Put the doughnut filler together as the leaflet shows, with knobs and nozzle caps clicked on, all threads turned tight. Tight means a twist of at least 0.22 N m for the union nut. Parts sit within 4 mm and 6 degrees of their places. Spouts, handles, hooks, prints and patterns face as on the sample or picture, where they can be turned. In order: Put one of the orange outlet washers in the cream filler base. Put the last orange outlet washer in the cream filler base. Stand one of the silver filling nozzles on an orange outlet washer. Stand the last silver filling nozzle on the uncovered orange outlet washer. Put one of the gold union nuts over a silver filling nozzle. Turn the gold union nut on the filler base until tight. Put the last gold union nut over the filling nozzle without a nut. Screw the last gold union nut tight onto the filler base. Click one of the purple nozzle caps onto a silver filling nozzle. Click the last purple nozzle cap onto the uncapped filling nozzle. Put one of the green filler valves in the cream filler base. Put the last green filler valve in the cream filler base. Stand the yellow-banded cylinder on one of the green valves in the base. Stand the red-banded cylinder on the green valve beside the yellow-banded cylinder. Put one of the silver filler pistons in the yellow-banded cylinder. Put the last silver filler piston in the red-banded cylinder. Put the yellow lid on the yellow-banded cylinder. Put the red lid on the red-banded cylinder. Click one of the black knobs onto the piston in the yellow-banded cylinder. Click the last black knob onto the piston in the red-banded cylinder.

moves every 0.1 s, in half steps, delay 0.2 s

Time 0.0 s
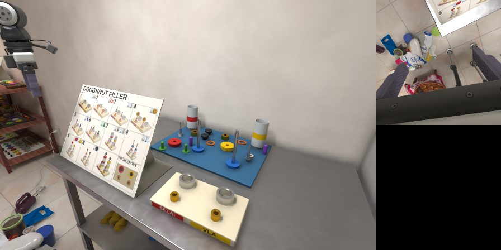C523 R368538406501600500571500430110e287500370

hold
R503496495498502502500
R509490486495508505500
R520482476491514510500
R528476467486520515500
R534470461485524519500
R535468457485524521500
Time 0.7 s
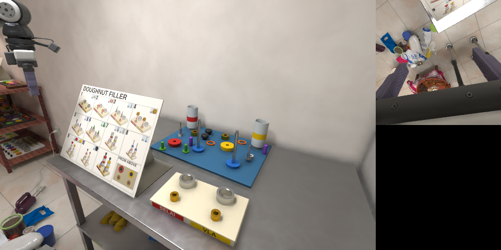C523 R372534401494600494565500424110e293496373

R534466459485524521500
R532468460487524522500
R526474467490520518500e555464511
R520482476493514513500e539460499
R511488486496508507500e524472495
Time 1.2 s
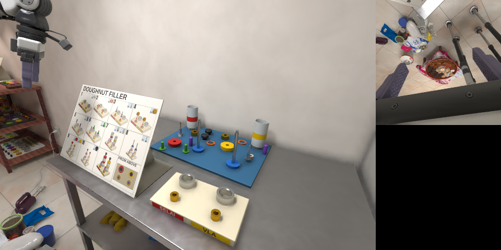C523 R380526391473595486547500412110e309488379

Re511488498
hold
hold
hold
B502498501
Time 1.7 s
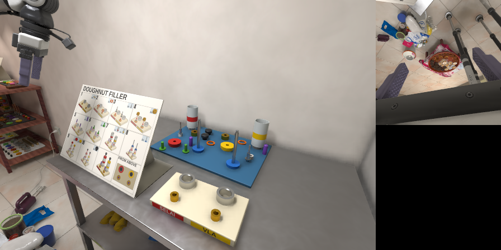C523 R382525389469594486544500410110e312484378

B509493504
B518487509
B527480513
B535474517
B543469520
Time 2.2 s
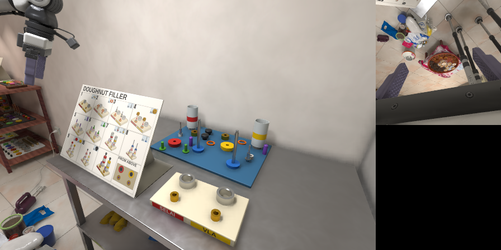C523 R386525392470594485546500411110e318484380

B548465523
B552462525
B555460527
B556460527
B555460527
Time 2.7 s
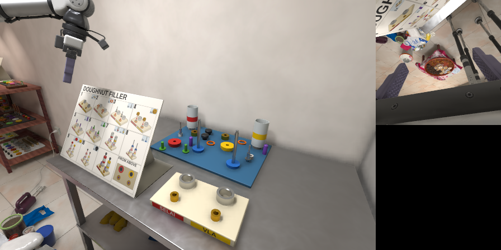C523 R406525404471594482553500415110e339484386

B553462525
B549465524
B544468521
B537472518
B530478514
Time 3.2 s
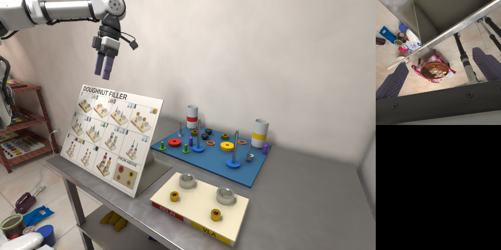C523 R426525420473594480561500420110e360484396

B521485511
B512491506
hold
hold
hold
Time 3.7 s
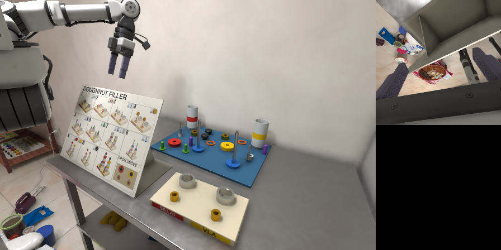C523 R433525426474594479563500422110e368484399

hold
hold
hold
hold
hold
R500492500e500492500
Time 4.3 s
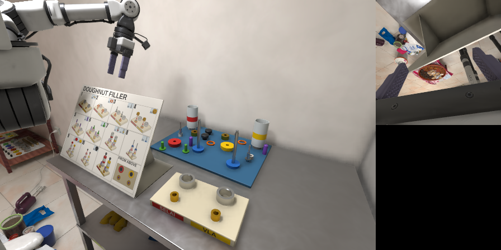C523 R432525426474594479563500422110e368484399

R500480500e500480500
R500470500e500470500
R500472500e500470500
R500484500
hold
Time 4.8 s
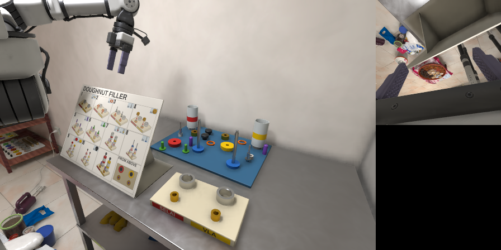C523 R433519426474594479563500422110e368479399

hold
hold
R502500501500500500460
R515508501501496498460
R532522502502490496460
R556540503504484496500
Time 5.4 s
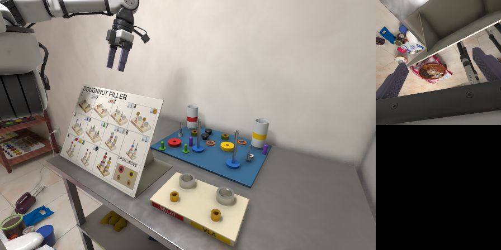C523 R433519426474594479563500423110e368478400

R578554505507478495500
R589562504507474495460
R593564506508474493468
R595566507508474493500
R597566507508472493500
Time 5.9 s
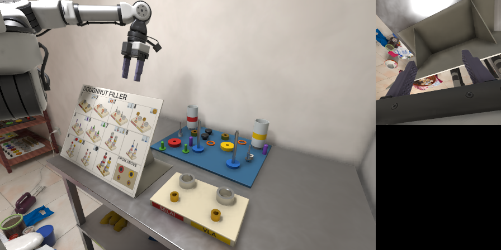C523 R451532427481596479576501435063e379482408

R597566507510472494500
R597566507510472494500
R595566507510472494500
R596566509510472494500
R596566509511472496500
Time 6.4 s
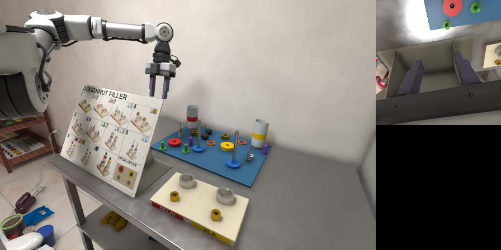C523 R476549428491598483590500457052e396489417

R594566508511472496500
R594566508511474496500
R593566510511474496500
R595564511513472497500
R593564510513472497500
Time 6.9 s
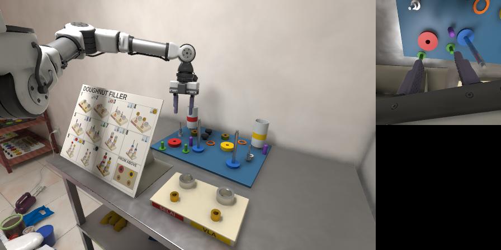C523 R501567431497599490598501480052e417497422

R589566508513474497500
R582566509510476498500
R561556508507482499500
R536544504505488498500
R516526503
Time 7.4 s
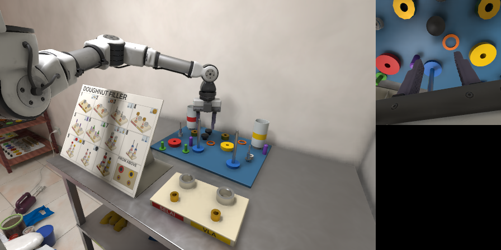C523 R524584433500600498600501504052e438506421

hold
hold
R500500500
hold
R501510498
R502522496
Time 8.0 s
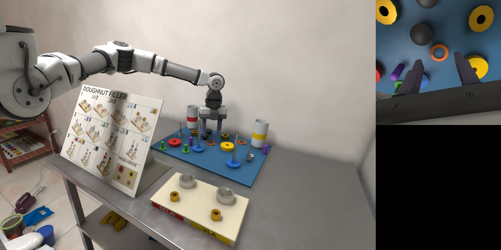C523 R527589433500600500600500507052e440508421

R502534496
R502540496
R499536497
R498528499501500498481
R500514500
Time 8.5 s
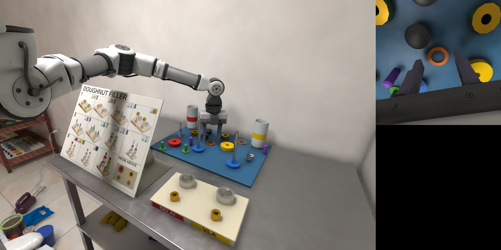C523 R528596432500600500600500507052e442513421

hold
hold
hold
hold
hold
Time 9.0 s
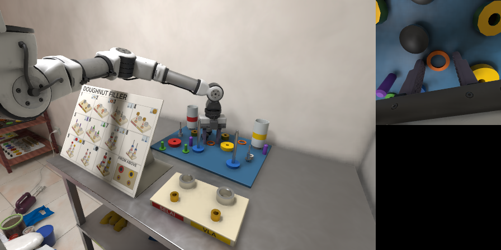C523 R528599432501600500600499507037e441513421

hold
R500492500499500502494
R500474500
R501450498
R500424496
R499406493
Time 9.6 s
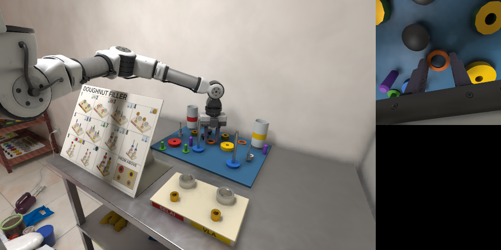C523 R528593432501600500600499507037e441511421

R499396484500502500500
R498398472500504500500
R495404455500506500500
R495420437500508500500
R494448417500510500500
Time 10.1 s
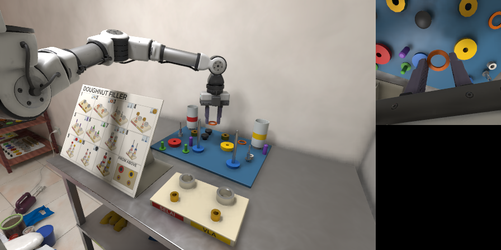C523 R527568426501600500600499504037e437497420

R493478401499512502500
R491506395499514502500
R492522394500514500500
R491528395500512500500
R492528394498512499500
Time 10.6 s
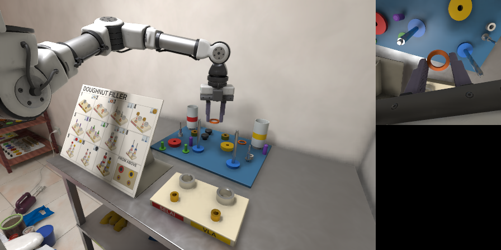C523 R525563401501600501600499493037e437490418

R492530394498514499500
R491530395500514500500
R491528395499514502500
R491528395499512502500
R492528394500512500500
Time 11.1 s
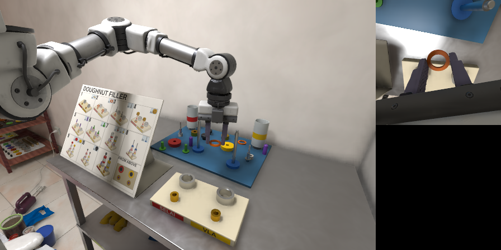C523 R523571373501600501598499481037e446491415

R492528394500514500500
R491528395498514499500
R490530397498512499500
R492532403500512500500
R492534416500510500500
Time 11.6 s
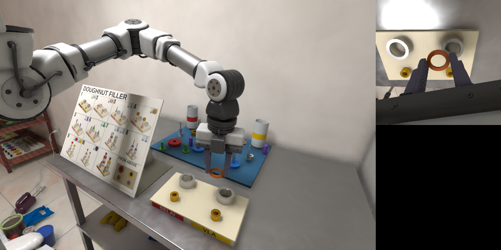C523 R521578345501600500595499470037e462494408

R494534444500508500500
R497528470
R499514488
hold
hold
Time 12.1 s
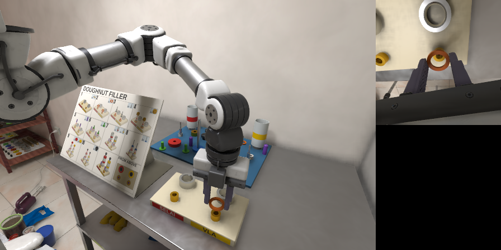C523 R519586331501600501594500465037e472498402

hold
R500504500
R501516498
R499526497
R499526497
R500522500
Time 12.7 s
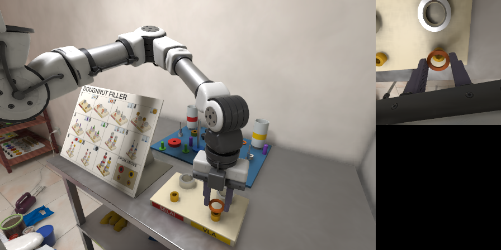C523 R519588331501600501594500465037e473499402

R500518500
R500518500
R500520500
R500518500
hold
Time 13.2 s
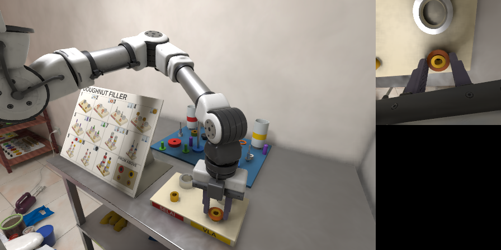C523 R519593331501600501594500465037e474502402

hold
hold
R500500500500500500513
hold
hold
hold
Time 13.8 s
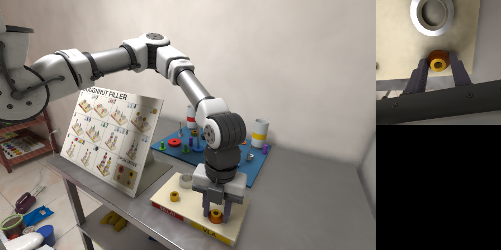C523 R519595331501600500594499465042e474503402

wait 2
R500492500
R500474500
R500456513499496502500
R499450547497486501500
R499458580495476502503
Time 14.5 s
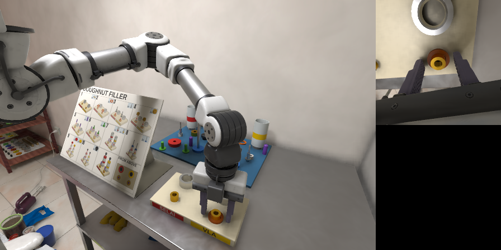C523 R519591331501600500594500465050e473500403

R496474598492470503500
R498488608490468502500
R499494611491466500500
R501494612493464501500
R505494612493464501500
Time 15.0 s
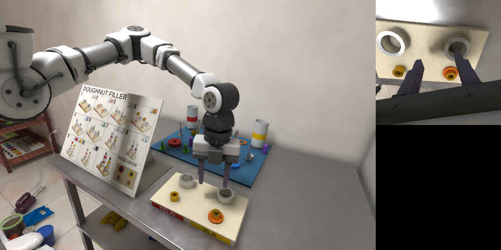C523 R519583354500600494599499488053e452498415

R512494611491464500500
R522494609491464500500
R532492607492464498500
R542492605493462496500
R551494601493462496500
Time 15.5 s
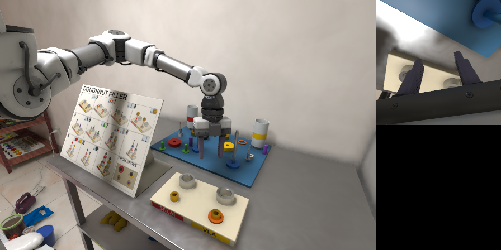C523 R522582384503599486598500521053e438501421

R560494594493462496500
R569494590493464496500
R578494585494464495500
R583492581494464495500
R586492578495466493500
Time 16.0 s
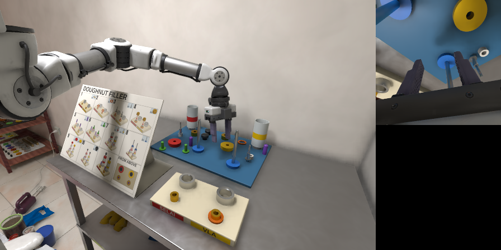C523 R540579412512597481583500556053e443508420

R587494576495466493500
R584498575496466494500
R575504566498472495500
R554514544498480495500
R532518525500488496500
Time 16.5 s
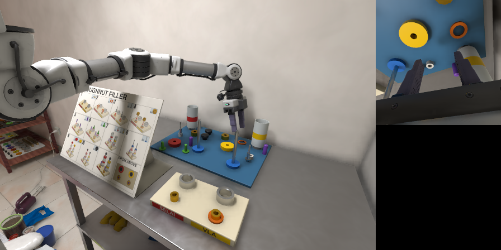C523 R559578430522596480564501576053e463515412

R515512510
hold
hold
hold
hold
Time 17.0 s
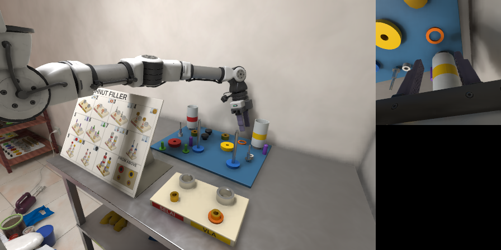C523 R565581435526595482559500581053e468518409

R500500500e504482496
Re507468495
Re508466493
Re509468491
Re512468488
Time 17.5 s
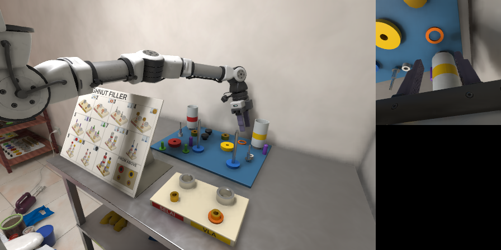C523 R565581435526595482559500581053e469513408

Re512472488
Re513474487
Re516476486
R499498502
hold
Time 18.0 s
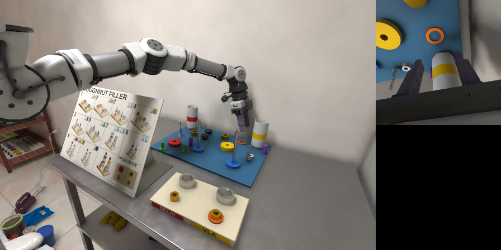C523 R565581435526595482559500581053e472506405

hold
hold
R500508500
R499526497
R500548496501498503500
R499566497
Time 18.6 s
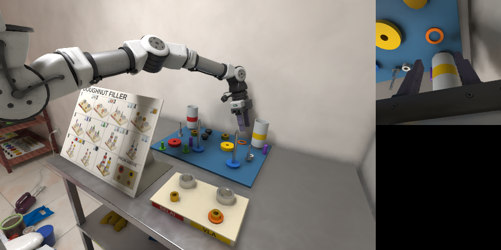C523 R565582435526595482559500581053e472506404

R502570496
R501556498
R500534500501500498480
R500514500
hold
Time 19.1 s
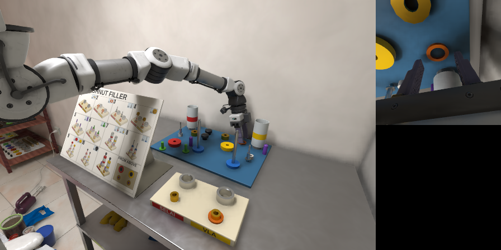C523 R565597434525595482558500581053e474515404

R500500500
hold
hold
hold
R500500500500500500494
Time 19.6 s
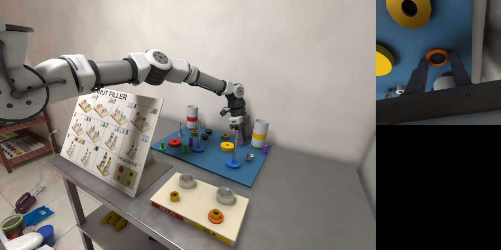C523 R565598434525595483558499581037e474515404

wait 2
R500492500
R500474500
R496452496500504500500
R483428485499510502500
R466418474499516502500
R449428459500526500500
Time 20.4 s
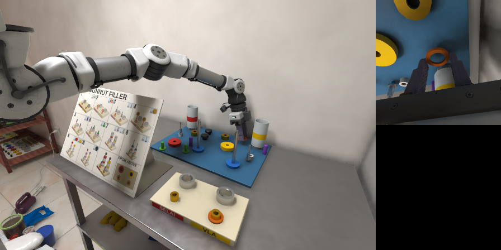C523 R563589433525595482561499580037e471508406

R437448447500534500500
R431470441499538502500
R431486441498540504500
R431496441497540501500
R431500441497538501500
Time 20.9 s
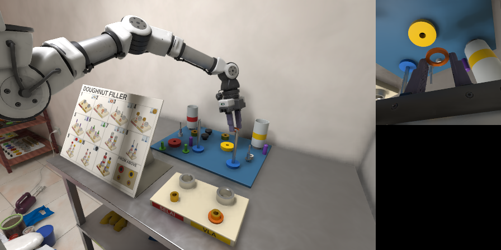C523 R548577420518596477581499559037e455490411

R431500441499538502500
R433502438499538502500
R435502437499538502500
R439500434497538501500
R441500435497538501500
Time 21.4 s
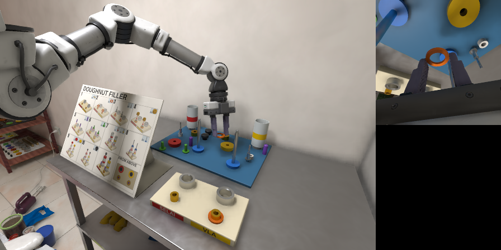C523 R528577402507596472597500524037e443483413

R443502434499538502500
R447502431499538502500
R450500429499538502500
R450500429499538502500
R453500428498538499500
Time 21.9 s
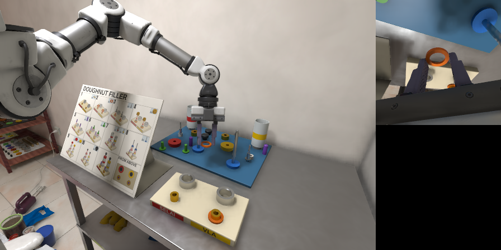C523 R515577386497596471600501493037e438479413

R454500426498538499500
R458500423499538502500
R460502422499538502500
R460502422499538502500
R460502422500536500500
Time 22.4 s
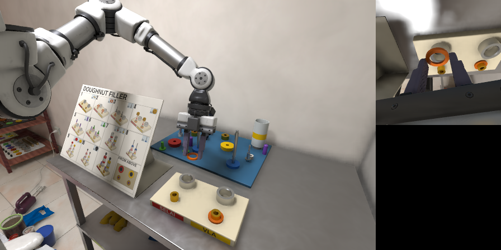C523 R503577366487595473591501459037e438477412

R462506423500536500500
R464518429499536502500
R468528438499530502500
R479534461500520500500
R489530481500510500500
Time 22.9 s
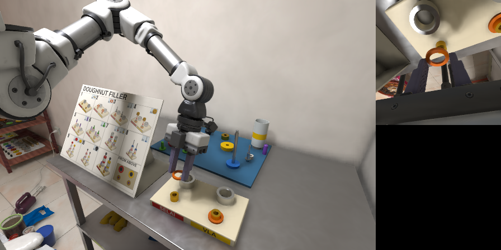C523 R494581347478595479573501432037e447478409

R497518492
hold
hold
hold
R499510502
R499522502
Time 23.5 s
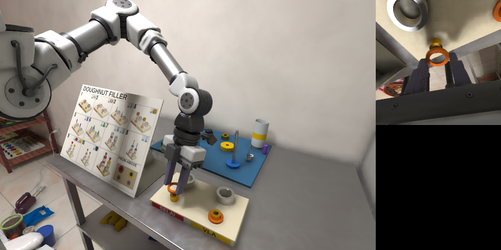C523 R492585344478595480570501429037e451480409

R500526500
R500524500
R502520501
R500518500
R500518500
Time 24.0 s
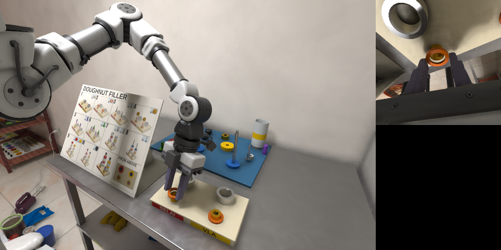C523 R492591344477595480570501429037e453484409

R500518500
R500512500
hold
hold
R500500500500500500513
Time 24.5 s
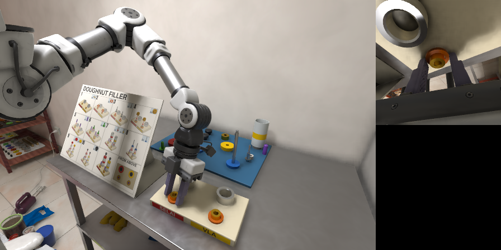C523 R492594344477595480570501429037e455486410

hold
hold
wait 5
R500494500
R500476500
R508456506501498498500
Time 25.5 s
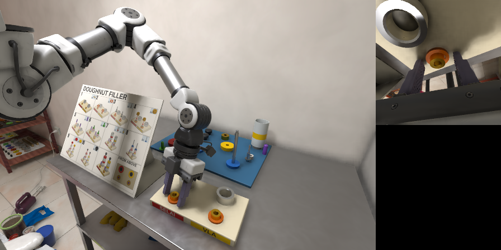C523 R492594344477595480570501429050e455486410

R527440522502494496500
R548436539504492496478
R567444553505488494500
R577454560507486495500
R579460566507486495500
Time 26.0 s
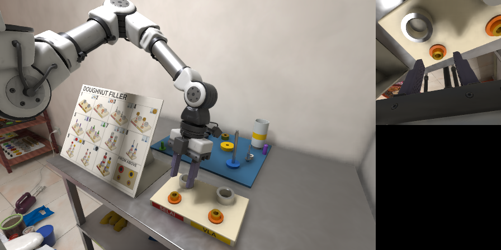C523 R501580352482597481574501433050e448479409

R582460565508486493500
R582460565511484492500
R582458565511484492500
R580458564510486494500
R579460566510486494500
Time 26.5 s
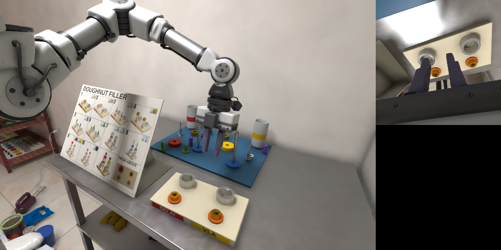C523 R523569369490599486583501444028e450478408

R579460566510484494500
R581462567510484494500
R583466567510486494500
R581482567512486495500
R578512563512484495500
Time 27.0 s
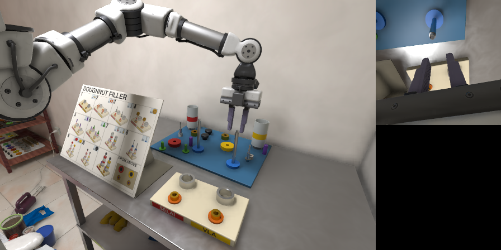C523 R544558386497600493590500456028e459480404

R567544553509486495500
R546574538506492496500
R525582521505496498500
R510568507
R504544502501500498500
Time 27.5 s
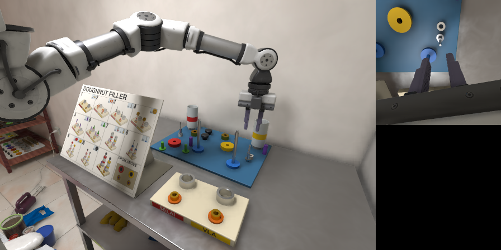C523 R559572399499600500594501465028e471492401

R500522500
hold
hold
hold
R501506498
R500524496
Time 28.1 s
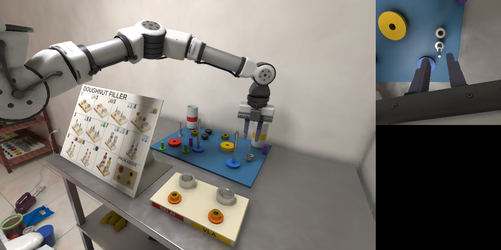C523 R559576399500600500594500465028e472495402

R501548494
R500566496
R501570498499500497500
R500554500
R499534502500500500480
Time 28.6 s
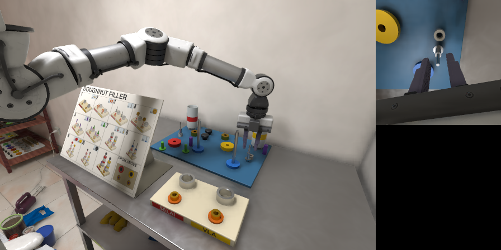C523 R559588398501600500594499465028e473502403

R500514500
hold
R500500500
hold
hold
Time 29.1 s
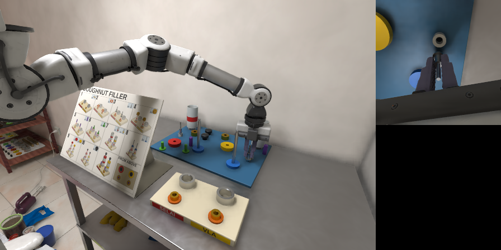C523 R559593398501600500594499465011e474504403

R500500500500500500496
R500500500500500500504
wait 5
R500492500
R500476500
R498454495
R496432485
R494420468
R488428443
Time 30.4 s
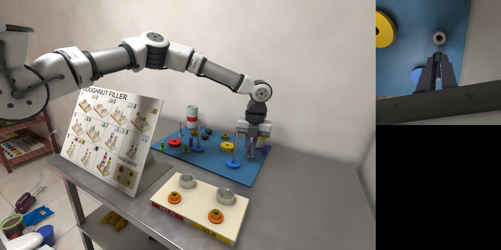C523 R559586397501600500594499465011e472499403

R481448421
R477472406
R475492401
R472502399
R464506402
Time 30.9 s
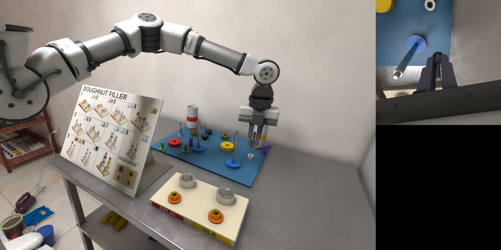C523 R554573376501600500594500465011e470488400

R455508406
R446508411
R439506416
R432506422
R427508426
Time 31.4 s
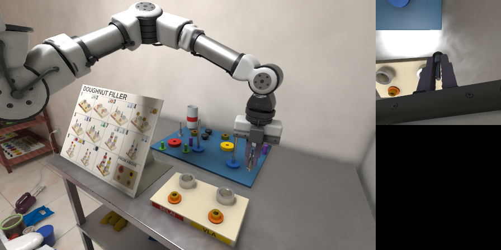C523 R541574351501600500594499465011e470482397

R424508432
R427512435
R438516445500500500500
R459522462
R477520480
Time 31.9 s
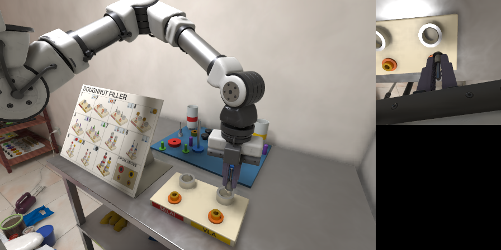C523 R524577335501600500594499465011e470477394

R490512493
hold
hold
hold
R500506500
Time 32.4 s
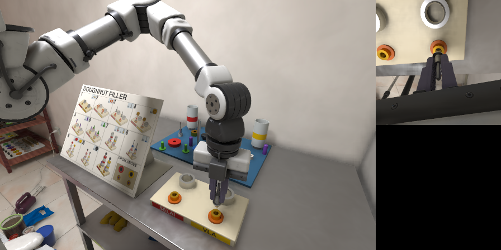C523 R519580331501600500594499465011e471477394

R501518498
R499526497
R499526497
R498522499
R500520500
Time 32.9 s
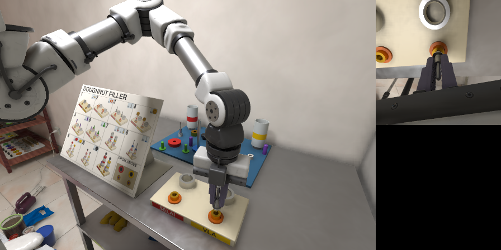C523 R519585331500600500594500465011e473480393

R500516500
hold
R500502500
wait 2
R500500500500500500513
hold
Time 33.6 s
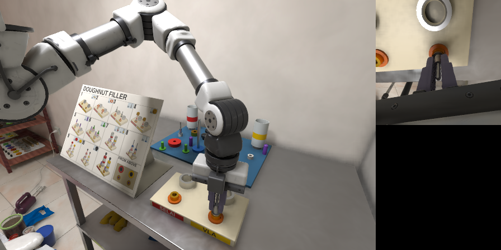C523 R519588331501600500594499465011e474482393

hold
hold
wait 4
R500492500
R502474501
R501448503
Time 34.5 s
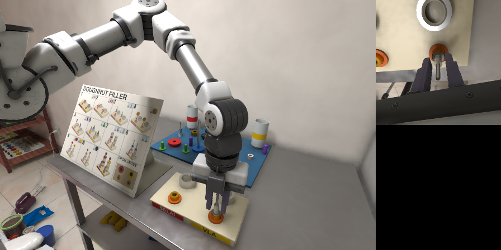C523 R519588331501600500594499465024e474482393

R500420504
R496408518
R488418552500502500500
R482440582499504502504
R476466602499504502500
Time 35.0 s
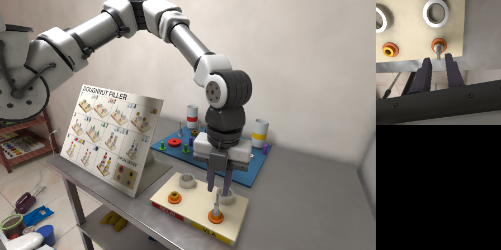C523 R519570334501600500594499465024e463472397

R475482610500504500500
R474488612500504500500
R474488612500506500500
R477488611
R477490611500504500500
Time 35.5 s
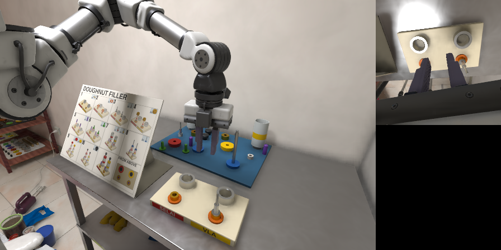C523 R512562364501600500592499461028e439472408

R477490611499504502500
R474488612501504503500
R474488612502504501500
R477488611502506501500
R477488611500506500500
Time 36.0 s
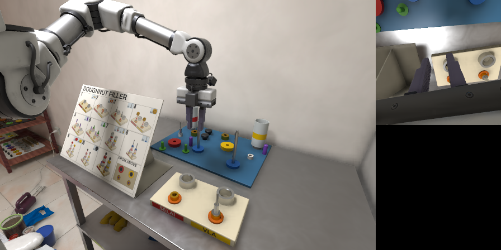C523 R506559391500600499591499458028e420476414

R477490611500504500500
R474490612500504500500
R475490610502504501500
R477494611502504501500
R477504611500504500500
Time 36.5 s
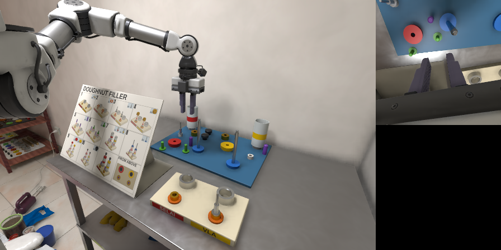C523 R499556420501600499588499453028e410481417

R476524607500504500500
R479548592502504501500
R486572569503504499500
R492582543
R496570518
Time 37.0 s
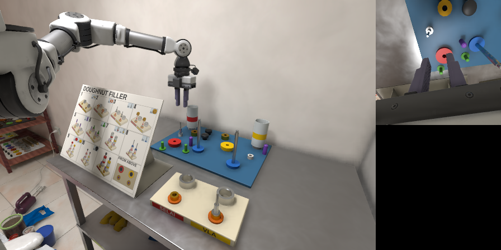C523 R493562447500600499587500450028e409492421

R500546504
R500522500
hold
hold
R500500500
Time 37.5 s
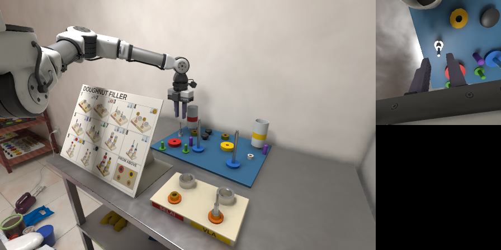C523 R493576451501600500586499450028e409497422

R501516498
R501536498
R499558497
R501570498
R501564498
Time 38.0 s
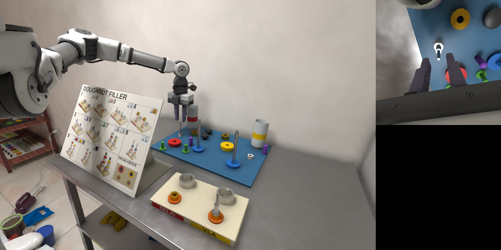C523 R493584451501600500586499450028e410501423

R500546500500500500480
R500524500
hold
hold
hold
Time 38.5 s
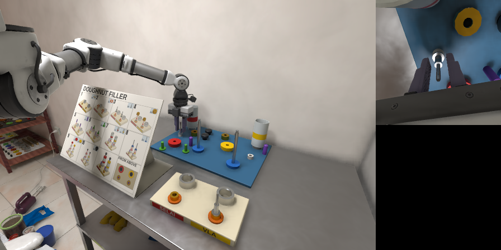C523 R493593451501600500586499450011e411507424

hold
hold
R500500500500500500496
R500500500500500500504
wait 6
R500492500
R500472500
R500446496
R503422484
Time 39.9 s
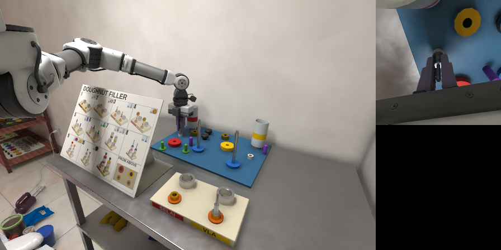C523 R493589451501600500586499450011e410505424

R508410466
R513412442500500500500
R518426422
R524444407
R525458399
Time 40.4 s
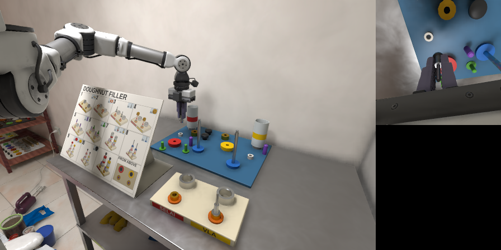C523 R495569439501600500586499450011e408492421

R525464394
R522466393
R518468391
R511468392500500500500
R507466392
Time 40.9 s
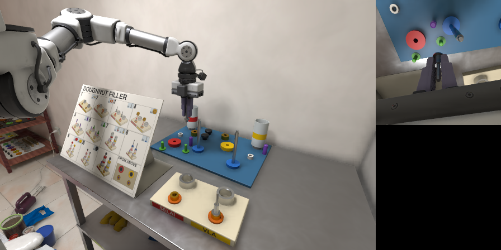C523 R501559412501600500586499450011e412483418

R502466392
R496466391
R491468391
R484466392
R480470392
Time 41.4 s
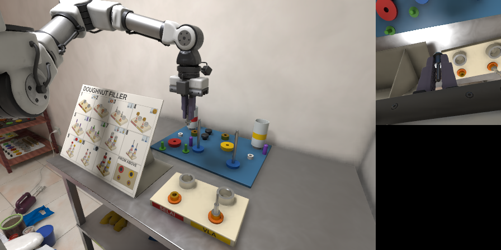C523 R501550383501600501586500450011e418474413

R477478393
R477498397
R478532404
R482564420
R486590442
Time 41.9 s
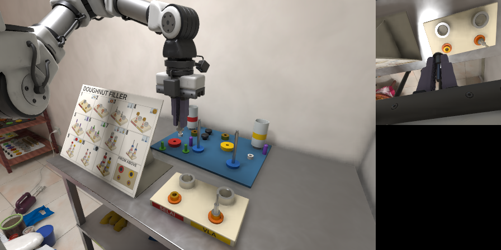C523 R495549355501600501586500450011e426467408

R492602462
R495606479
R496594489
R498572495
R499546497
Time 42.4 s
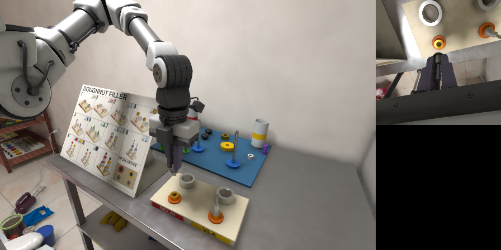C523 R493574345500600500586500450011e443473408

R500520500
hold
hold
hold
R500506500
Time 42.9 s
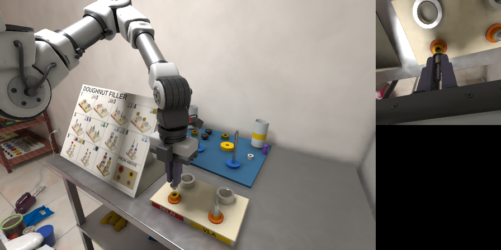C523 R493580345501600500586499450011e447476409

R501518503
R501526503
R502526501
R500522500
R500520500
R500516500
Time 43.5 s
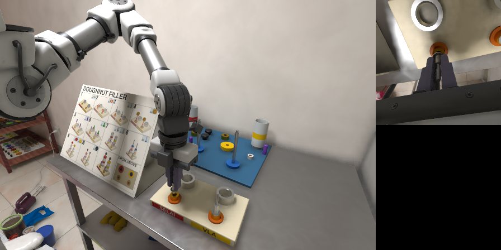C523 R493586346500600500586500450011e450480409

R500508500
hold
hold
R500500500500500500513
hold
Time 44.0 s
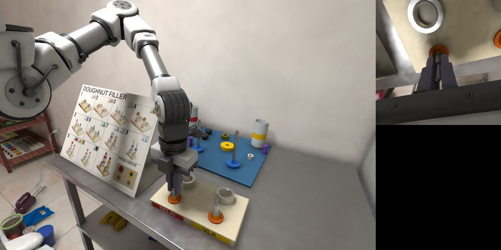C523 R493588346501600500586499450011e451481409

hold
hold
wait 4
R500492500
R500476500
R500452500
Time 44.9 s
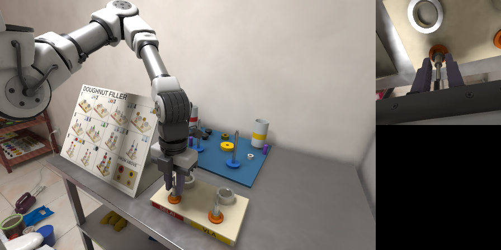C523 R493588346501600500586499450024e450481409

R501426503
R509420518500494500500
R525444548500482500500
R542474577500472500528
R550498594500468500500
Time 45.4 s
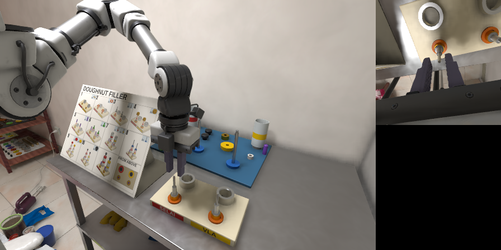C523 R495572350501600500589499455024e440473409

R551508596500466500500
R549512595500466500500
R551512596500468500500
R551512596500468500500
R552512595500466500500
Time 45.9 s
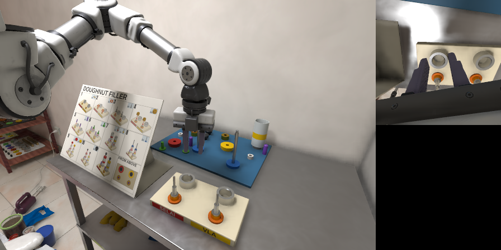C523 R509573375501600500599499483048e435478413

R550512594503466499500
R550512594503466499500
R551512596500466500500
R552512595500468500500
R552512595501468498500
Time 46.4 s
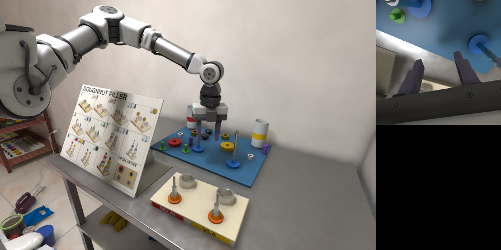C523 R522576400500600499599500514052e439486416

R552512595501466498500
R551512596503466499500
R552512595502468501500
R552512595500468500500
R549518591501468498500
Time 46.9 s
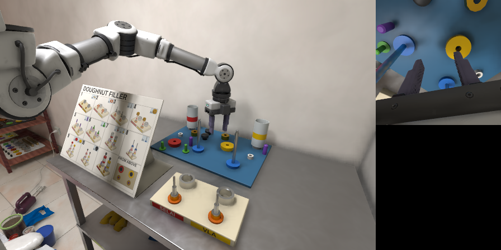C523 R535579426500600499590500543052e449496416

R546528583503470499500
R538536568503476499500
R524540541503484499500
R513532520
R505516507
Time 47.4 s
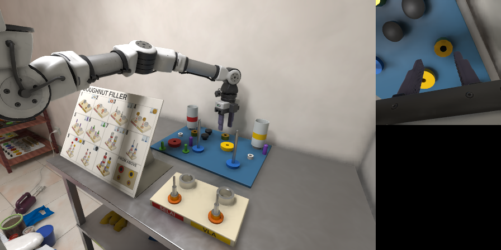C523 R545587445500600499577500563052e463510411

hold
R501502498500500500500
hold
hold
R500502500
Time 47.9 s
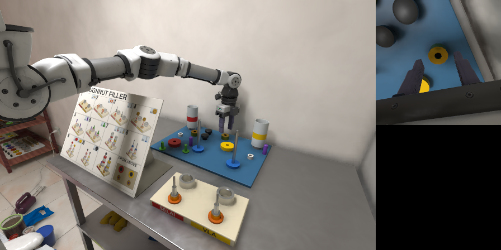C523 R546589446500600500577500564052e464512411

R501514498
R501526498
R501536498
R500536500
R500528500
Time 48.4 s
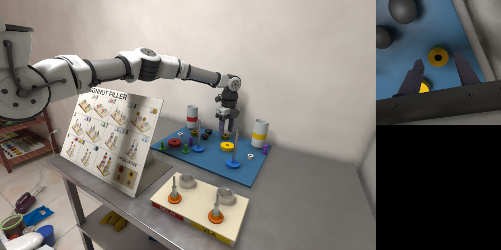C523 R546594445501600500577500564052e465515411

R502516501500500500474
R500508500
hold
hold
hold
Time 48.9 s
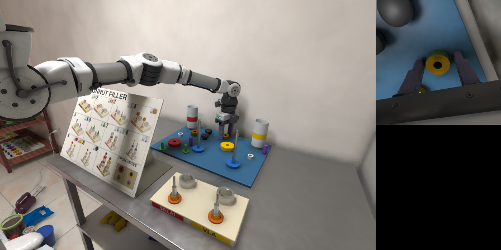C523 R546598445500600500577500564039e466517410

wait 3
R501492498
R499474497
R494454486501494498500
R480440459501486498500
R466442432500480500500
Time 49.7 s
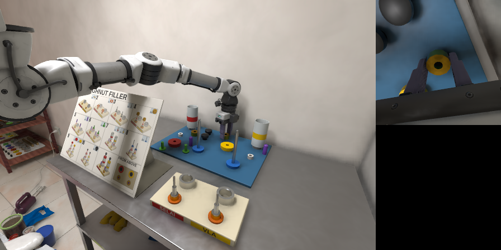C523 R546593444501600500576499565037e464514411

R456456414499474502500
R452472403497470501500
R452480398498470499500
R453480397498470499500
R456480394497468501500
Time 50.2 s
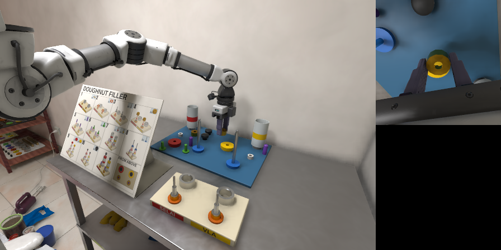C523 R536584425501600500561499579037e449496416

R459480393499468502500
R464482393500468500500
R466480392500468500500
R472480390497468501500
R479480389497470501500
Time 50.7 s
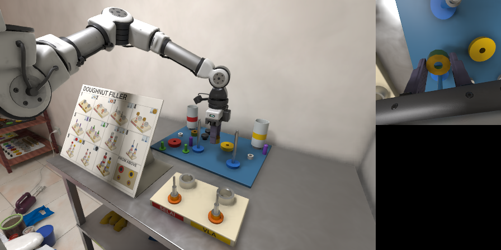C523 R525579397501600500536499593037e444481412

R484480387500470500500
R486480388500468500500
R490480388500468500500
R495480388500470500500
R498480387498470499500
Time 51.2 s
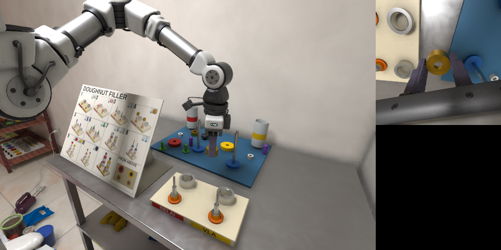C523 R520574367501600500509500600037e450471403

R498482390498470499500
R498486394500470500500
R498494405499474502500
R498508432499482502500
R499514462498488499500
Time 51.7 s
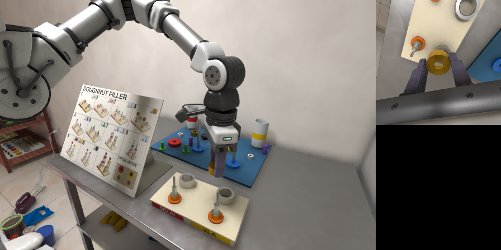C523 R519569336501600500480500598037e463469394

R501510485
hold
hold
R500500500
R500514500
R501532498
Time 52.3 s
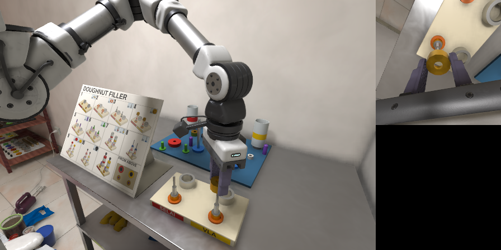C523 R519571331501600499475501597037e466470391

R501550498
R499558497
R500552500
R500542500
R499532502
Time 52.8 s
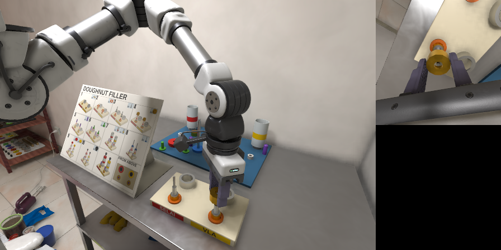C523 R519582331501600499475501597037e472476391

R500526500
R500520500
R500520500
R498514499
hold
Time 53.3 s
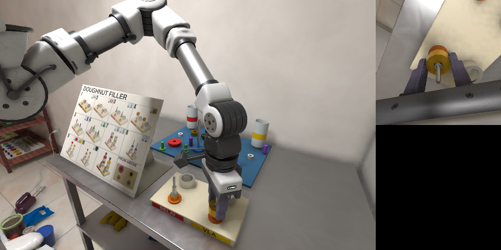C523 R519590331501600499475501597037e475480391

hold
R499500502502516501500
R499500502502552501500
R499502502502582501500
R499502502502594501500
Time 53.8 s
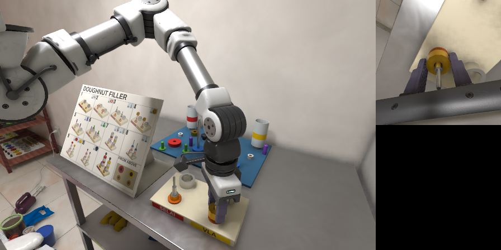C523 R519591331501600499483501599037e475481392

R499502502502596501500
R499502502502598501500
R499502502503598499500
R499502502503598499500
R500502500503598499500
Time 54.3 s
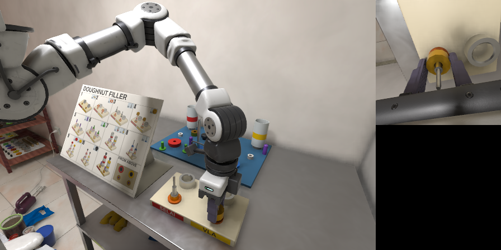C523 R519591331501600499570500571037e475487395

R500502500503598499500
R500502500501598498500
R500502500500598500500
R500500500500598500500
R500500500500598500500
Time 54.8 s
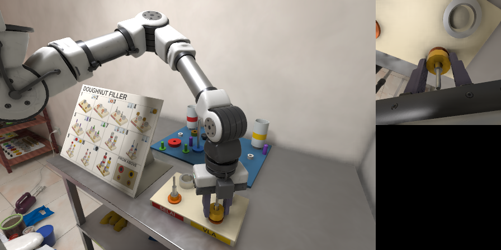C523 R519592331500600499600499499037e475491398

R500500500500596500500
R500498500500596500500
R500498500500598500500
R500498500500598500500
R500498500500598500500
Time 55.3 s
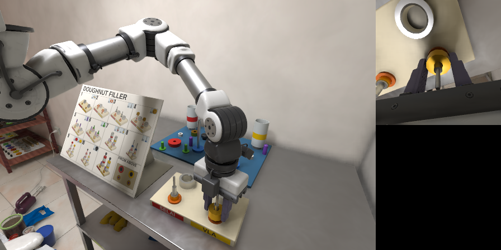C523 R519592331500600499555499417037e474494399

R500498500500598500500
R500498500500598500500
R500498500500598500500
R501498498500596500500
R500498500500582500510
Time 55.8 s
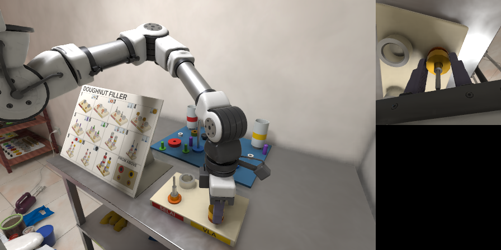C523 R519592331500600499470500405037e474497401

R500498500500546500509
R500498500500516500500
hold
hold
hold
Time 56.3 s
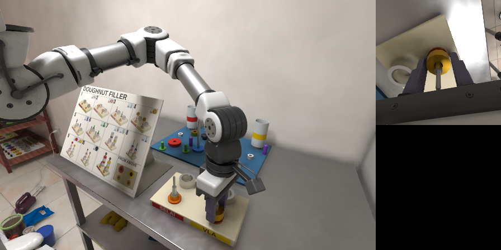C523 R519591331501600499436500423046e474498401

R500500500500484500500
R500500500500448500500
R498500499500418500500
R498500499500406500500
R500500500500406500500
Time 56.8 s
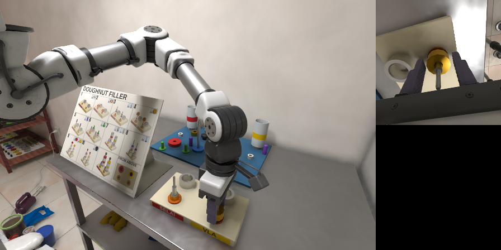C523 R519591331501600499465500406046e474498401

R500500500500404500500
R500500500500404500500
R500500500500404500500
R500500500500404500500
R500500500500404500500
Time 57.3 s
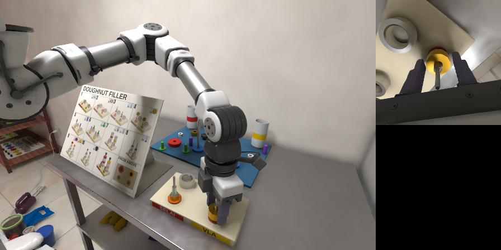C523 R519591331501600500556500417046e474496400

R500500500500404500500
R502500501500404500500
R502500501501404498500
R500500500501404498500
R498500499498404499500
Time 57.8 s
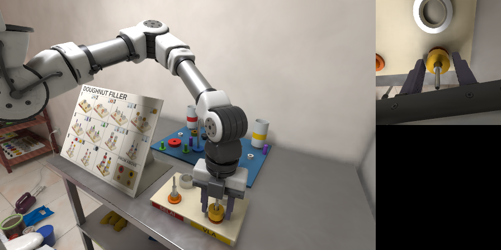C523 R519591331501600500598499482046e475494399

R500500500498404499500
R499500502500404500500
R500500500500404500500
R500500500500404500500
R500500500500404500500
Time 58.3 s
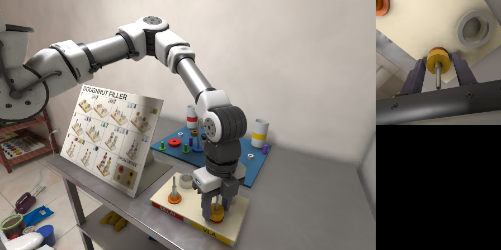C523 R519591331501600500577500564046e475492398

R500500500500404500500
R500500500498404499500
R500500500501404498500
R500500500500404500500
R500500500500404500500
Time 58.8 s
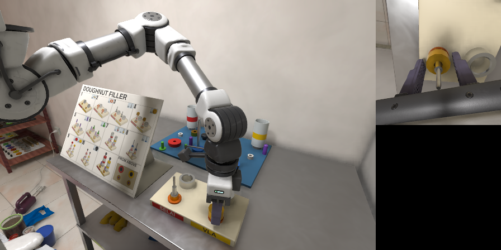C523 R519592331501600500492500600046e475489397

R500500500500404500500
R500500500500404500500
R500500500500404500500
R500500500500404500500
R500500500500404500500
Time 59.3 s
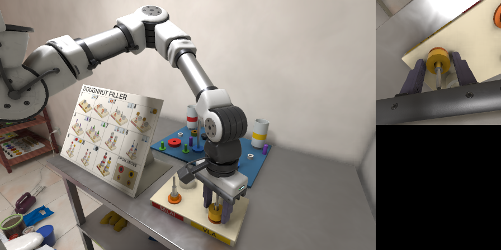C523 R519592331500600500423501564046e475486395

R500500500501422498479
R500500500501458498500
hold
hold
hold
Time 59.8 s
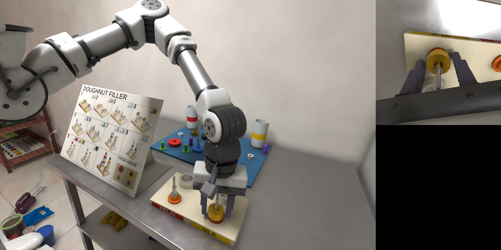C523 R519592331501600500401501516038e476484393

hold
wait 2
R500500500500518500500
R500500500500554500500
R500500500499584502500
R500500500499596502500
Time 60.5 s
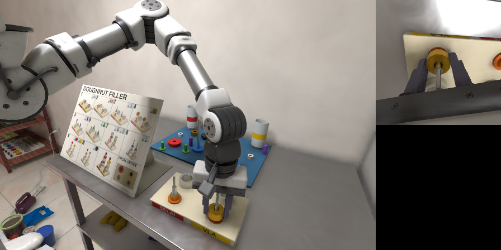C523 R519592331501600500405501533037e475485394

R500500500500596500500
R500500500502596501500
R500500500502596501500
R500500500502596501500
R500500500502596501500
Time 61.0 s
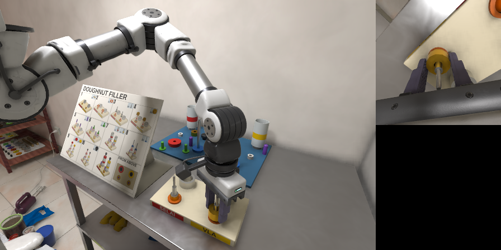C523 R519592331501600499464501593037e475489397

R500500500502596501500
R500500500502596501500
R500500500502596501500
R500500500502596501500
R500500500501596498500
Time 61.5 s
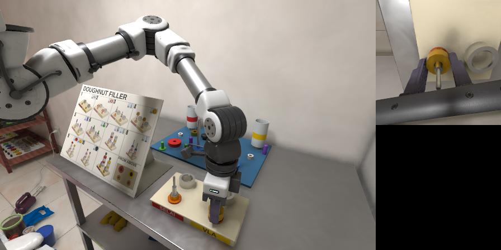C523 R519592331500600499548500587037e474493399

R500500500501596498500
R500500500501596498500
R500500500501598498500
R500500500501598498500
R500500500501596498500
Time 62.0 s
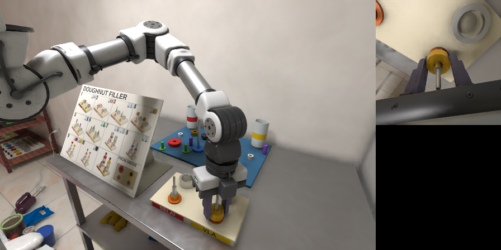C523 R519592331500600499600500510037e474496400

R500500500501596498500
R500500500501596498500
R500500500501596498500
R500500500500596500500
R500500500500596500500
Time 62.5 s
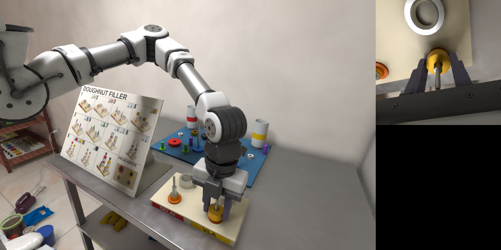C523 R519592331501600500571499430037e474498401

R500498500500596500500
R500498500500596500500
R500498500500596500500
R500498500500596500500
R500498500500596500500
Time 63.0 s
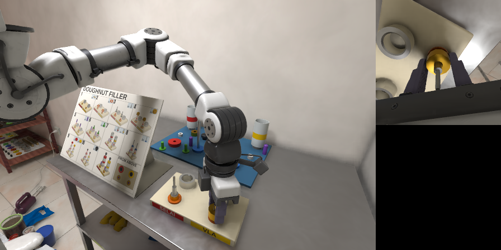C523 R519592331501600500501500400037e474500402

R500498500500596500500
R500498500500576500510
R500498500500538500509
hold
hold
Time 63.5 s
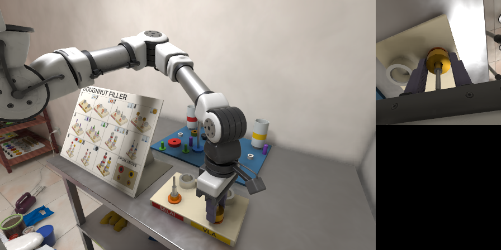C523 R519592331501600499437500423037e473501402

R500500500
hold
R500502500500480500500
R500500500500442500500
R500500500500414500500
R500500500500406500500
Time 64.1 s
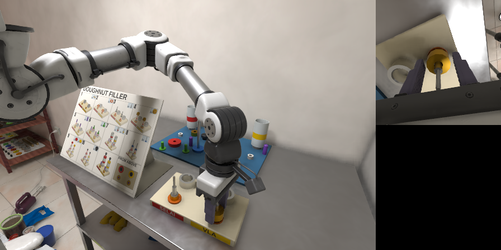C523 R519592331501600499445500416046e473501402

R500500500500404500500
R500500500500404500500
R500500500500404500500
R500500500500404500500
R500500500500404500500
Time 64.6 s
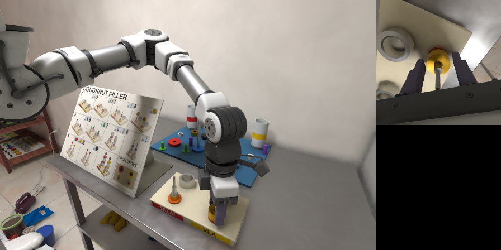C523 R519592331501600500528500404046e474500402

R500500500500404500500
R500500500500404500500
R500500500498404499500
R500500500499404497500
R500500500500404500500
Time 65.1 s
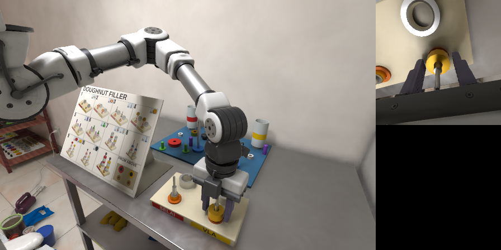C523 R519592331500600500592500460046e474499401

R500500500500404500500
R500500500500404500500
R500500500500404500500
R500500500500404500500
R500500500500404500500
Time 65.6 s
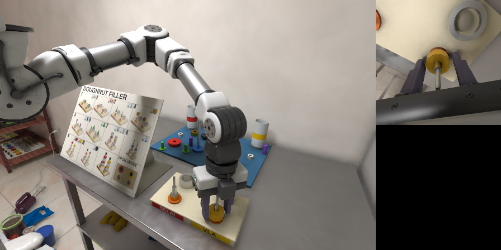C523 R519592331501600500589499545046e474497401

R500500500500404500500
R500500500498404499500
R500500500498404499500
R500500500500404500500
R500500500500404500500
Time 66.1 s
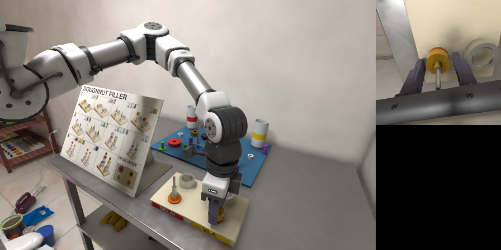C523 R519592331501600499523501597046e474496400

R500500500500404500500
R499500502500404500500
R500500500500404500500
R498500499500404500500
R500500500500404500500
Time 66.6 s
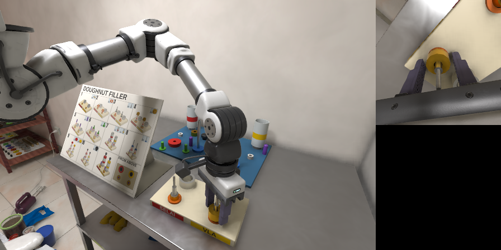C523 R519592331501600499433501574046e474493399

R500498500500406500479
R500500500500428500500
R500500500500466500500
R500500500
hold
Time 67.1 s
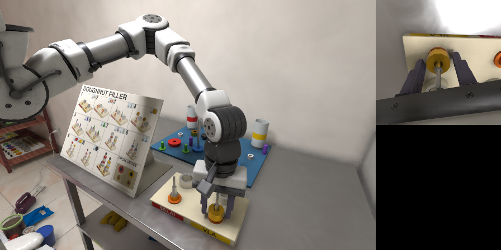C523 R519592331501600500401501516038e475491398

hold
R500500500500508500500
R500500500500542500500
R500500500500578500500
R500500500500594500500
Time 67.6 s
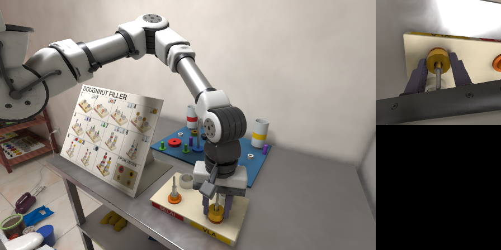C523 R519592331501600500404501528037e475492398

R500500500500596500500
R500500500502596501500
R500500500502596501500
R500500500500596500500
R500500500500596500500
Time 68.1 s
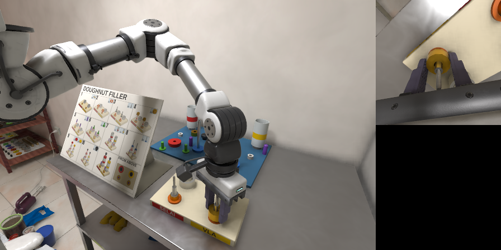C523 R519592331501600499459501591037e474495400

R500500500502596501500
R500500500502596501500
R500500500500596500500
R500500500500596500500
R500500500503596499500
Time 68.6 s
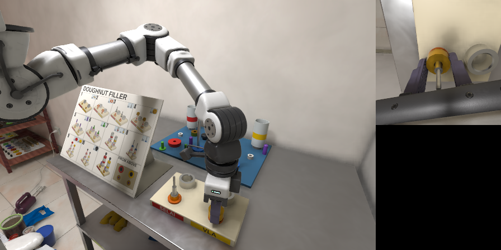C523 R519592331501600499544501590037e474497401

R500500500501596498500
R500500500500596500500
R500500500500596500500
R500500500501596498500
R500500500501596498500
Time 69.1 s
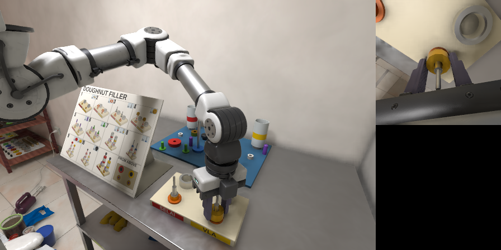C523 R519592331500600499599500515037e474499401

R500500500501596498500
R500500500501598498500
R500500500501598498500
R500500500500596500500
R500500500500596500500
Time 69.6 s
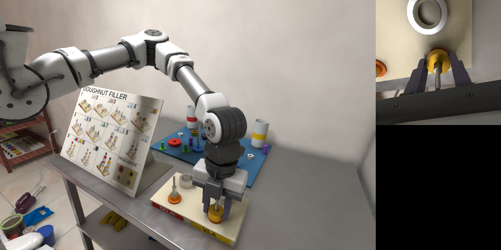C523 R519592331501600500580499440037e474501402

R500500500500596500500
R500500500500596500500
R500500500500596500500
R500500500500596500500
R500500500500596500500
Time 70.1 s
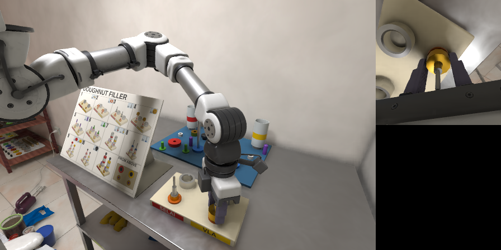C523 R519592331501600499497499400037e473502403

R500500500500596500500
R501500498500584500510
R501500498500550500509
hold
hold
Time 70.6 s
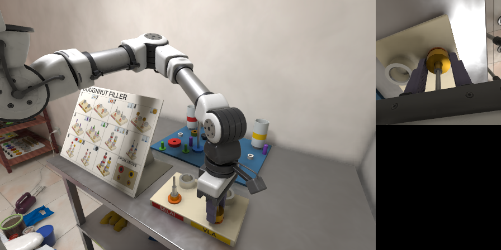C523 R519592331501600499437500423037e473503403

R500500500
hold
R499500502500488500500
R500500500500454500500
R500500500500422500500
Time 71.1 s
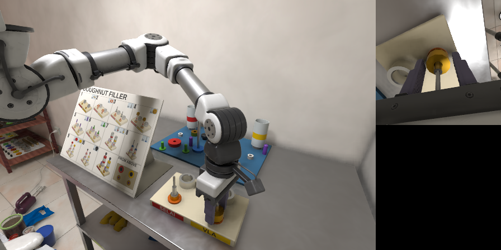C523 R519592331501600499439500421046e473503403

R500500500500406500500
R500500500500404500500
R500500500500404500500
R500500500500404500500
R500500500500404500500
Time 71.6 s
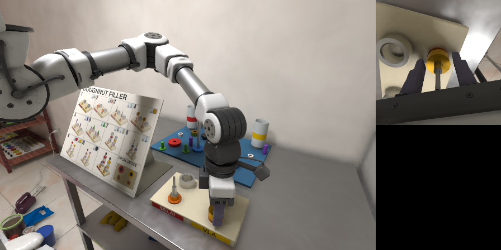C523 R519592331501600500514499401046e473502403

R501500498500404500500
R500500500500404500500
R500500500500404500500
R500500500500404500500
R500500500500404500500
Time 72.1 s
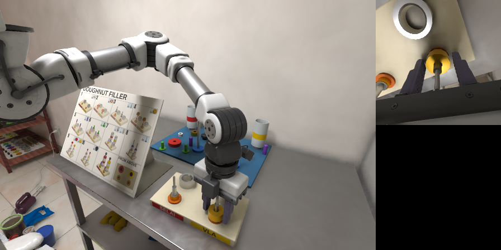C523 R519592331500600500589500455046e474501402

R500500500498404499500
R500498500499404497500
R500498500500404500500
R500500500500404500500
R502502501500404500500
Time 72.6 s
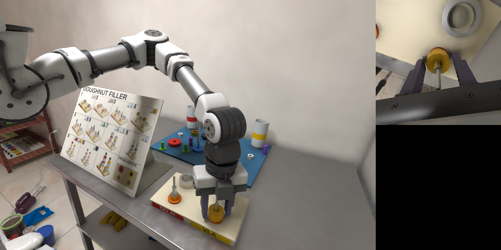C523 R519592331501600500595499532046e474500402

R499500502500404500500
R500500500500404500500
R500500500500404500500
R500500500500404500500
R500500500500404500500
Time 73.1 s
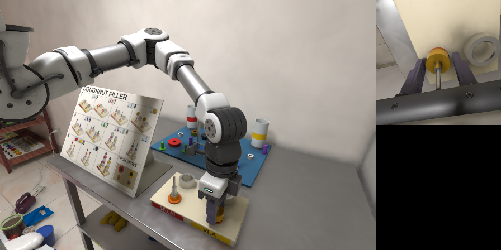C523 R519592331501600500528500596046e474499401

R500500500500404500500
R500500500501404498500
R500500500501404498500
R498500499500404500500
R500500500498404499500
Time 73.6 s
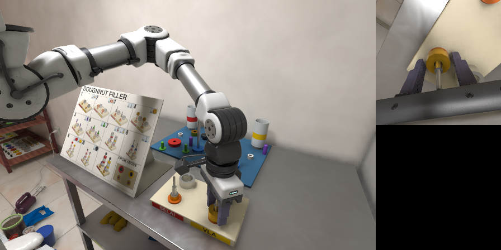C523 R519592331501600500452500587046e474498401

R500500500498404499500
R500500500500404500500
R500500500500418500479
R500500500500454500500
hold
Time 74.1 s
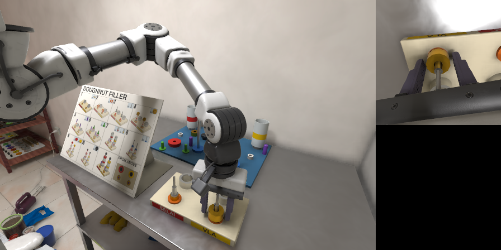C523 R519592331501600500403501522046e474496400

hold
hold
hold
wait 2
R500500500500516500500
R500500500500552500500
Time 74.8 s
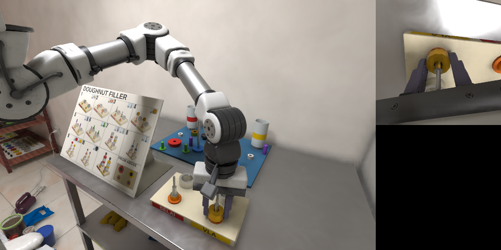C523 R519592331501600500401501516037e474496400

R500500500500584500500
R500500500500596500500
R500500500500598500500
R500500500502598501500
R500500500502598501500
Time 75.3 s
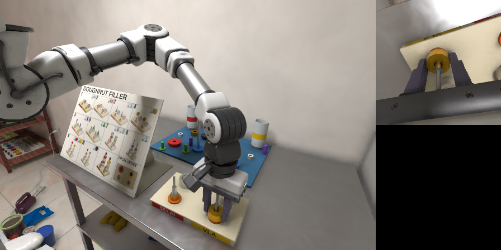C523 R519592331501600499428501569037e474498401

R500500500502598501500
R500500500502598501500
R500500500502598501500
R500500500502600501500
R500500500502600501500
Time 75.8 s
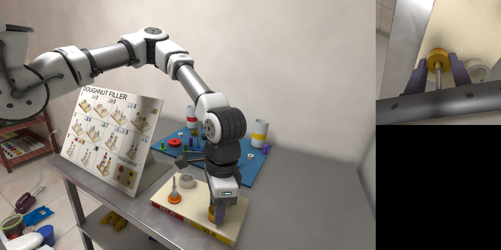C523 R519592331501600499508501600037e474500402

R500500500503598499500
R500500500501598498500
R500500500501598498500
R500500500501598498500
R500500500501598498500
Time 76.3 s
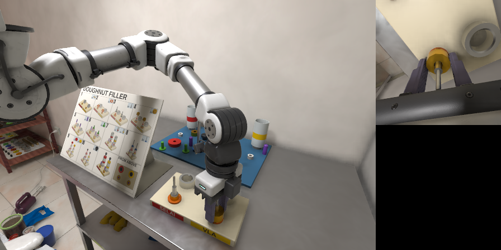C523 R519592331500600499583500555037e474501402

R502500501501600498500
R502500501501600498500
R502500501501598498500
R502500501501598498500
R502500501501598498500
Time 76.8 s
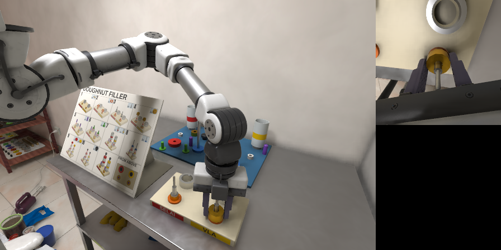C523 R519592331500600499592500461037e474502402

R502500501501590498500
R502500501501568498500
R502500501500548500500
R502500501500540500500
R502500501500538500500
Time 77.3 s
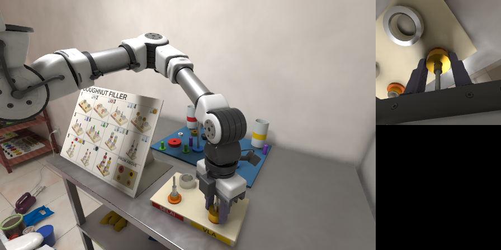C523 R519592331500600500545499411037e473503403

R502500501500540500500
R502500501500540500500
R503500499500540500500
R503500499500540500500
R503500499501540498500
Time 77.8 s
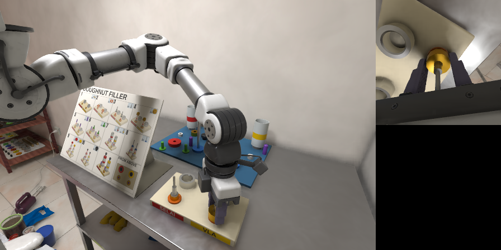C523 R519593331500600500511500401037e473503403

R502500501501536498500
R502500501500526500500
R500500500500498500500
hold
hold
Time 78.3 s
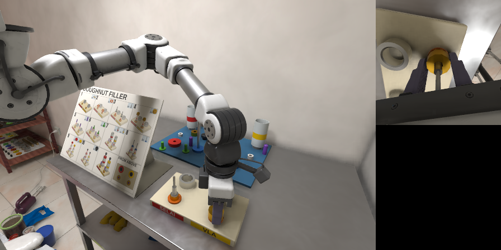C523 R519593331501600500488500401037e473503403

hold
hold
R498500499500498500512
hold
hold
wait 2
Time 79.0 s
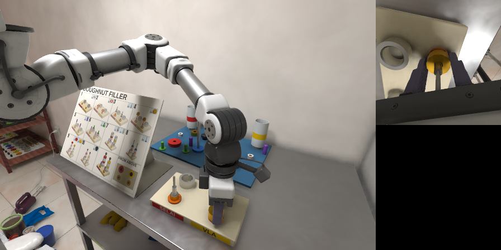C523 R519593331501600500492500400046e473503403

hold
R502494501
R502476501
R500454500
R500426500
R501410507500498500500
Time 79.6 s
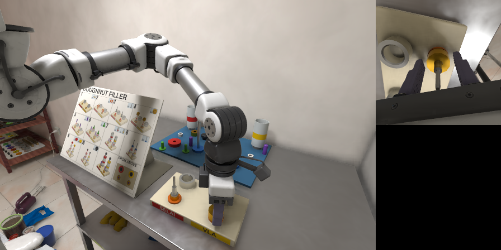C523 R519588331501600500492500400049e472501403

R498412530500492500500
R495426555500486500503
R492452583500478500500
R493474601499474502500
R492484607499472502500
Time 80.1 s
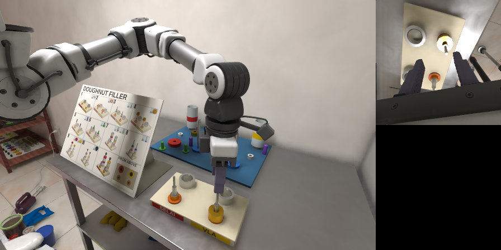C523 R519568339501600500500500400049e460490408

R491486609500472500500
R491486609502470501500
R492486607502470501500
R493484608500472500500
R492484607500472500500
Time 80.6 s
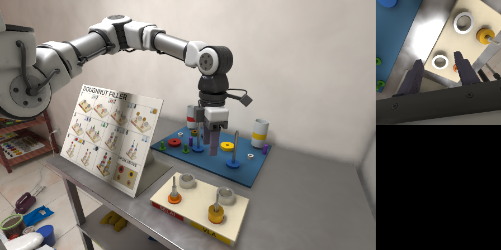C523 R516564367501600500526500403052e440489417

R492484607500472500500
R492486607502472501500
R492486607500470500500
R491484609500470500500
R491484609500472500500
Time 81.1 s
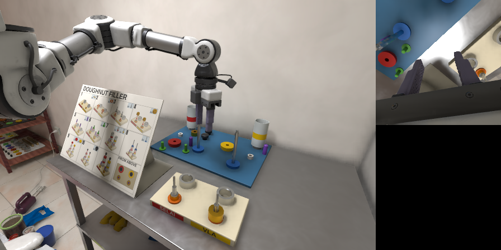C523 R514560396501600500550499413052e426489420

R493486608502472501500
R493486608502472501500
R492488607502472501500
R492496607500472500500
R492510603500472500500
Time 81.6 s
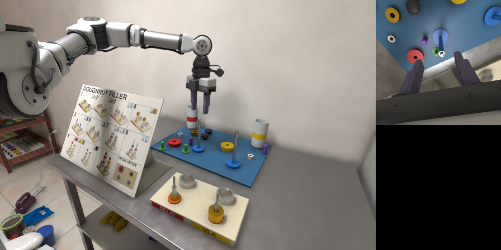C523 R512555428500600499572499431052e422491420

R493538595500474500500
R494564580503478499500
R497586561503484499500
R498598541502490501500
R497602523500494500500
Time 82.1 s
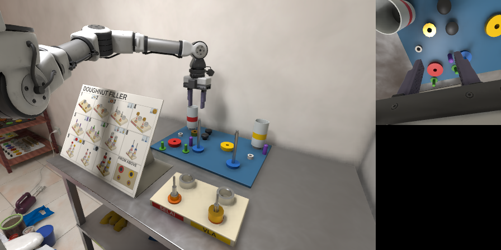C523 R510565450501600499585499447052e424500423

R499592511
R500570504
R501546503
R500522500
hold
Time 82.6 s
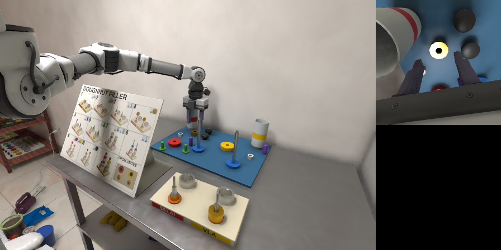C523 R510587454501600499587499451052e427511424

hold
hold
R500506500
R502524501
R503540499
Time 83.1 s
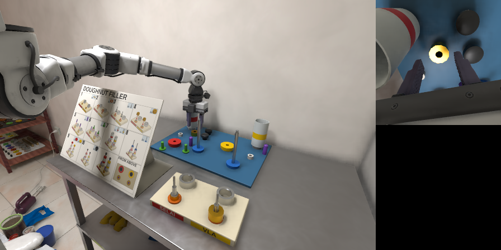C523 R510589454501600499587499451052e426512424

R503542499
R500532500502500501473
R500518500
hold
hold
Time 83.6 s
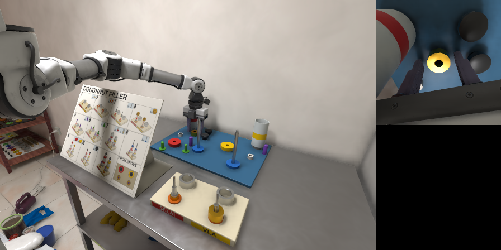C523 R510598454500600500587500451052e428516424

hold
hold
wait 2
R500492500
R500474500
R500452500
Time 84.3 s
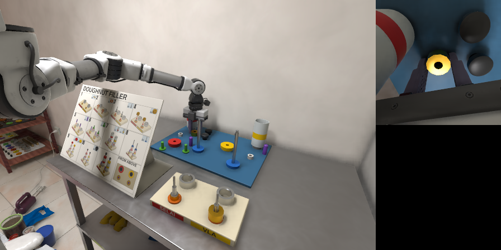C523 R510598454500600500587500451037e428516424

R500424496
R499404493500498500500
R502392487500496500500
R501392480500496500500
R502396468498494499500
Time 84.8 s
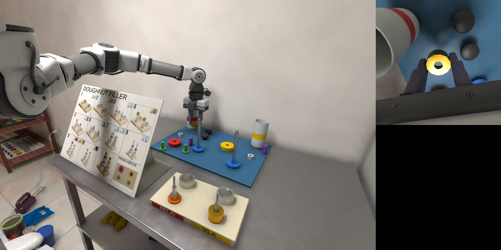C523 R510580453501600500588500452037e425505424

R503404453498490499500
R505420431499486502500
R507442414499482502500
R507474401500480500500
R506498394500478500500
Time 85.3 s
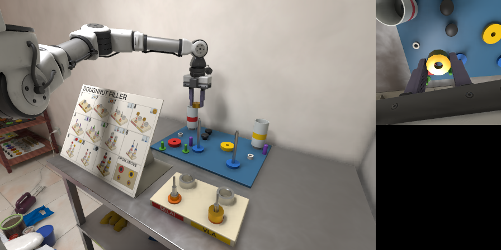C523 R511555438501600500592500461037e422491421

R506512389498478499500
R503516390498478499500
R496516391500478500500
R491516391500478500500
R487516391498478499500
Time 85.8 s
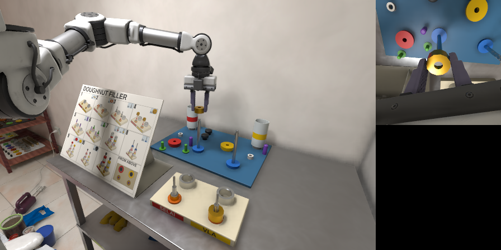C523 R512556412501600500598499479037e422486419

R481516393498478499500
R476516395499478502500
R472516395499478502500
R467516395498478499500
R464516397498478499500
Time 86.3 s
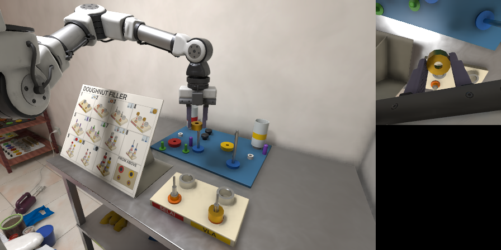C523 R507561381500600500600500500037e426480416

R461516398500478500500
R460518400500478500500
R462520405500480500500
R467524417497482501500
R477526442497486501500
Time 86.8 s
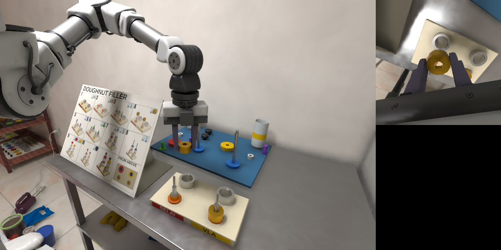C523 R496566354501600501598499520037e435475411

R487524467498492499500
R494514486
hold
hold
hold
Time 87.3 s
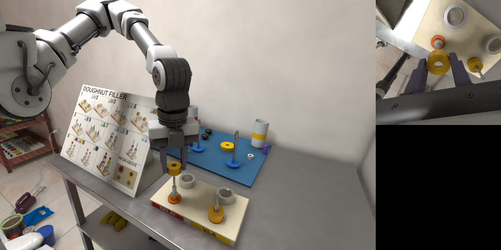C523 R493571345501600500596499526037e441475409

R501512503
R501532503
R501548503
R500558500
R498554499
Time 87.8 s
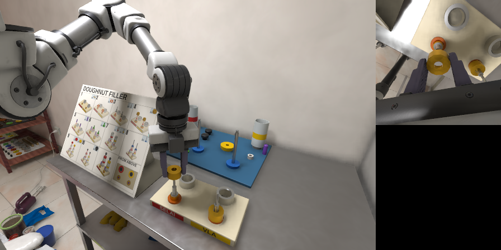C523 R493577346501600499596499526037e444477410

R500546500
R500534500
R500526500
R500522500
R500520500
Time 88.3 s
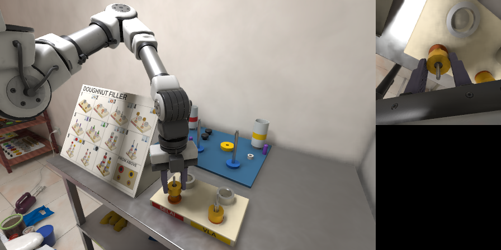C523 R493589346501600499596499526037e450484411

R499514502
R500506500
hold
hold
R500502500502512501500
R500502500502546501500
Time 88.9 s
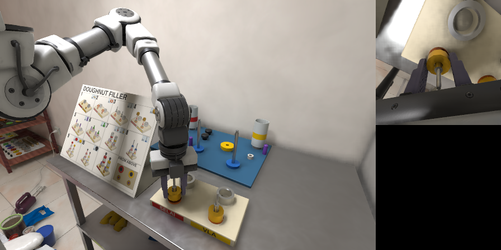C523 R493591346501600499596499526037e451486411

R500504500500580500500
R502504501500596500500
R502504501500600500500
R500504500500600500500
R500504500500600500500
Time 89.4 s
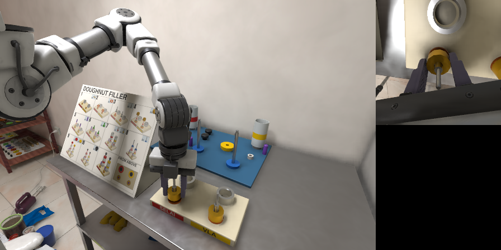C523 R493591346501600500592499462037e451486411

R500504500500600500500
R500504500500600500500
R500504500500600500500
R500504500500600500500
R500502500500600500500
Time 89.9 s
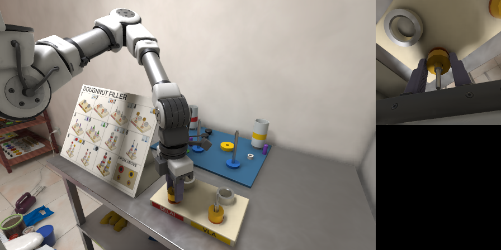C523 R493592346501600500528499404037e452486411

R500502500500600500500
R500500500500600500500
R500500500500588500510
R500500500500552500500
hold
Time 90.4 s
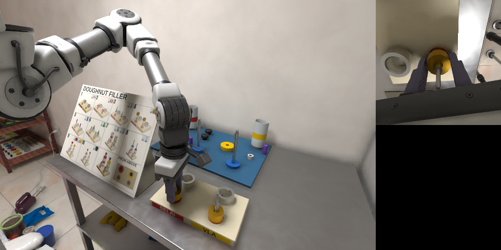C523 R493592345501600499450500413037e452487411

R500500500500502500500
R500500500500488500500
R500500500500454500500
R499500502500422500500
R499500502500408500500
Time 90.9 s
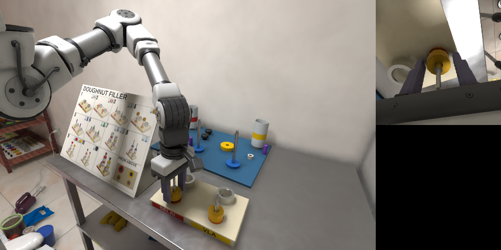C523 R493592345501600499443500418047e452487411

R500500500500404500500
R500500500500404500500
R500500500500404500500
R500500500500404500500
R500500500500404500500
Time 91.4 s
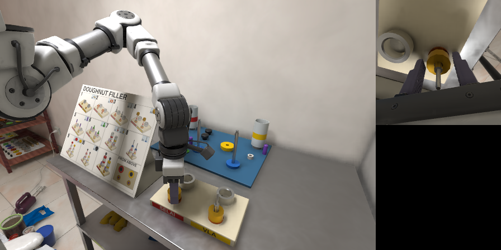C523 R493592346501600500532500405047e451487412

R500500500500406500500
R500500500500406500500
R500500500500404500500
R500500500500404500500
R500500500498404499500
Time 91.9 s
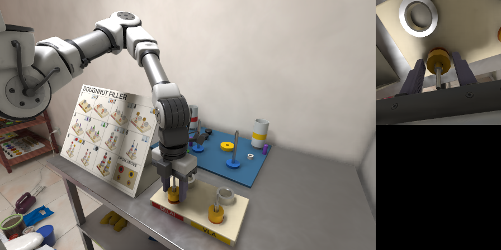C523 R493592346501600500589500455047e451488412

R500500500498406499500
R500500500500406500500
R500500500500404500500
R500500500500404500500
R500500500500406500500
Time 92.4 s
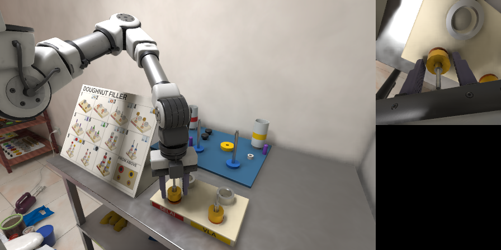C523 R493591346501600500588500548047e451489413

R500500500500406500500
R500500500500404500500
R500500500500404500500
R500500500500404500500
R500500500500406500500
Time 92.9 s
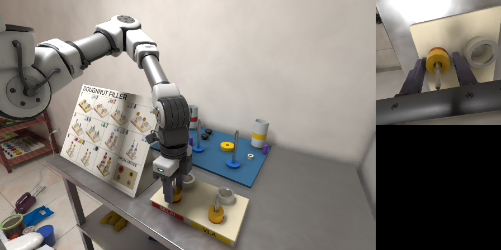C523 R493591346501600500529500596047e450491413

R500500500500406500500
R500500500500408500479
R500500500500438500500
hold
hold
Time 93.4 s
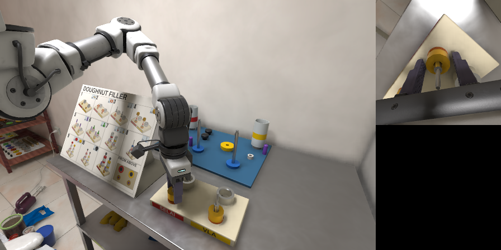C523 R493591346500600500446501584047e450492414

hold
hold
hold
hold
R500502500500518500500
R500502500500554500500
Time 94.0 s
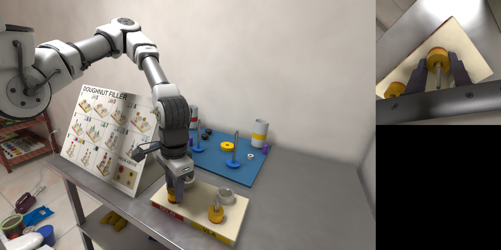C523 R493591346501600500446501584037e450492414

R500502500500582500500
R500502500500594500500
R499502502500596500500
R499502502500596500500
R499502502500596500500
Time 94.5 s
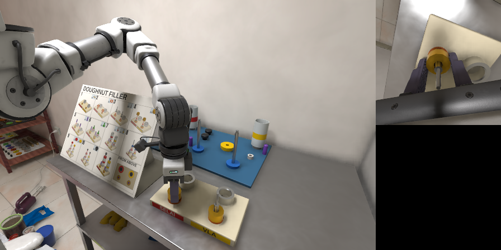C523 R493592345501600499510500599037e450491414

R500502500500596500500
R500502500500594500500
R499502502500594500500
R499502502500596500500
R499502502500596500500
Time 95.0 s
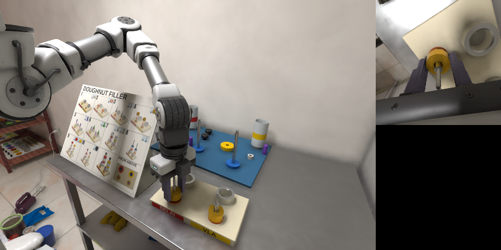C523 R493592345500600500587500549037e450491414

R500502500500596500500
R500502500500596500500
R500502500500596500500
R502502501500594500500
R502502501500594500500
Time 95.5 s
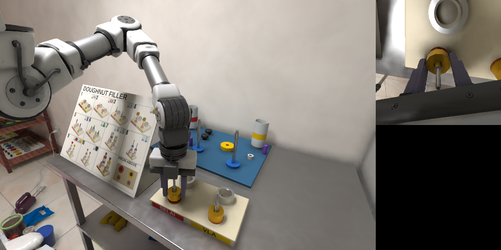C523 R493592345500600500596500473037e451490413

R502502501500596500500
R502502501500596500500
R500502500500596500500
R500502500500596500500
R500502500500596500500
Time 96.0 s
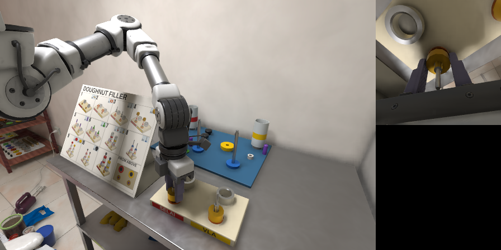C523 R493592345500600500542500409037e451490413

R500502500500594500500
R500502500500594500500
R500502500500596500500
R500502500500588500510
R500500500500554500509
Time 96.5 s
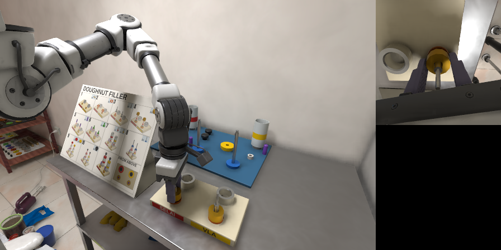C523 R493592346501600500458500409037e451489413

hold
hold
hold
hold
R500500500500492500500
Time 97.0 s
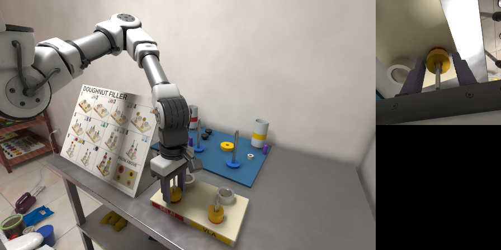C523 R493592346501600500438500422046e451489413

R500500500500458500500
R500500500500422500500
R500502500500404500500
R500502500500402500500
R502500501500402500500
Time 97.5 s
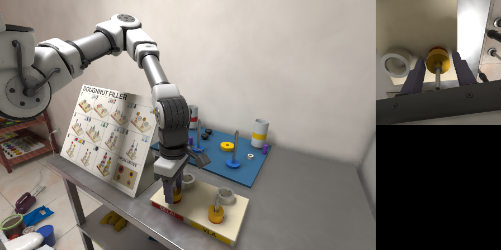C523 R493592345501600500489500401046e451490413

R503498499500404500500
R501500498500404500500
R500500500500402500500
R500500500500402500500
R500500500500402500500
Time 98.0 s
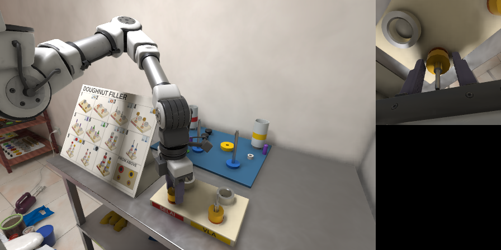C523 R493592346500600500570500429046e451491413

R500500500500404500500
R500500500501404498500
R500500500501402498500
R500500500498402499500
R500500500498402499500
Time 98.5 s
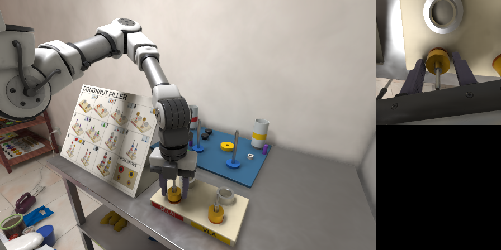C523 R493592345501600500600499500046e451492414

R500500500500404500500
R500500500500404500500
R500500500500402500500
R500500500500402500500
R500500500500402500500
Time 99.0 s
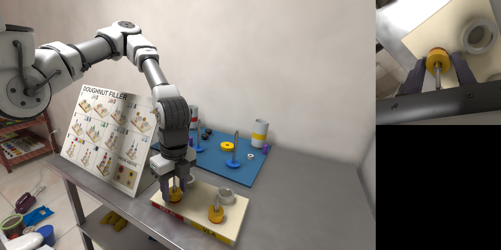C523 R493592346501600500563500578046e450494415

R499500502500404500500
R499500502500404500500
R500502500500402500500
R500502500500406500479
R500500500500438500500
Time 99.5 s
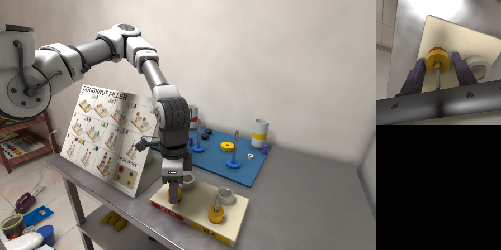C523 R493592346500600500480500598046e449496416

hold
hold
R498500499500500500500
hold
hold
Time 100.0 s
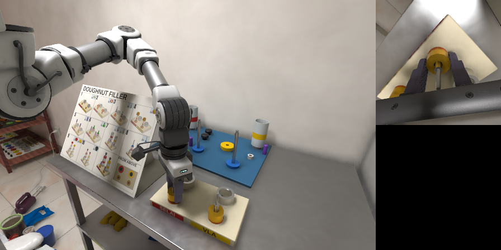C523 R493592346500600500454501589037e449497416

hold
R500500500500518500500
R500500500500556500500
R500500500500586500500
R500500500500596500500
R500500500500596500500
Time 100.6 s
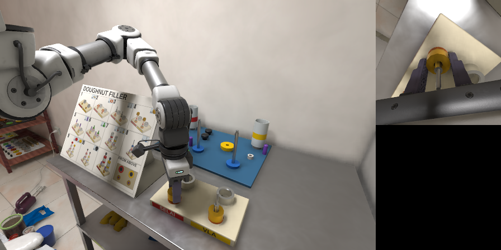C523 R493592346500600500496500600037e449496416

R500500500500596500500
R499500502500598500500
R499500502500598500500
R499500502500598500500
R499500502500598500500
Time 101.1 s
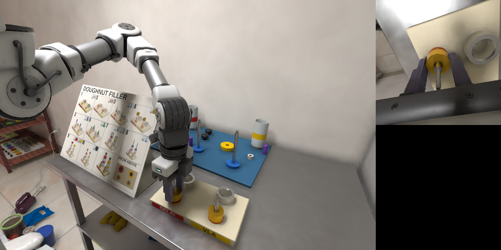C523 R493592345501600500575500567037e450495415

R499500502500596500500
R499500502500596500500
R502500501500598500500
R502500501500598500500
R502500501500598500500
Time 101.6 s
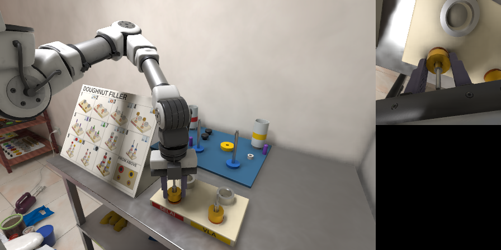C523 R493592345500600499600499493037e450494415

R502500501500596500500
R502500501500596500500
R502500501501598498500
R502500501501598498500
R502500501500598500500
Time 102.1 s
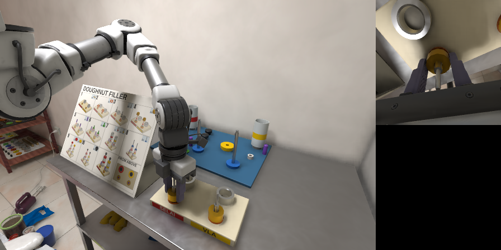C523 R493592345501600500558499418037e450493414

R502500501500598500500
R502500501500598500500
R502500501500598500500
R502500501501598498500
R503500499500586500510
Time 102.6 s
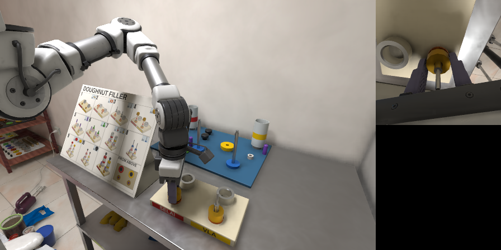C523 R493592346500600500473500404037e450492414

R501500498500550500500
hold
hold
hold
R500500500
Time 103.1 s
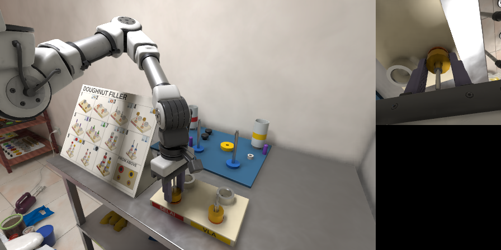C523 R493592345500600500438500422047e451491413

R500500500500488500500
R500500500500454500500
R500500500500420500500
R500500500500404500500
R500500500500402500500
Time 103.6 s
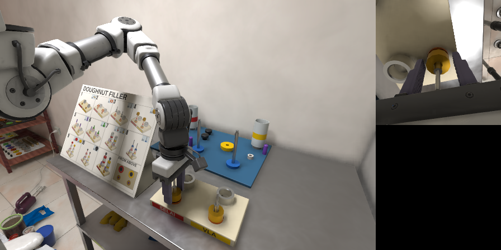C523 R493592345501600500464500407047e451492414

R500500500500404500500
R500500500500404500500
R500500500500402500500
R500500500500402500500
R500500500500402500500
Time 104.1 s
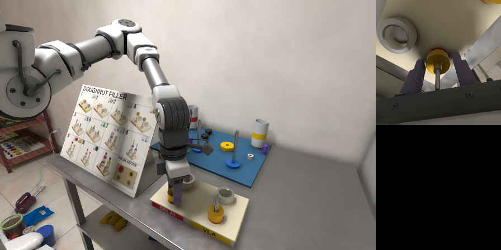C523 R493592345501600500550499413047e450493414

R500500500500402500500
R502500501500404500500
R502500501500404500500
R500500500500402500500
R500500500500402500500
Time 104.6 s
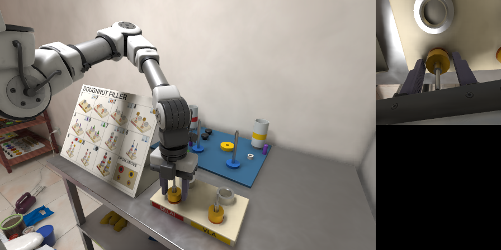C523 R493592345500600500599500484047e450495415

R500500500500404500500
R500500500501404498500
R500500500501402498500
R499500502500402500500
R499500502498402499500
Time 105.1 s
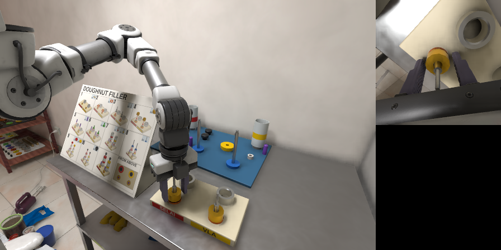C523 R493592345501600500575499566047e450497416

R500500500500402500500
R500500500500404500500
R500500500500404500500
R500500500500402500500
R499500497500410500479
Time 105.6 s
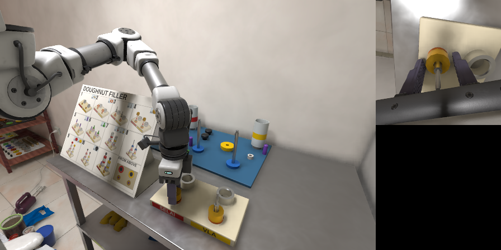C523 R493592346501600500496500600047e449499417

R500500500500442500500
R500500500
hold
hold
hold
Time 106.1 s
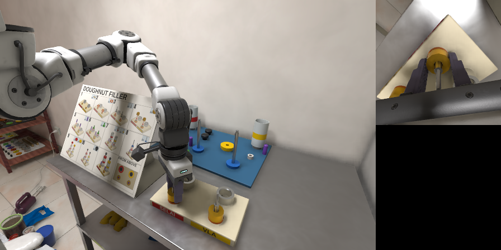C523 R493592346500600500454500589036e448500417

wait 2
R500500500500520500500
R500502500500558500500
R500502500500588500500
R500502500500596500500
R500502500500598500500
R500502500500598500500
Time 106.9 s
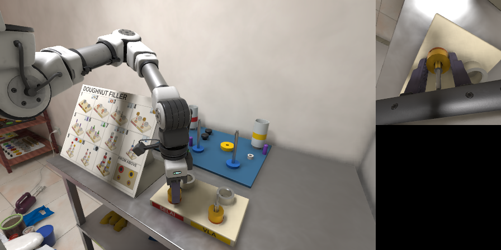C523 R493592346501600500497500600036e449499417

R500502500500598500500
R500502500500596500500
R499502502500596500500
R499502502500598500500
R499502502500598500500
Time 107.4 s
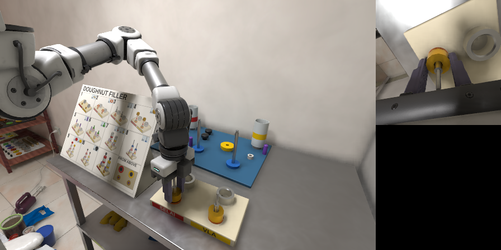C523 R493592345501600500575500566036e449497416

R502502501500598500500
R502500501500598500500
R502500501500596500500
R502500501500596500500
R502500501500598500500
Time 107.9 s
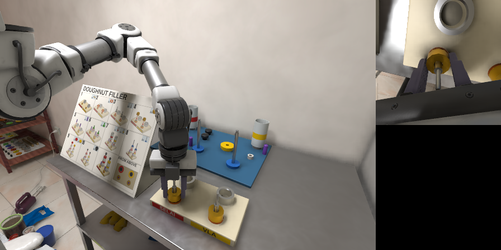C523 R493592345501600500598499482036e450495415

R502500501500598500500
R502500501500598500500
R502500501500598500500
R502500501500596500500
R502500501500596500500
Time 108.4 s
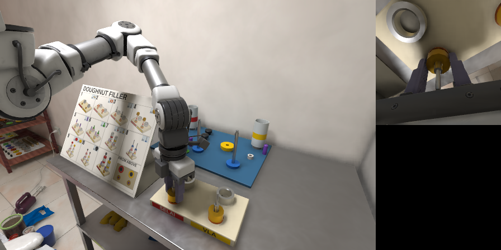C523 R493592345500600500548499413036e450494415

R502500501500598500500
R502500501500598500500
R502500501500598500500
R502500501500582500510
R501500498500546500500
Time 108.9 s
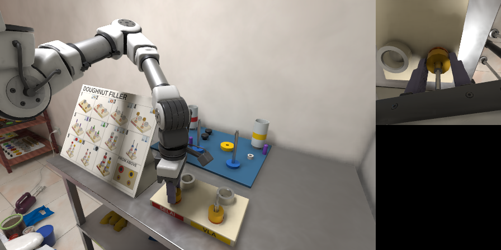C523 R493592346500600500463500407036e450492414

hold
R500500500500502500500
R500500500500486500500
R500500500500448500500
R500500500500416500500
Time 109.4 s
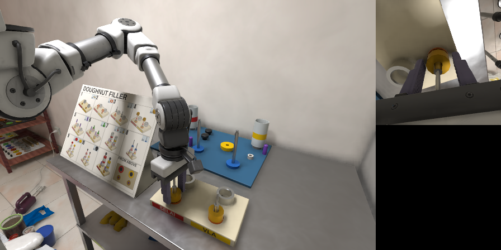C523 R493592345501600500438500421046e451492414

R500500500500404500500
R500500500500404500500
R500500500500404500500
R500500500500402500500
R500500500500402500500
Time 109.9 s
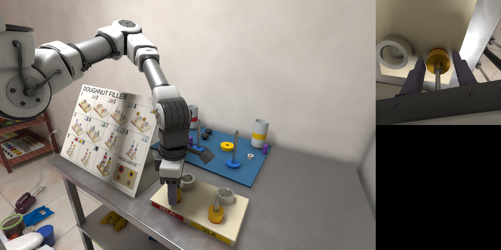C523 R493592345501600500510500400046e450494414

R500500500500402500500
R500500500500404500500
R502500501500404500500
R502500501500402500500
R500500500501402498500
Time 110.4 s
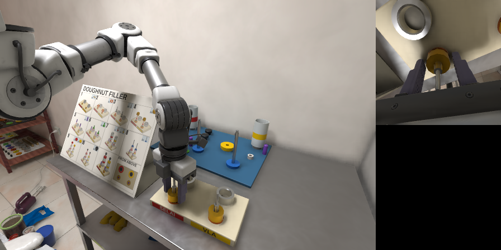C523 R493592345500600500583500444046e450496415

R500500500501402498500
R500500500498404499500
R500502500498404499500
R500502500500402500500
R500500500500402500500
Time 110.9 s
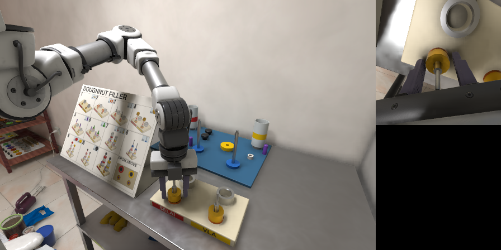C523 R493592346501600499596499529046e449498416

R500500500500402500500
R498500499500404500500
R500500500500404500500
R500500500500402500500
R500500500500402500500
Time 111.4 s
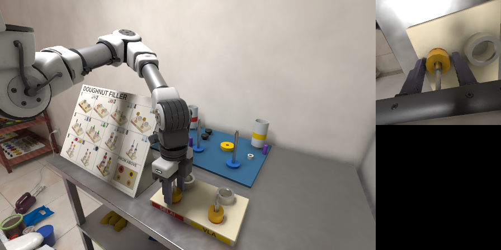C523 R493593346501600500529500596046e449500417

R500500500500404500500
R500500500500412500479
R500500500500446500500
R500500500500480500500
hold
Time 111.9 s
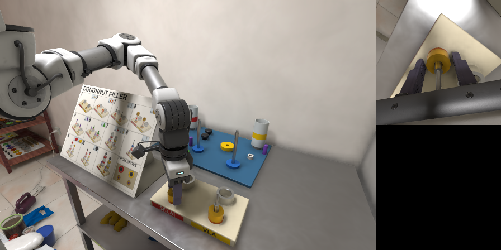C523 R493593346500600500455500589046e448503418

hold
hold
hold
hold
R500500500500510500500
R500500500500544500500
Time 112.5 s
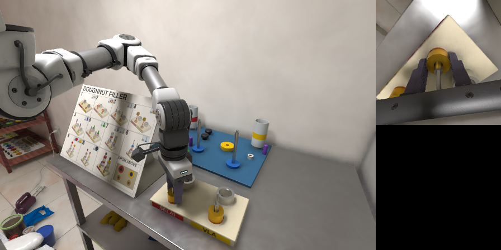C523 R493593346500600500454500589037e448503418

R500500500500578500500
R500500500500594500500
R500500500500598500500
R500500500500598500500
R500500500500598500500
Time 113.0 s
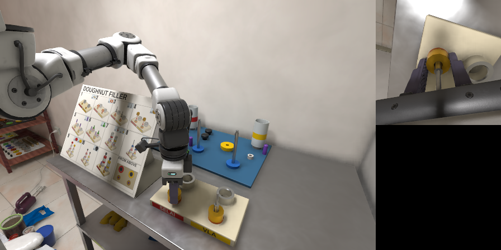C523 R493593346500600500517500599037e449501417

R500500500500598500500
R500500500500598500500
R500500500500598500500
R500500500500598500500
R502500501500598500500
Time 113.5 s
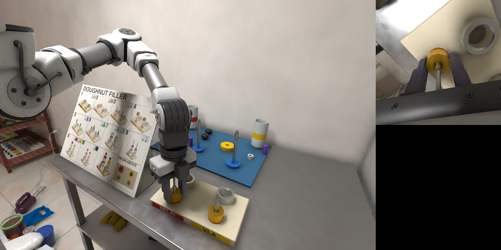C523 R493593345501600500587500549036e449499416

R502500501500598500500
R502500501500598500500
R502500501500598500500
R502500501500598500500
R502500501500598500500
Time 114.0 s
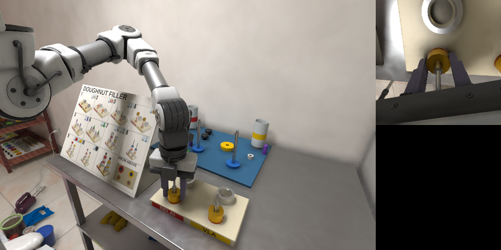C523 R493593345501600500589499454036e450496416

R502500501500590500500
R502500501500568500500
R502500501500550500500
R502500501500542500500
R502500501500540500500
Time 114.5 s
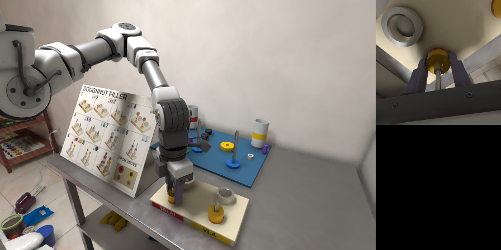C523 R493593345501600499546499411036e450495415

R502500501500540500500
R502500501500540500500
R502500501500540500500
R502500501501540498500
R502500501501542498500
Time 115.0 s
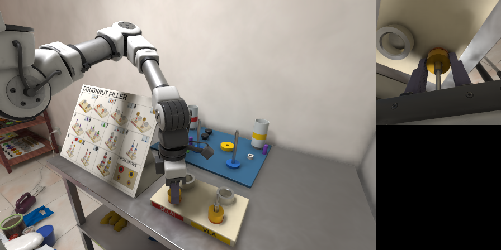C523 R493593345500600499511499401036e450494415

R503500499500538500500
R503500499500528500500
R503500499501518498500
R502500501501516498500
R500500500500498500500
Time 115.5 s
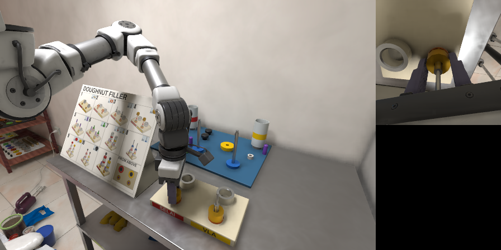C523 R493593346500600499484500401036e450494415

hold
hold
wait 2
R500500500500496500513
hold
hold
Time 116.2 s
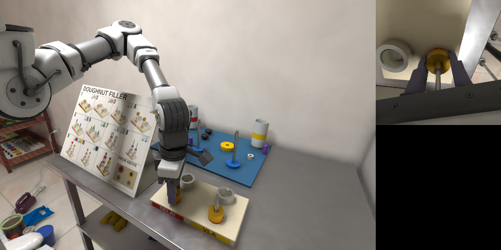C523 R493593346501600499484500401036e450494415

hold
hold
hold
hold
hold
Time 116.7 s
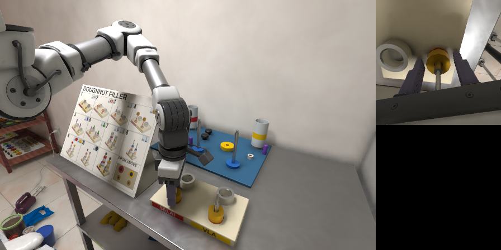C523 R493593346501600499486500401049e450494415

R500494500
R500474500
R500450500
R502422501
R504404504500498500500
R510400521500488500500
R516414535499476502483
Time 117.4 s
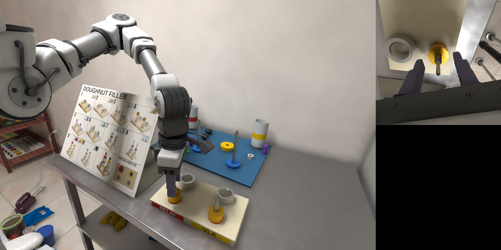C523 R493580346501600500486500401049e444485414

R523440549499466502500
R528462556500462500500
R530476562500460500500
R528484561500460500500
R526486560502460501500
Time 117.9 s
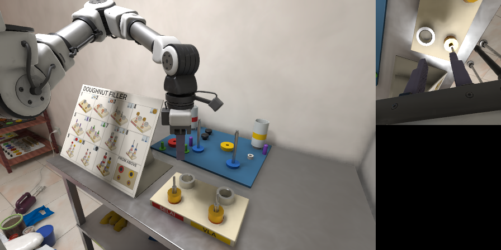C523 R498563357501600499511499401032e432478414

R526486560502460501500
R525486559500460500500
R522486560500460500500
R519484561500460500500
R516484562503460499500
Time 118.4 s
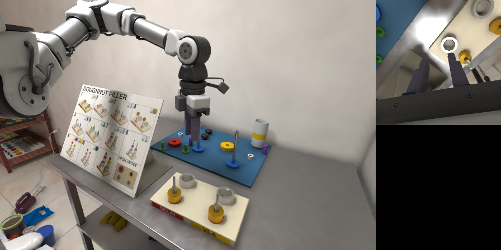C523 R505559372500600499547499412032e428477414

R512486562503460499500
R510486561500462500500
R508484562500462500500
R505484563500460500500
R500486563500460500500
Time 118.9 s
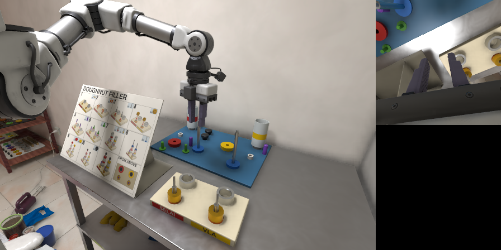C523 R509555389500600500575499434032e424476414

R498486564500460500500
R495484564502460501500
R492486565502460501500
R491494564500462500500
R491508563500462500500
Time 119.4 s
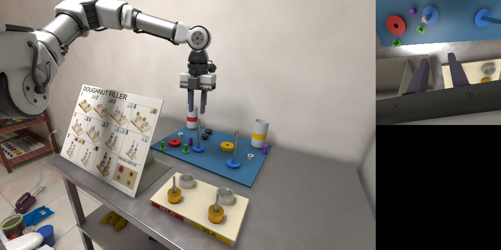C523 R508550407500600500595500469032e420474413

R491526563500460500500
R490548562500462500500
R491576554500468500500
R493598541500474500500
R497606525502484501500
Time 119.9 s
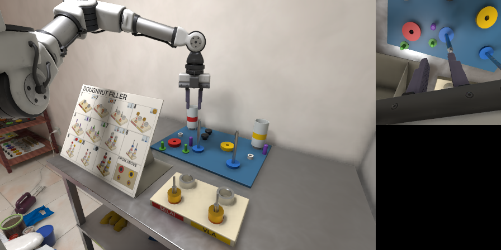C523 R506560424500600499600500503032e419479416

R497598514503492499500
R499576506501496498500
R499550502
R500524500
hold
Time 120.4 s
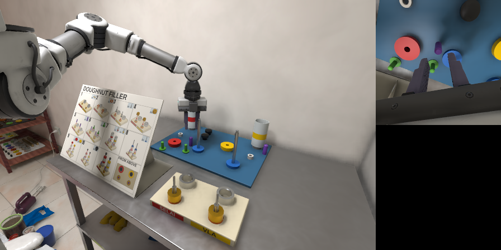C523 R505581428500600499599500512032e421491420

hold
hold
R500502500
R501514498
R499528497
R499540497
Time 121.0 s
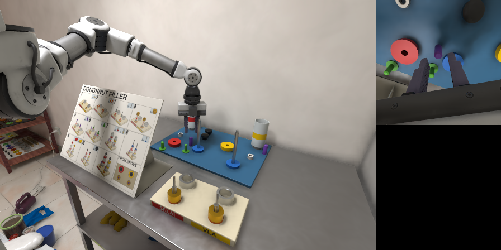C523 R505584428501600500599500512032e422491421

R501542498
R500532500
R500522500502500501475
hold
hold
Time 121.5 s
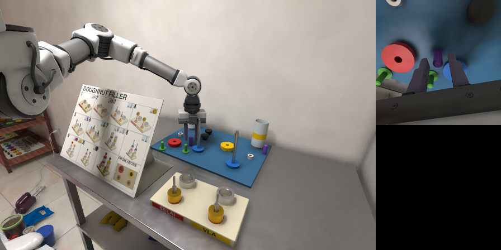C523 R505593427500600500599500512032e424496422

hold
hold
hold
hold
hold
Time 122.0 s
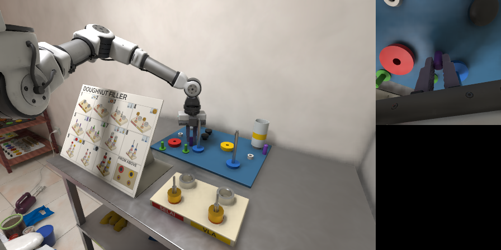C523 R505593427500600500599500512015e424496422

R500494500
R500476500
R500452500
R501422498
R500402496
R501392489
R502390483498502499500
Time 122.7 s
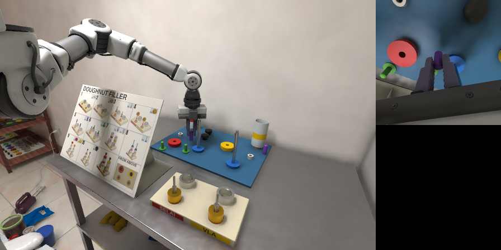C523 R505578427500600501599500512015e421488420

R504390478498504499500
R505394467500504500500
R508404448500506500500
R513422428500510500500
R516456410499512502500
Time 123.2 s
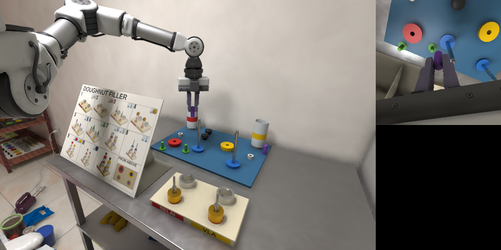C523 R506550419501600500600499508015e417475414

R515488396499514502500
R515512392500514500500
R515522392500514500500
R517526393498514499500
R518528391498514499500
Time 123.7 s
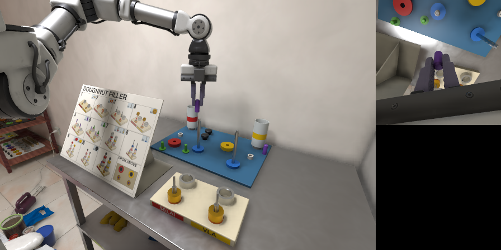C523 R510546395500600501600500497015e424469410

R516528390498514499500
R515528392500516500500
R515528392500516500500
R515528392500514500500
R515528392498514499500
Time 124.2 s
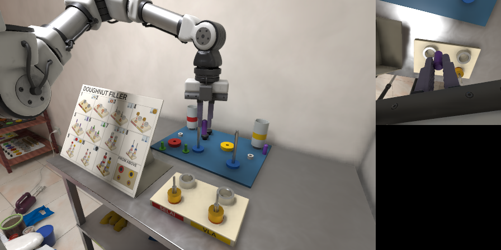C523 R514553366501600501599500484015e440470407

R517528393498514499500
R516530399500514500500
R513532410500512500500
R509532437500508500500
R504528464498504499500
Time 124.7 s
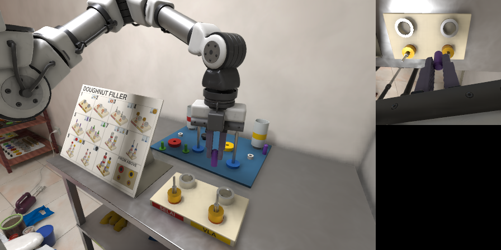C523 R519562336500600501595500470015e461472398

R503516486
hold
R500500500
hold
R500504500
R498518499
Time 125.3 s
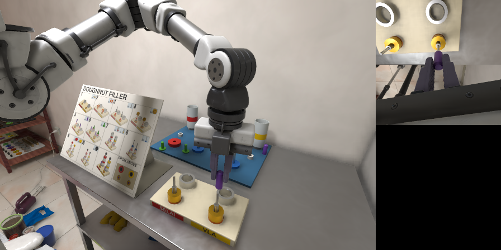C523 R519566331501600500595499469015e465474396

R498528499
R500530500
R500528500
R499536502
R500538500
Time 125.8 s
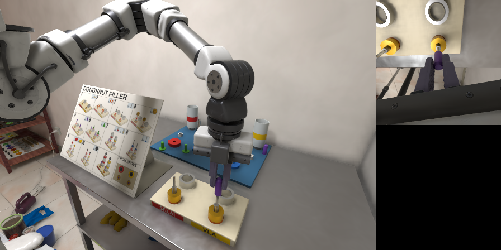C523 R519572331501600500595499469015e468477396

R500534500
R500524500
R499520502
R499522502
R499528502
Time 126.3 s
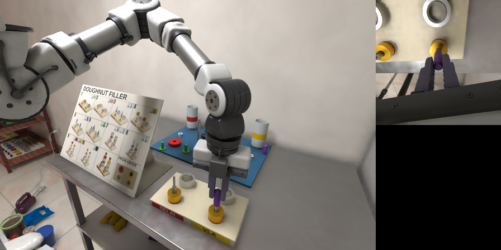C523 R519579331501600500595499468015e470481396

R499534502
R499534502
hold
hold
hold
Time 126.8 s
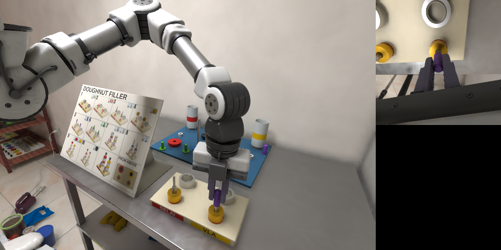C523 R519580331501600500595499468015e471482396

R499516502
R499506502
R500500500
R500498500500500500513
hold
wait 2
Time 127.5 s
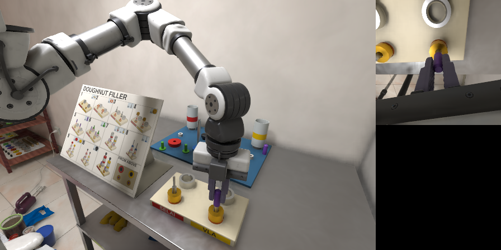C523 R519580331501600500595499468015e471482396

R500500500
R500502500
hold
hold
hold
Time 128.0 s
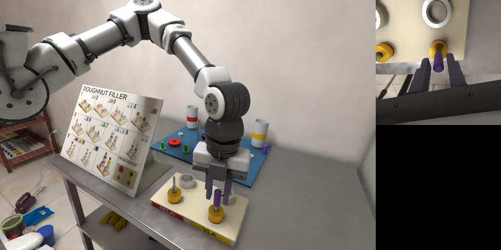C523 R519580331501600500595499469028e471482396

R500486500
R502466501
R511450514503498499500
R523442534504496500504
R543458557507496499500
R559488576510494498500
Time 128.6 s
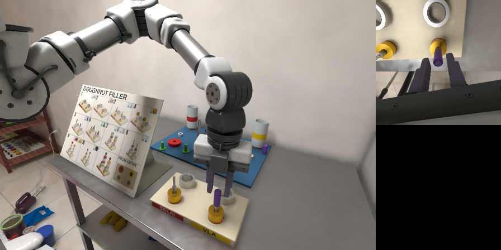C523 R522571334501600501595499470028e467477397

R566510588513492497500
R568514589513492495500
R568512589513492495500
R568512589513492495500
R567514591515492496500
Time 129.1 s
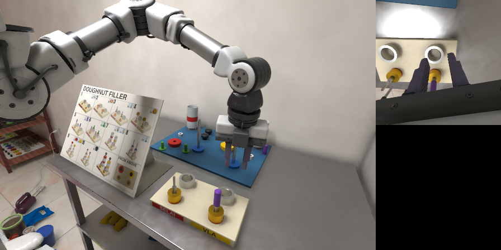C523 R536571354503599511597499475032e468480398

R567514591514492498500
R568512589513492497500
R568512589513492495500
R568512589515492496500
R567512591514492498500
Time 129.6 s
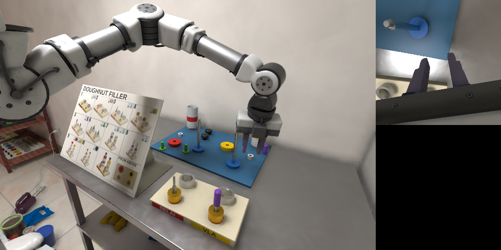C523 R554574378504597522599500483032e474488397

R568512589514492498500
R568512589515492496500
R566514584513492497500
R563518580513492497500
R550522562510494498500
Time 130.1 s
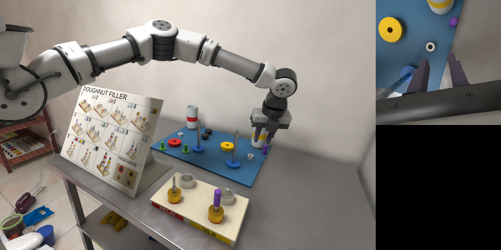C523 R573577404503594535600500491032e485500391

R532526540508498497500
R517520520505500498500
hold
hold
hold
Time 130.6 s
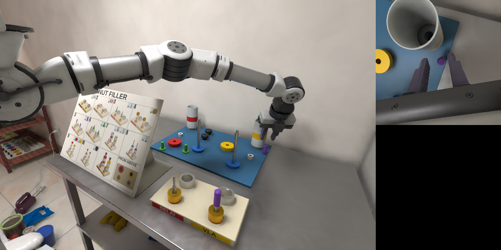C523 R581582414502591540600500494032e491510384

R500500500
R499510497
R500526496
R500542496
R501550498
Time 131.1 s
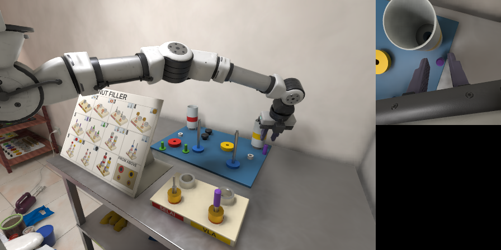C523 R581585413503591541600500494032e491511384

R501546498
R498536499501500498475
R500520500
hold
hold
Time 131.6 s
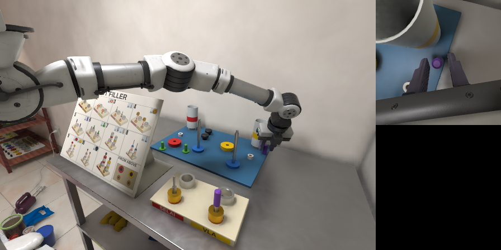C523 R581595413503591541600499494032e492516383

hold
hold
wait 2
R498494499
R497478496
R488462488
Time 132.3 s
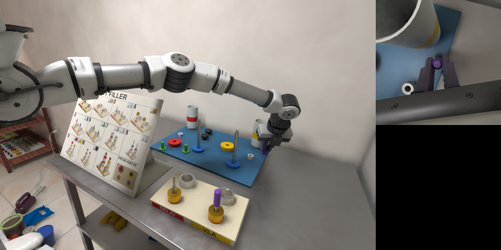C523 R581595413503591541600499494015e492516383

R470458465
R452460443499502502500
R440468428
R432474420497502501500
R431478419498502499500
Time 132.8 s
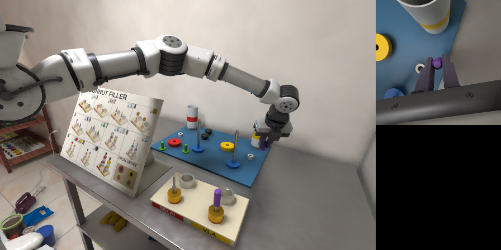C523 R572585402504591541600499493015e485502390

R430478421500502500500
R429478423499502502500
R426478424
R424478427499502502500
R421478430
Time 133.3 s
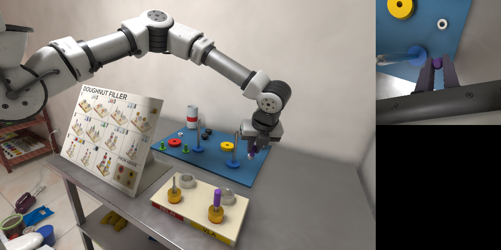C523 R553579381505591541600499491015e477487394

R418476435500502500500
R414476440
R412478443499502502500
R411478445
R408478448499502502500
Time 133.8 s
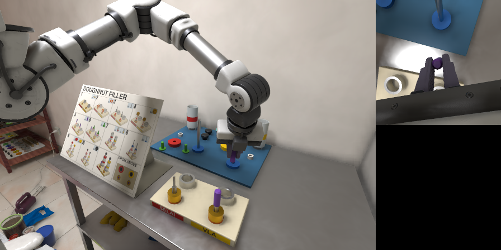C523 R529572363506591541599499488015e469476394

R405478453
R404478455497502501500
R408480457
R411482458500502500500
R420490463
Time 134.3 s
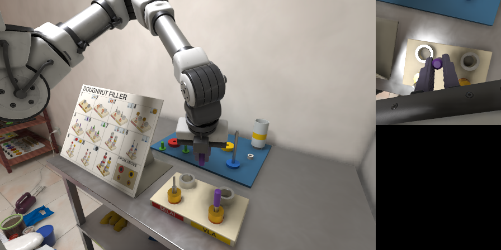C523 R506567353507591540599499486015e461469395

R442504474
R466514483499500502500
R487510491
hold
R500500500
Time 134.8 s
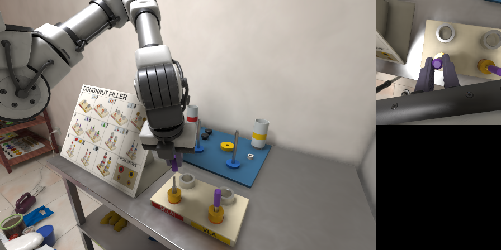C523 R493568346507591540599499486015e460469395

hold
R500504500
R500516500
R500528500
R500528500
R501526498
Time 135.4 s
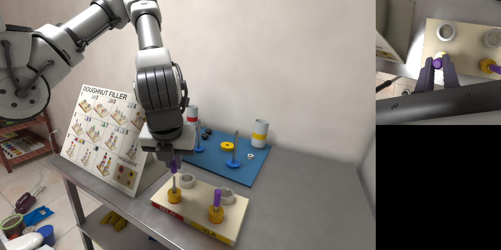C523 R493570346506591540599499486015e462470395

R501530498
R500534500
R500532500
R499528502
R499522502
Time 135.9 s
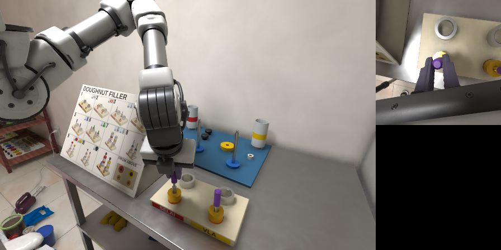C523 R493579346507591540599499486015e468476395

R501518503
R501522503
R500528504
hold
hold
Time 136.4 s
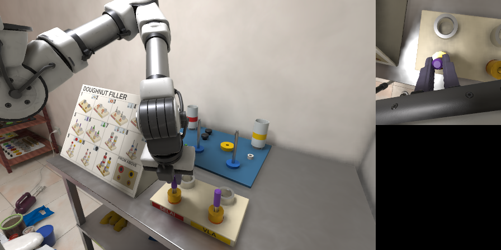C523 R493580346507591541599499486015e470477395

R500526504
R501516503
R500506500
R500502500
R500500500
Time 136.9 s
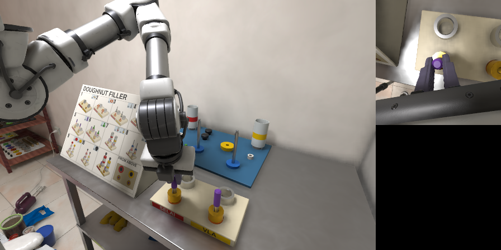C523 R493581346507591541599499486015e469477395

hold
hold
R500500500498500499513
hold
hold
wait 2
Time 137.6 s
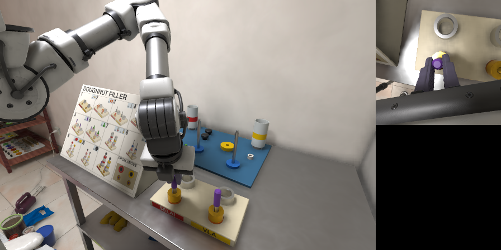C523 R493581346507591541599499486015e469477395

hold
hold
hold
R500494500
R500474500
R501450503
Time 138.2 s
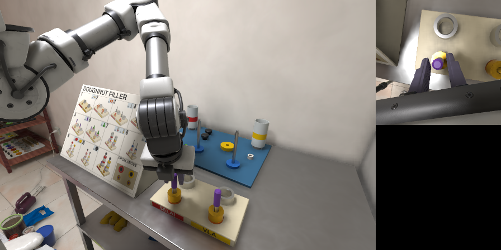C523 R493580346507591540599499486028e468477395

R505426509499502502500
R513412524496506503500
R525420548490510502500
R535440573486514502500
R544460591484516505500
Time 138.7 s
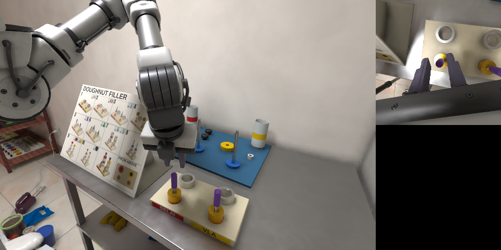C523 R495563349507592538598499483028e451468400

R544474597484518505500
R537482601482518505500
R527484604482520505500
R514482607483520507500
R501484607485520508500
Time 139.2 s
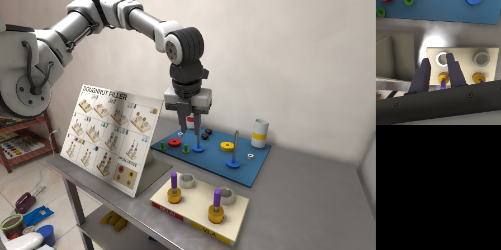C523 R505554374508597522595499468028e427476414

R488486606485520508500
R481498602485520508500
R478528594486518506500
R479560579488514505500
R483588556493510505500
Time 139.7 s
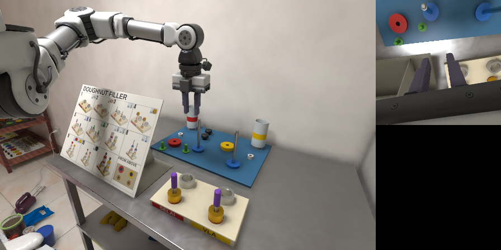C523 R503552402504600506588499452028e412488420

R489602537496506504500
R495606520499504502500
R499596511500502500500
R498574504500502500500
R499550502
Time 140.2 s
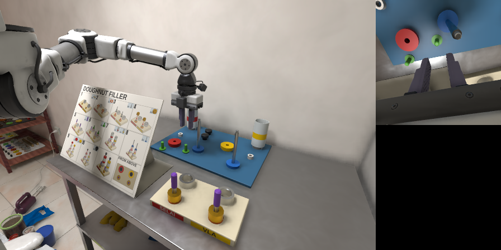C523 R500576413501600500584499446028e412503424

R500524500
hold
hold
R498500499
R498514499
R498530499
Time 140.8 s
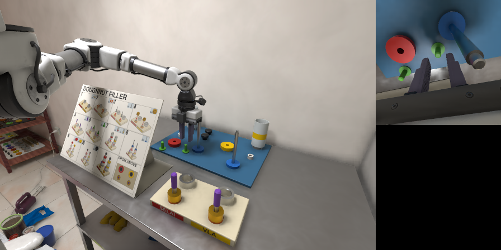C523 R500585414501600500584499445028e412506424

R500538500
R500536500500500500480
R500524500
hold
hold
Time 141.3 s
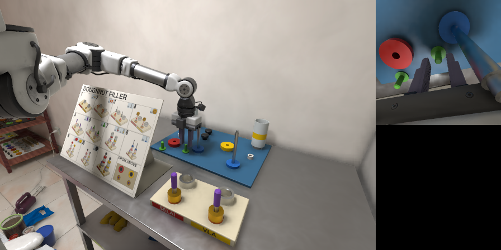C523 R500593414500600500584499445028e413510425

hold
R500500500
R500500500500500500496
R500500500500500500504
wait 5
R500494500
R500476500
R501452498
R503424495
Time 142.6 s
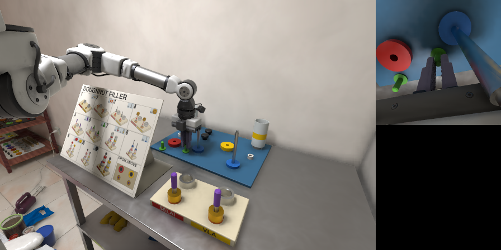C523 R500592414501600500584499445011e413509424

R505404489
R508394479
R514400467
R523414444
R531438424
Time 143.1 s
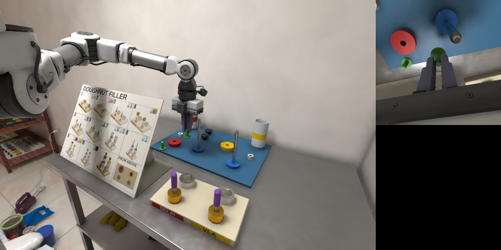C523 R501569411501600500584499445011e413497422

R539474408
R541506402
R542524400
R541530400
R541532400
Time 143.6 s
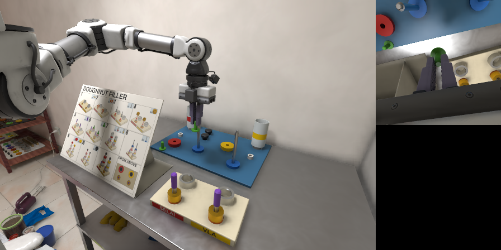C523 R510561389500600500584500445011e428492420

R541532400
R541534400
R540534401
R539534408501500498500
R534536418
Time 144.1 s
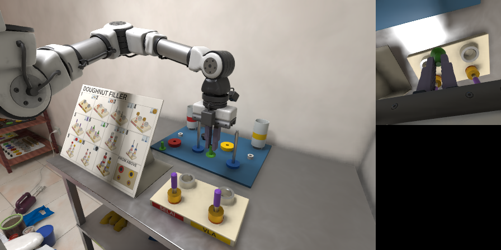C523 R521569362500600500584500445011e452495414

R524536443
R513530469
R506516487
hold
hold
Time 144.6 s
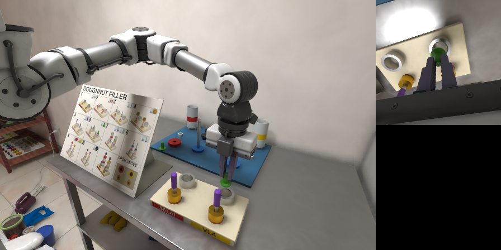C523 R528578346501600500584499445011e465499408

hold
R499510502
R499524502
R502530501
R502526501
R500524500
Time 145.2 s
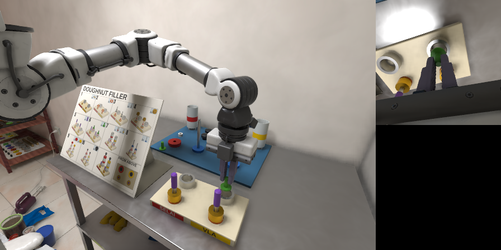C523 R528581346501600500584499445011e465501408

R498524499
R500524500
R500524500
R500518500
hold
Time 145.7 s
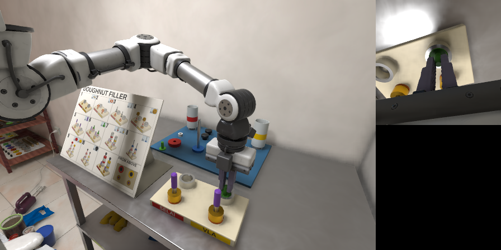C523 R528588346501600500584499445011e467504408

hold
R500502500500500500513
hold
hold
hold
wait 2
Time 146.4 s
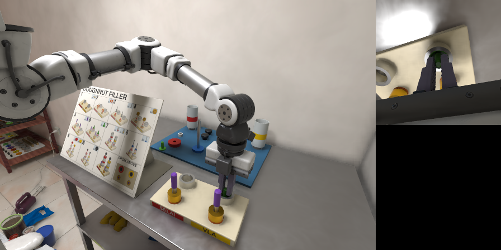C523 R528589346501600500584499445024e467505408

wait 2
R500494500
R500474500
R497452510500502500500
R488436534500508500500
R479430561500514500504
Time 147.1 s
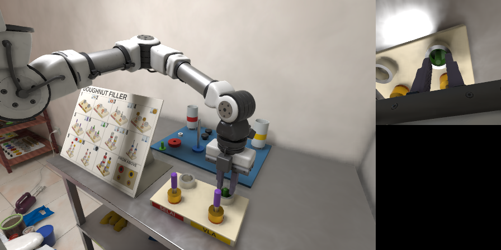C523 R528584347501600500583499445024e465502409

R469436581499518502500
R466444592499520502500
R464448596500522500500
R462448595500524500500
R457448592500524500500
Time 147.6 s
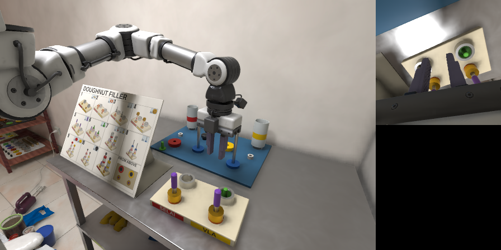C523 R520568368501600499573499432028e445494417

R451448590500522500500
R446446587502522501500
R441446583501522503500
R435446577501522503500
R431448573500524500500
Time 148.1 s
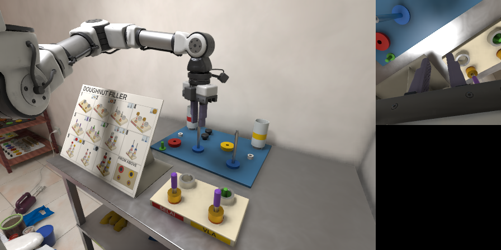C523 R505552393501600500556499417028e420491421

R425450570500524500500
R421462566500522500500
R419490565500522500500
R425528561499522502500
R441568547501516503500
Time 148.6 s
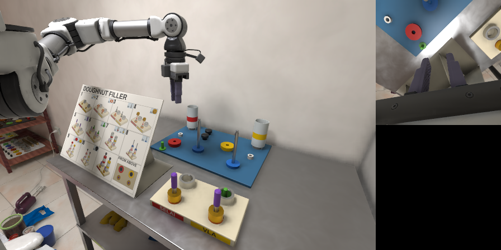C523 R486543410502600499539499408028e396493419

R460596532502510501500
R475608519500508500500
R483610512
R490608506
R496600504502502501500
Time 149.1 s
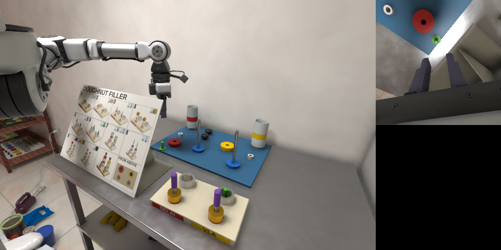C523 R476567418501600499529499404028e385507419

R497576501
R500550500
R500524500
hold
hold
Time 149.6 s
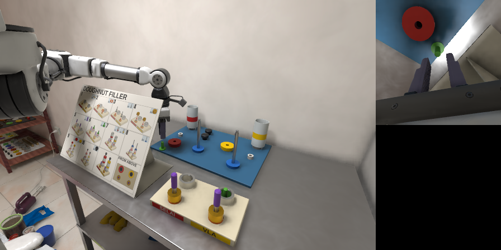C523 R475585419500600500529500404028e386515420

hold
Re500480500
Re507448499
Re515422496
Re519420494
Re522422491
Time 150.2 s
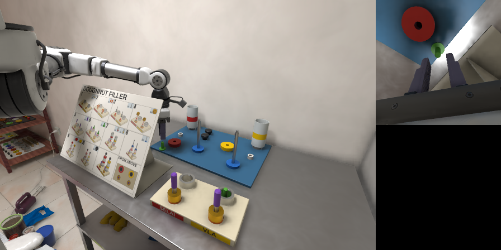C523 R475585419500600500529500404028e387506419

Re523426489
R498500499e525428486
Re528436485
hold
Re506484496
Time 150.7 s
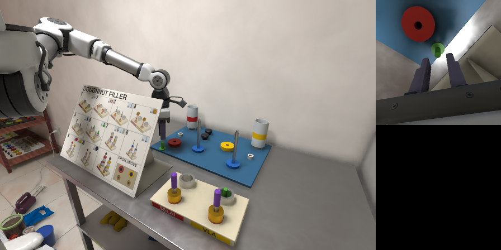C523 R475585418500600500529500404028e394487416

hold
hold
R500500500
R499502502
R499516502
R499534502498498499500
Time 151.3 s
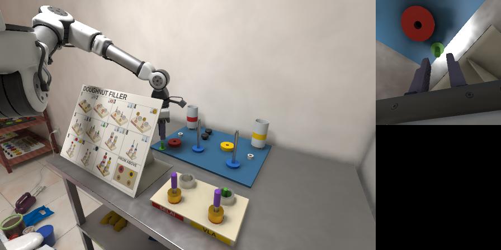C523 R475585418500600500529500404028e395485416

R499540502
R499534502501500498480
R500520500
hold
hold
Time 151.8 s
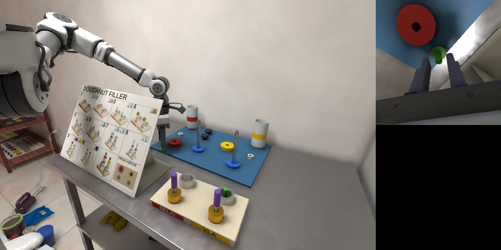C523 R475593419501600500529499404028e396490418

hold
hold
hold
R500500500500500500496
R500500500500500500504
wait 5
R500490500
R500472500
R501446498
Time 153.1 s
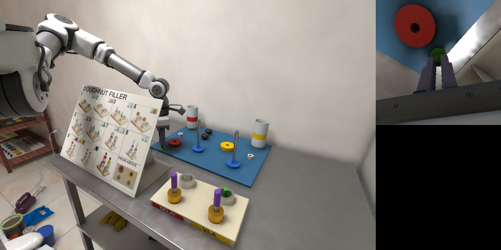C523 R475593419501600500529499404011e395490418

R504420497
R510402494
R515396487499498502500
R524398478499496502500
R537406465500496500500
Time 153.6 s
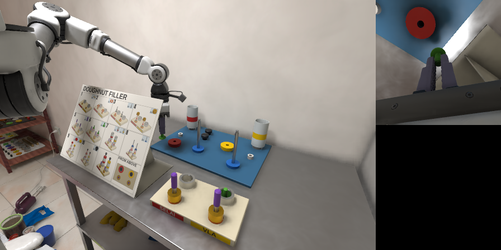C523 R476574418502600500529500404011e393479412

R552426450500494500500
R565454436500494500500
R570476425500492500500
R567486415498492499500
R556490405498492499500
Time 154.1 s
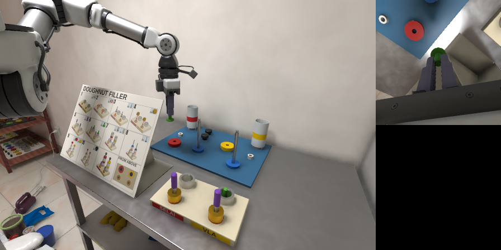C523 R489555405501600500534500406011e404470410

R541492398500492500500
R530496394500492500500
R517502393500492500500
R507520399498492499500
R504550415498494499500
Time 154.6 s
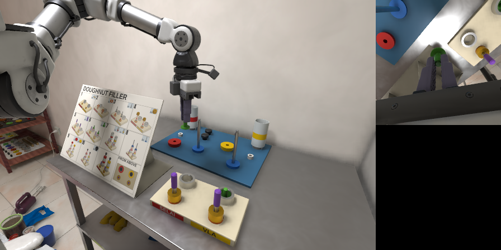C523 R501553379501600500541500409011e421467409

R504576437500496500500
R502592461500496500500
R500586478
R500566491
R499540497
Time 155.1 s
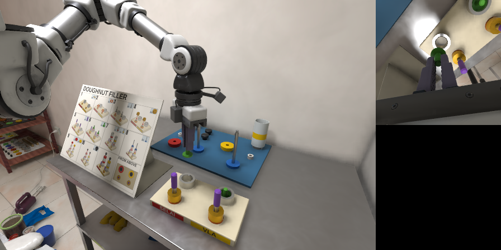C523 R502570362500600500546500411011e437472409

R500518500
hold
hold
R500500500
R500512500
R500528500
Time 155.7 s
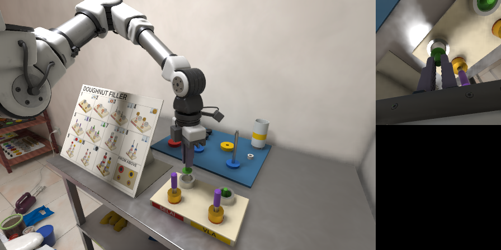C523 R502577361501600500546499411011e439475410

R502532501
R502528501
R500524500
R498524499
R500524500
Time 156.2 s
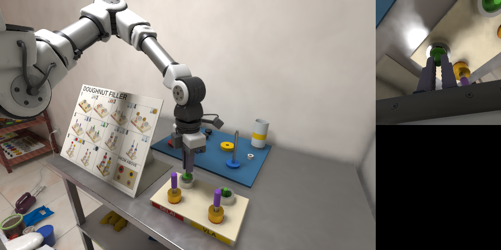C523 R502584361501600500546499411011e443479411

R500524500
R500516500
hold
hold
R500500500500500500513
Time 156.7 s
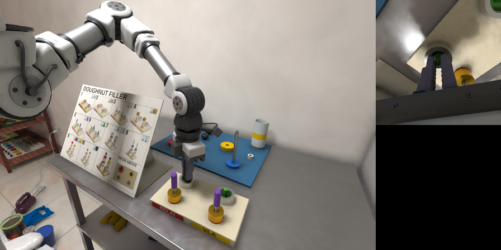C523 R502589361501600500546499411011e445482412

hold
hold
hold
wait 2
R500492500
R500474500
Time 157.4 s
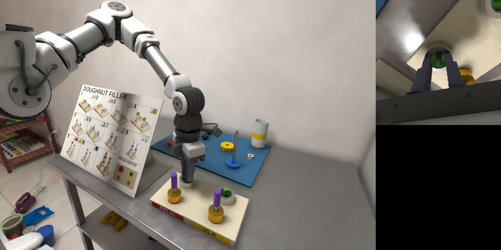C523 R502589361501600500546499411024e445482412

R503450504
R508426506
R517414515501498498500
R533412528502496496500
R550422543503494495540
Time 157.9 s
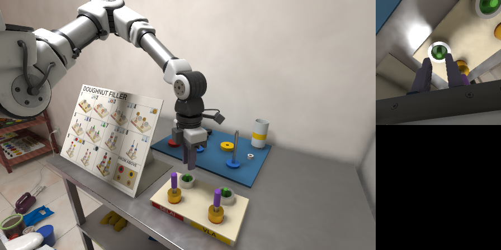C523 R503575362502600500546499411024e438474410

R565442554503492495540
R574462563504490493540
R580480568506490492540
R584492570506488492540
R584498570506488492536
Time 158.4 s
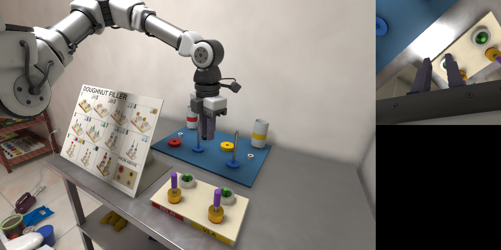C523 R520560377507600503552499415036e438473410

R584498570506490492500
R583498572507490490500
R584498570507488490500
R584498570506488492500
R585498571506490492500
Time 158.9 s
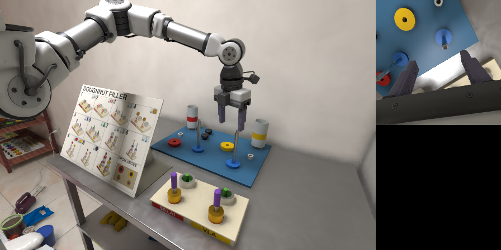C523 R542560395514599509561499421072e449480410

R585498573509490491500
R583498572509488491500
R584498570508488493500
R582500569508490493500
R579504566508490493500
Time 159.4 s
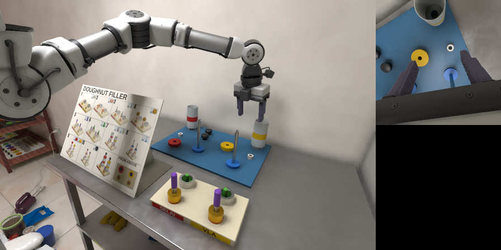C523 R564559414518597516569499428072e464490406

R566510557508492493500
R546516538505494494500
R525518521
hold
R504504502
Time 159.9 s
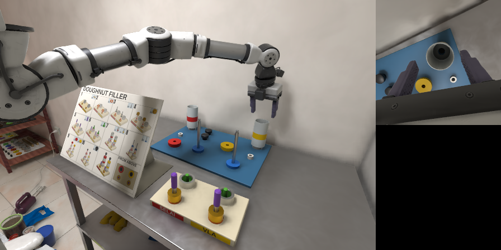C523 R578561427521595522573499432072e477500399

hold
hold
R499508497
R497524496
R497544496
R499560497
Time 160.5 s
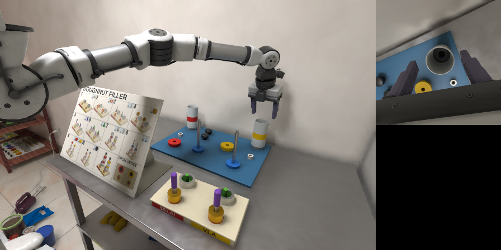C523 R579564426522595522573499432072e477501399

R499562497
R499548497
R500528500500500500474
R500512500
hold
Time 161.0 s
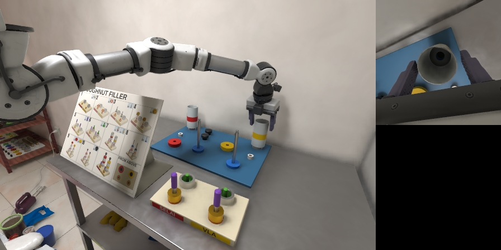C523 R578576426522595522573499432072e478507400

R500500500
hold
hold
hold
hold
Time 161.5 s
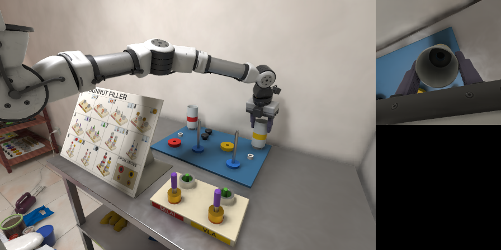C523 R578577426522595522573499432056e478507400

R500490500
R500470500
R495452484
R485446453
R475454423
R469470404
R465484394500500500500
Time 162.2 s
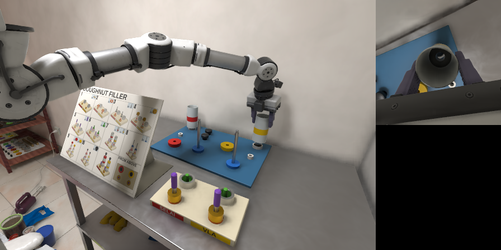C523 R577568420522595522573499432056e474498401

R462488392
R459488393
R455488397
R448488398
R441486402
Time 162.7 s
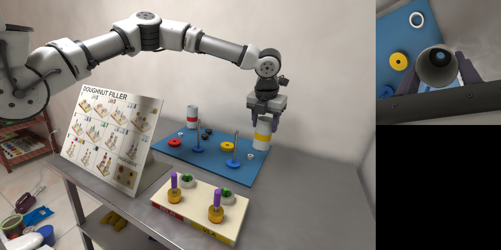C523 R565563390522595523573499432056e468486401

R435486406
R428488411
R423488415
R419486420
R418488422
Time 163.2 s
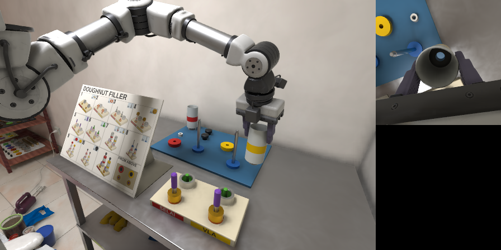C523 R548560365522595523573499432056e463476399

R419492424
R431502437
R452512456
R475516474
R490510488
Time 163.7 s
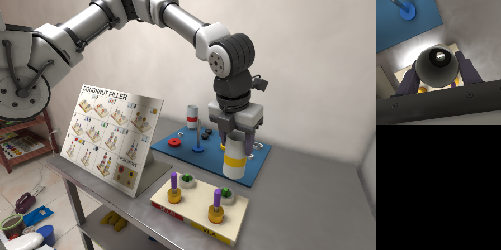C523 R530559349522595523573499432056e460468396

hold
hold
hold
R500506500
R501522498
R501532498
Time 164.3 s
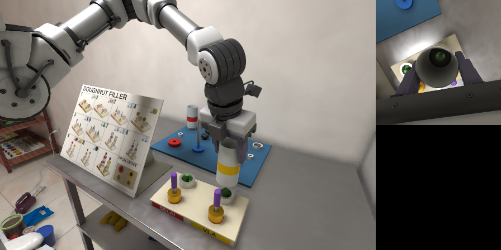C523 R528561347522595522573499432056e461469396

R501534498
R500528500
R500522500
R500518500
R500518500
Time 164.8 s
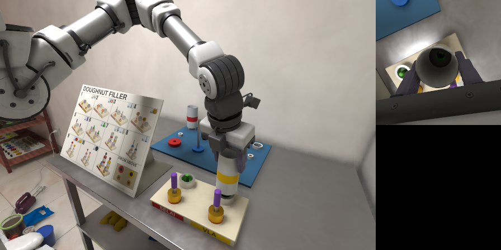C523 R528569347522595522573499432056e464473396

R499522502
R501526503500500500500
R501526503
hold
hold
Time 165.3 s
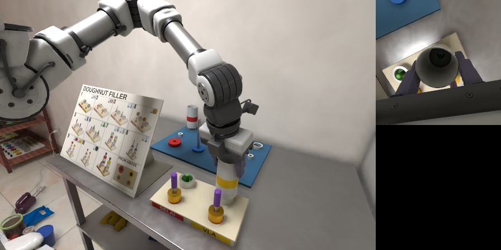C523 R528571346522595522573499432056e465474396

R501514503
R500508500
R500502500
R500500500
R500500500500500500512
hold
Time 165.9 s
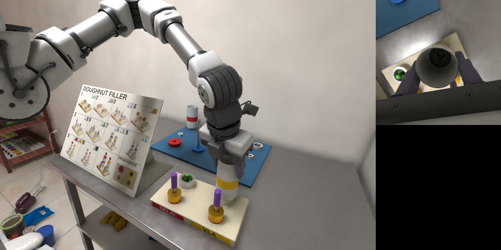C523 R528571346522595522573499432056e465474396

hold
hold
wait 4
R500490500
R500472500
R500450504
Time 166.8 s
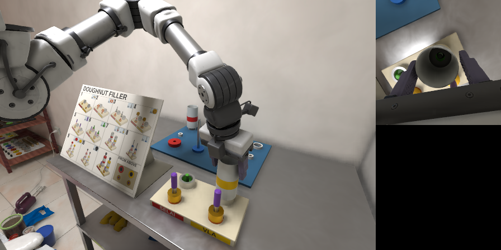C523 R528571346522595522573499432068e465474396

R498430513
R494430535497500501500
R488456570496500504500
R484484597495500506504
R484500606495500506500
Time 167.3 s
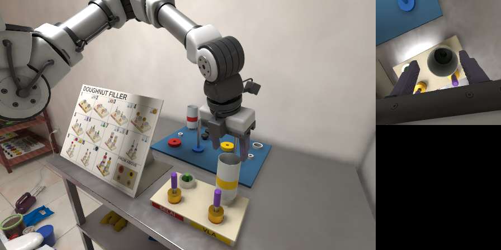C523 R527557352522595521573499432068e453468400

R484502606496500504500
R482504605496500504500
R482504605495500506500
R482504605495500506500
R484504606495498506500
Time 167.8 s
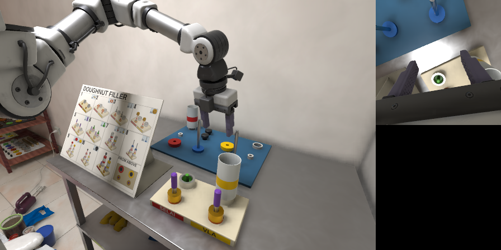C523 R523556379517597517573499432072e435473411

R484504606496498504500
R484504606496500504500
R482504605496500504500
R482504605495500506500
R482504605495500506500
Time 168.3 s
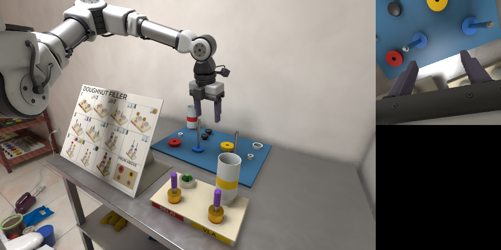C523 R518557410512599511573499432072e423481416

R482504605496500504500
R484502606496500504500
R484502606496500504500
R485504604496500504500
R484504606496500504500
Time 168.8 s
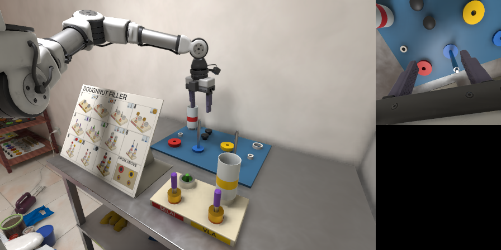C523 R513558435507600506573499432072e421488420

R484504606495500506500
R483504603495500506500
R485508598496500504500
R489514581498500504500
R493520555
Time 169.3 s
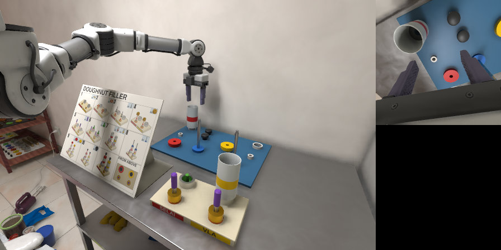C523 R508559465502600500573498432072e428497422

R497520530501500503500
R498510513
hold
hold
R500502500
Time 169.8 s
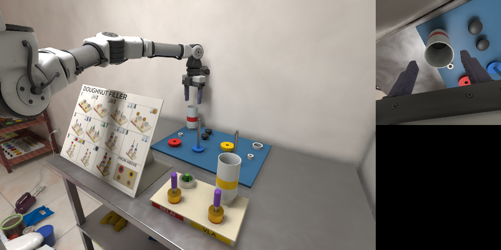C523 R507563473501600500573499432072e433501422

R499516497
R498534495
R500552496
R501562498501500498500
R500556500
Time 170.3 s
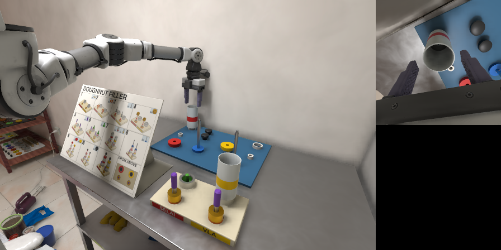C523 R507571473501600500573499432072e432504422

R499538502500500500474
R500520500
hold
hold
hold
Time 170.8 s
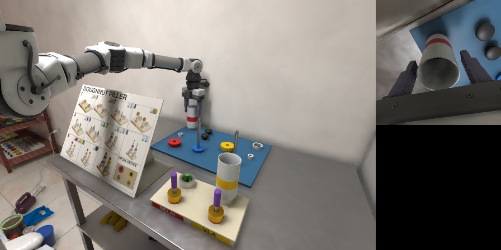C523 R507578473501600500573499432065e432509423

hold
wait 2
R500490500
R500470500
R501442498
R500414496
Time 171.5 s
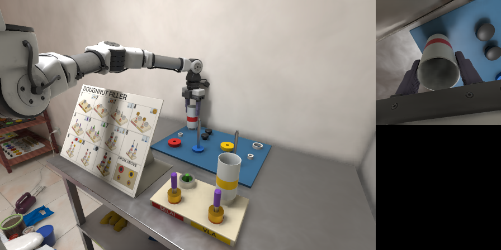C523 R507577473501600500573499432056e432507423

R499396488
R498390477
R498396459
R496406440
R495426420
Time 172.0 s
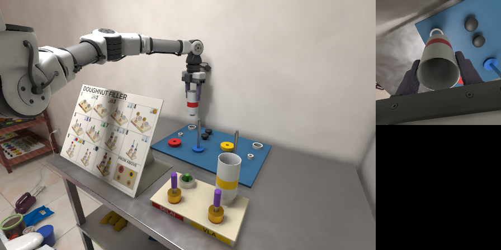C523 R507550468501600500573500432056e429494421

R494450403
R495474393
R493490387
R494498386
R493502383
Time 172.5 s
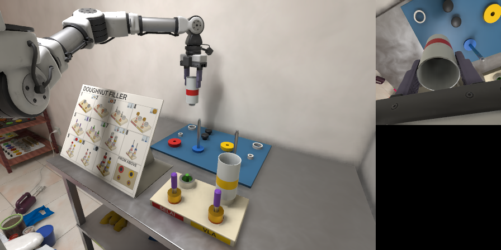C523 R505538443501600501573500432056e418482417

R496502382
R495502384
R495502384
R492502385
R495500384
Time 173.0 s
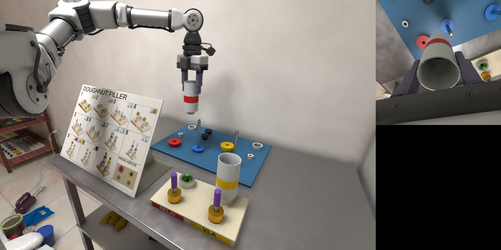C523 R504538415501600501573500432056e413476415

R495500384
R495504384
R494508386
R495520388
R495538397501500498500
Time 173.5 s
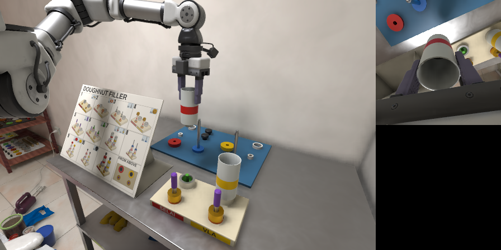C523 R502539384500600500573500432056e417471412

R496560413
R498580437
R497582461
R498566481
R499542493
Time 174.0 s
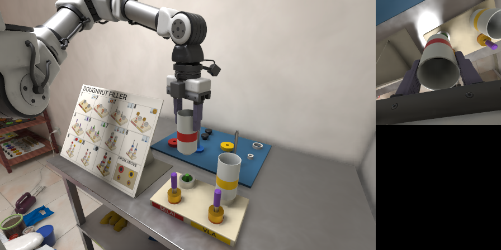C523 R501554362501600501573500432056e429472411

R501518498
R500504500
hold
hold
R502506501
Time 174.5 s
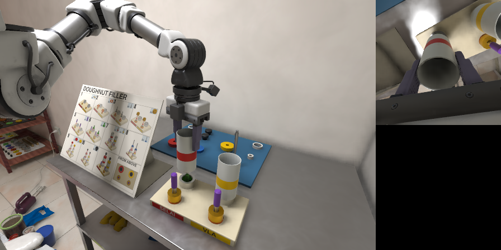C523 R501562360501600500573500432056e432474412

R504520502
R504532502
R502532501
R500528500
R500522500
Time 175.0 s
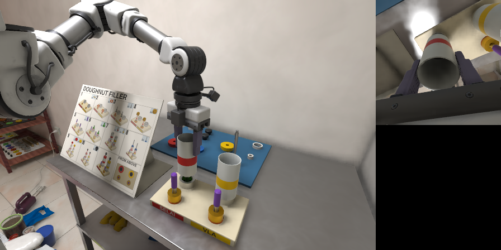C523 R501567361501600500573500432056e434476413

R500518500
R500518500
R500522500
R500526500
R499524502
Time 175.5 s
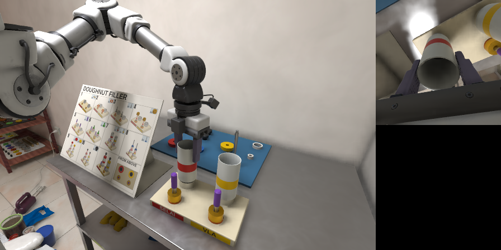C523 R501571361501600501573500432056e436478413

R499518502
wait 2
R500514500
R498508499
R498502499
R498500499
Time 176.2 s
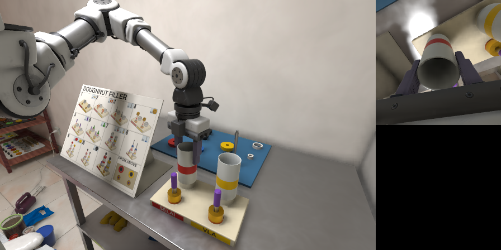C523 R501572361501600501573500432056e436479413

R498500499500500500512
hold
hold
hold
hold
hold
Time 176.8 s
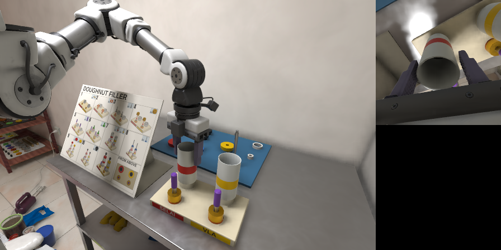C523 R501572360501600501573499432068e436479413

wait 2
R502490501
R502472501
R504448504
R511426510
R530426521500500500460
R559452543
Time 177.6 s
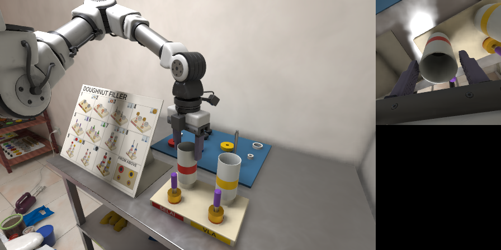C523 R502564361501600501573499432068e433475412

R583478559
R593492566499500502500
R593496566
R592498567
R590500567
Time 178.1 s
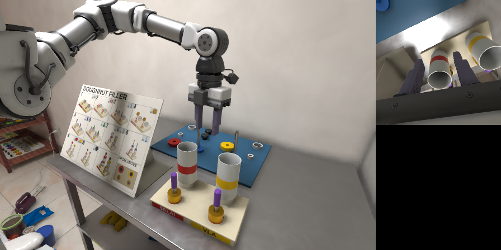C523 R520555374500600500573500432035e441479412

R587504563
R572510553
R551518536
R530520521
hold
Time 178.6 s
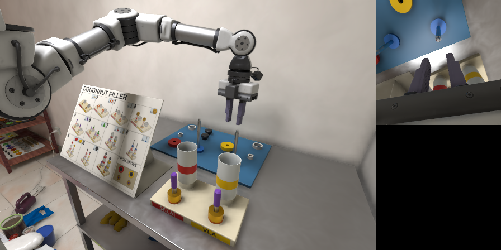C523 R541556390500600500573500432028e454488410

hold
R500500500
hold
R500508500
R497526496
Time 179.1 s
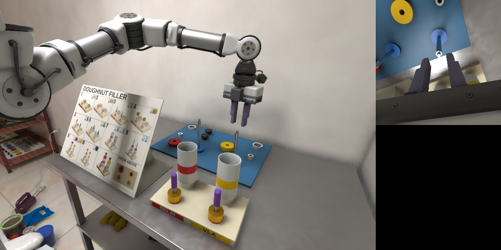C523 R544558392501600500573499432028e456489410

R498546495
R499562497
R501562498
R500550500
R500530500500500500472
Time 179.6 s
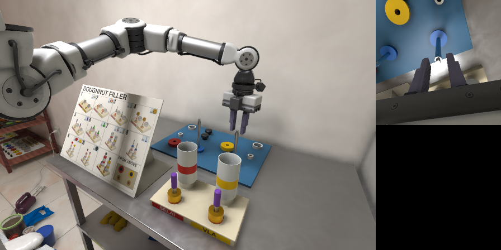C523 R543570391501600500573500432028e457494412

hold
R500502500
hold
hold
hold
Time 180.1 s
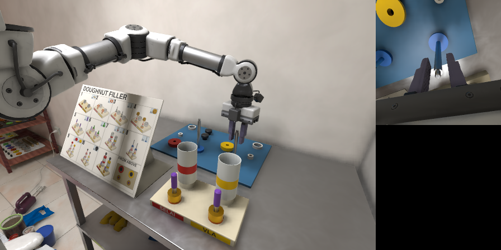C523 R543574391501600500573500432021e457496412

hold
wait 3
R500492500
R500474500
R499448497
R496422494
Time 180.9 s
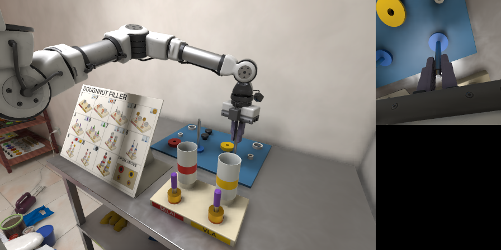C523 R544571391501600500573499432011e457495412

R494406486
R492402476
R488404461
R482410446
R475424432
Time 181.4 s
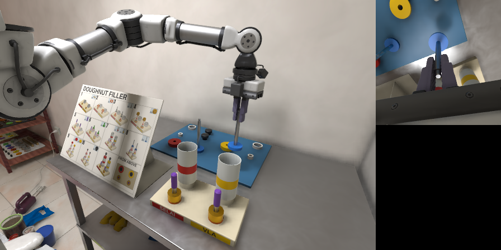C523 R541546384501600500573499432011e454484409

R470440421
R468454411
R466464405
R466474405
R467480408
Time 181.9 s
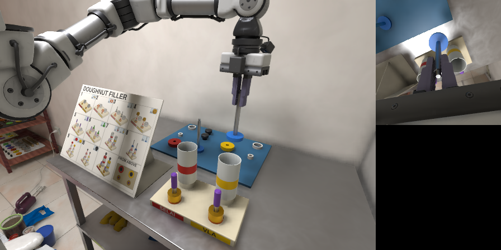C523 R534533364501600500573500432011e452474404

R472490421
R481502444
R489512468
hold
hold
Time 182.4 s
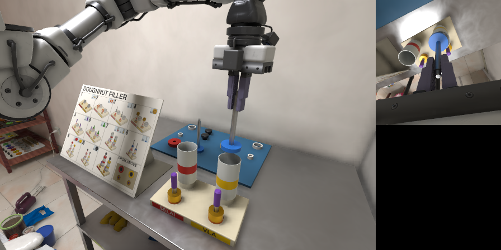C523 R527531347500600500573500432011e455470400

hold
hold
R500506500
R501520498
R501530498
R501530498
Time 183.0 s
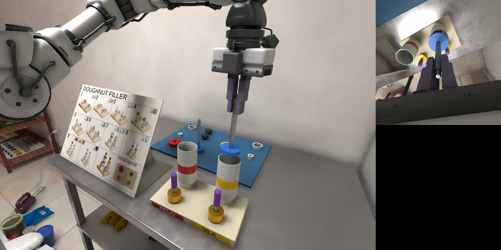C523 R527533346501600500573500432011e455471401

R501528498
R500534500
R500544500
R500556500
R500564500
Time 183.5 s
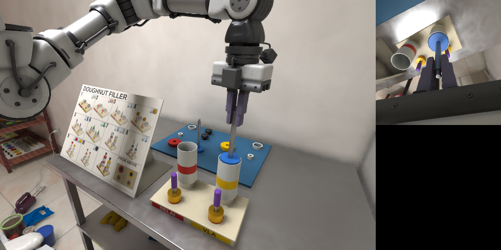C523 R528541346501600500573500432011e457474402

R500566500
R500562500
R500556500
R500548500
R500538500
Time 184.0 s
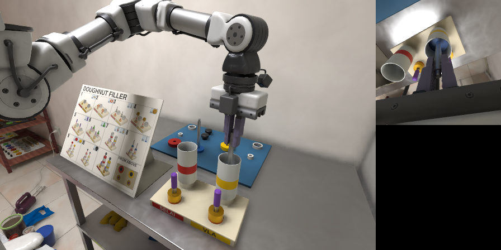C523 R528555346501600500573500432011e460480403

R500526500
R498516499
hold
hold
R500512500
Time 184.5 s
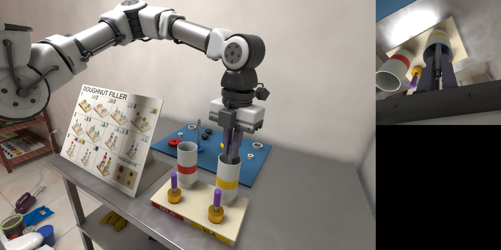C523 R528560346501600500573500432011e461482404

R500508500
R500504500
R500500500
R498500499500500500513
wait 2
R500500500
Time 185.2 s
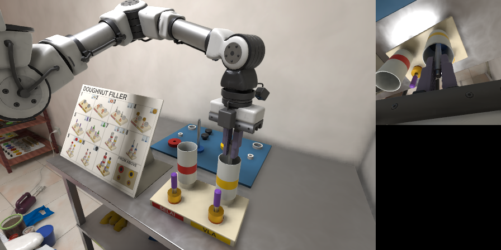C523 R528560346501600500573499432011e461481404

hold
hold
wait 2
R500490500
R500472500
R500448504
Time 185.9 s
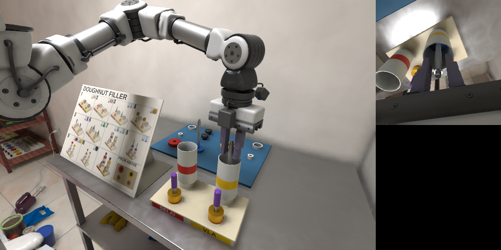C523 R528559346501600500573500432024e461481404

R499426511
R492428534
R486460569
R481494598500500500504
R478514607
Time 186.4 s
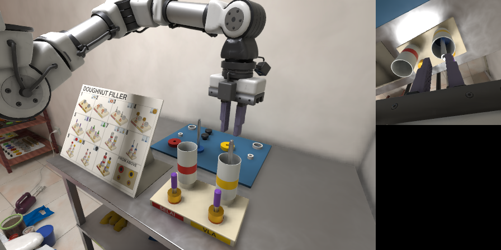C523 R526544353501600500573499432024e453476406

R476518607
R476518607
R478516607
R478518607
R478518607
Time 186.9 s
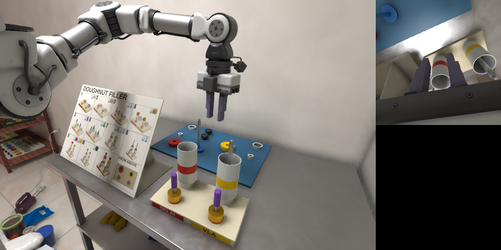C523 R520548382501600500573499432028e436482415

R478518607
R479518606
R480522599
R484526583
R489528555
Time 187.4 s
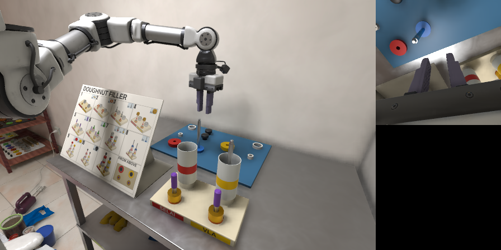C523 R514554412501600500573499432028e424489420

R494524530
R497512510
hold
hold
hold
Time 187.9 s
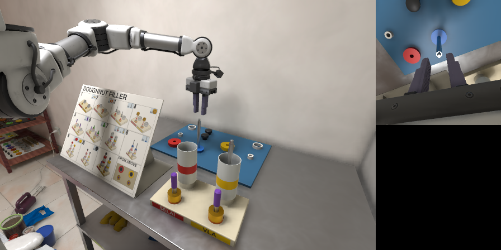C523 R513558418501600500573499432028e422492421

R500508500
R499526497
R499546497
R499562497
R499562497
R498550499
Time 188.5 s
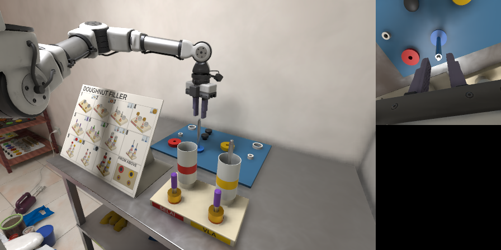C523 R513564417501600500573500432028e423496422

R500530500500500500472
hold
hold
hold
hold
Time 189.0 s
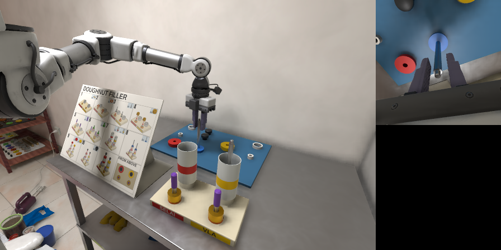C523 R513574417501600500573500432018e423499423

R500500500
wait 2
R500490500
R500470500
R497444492
R495420478
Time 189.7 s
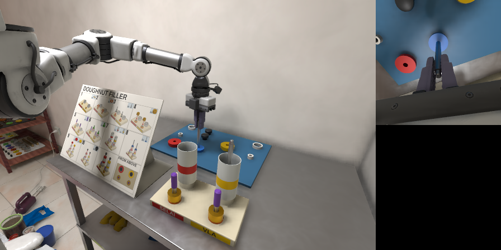C523 R513571417501600500573500432011e423498422

R492408458
R488410438
R484420423
R483432412
R480440405
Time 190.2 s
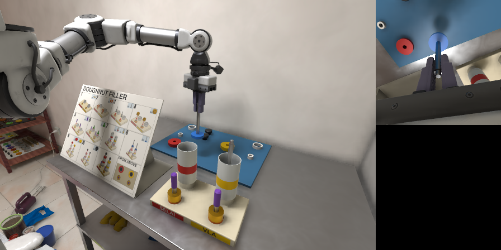C523 R510549405501600501573500432011e420486419

R480444401
R480446401
R480446401
R480450401
R480460401
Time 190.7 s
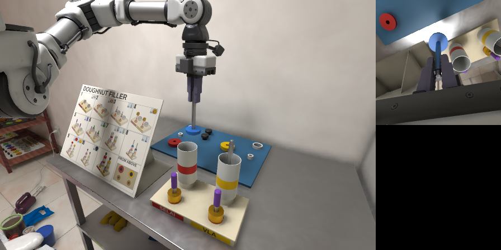C523 R504533376501600501573500432011e421475414

R483480416
R490506444
R494520471
R498514490
hold
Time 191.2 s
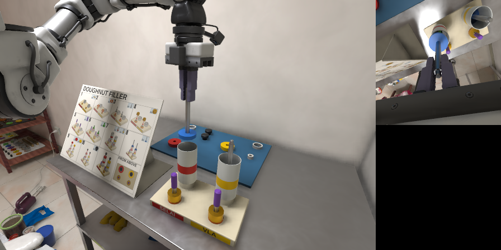C523 R501531360501600500573500432011e425470411

hold
R500502500
R502514501
R504528502
R504530502
R502528501
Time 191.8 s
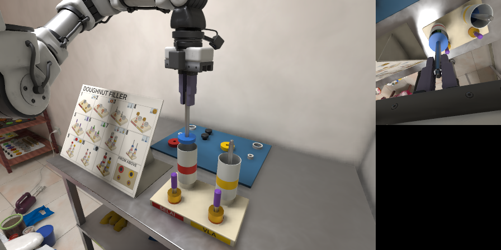C523 R501534360501600500573500431011e426472411

R500530500
R498538499
R500550500
R500560500
R500564500
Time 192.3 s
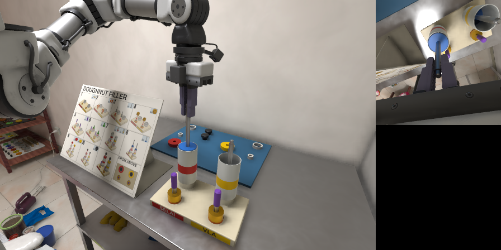C523 R501543361501600501573500432011e428474413

R498564499
R500560500
R500552500
R500542500
R500532500
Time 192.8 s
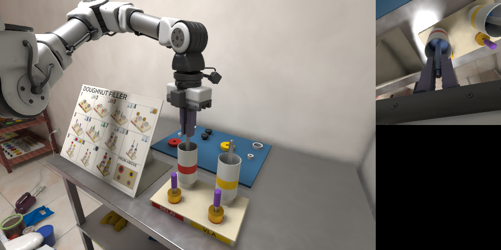C523 R501556361501600501573500432011e431479415

R500520500
R500512500
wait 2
R500508500
R500504500
R500500500
hold
R500498500498500499513
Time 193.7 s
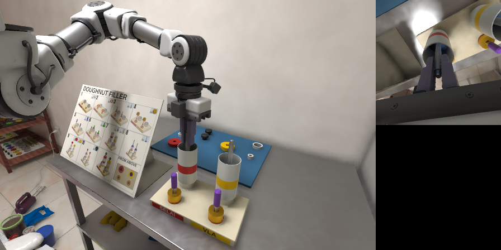C523 R501560361501600501573500432011e432481415

hold
hold
hold
hold
R500500500
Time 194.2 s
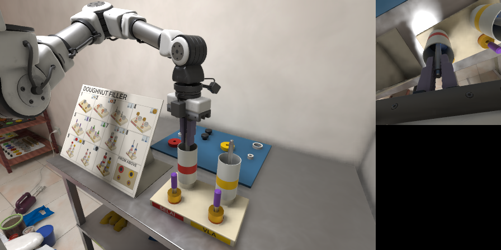C523 R501560361501600500573499432021e432481415

hold
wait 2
R500492500
R500472500
R502448505
R509428513
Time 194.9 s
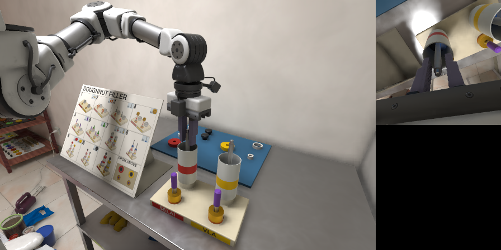C523 R501556361501600500573499432024e431480415

R523440531500500500540
R541486558499500502540
R555528578499500502540
R560546586502500501540
R560548583503500499540
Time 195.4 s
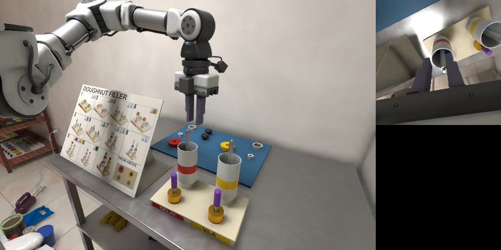C523 R509549372501600499573499432024e430481416

R558550582501500498534
R560550583
R559550585
R559550585
R560550583
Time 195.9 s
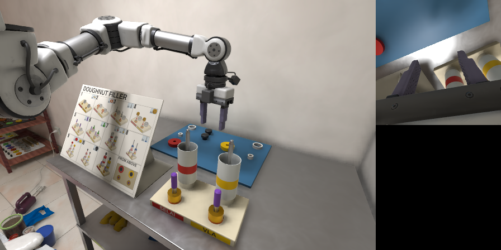C523 R525561394501600499573499432064e438492418

R560552583
R559558580
R553564573
R545572562
R533572545
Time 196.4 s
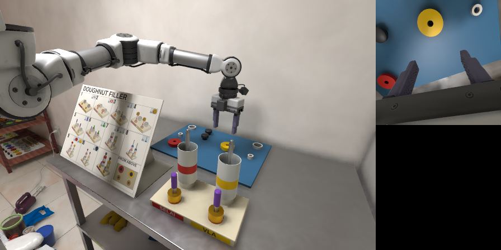C523 R540576415501600499573499432072e450505417

R519562525
R508542511
R501520503
hold
hold
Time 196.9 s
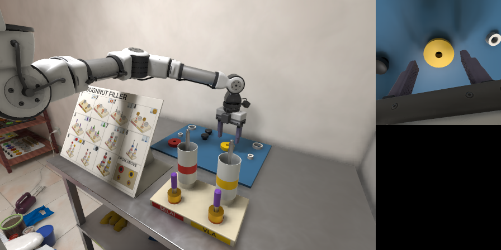C523 R544589422501600500573499432072e455513416

hold
R501508498
R501524498
R501536498
R501536498
R499528497500500500474
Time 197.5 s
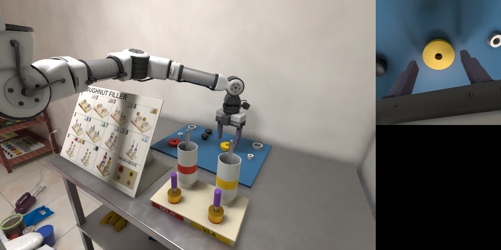C523 R544593422501600500573499432072e455515416

hold
R499502502
hold
hold
hold
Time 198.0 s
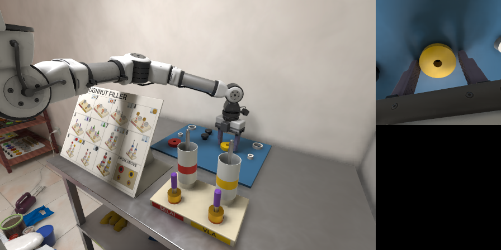C523 R544597421501600500573499432057e456517416

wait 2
R501492498
R499472497
R497450487
R494430468
R489422446
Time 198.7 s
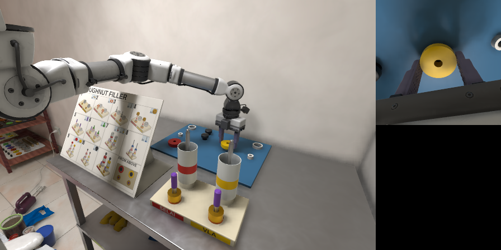C523 R544590420502600500573499432057e455514416

R484424428
R481434417499500502500
R480438410
R480440410
R480440410
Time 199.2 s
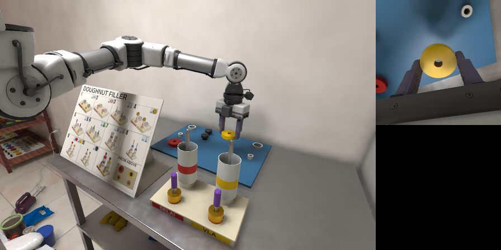C523 R540573401501600500573499432057e451502416

R480440410
R481440408
R481440408
R480440410
R482440411
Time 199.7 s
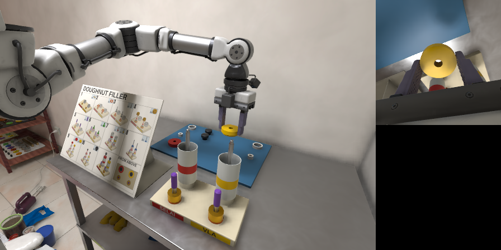C523 R534557377501600500573499432057e451491413

R482440411
R480444410
R480454410
R484474423
R490504448500500500500
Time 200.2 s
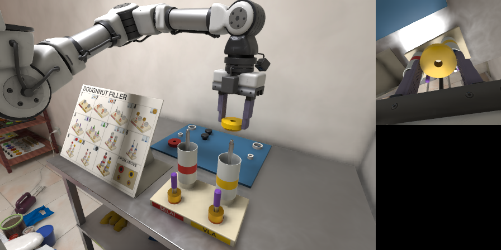C523 R529542353501600500573499432057e456481407

R494518475
R497514492
hold
hold
hold
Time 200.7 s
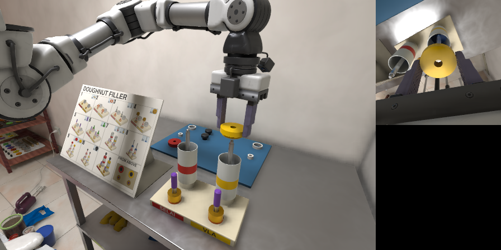C523 R527543346501600500573499432057e459481405

R500508500
R502524501
R502534501
R500532500
R500532500
R500538500
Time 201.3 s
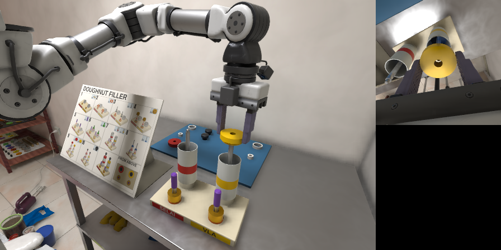C523 R528549346501600500573499432057e460483406

R500544500
R500542500
R500536500
R500526500
R500522500
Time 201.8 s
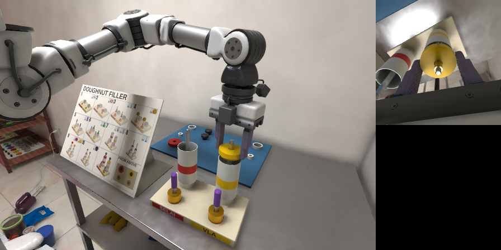C523 R528559346501600500573499432057e461488407

R498520499
R498522499
R500518500
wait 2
R500514500
R500508500
R500502500
R500500500
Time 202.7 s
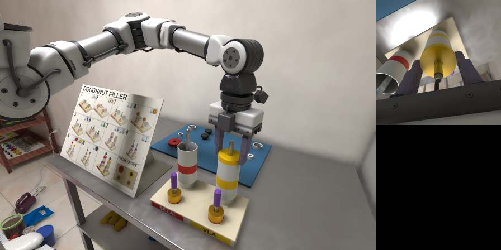C523 R528562346501600500573499432057e462489407

R498500499500500500513
hold
hold
R500498500
hold
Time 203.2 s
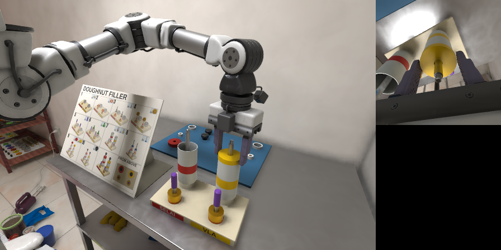C523 R527562346501600500573499432070e462489407

hold
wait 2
R500492500
R500472500
R500446500
R499418502
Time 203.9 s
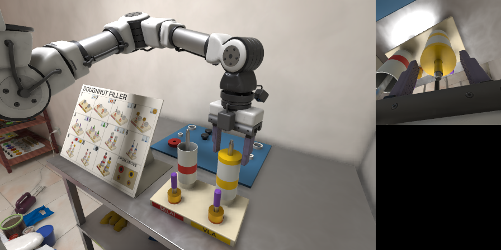C523 R527558346501600500573499432070e461488407

R490416520
R473440554499498502500
R459476583499494502503
R455508596500494500500
R452526597500494500500
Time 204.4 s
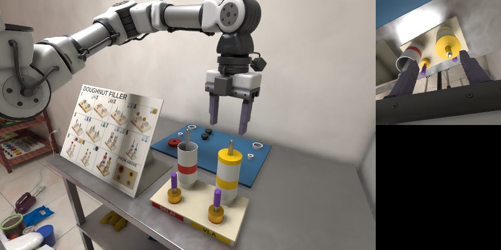C523 R523543356501600500574499433070e450482410

R452534597500494500500
R452534597499494502500
R452534597499494502500
R452534597500494500500
R452534597502494501500
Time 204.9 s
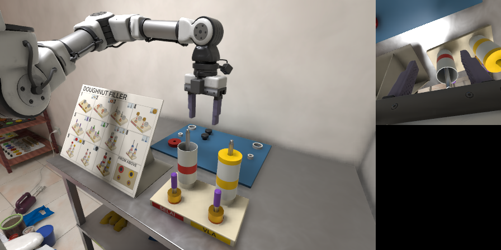C523 R510551382501600499578499437073e427488419

R452532597502494501500
R452532597500494500500
R452536597500494500500
R454544593500494500500
R458554586502494501500
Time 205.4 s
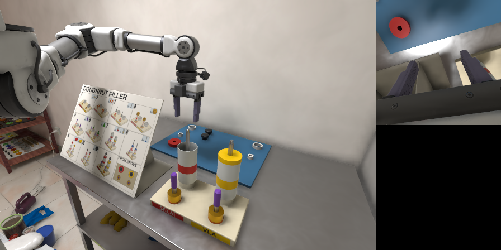C523 R497560408501600499581499442073e408496422

R462568577
R469582563500496500500
R478592545
R487586527
R494566513
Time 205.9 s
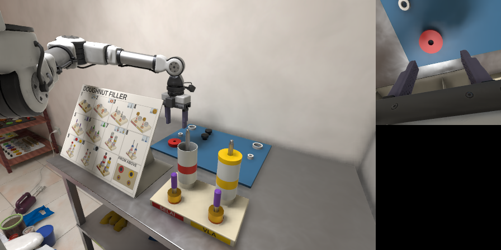C523 R488579426501600499583499445073e399507423

R498542504
R500520500
hold
hold
hold
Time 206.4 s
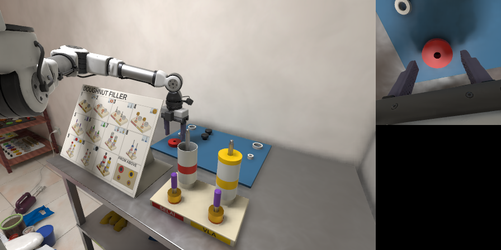C523 R488589428501600499583499445073e399512423

Re503486499
Re510466498
Re515450496
Re519440494
Re514452494
hold
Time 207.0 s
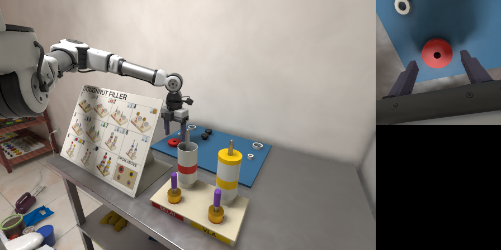C523 R488589428501600500583499445073e402502422

hold
R500500500
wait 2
R500504500
R497520501500498500500
R497534501502498501500
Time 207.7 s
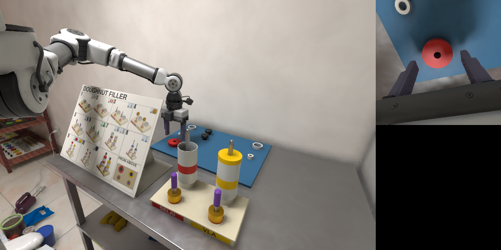C523 R488589428501600500583499445073e402500422

R497538501
R500530500500500500473
R500516500
hold
hold
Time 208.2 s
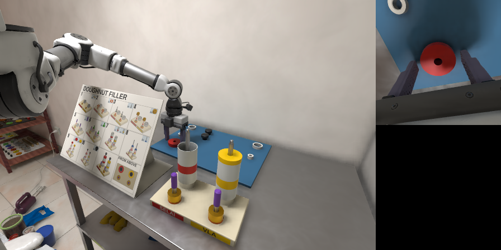C523 R487597428501600500584499445073e404504423

R500500500
hold
hold
hold
R500496500
R500478500
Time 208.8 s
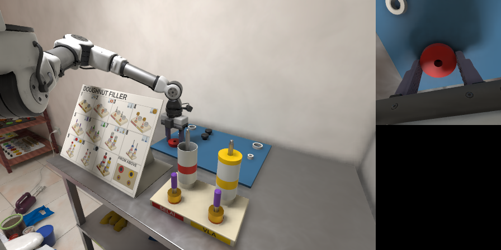C523 R487597428501600500584499446057e404504423

R501456498
R506430492
R512412479
R522406464
R530410452
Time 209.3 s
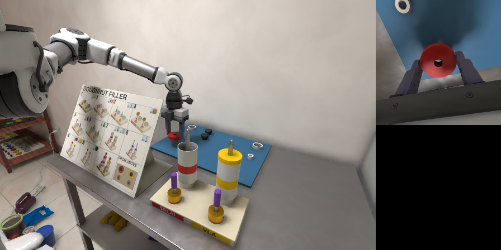C523 R488583426501600500584499446057e402496421

R540422437500500500500
R544432428
R544442419
R542446416
R535446410
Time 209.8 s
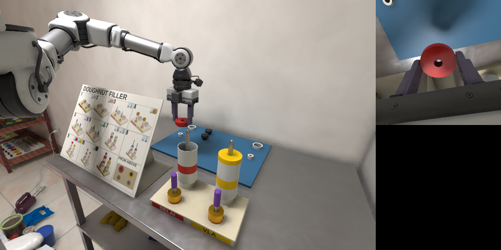C523 R498563409501600500584499446057e410485418

R527446409
R516446405
R505448404
R496448404
R491450404
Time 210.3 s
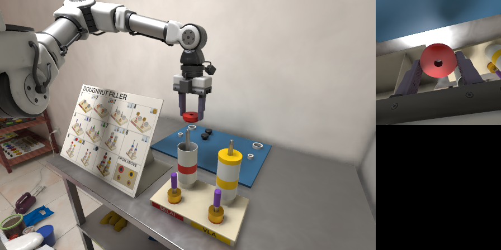C523 R504549384501600500584500446057e420476414

R489460405
R489476414
R492502440
R496520467
R497518487
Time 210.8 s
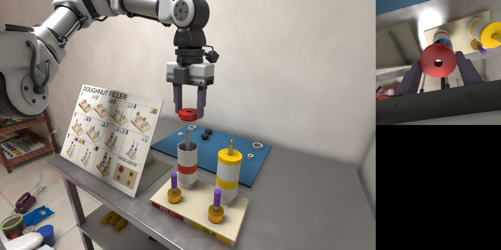C523 R502541362501600500584500445057e425468409

R499506497
hold
hold
R500504500
R501518503
R501532503
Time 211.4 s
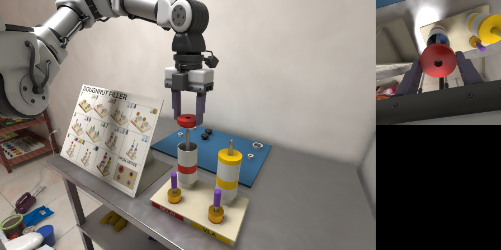C523 R501543360501600500584499445057e427469409

R501534503
R500530500
R500536500
R500544500
R500544500
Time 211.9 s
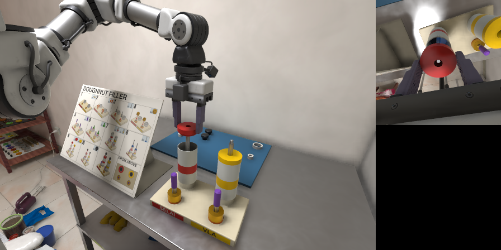C523 R502551361501600500584499445057e429472411

R500536500
R498528499
R500522500
R500520500
R500522500
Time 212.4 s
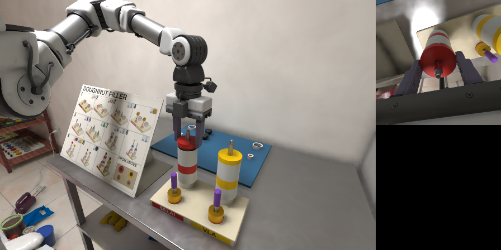C523 R501561361501600500584499446057e432475412

hold
hold
hold
R500510500
R500504500
R500502500
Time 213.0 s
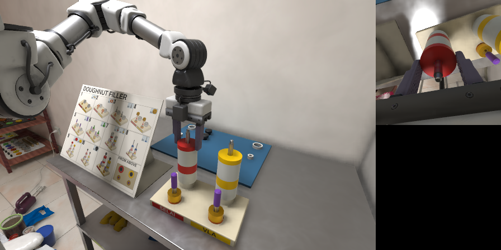C523 R501562361501600500584499446057e432475412

R500500500500500500513
hold
hold
hold
hold
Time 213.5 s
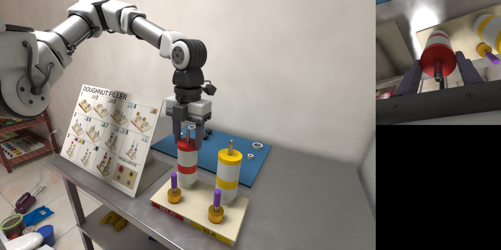C523 R501562361501600500584499446070e432475412

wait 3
R500496500
R500478500
R502456501
R503428504
R505420513
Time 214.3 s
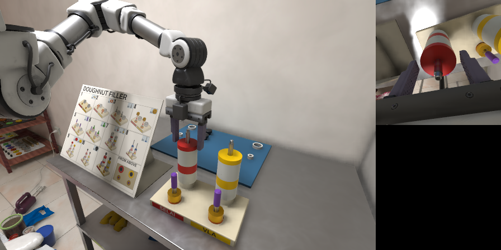C523 R501559361501600500584499445070e431474412

R511454546
R518500580499500502480
R523532598
R523544598
R524548596
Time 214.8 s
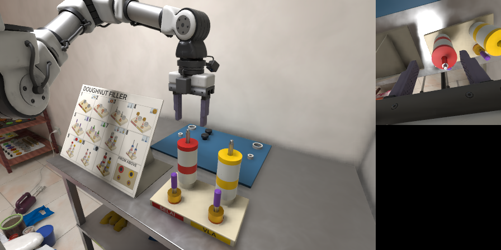C523 R505550375500600500584500445063e425476414

R524550596
R524550596
R524548596
R524548596
R523548594
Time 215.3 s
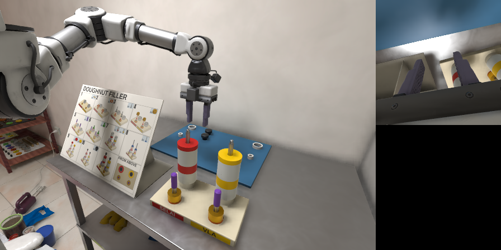C523 R511562401500600499584500446050e424487419

R523548594
R525548595
R524548596
R525548595
R523548589
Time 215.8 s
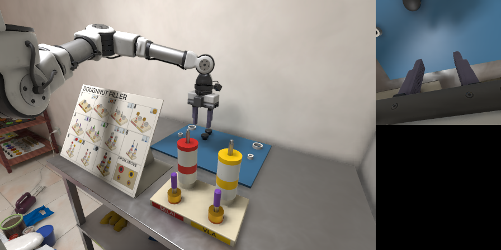C523 R517575426500600500584500446050e429499422

R520548577
R514542554
R509534531
R505520513
hold
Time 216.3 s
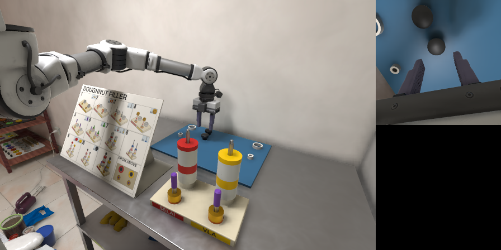C523 R521586443500600500584500446050e435509422

hold
hold
R501506498
R501518498
R501530498
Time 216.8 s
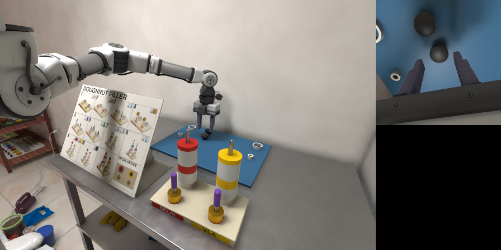C523 R522587444501600500584500446050e436510422

R501538498
R500536500
R500528500500500500474
R500516500
hold
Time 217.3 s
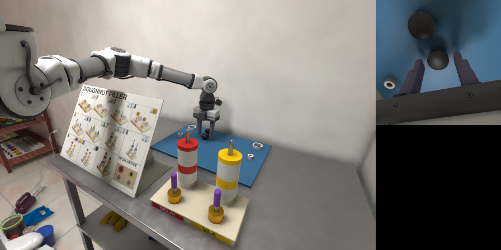C523 R522596443500600500584500446050e437514423

hold
hold
hold
hold
hold
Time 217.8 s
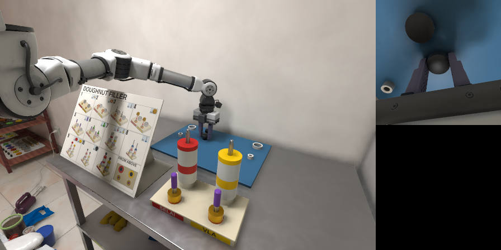C523 R522597443501600500584500446034e437515423

R500496500
R500478496
R501458485
R502442459
R505438431
R506440411
R507444405
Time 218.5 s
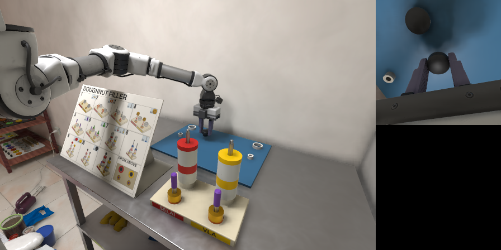C523 R522587437501600500584500446034e435507422

R506446402
R507446401
R505448400
R507448401
R507446401
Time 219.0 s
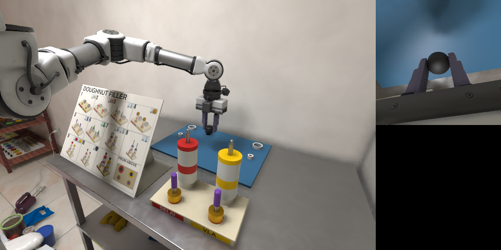C523 R524573412501600500584500446034e435496420

R507446401
R507446401
R507448401
R507448401
R507446401
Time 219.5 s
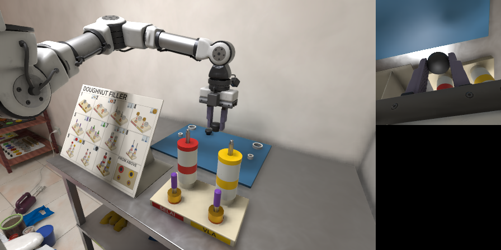C523 R525557383501600500584500446034e442487415

R507446401
R508448402
R507452405
R506460411
R504480433
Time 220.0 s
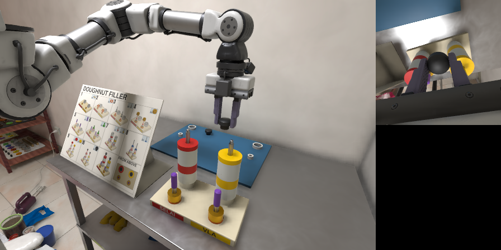C523 R527545359500600500584500446034e452478407

R502498456
R501506480
hold
hold
hold
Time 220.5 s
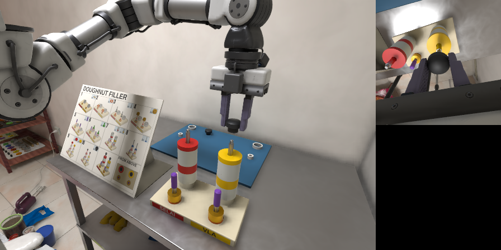C523 R528541346500600500584500446034e457477403

R501508498
R501522498
R501528498
R500526500
R500520500
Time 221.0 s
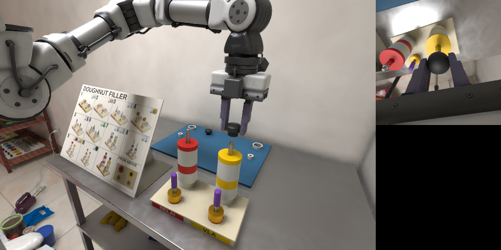C523 R528545346500600500584500446034e458478403

R500518500
R500516500
R500516500
R500518500
R500524500
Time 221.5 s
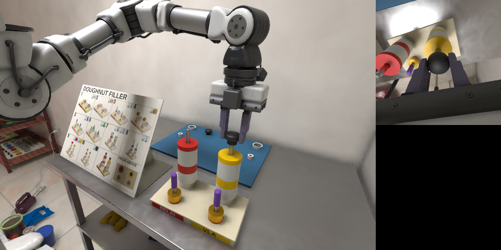C523 R528549346501600500584499445034e459480404

R500526500
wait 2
R500522500
R500514500
R500506500
R500502500
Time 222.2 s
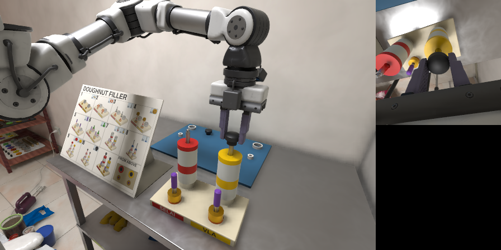C523 R528549346500600500584500445034e459480404

R500500500500500500514
hold
hold
hold
hold
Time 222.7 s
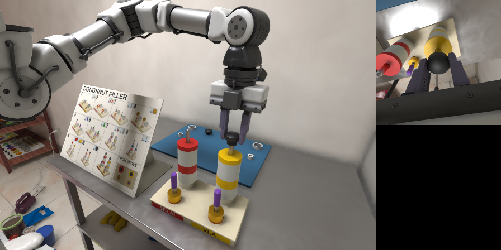C523 R528549346500600500584500445047e459480404

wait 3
R500496500
R500480500
R500460504500498500500
R501448525498496499500
R501452552500494500503
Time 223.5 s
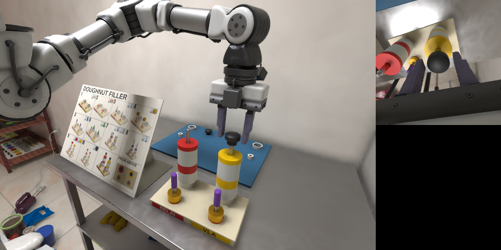C523 R528546346500600500584500446048e458478404

R500484576500492500500
R500520591500490500500
R498540599500488500500
R498544599500488500500
R501544598500490500500
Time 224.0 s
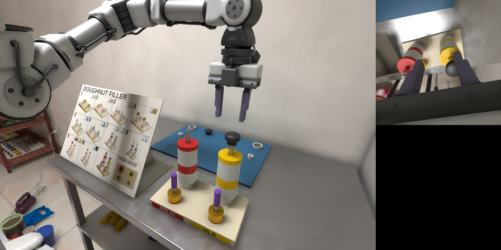C523 R528542363501600499588499452051e448480410

R501544598500490500500
R499544598500490500500
R499544598503488499500
R499542598503488499500
R499542598500490500500
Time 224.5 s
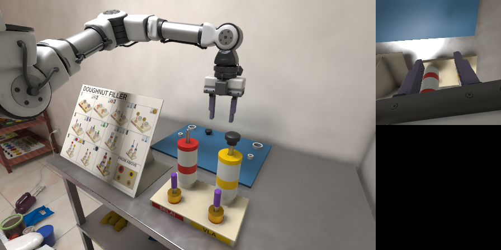C523 R528554390501600499592499461051e440488416

R499544598500490500500
R501544598500488500500
R501542598502488501500
R499544598503490499500
R500544596501490498500
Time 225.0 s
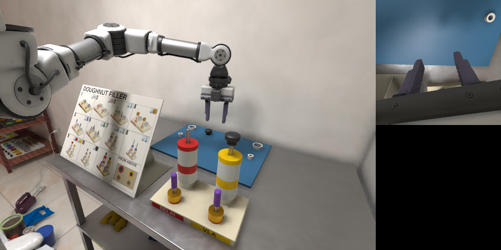C523 R527566418500600500596500472051e438497420

R499544598500488500500
R501542597500488500500
R501542597503490499500
R500544591503490499500
R499546580500492500500
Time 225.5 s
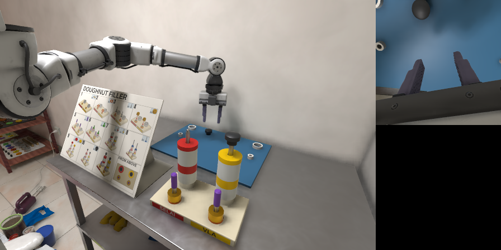C523 R527577442501600499598499480051e441507421

R500542554500494500500
R501532530
R502516510
R501504503
hold
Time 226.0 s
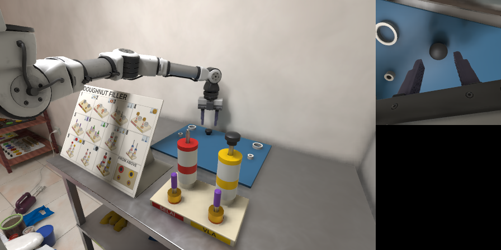C523 R527587457501600500599499486051e446515420

hold
hold
Re504482497
Re507470495
Re508466493
R500500500e510474494
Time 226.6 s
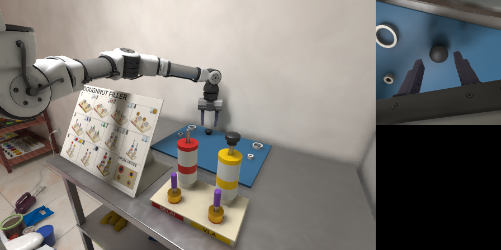C523 R527587457501600500599499486051e446511420

hold
hold
hold
R500504500
R501514498
R501526498
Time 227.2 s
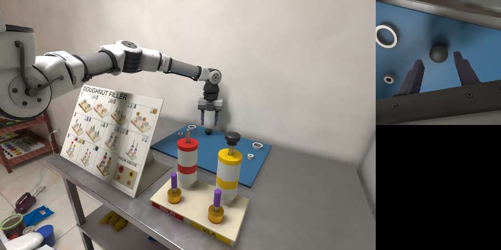C523 R527587457501600500599499486051e448508419

R501538498
R500540500
R500532500
R500520500501498498473
hold
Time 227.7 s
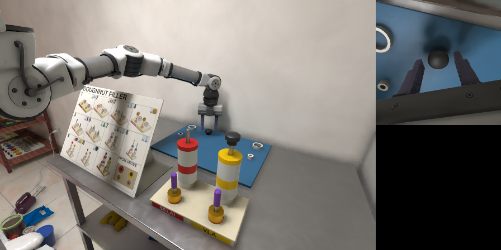C523 R527595457501600500599499486051e449513419

R500502500500500500500
hold
hold
hold
hold
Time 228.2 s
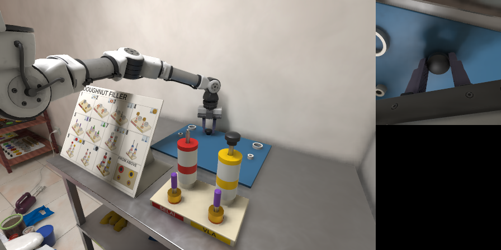C523 R527597457501600500599499486034e448514419

hold
R501496498
R498476495
R495456484
R488440456
R482438429
R476440412
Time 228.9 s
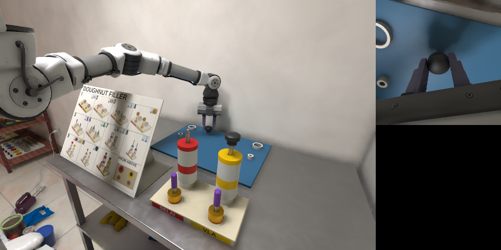C523 R526589452501600500599499486034e444507420

R473444404
R473446402
R473446402
R473446400
R473446400
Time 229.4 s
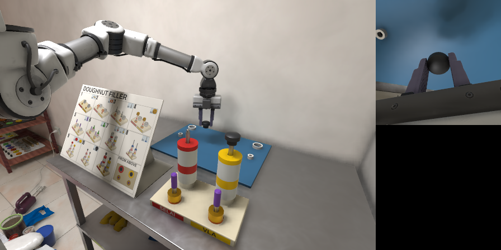C523 R520574428501600501599499486034e433490419

R473446400
R473446400
R473446400
R475446401
R474446403
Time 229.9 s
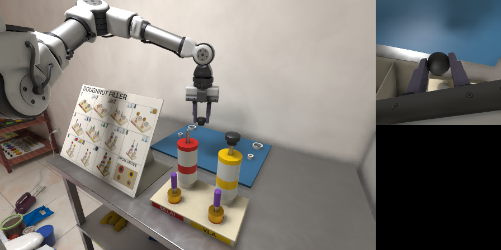C523 R512560401501600501599499486034e426476414

R475446401
R475446401
R474446403
R475450405
R478460413
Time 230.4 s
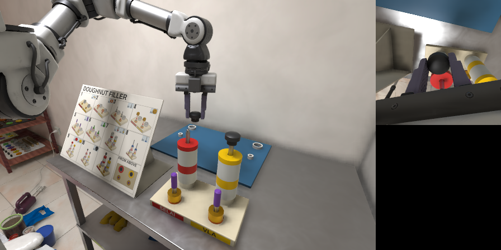C523 R505546376501600501599499486034e423467408

R484482434
R490500457
R495504479
hold
hold
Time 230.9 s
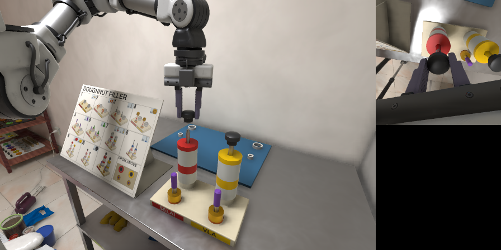C523 R501541361501600500599499486034e426466407

hold
R502504501
R502518501
R501528503
R501528503
R502522501
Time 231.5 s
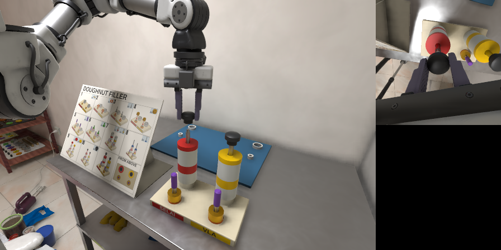C523 R502544361501600500599499486034e426467408

R500518500
R500518500
R500520500
R500518500
R499522502
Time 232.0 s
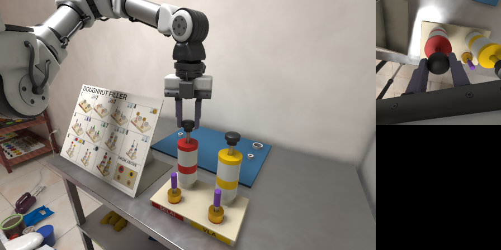C523 R502549361501600500599499486034e428469409

R499526502
hold
R502524501
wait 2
R502522501
R502514501
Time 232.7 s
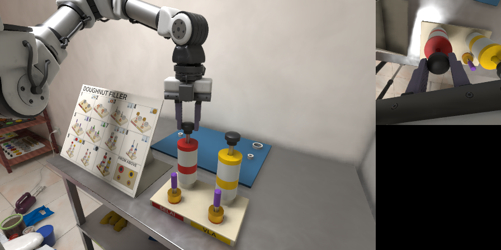C523 R502549361501600500599499486034e428469409

R502506501
R502502501
R500500500
hold
hold
R502500501500498500514
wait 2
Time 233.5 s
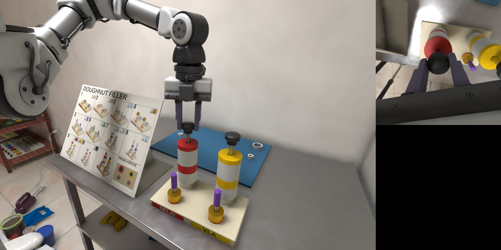C523 R502549361501600500599499486034e428469409

R500500500
hold
hold
hold
R500488500
R500470500
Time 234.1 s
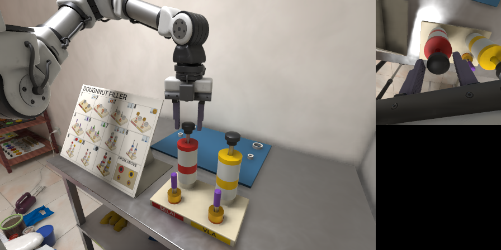C523 R502549361501600500599499487048e428469409

R489450495
R478434487
R452438476
R430456466
R418474462
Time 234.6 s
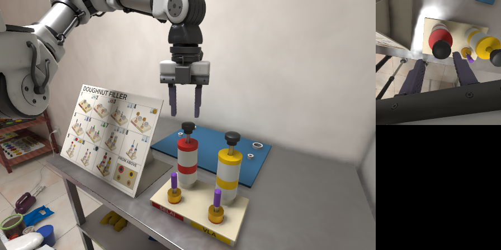C523 R497536358501600500599499487048e421465407

R418484462
R432490466
R452494476
R473498487
R489500495
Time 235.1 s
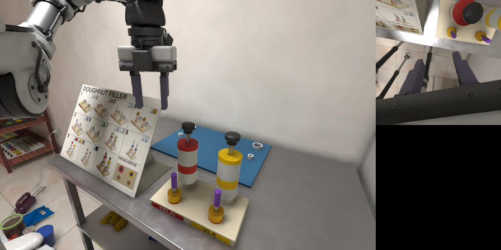C523 R478531349501600501599499487048e409465407

hold
hold
hold
hold
hold
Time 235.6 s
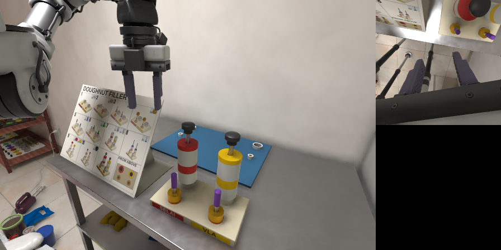C523 R477531349501600500599499487048e408465407

hold
hold
hold
hold
hold
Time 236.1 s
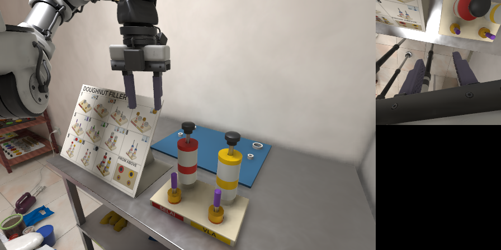C523 R477531349501600500599499487048e408465407

done
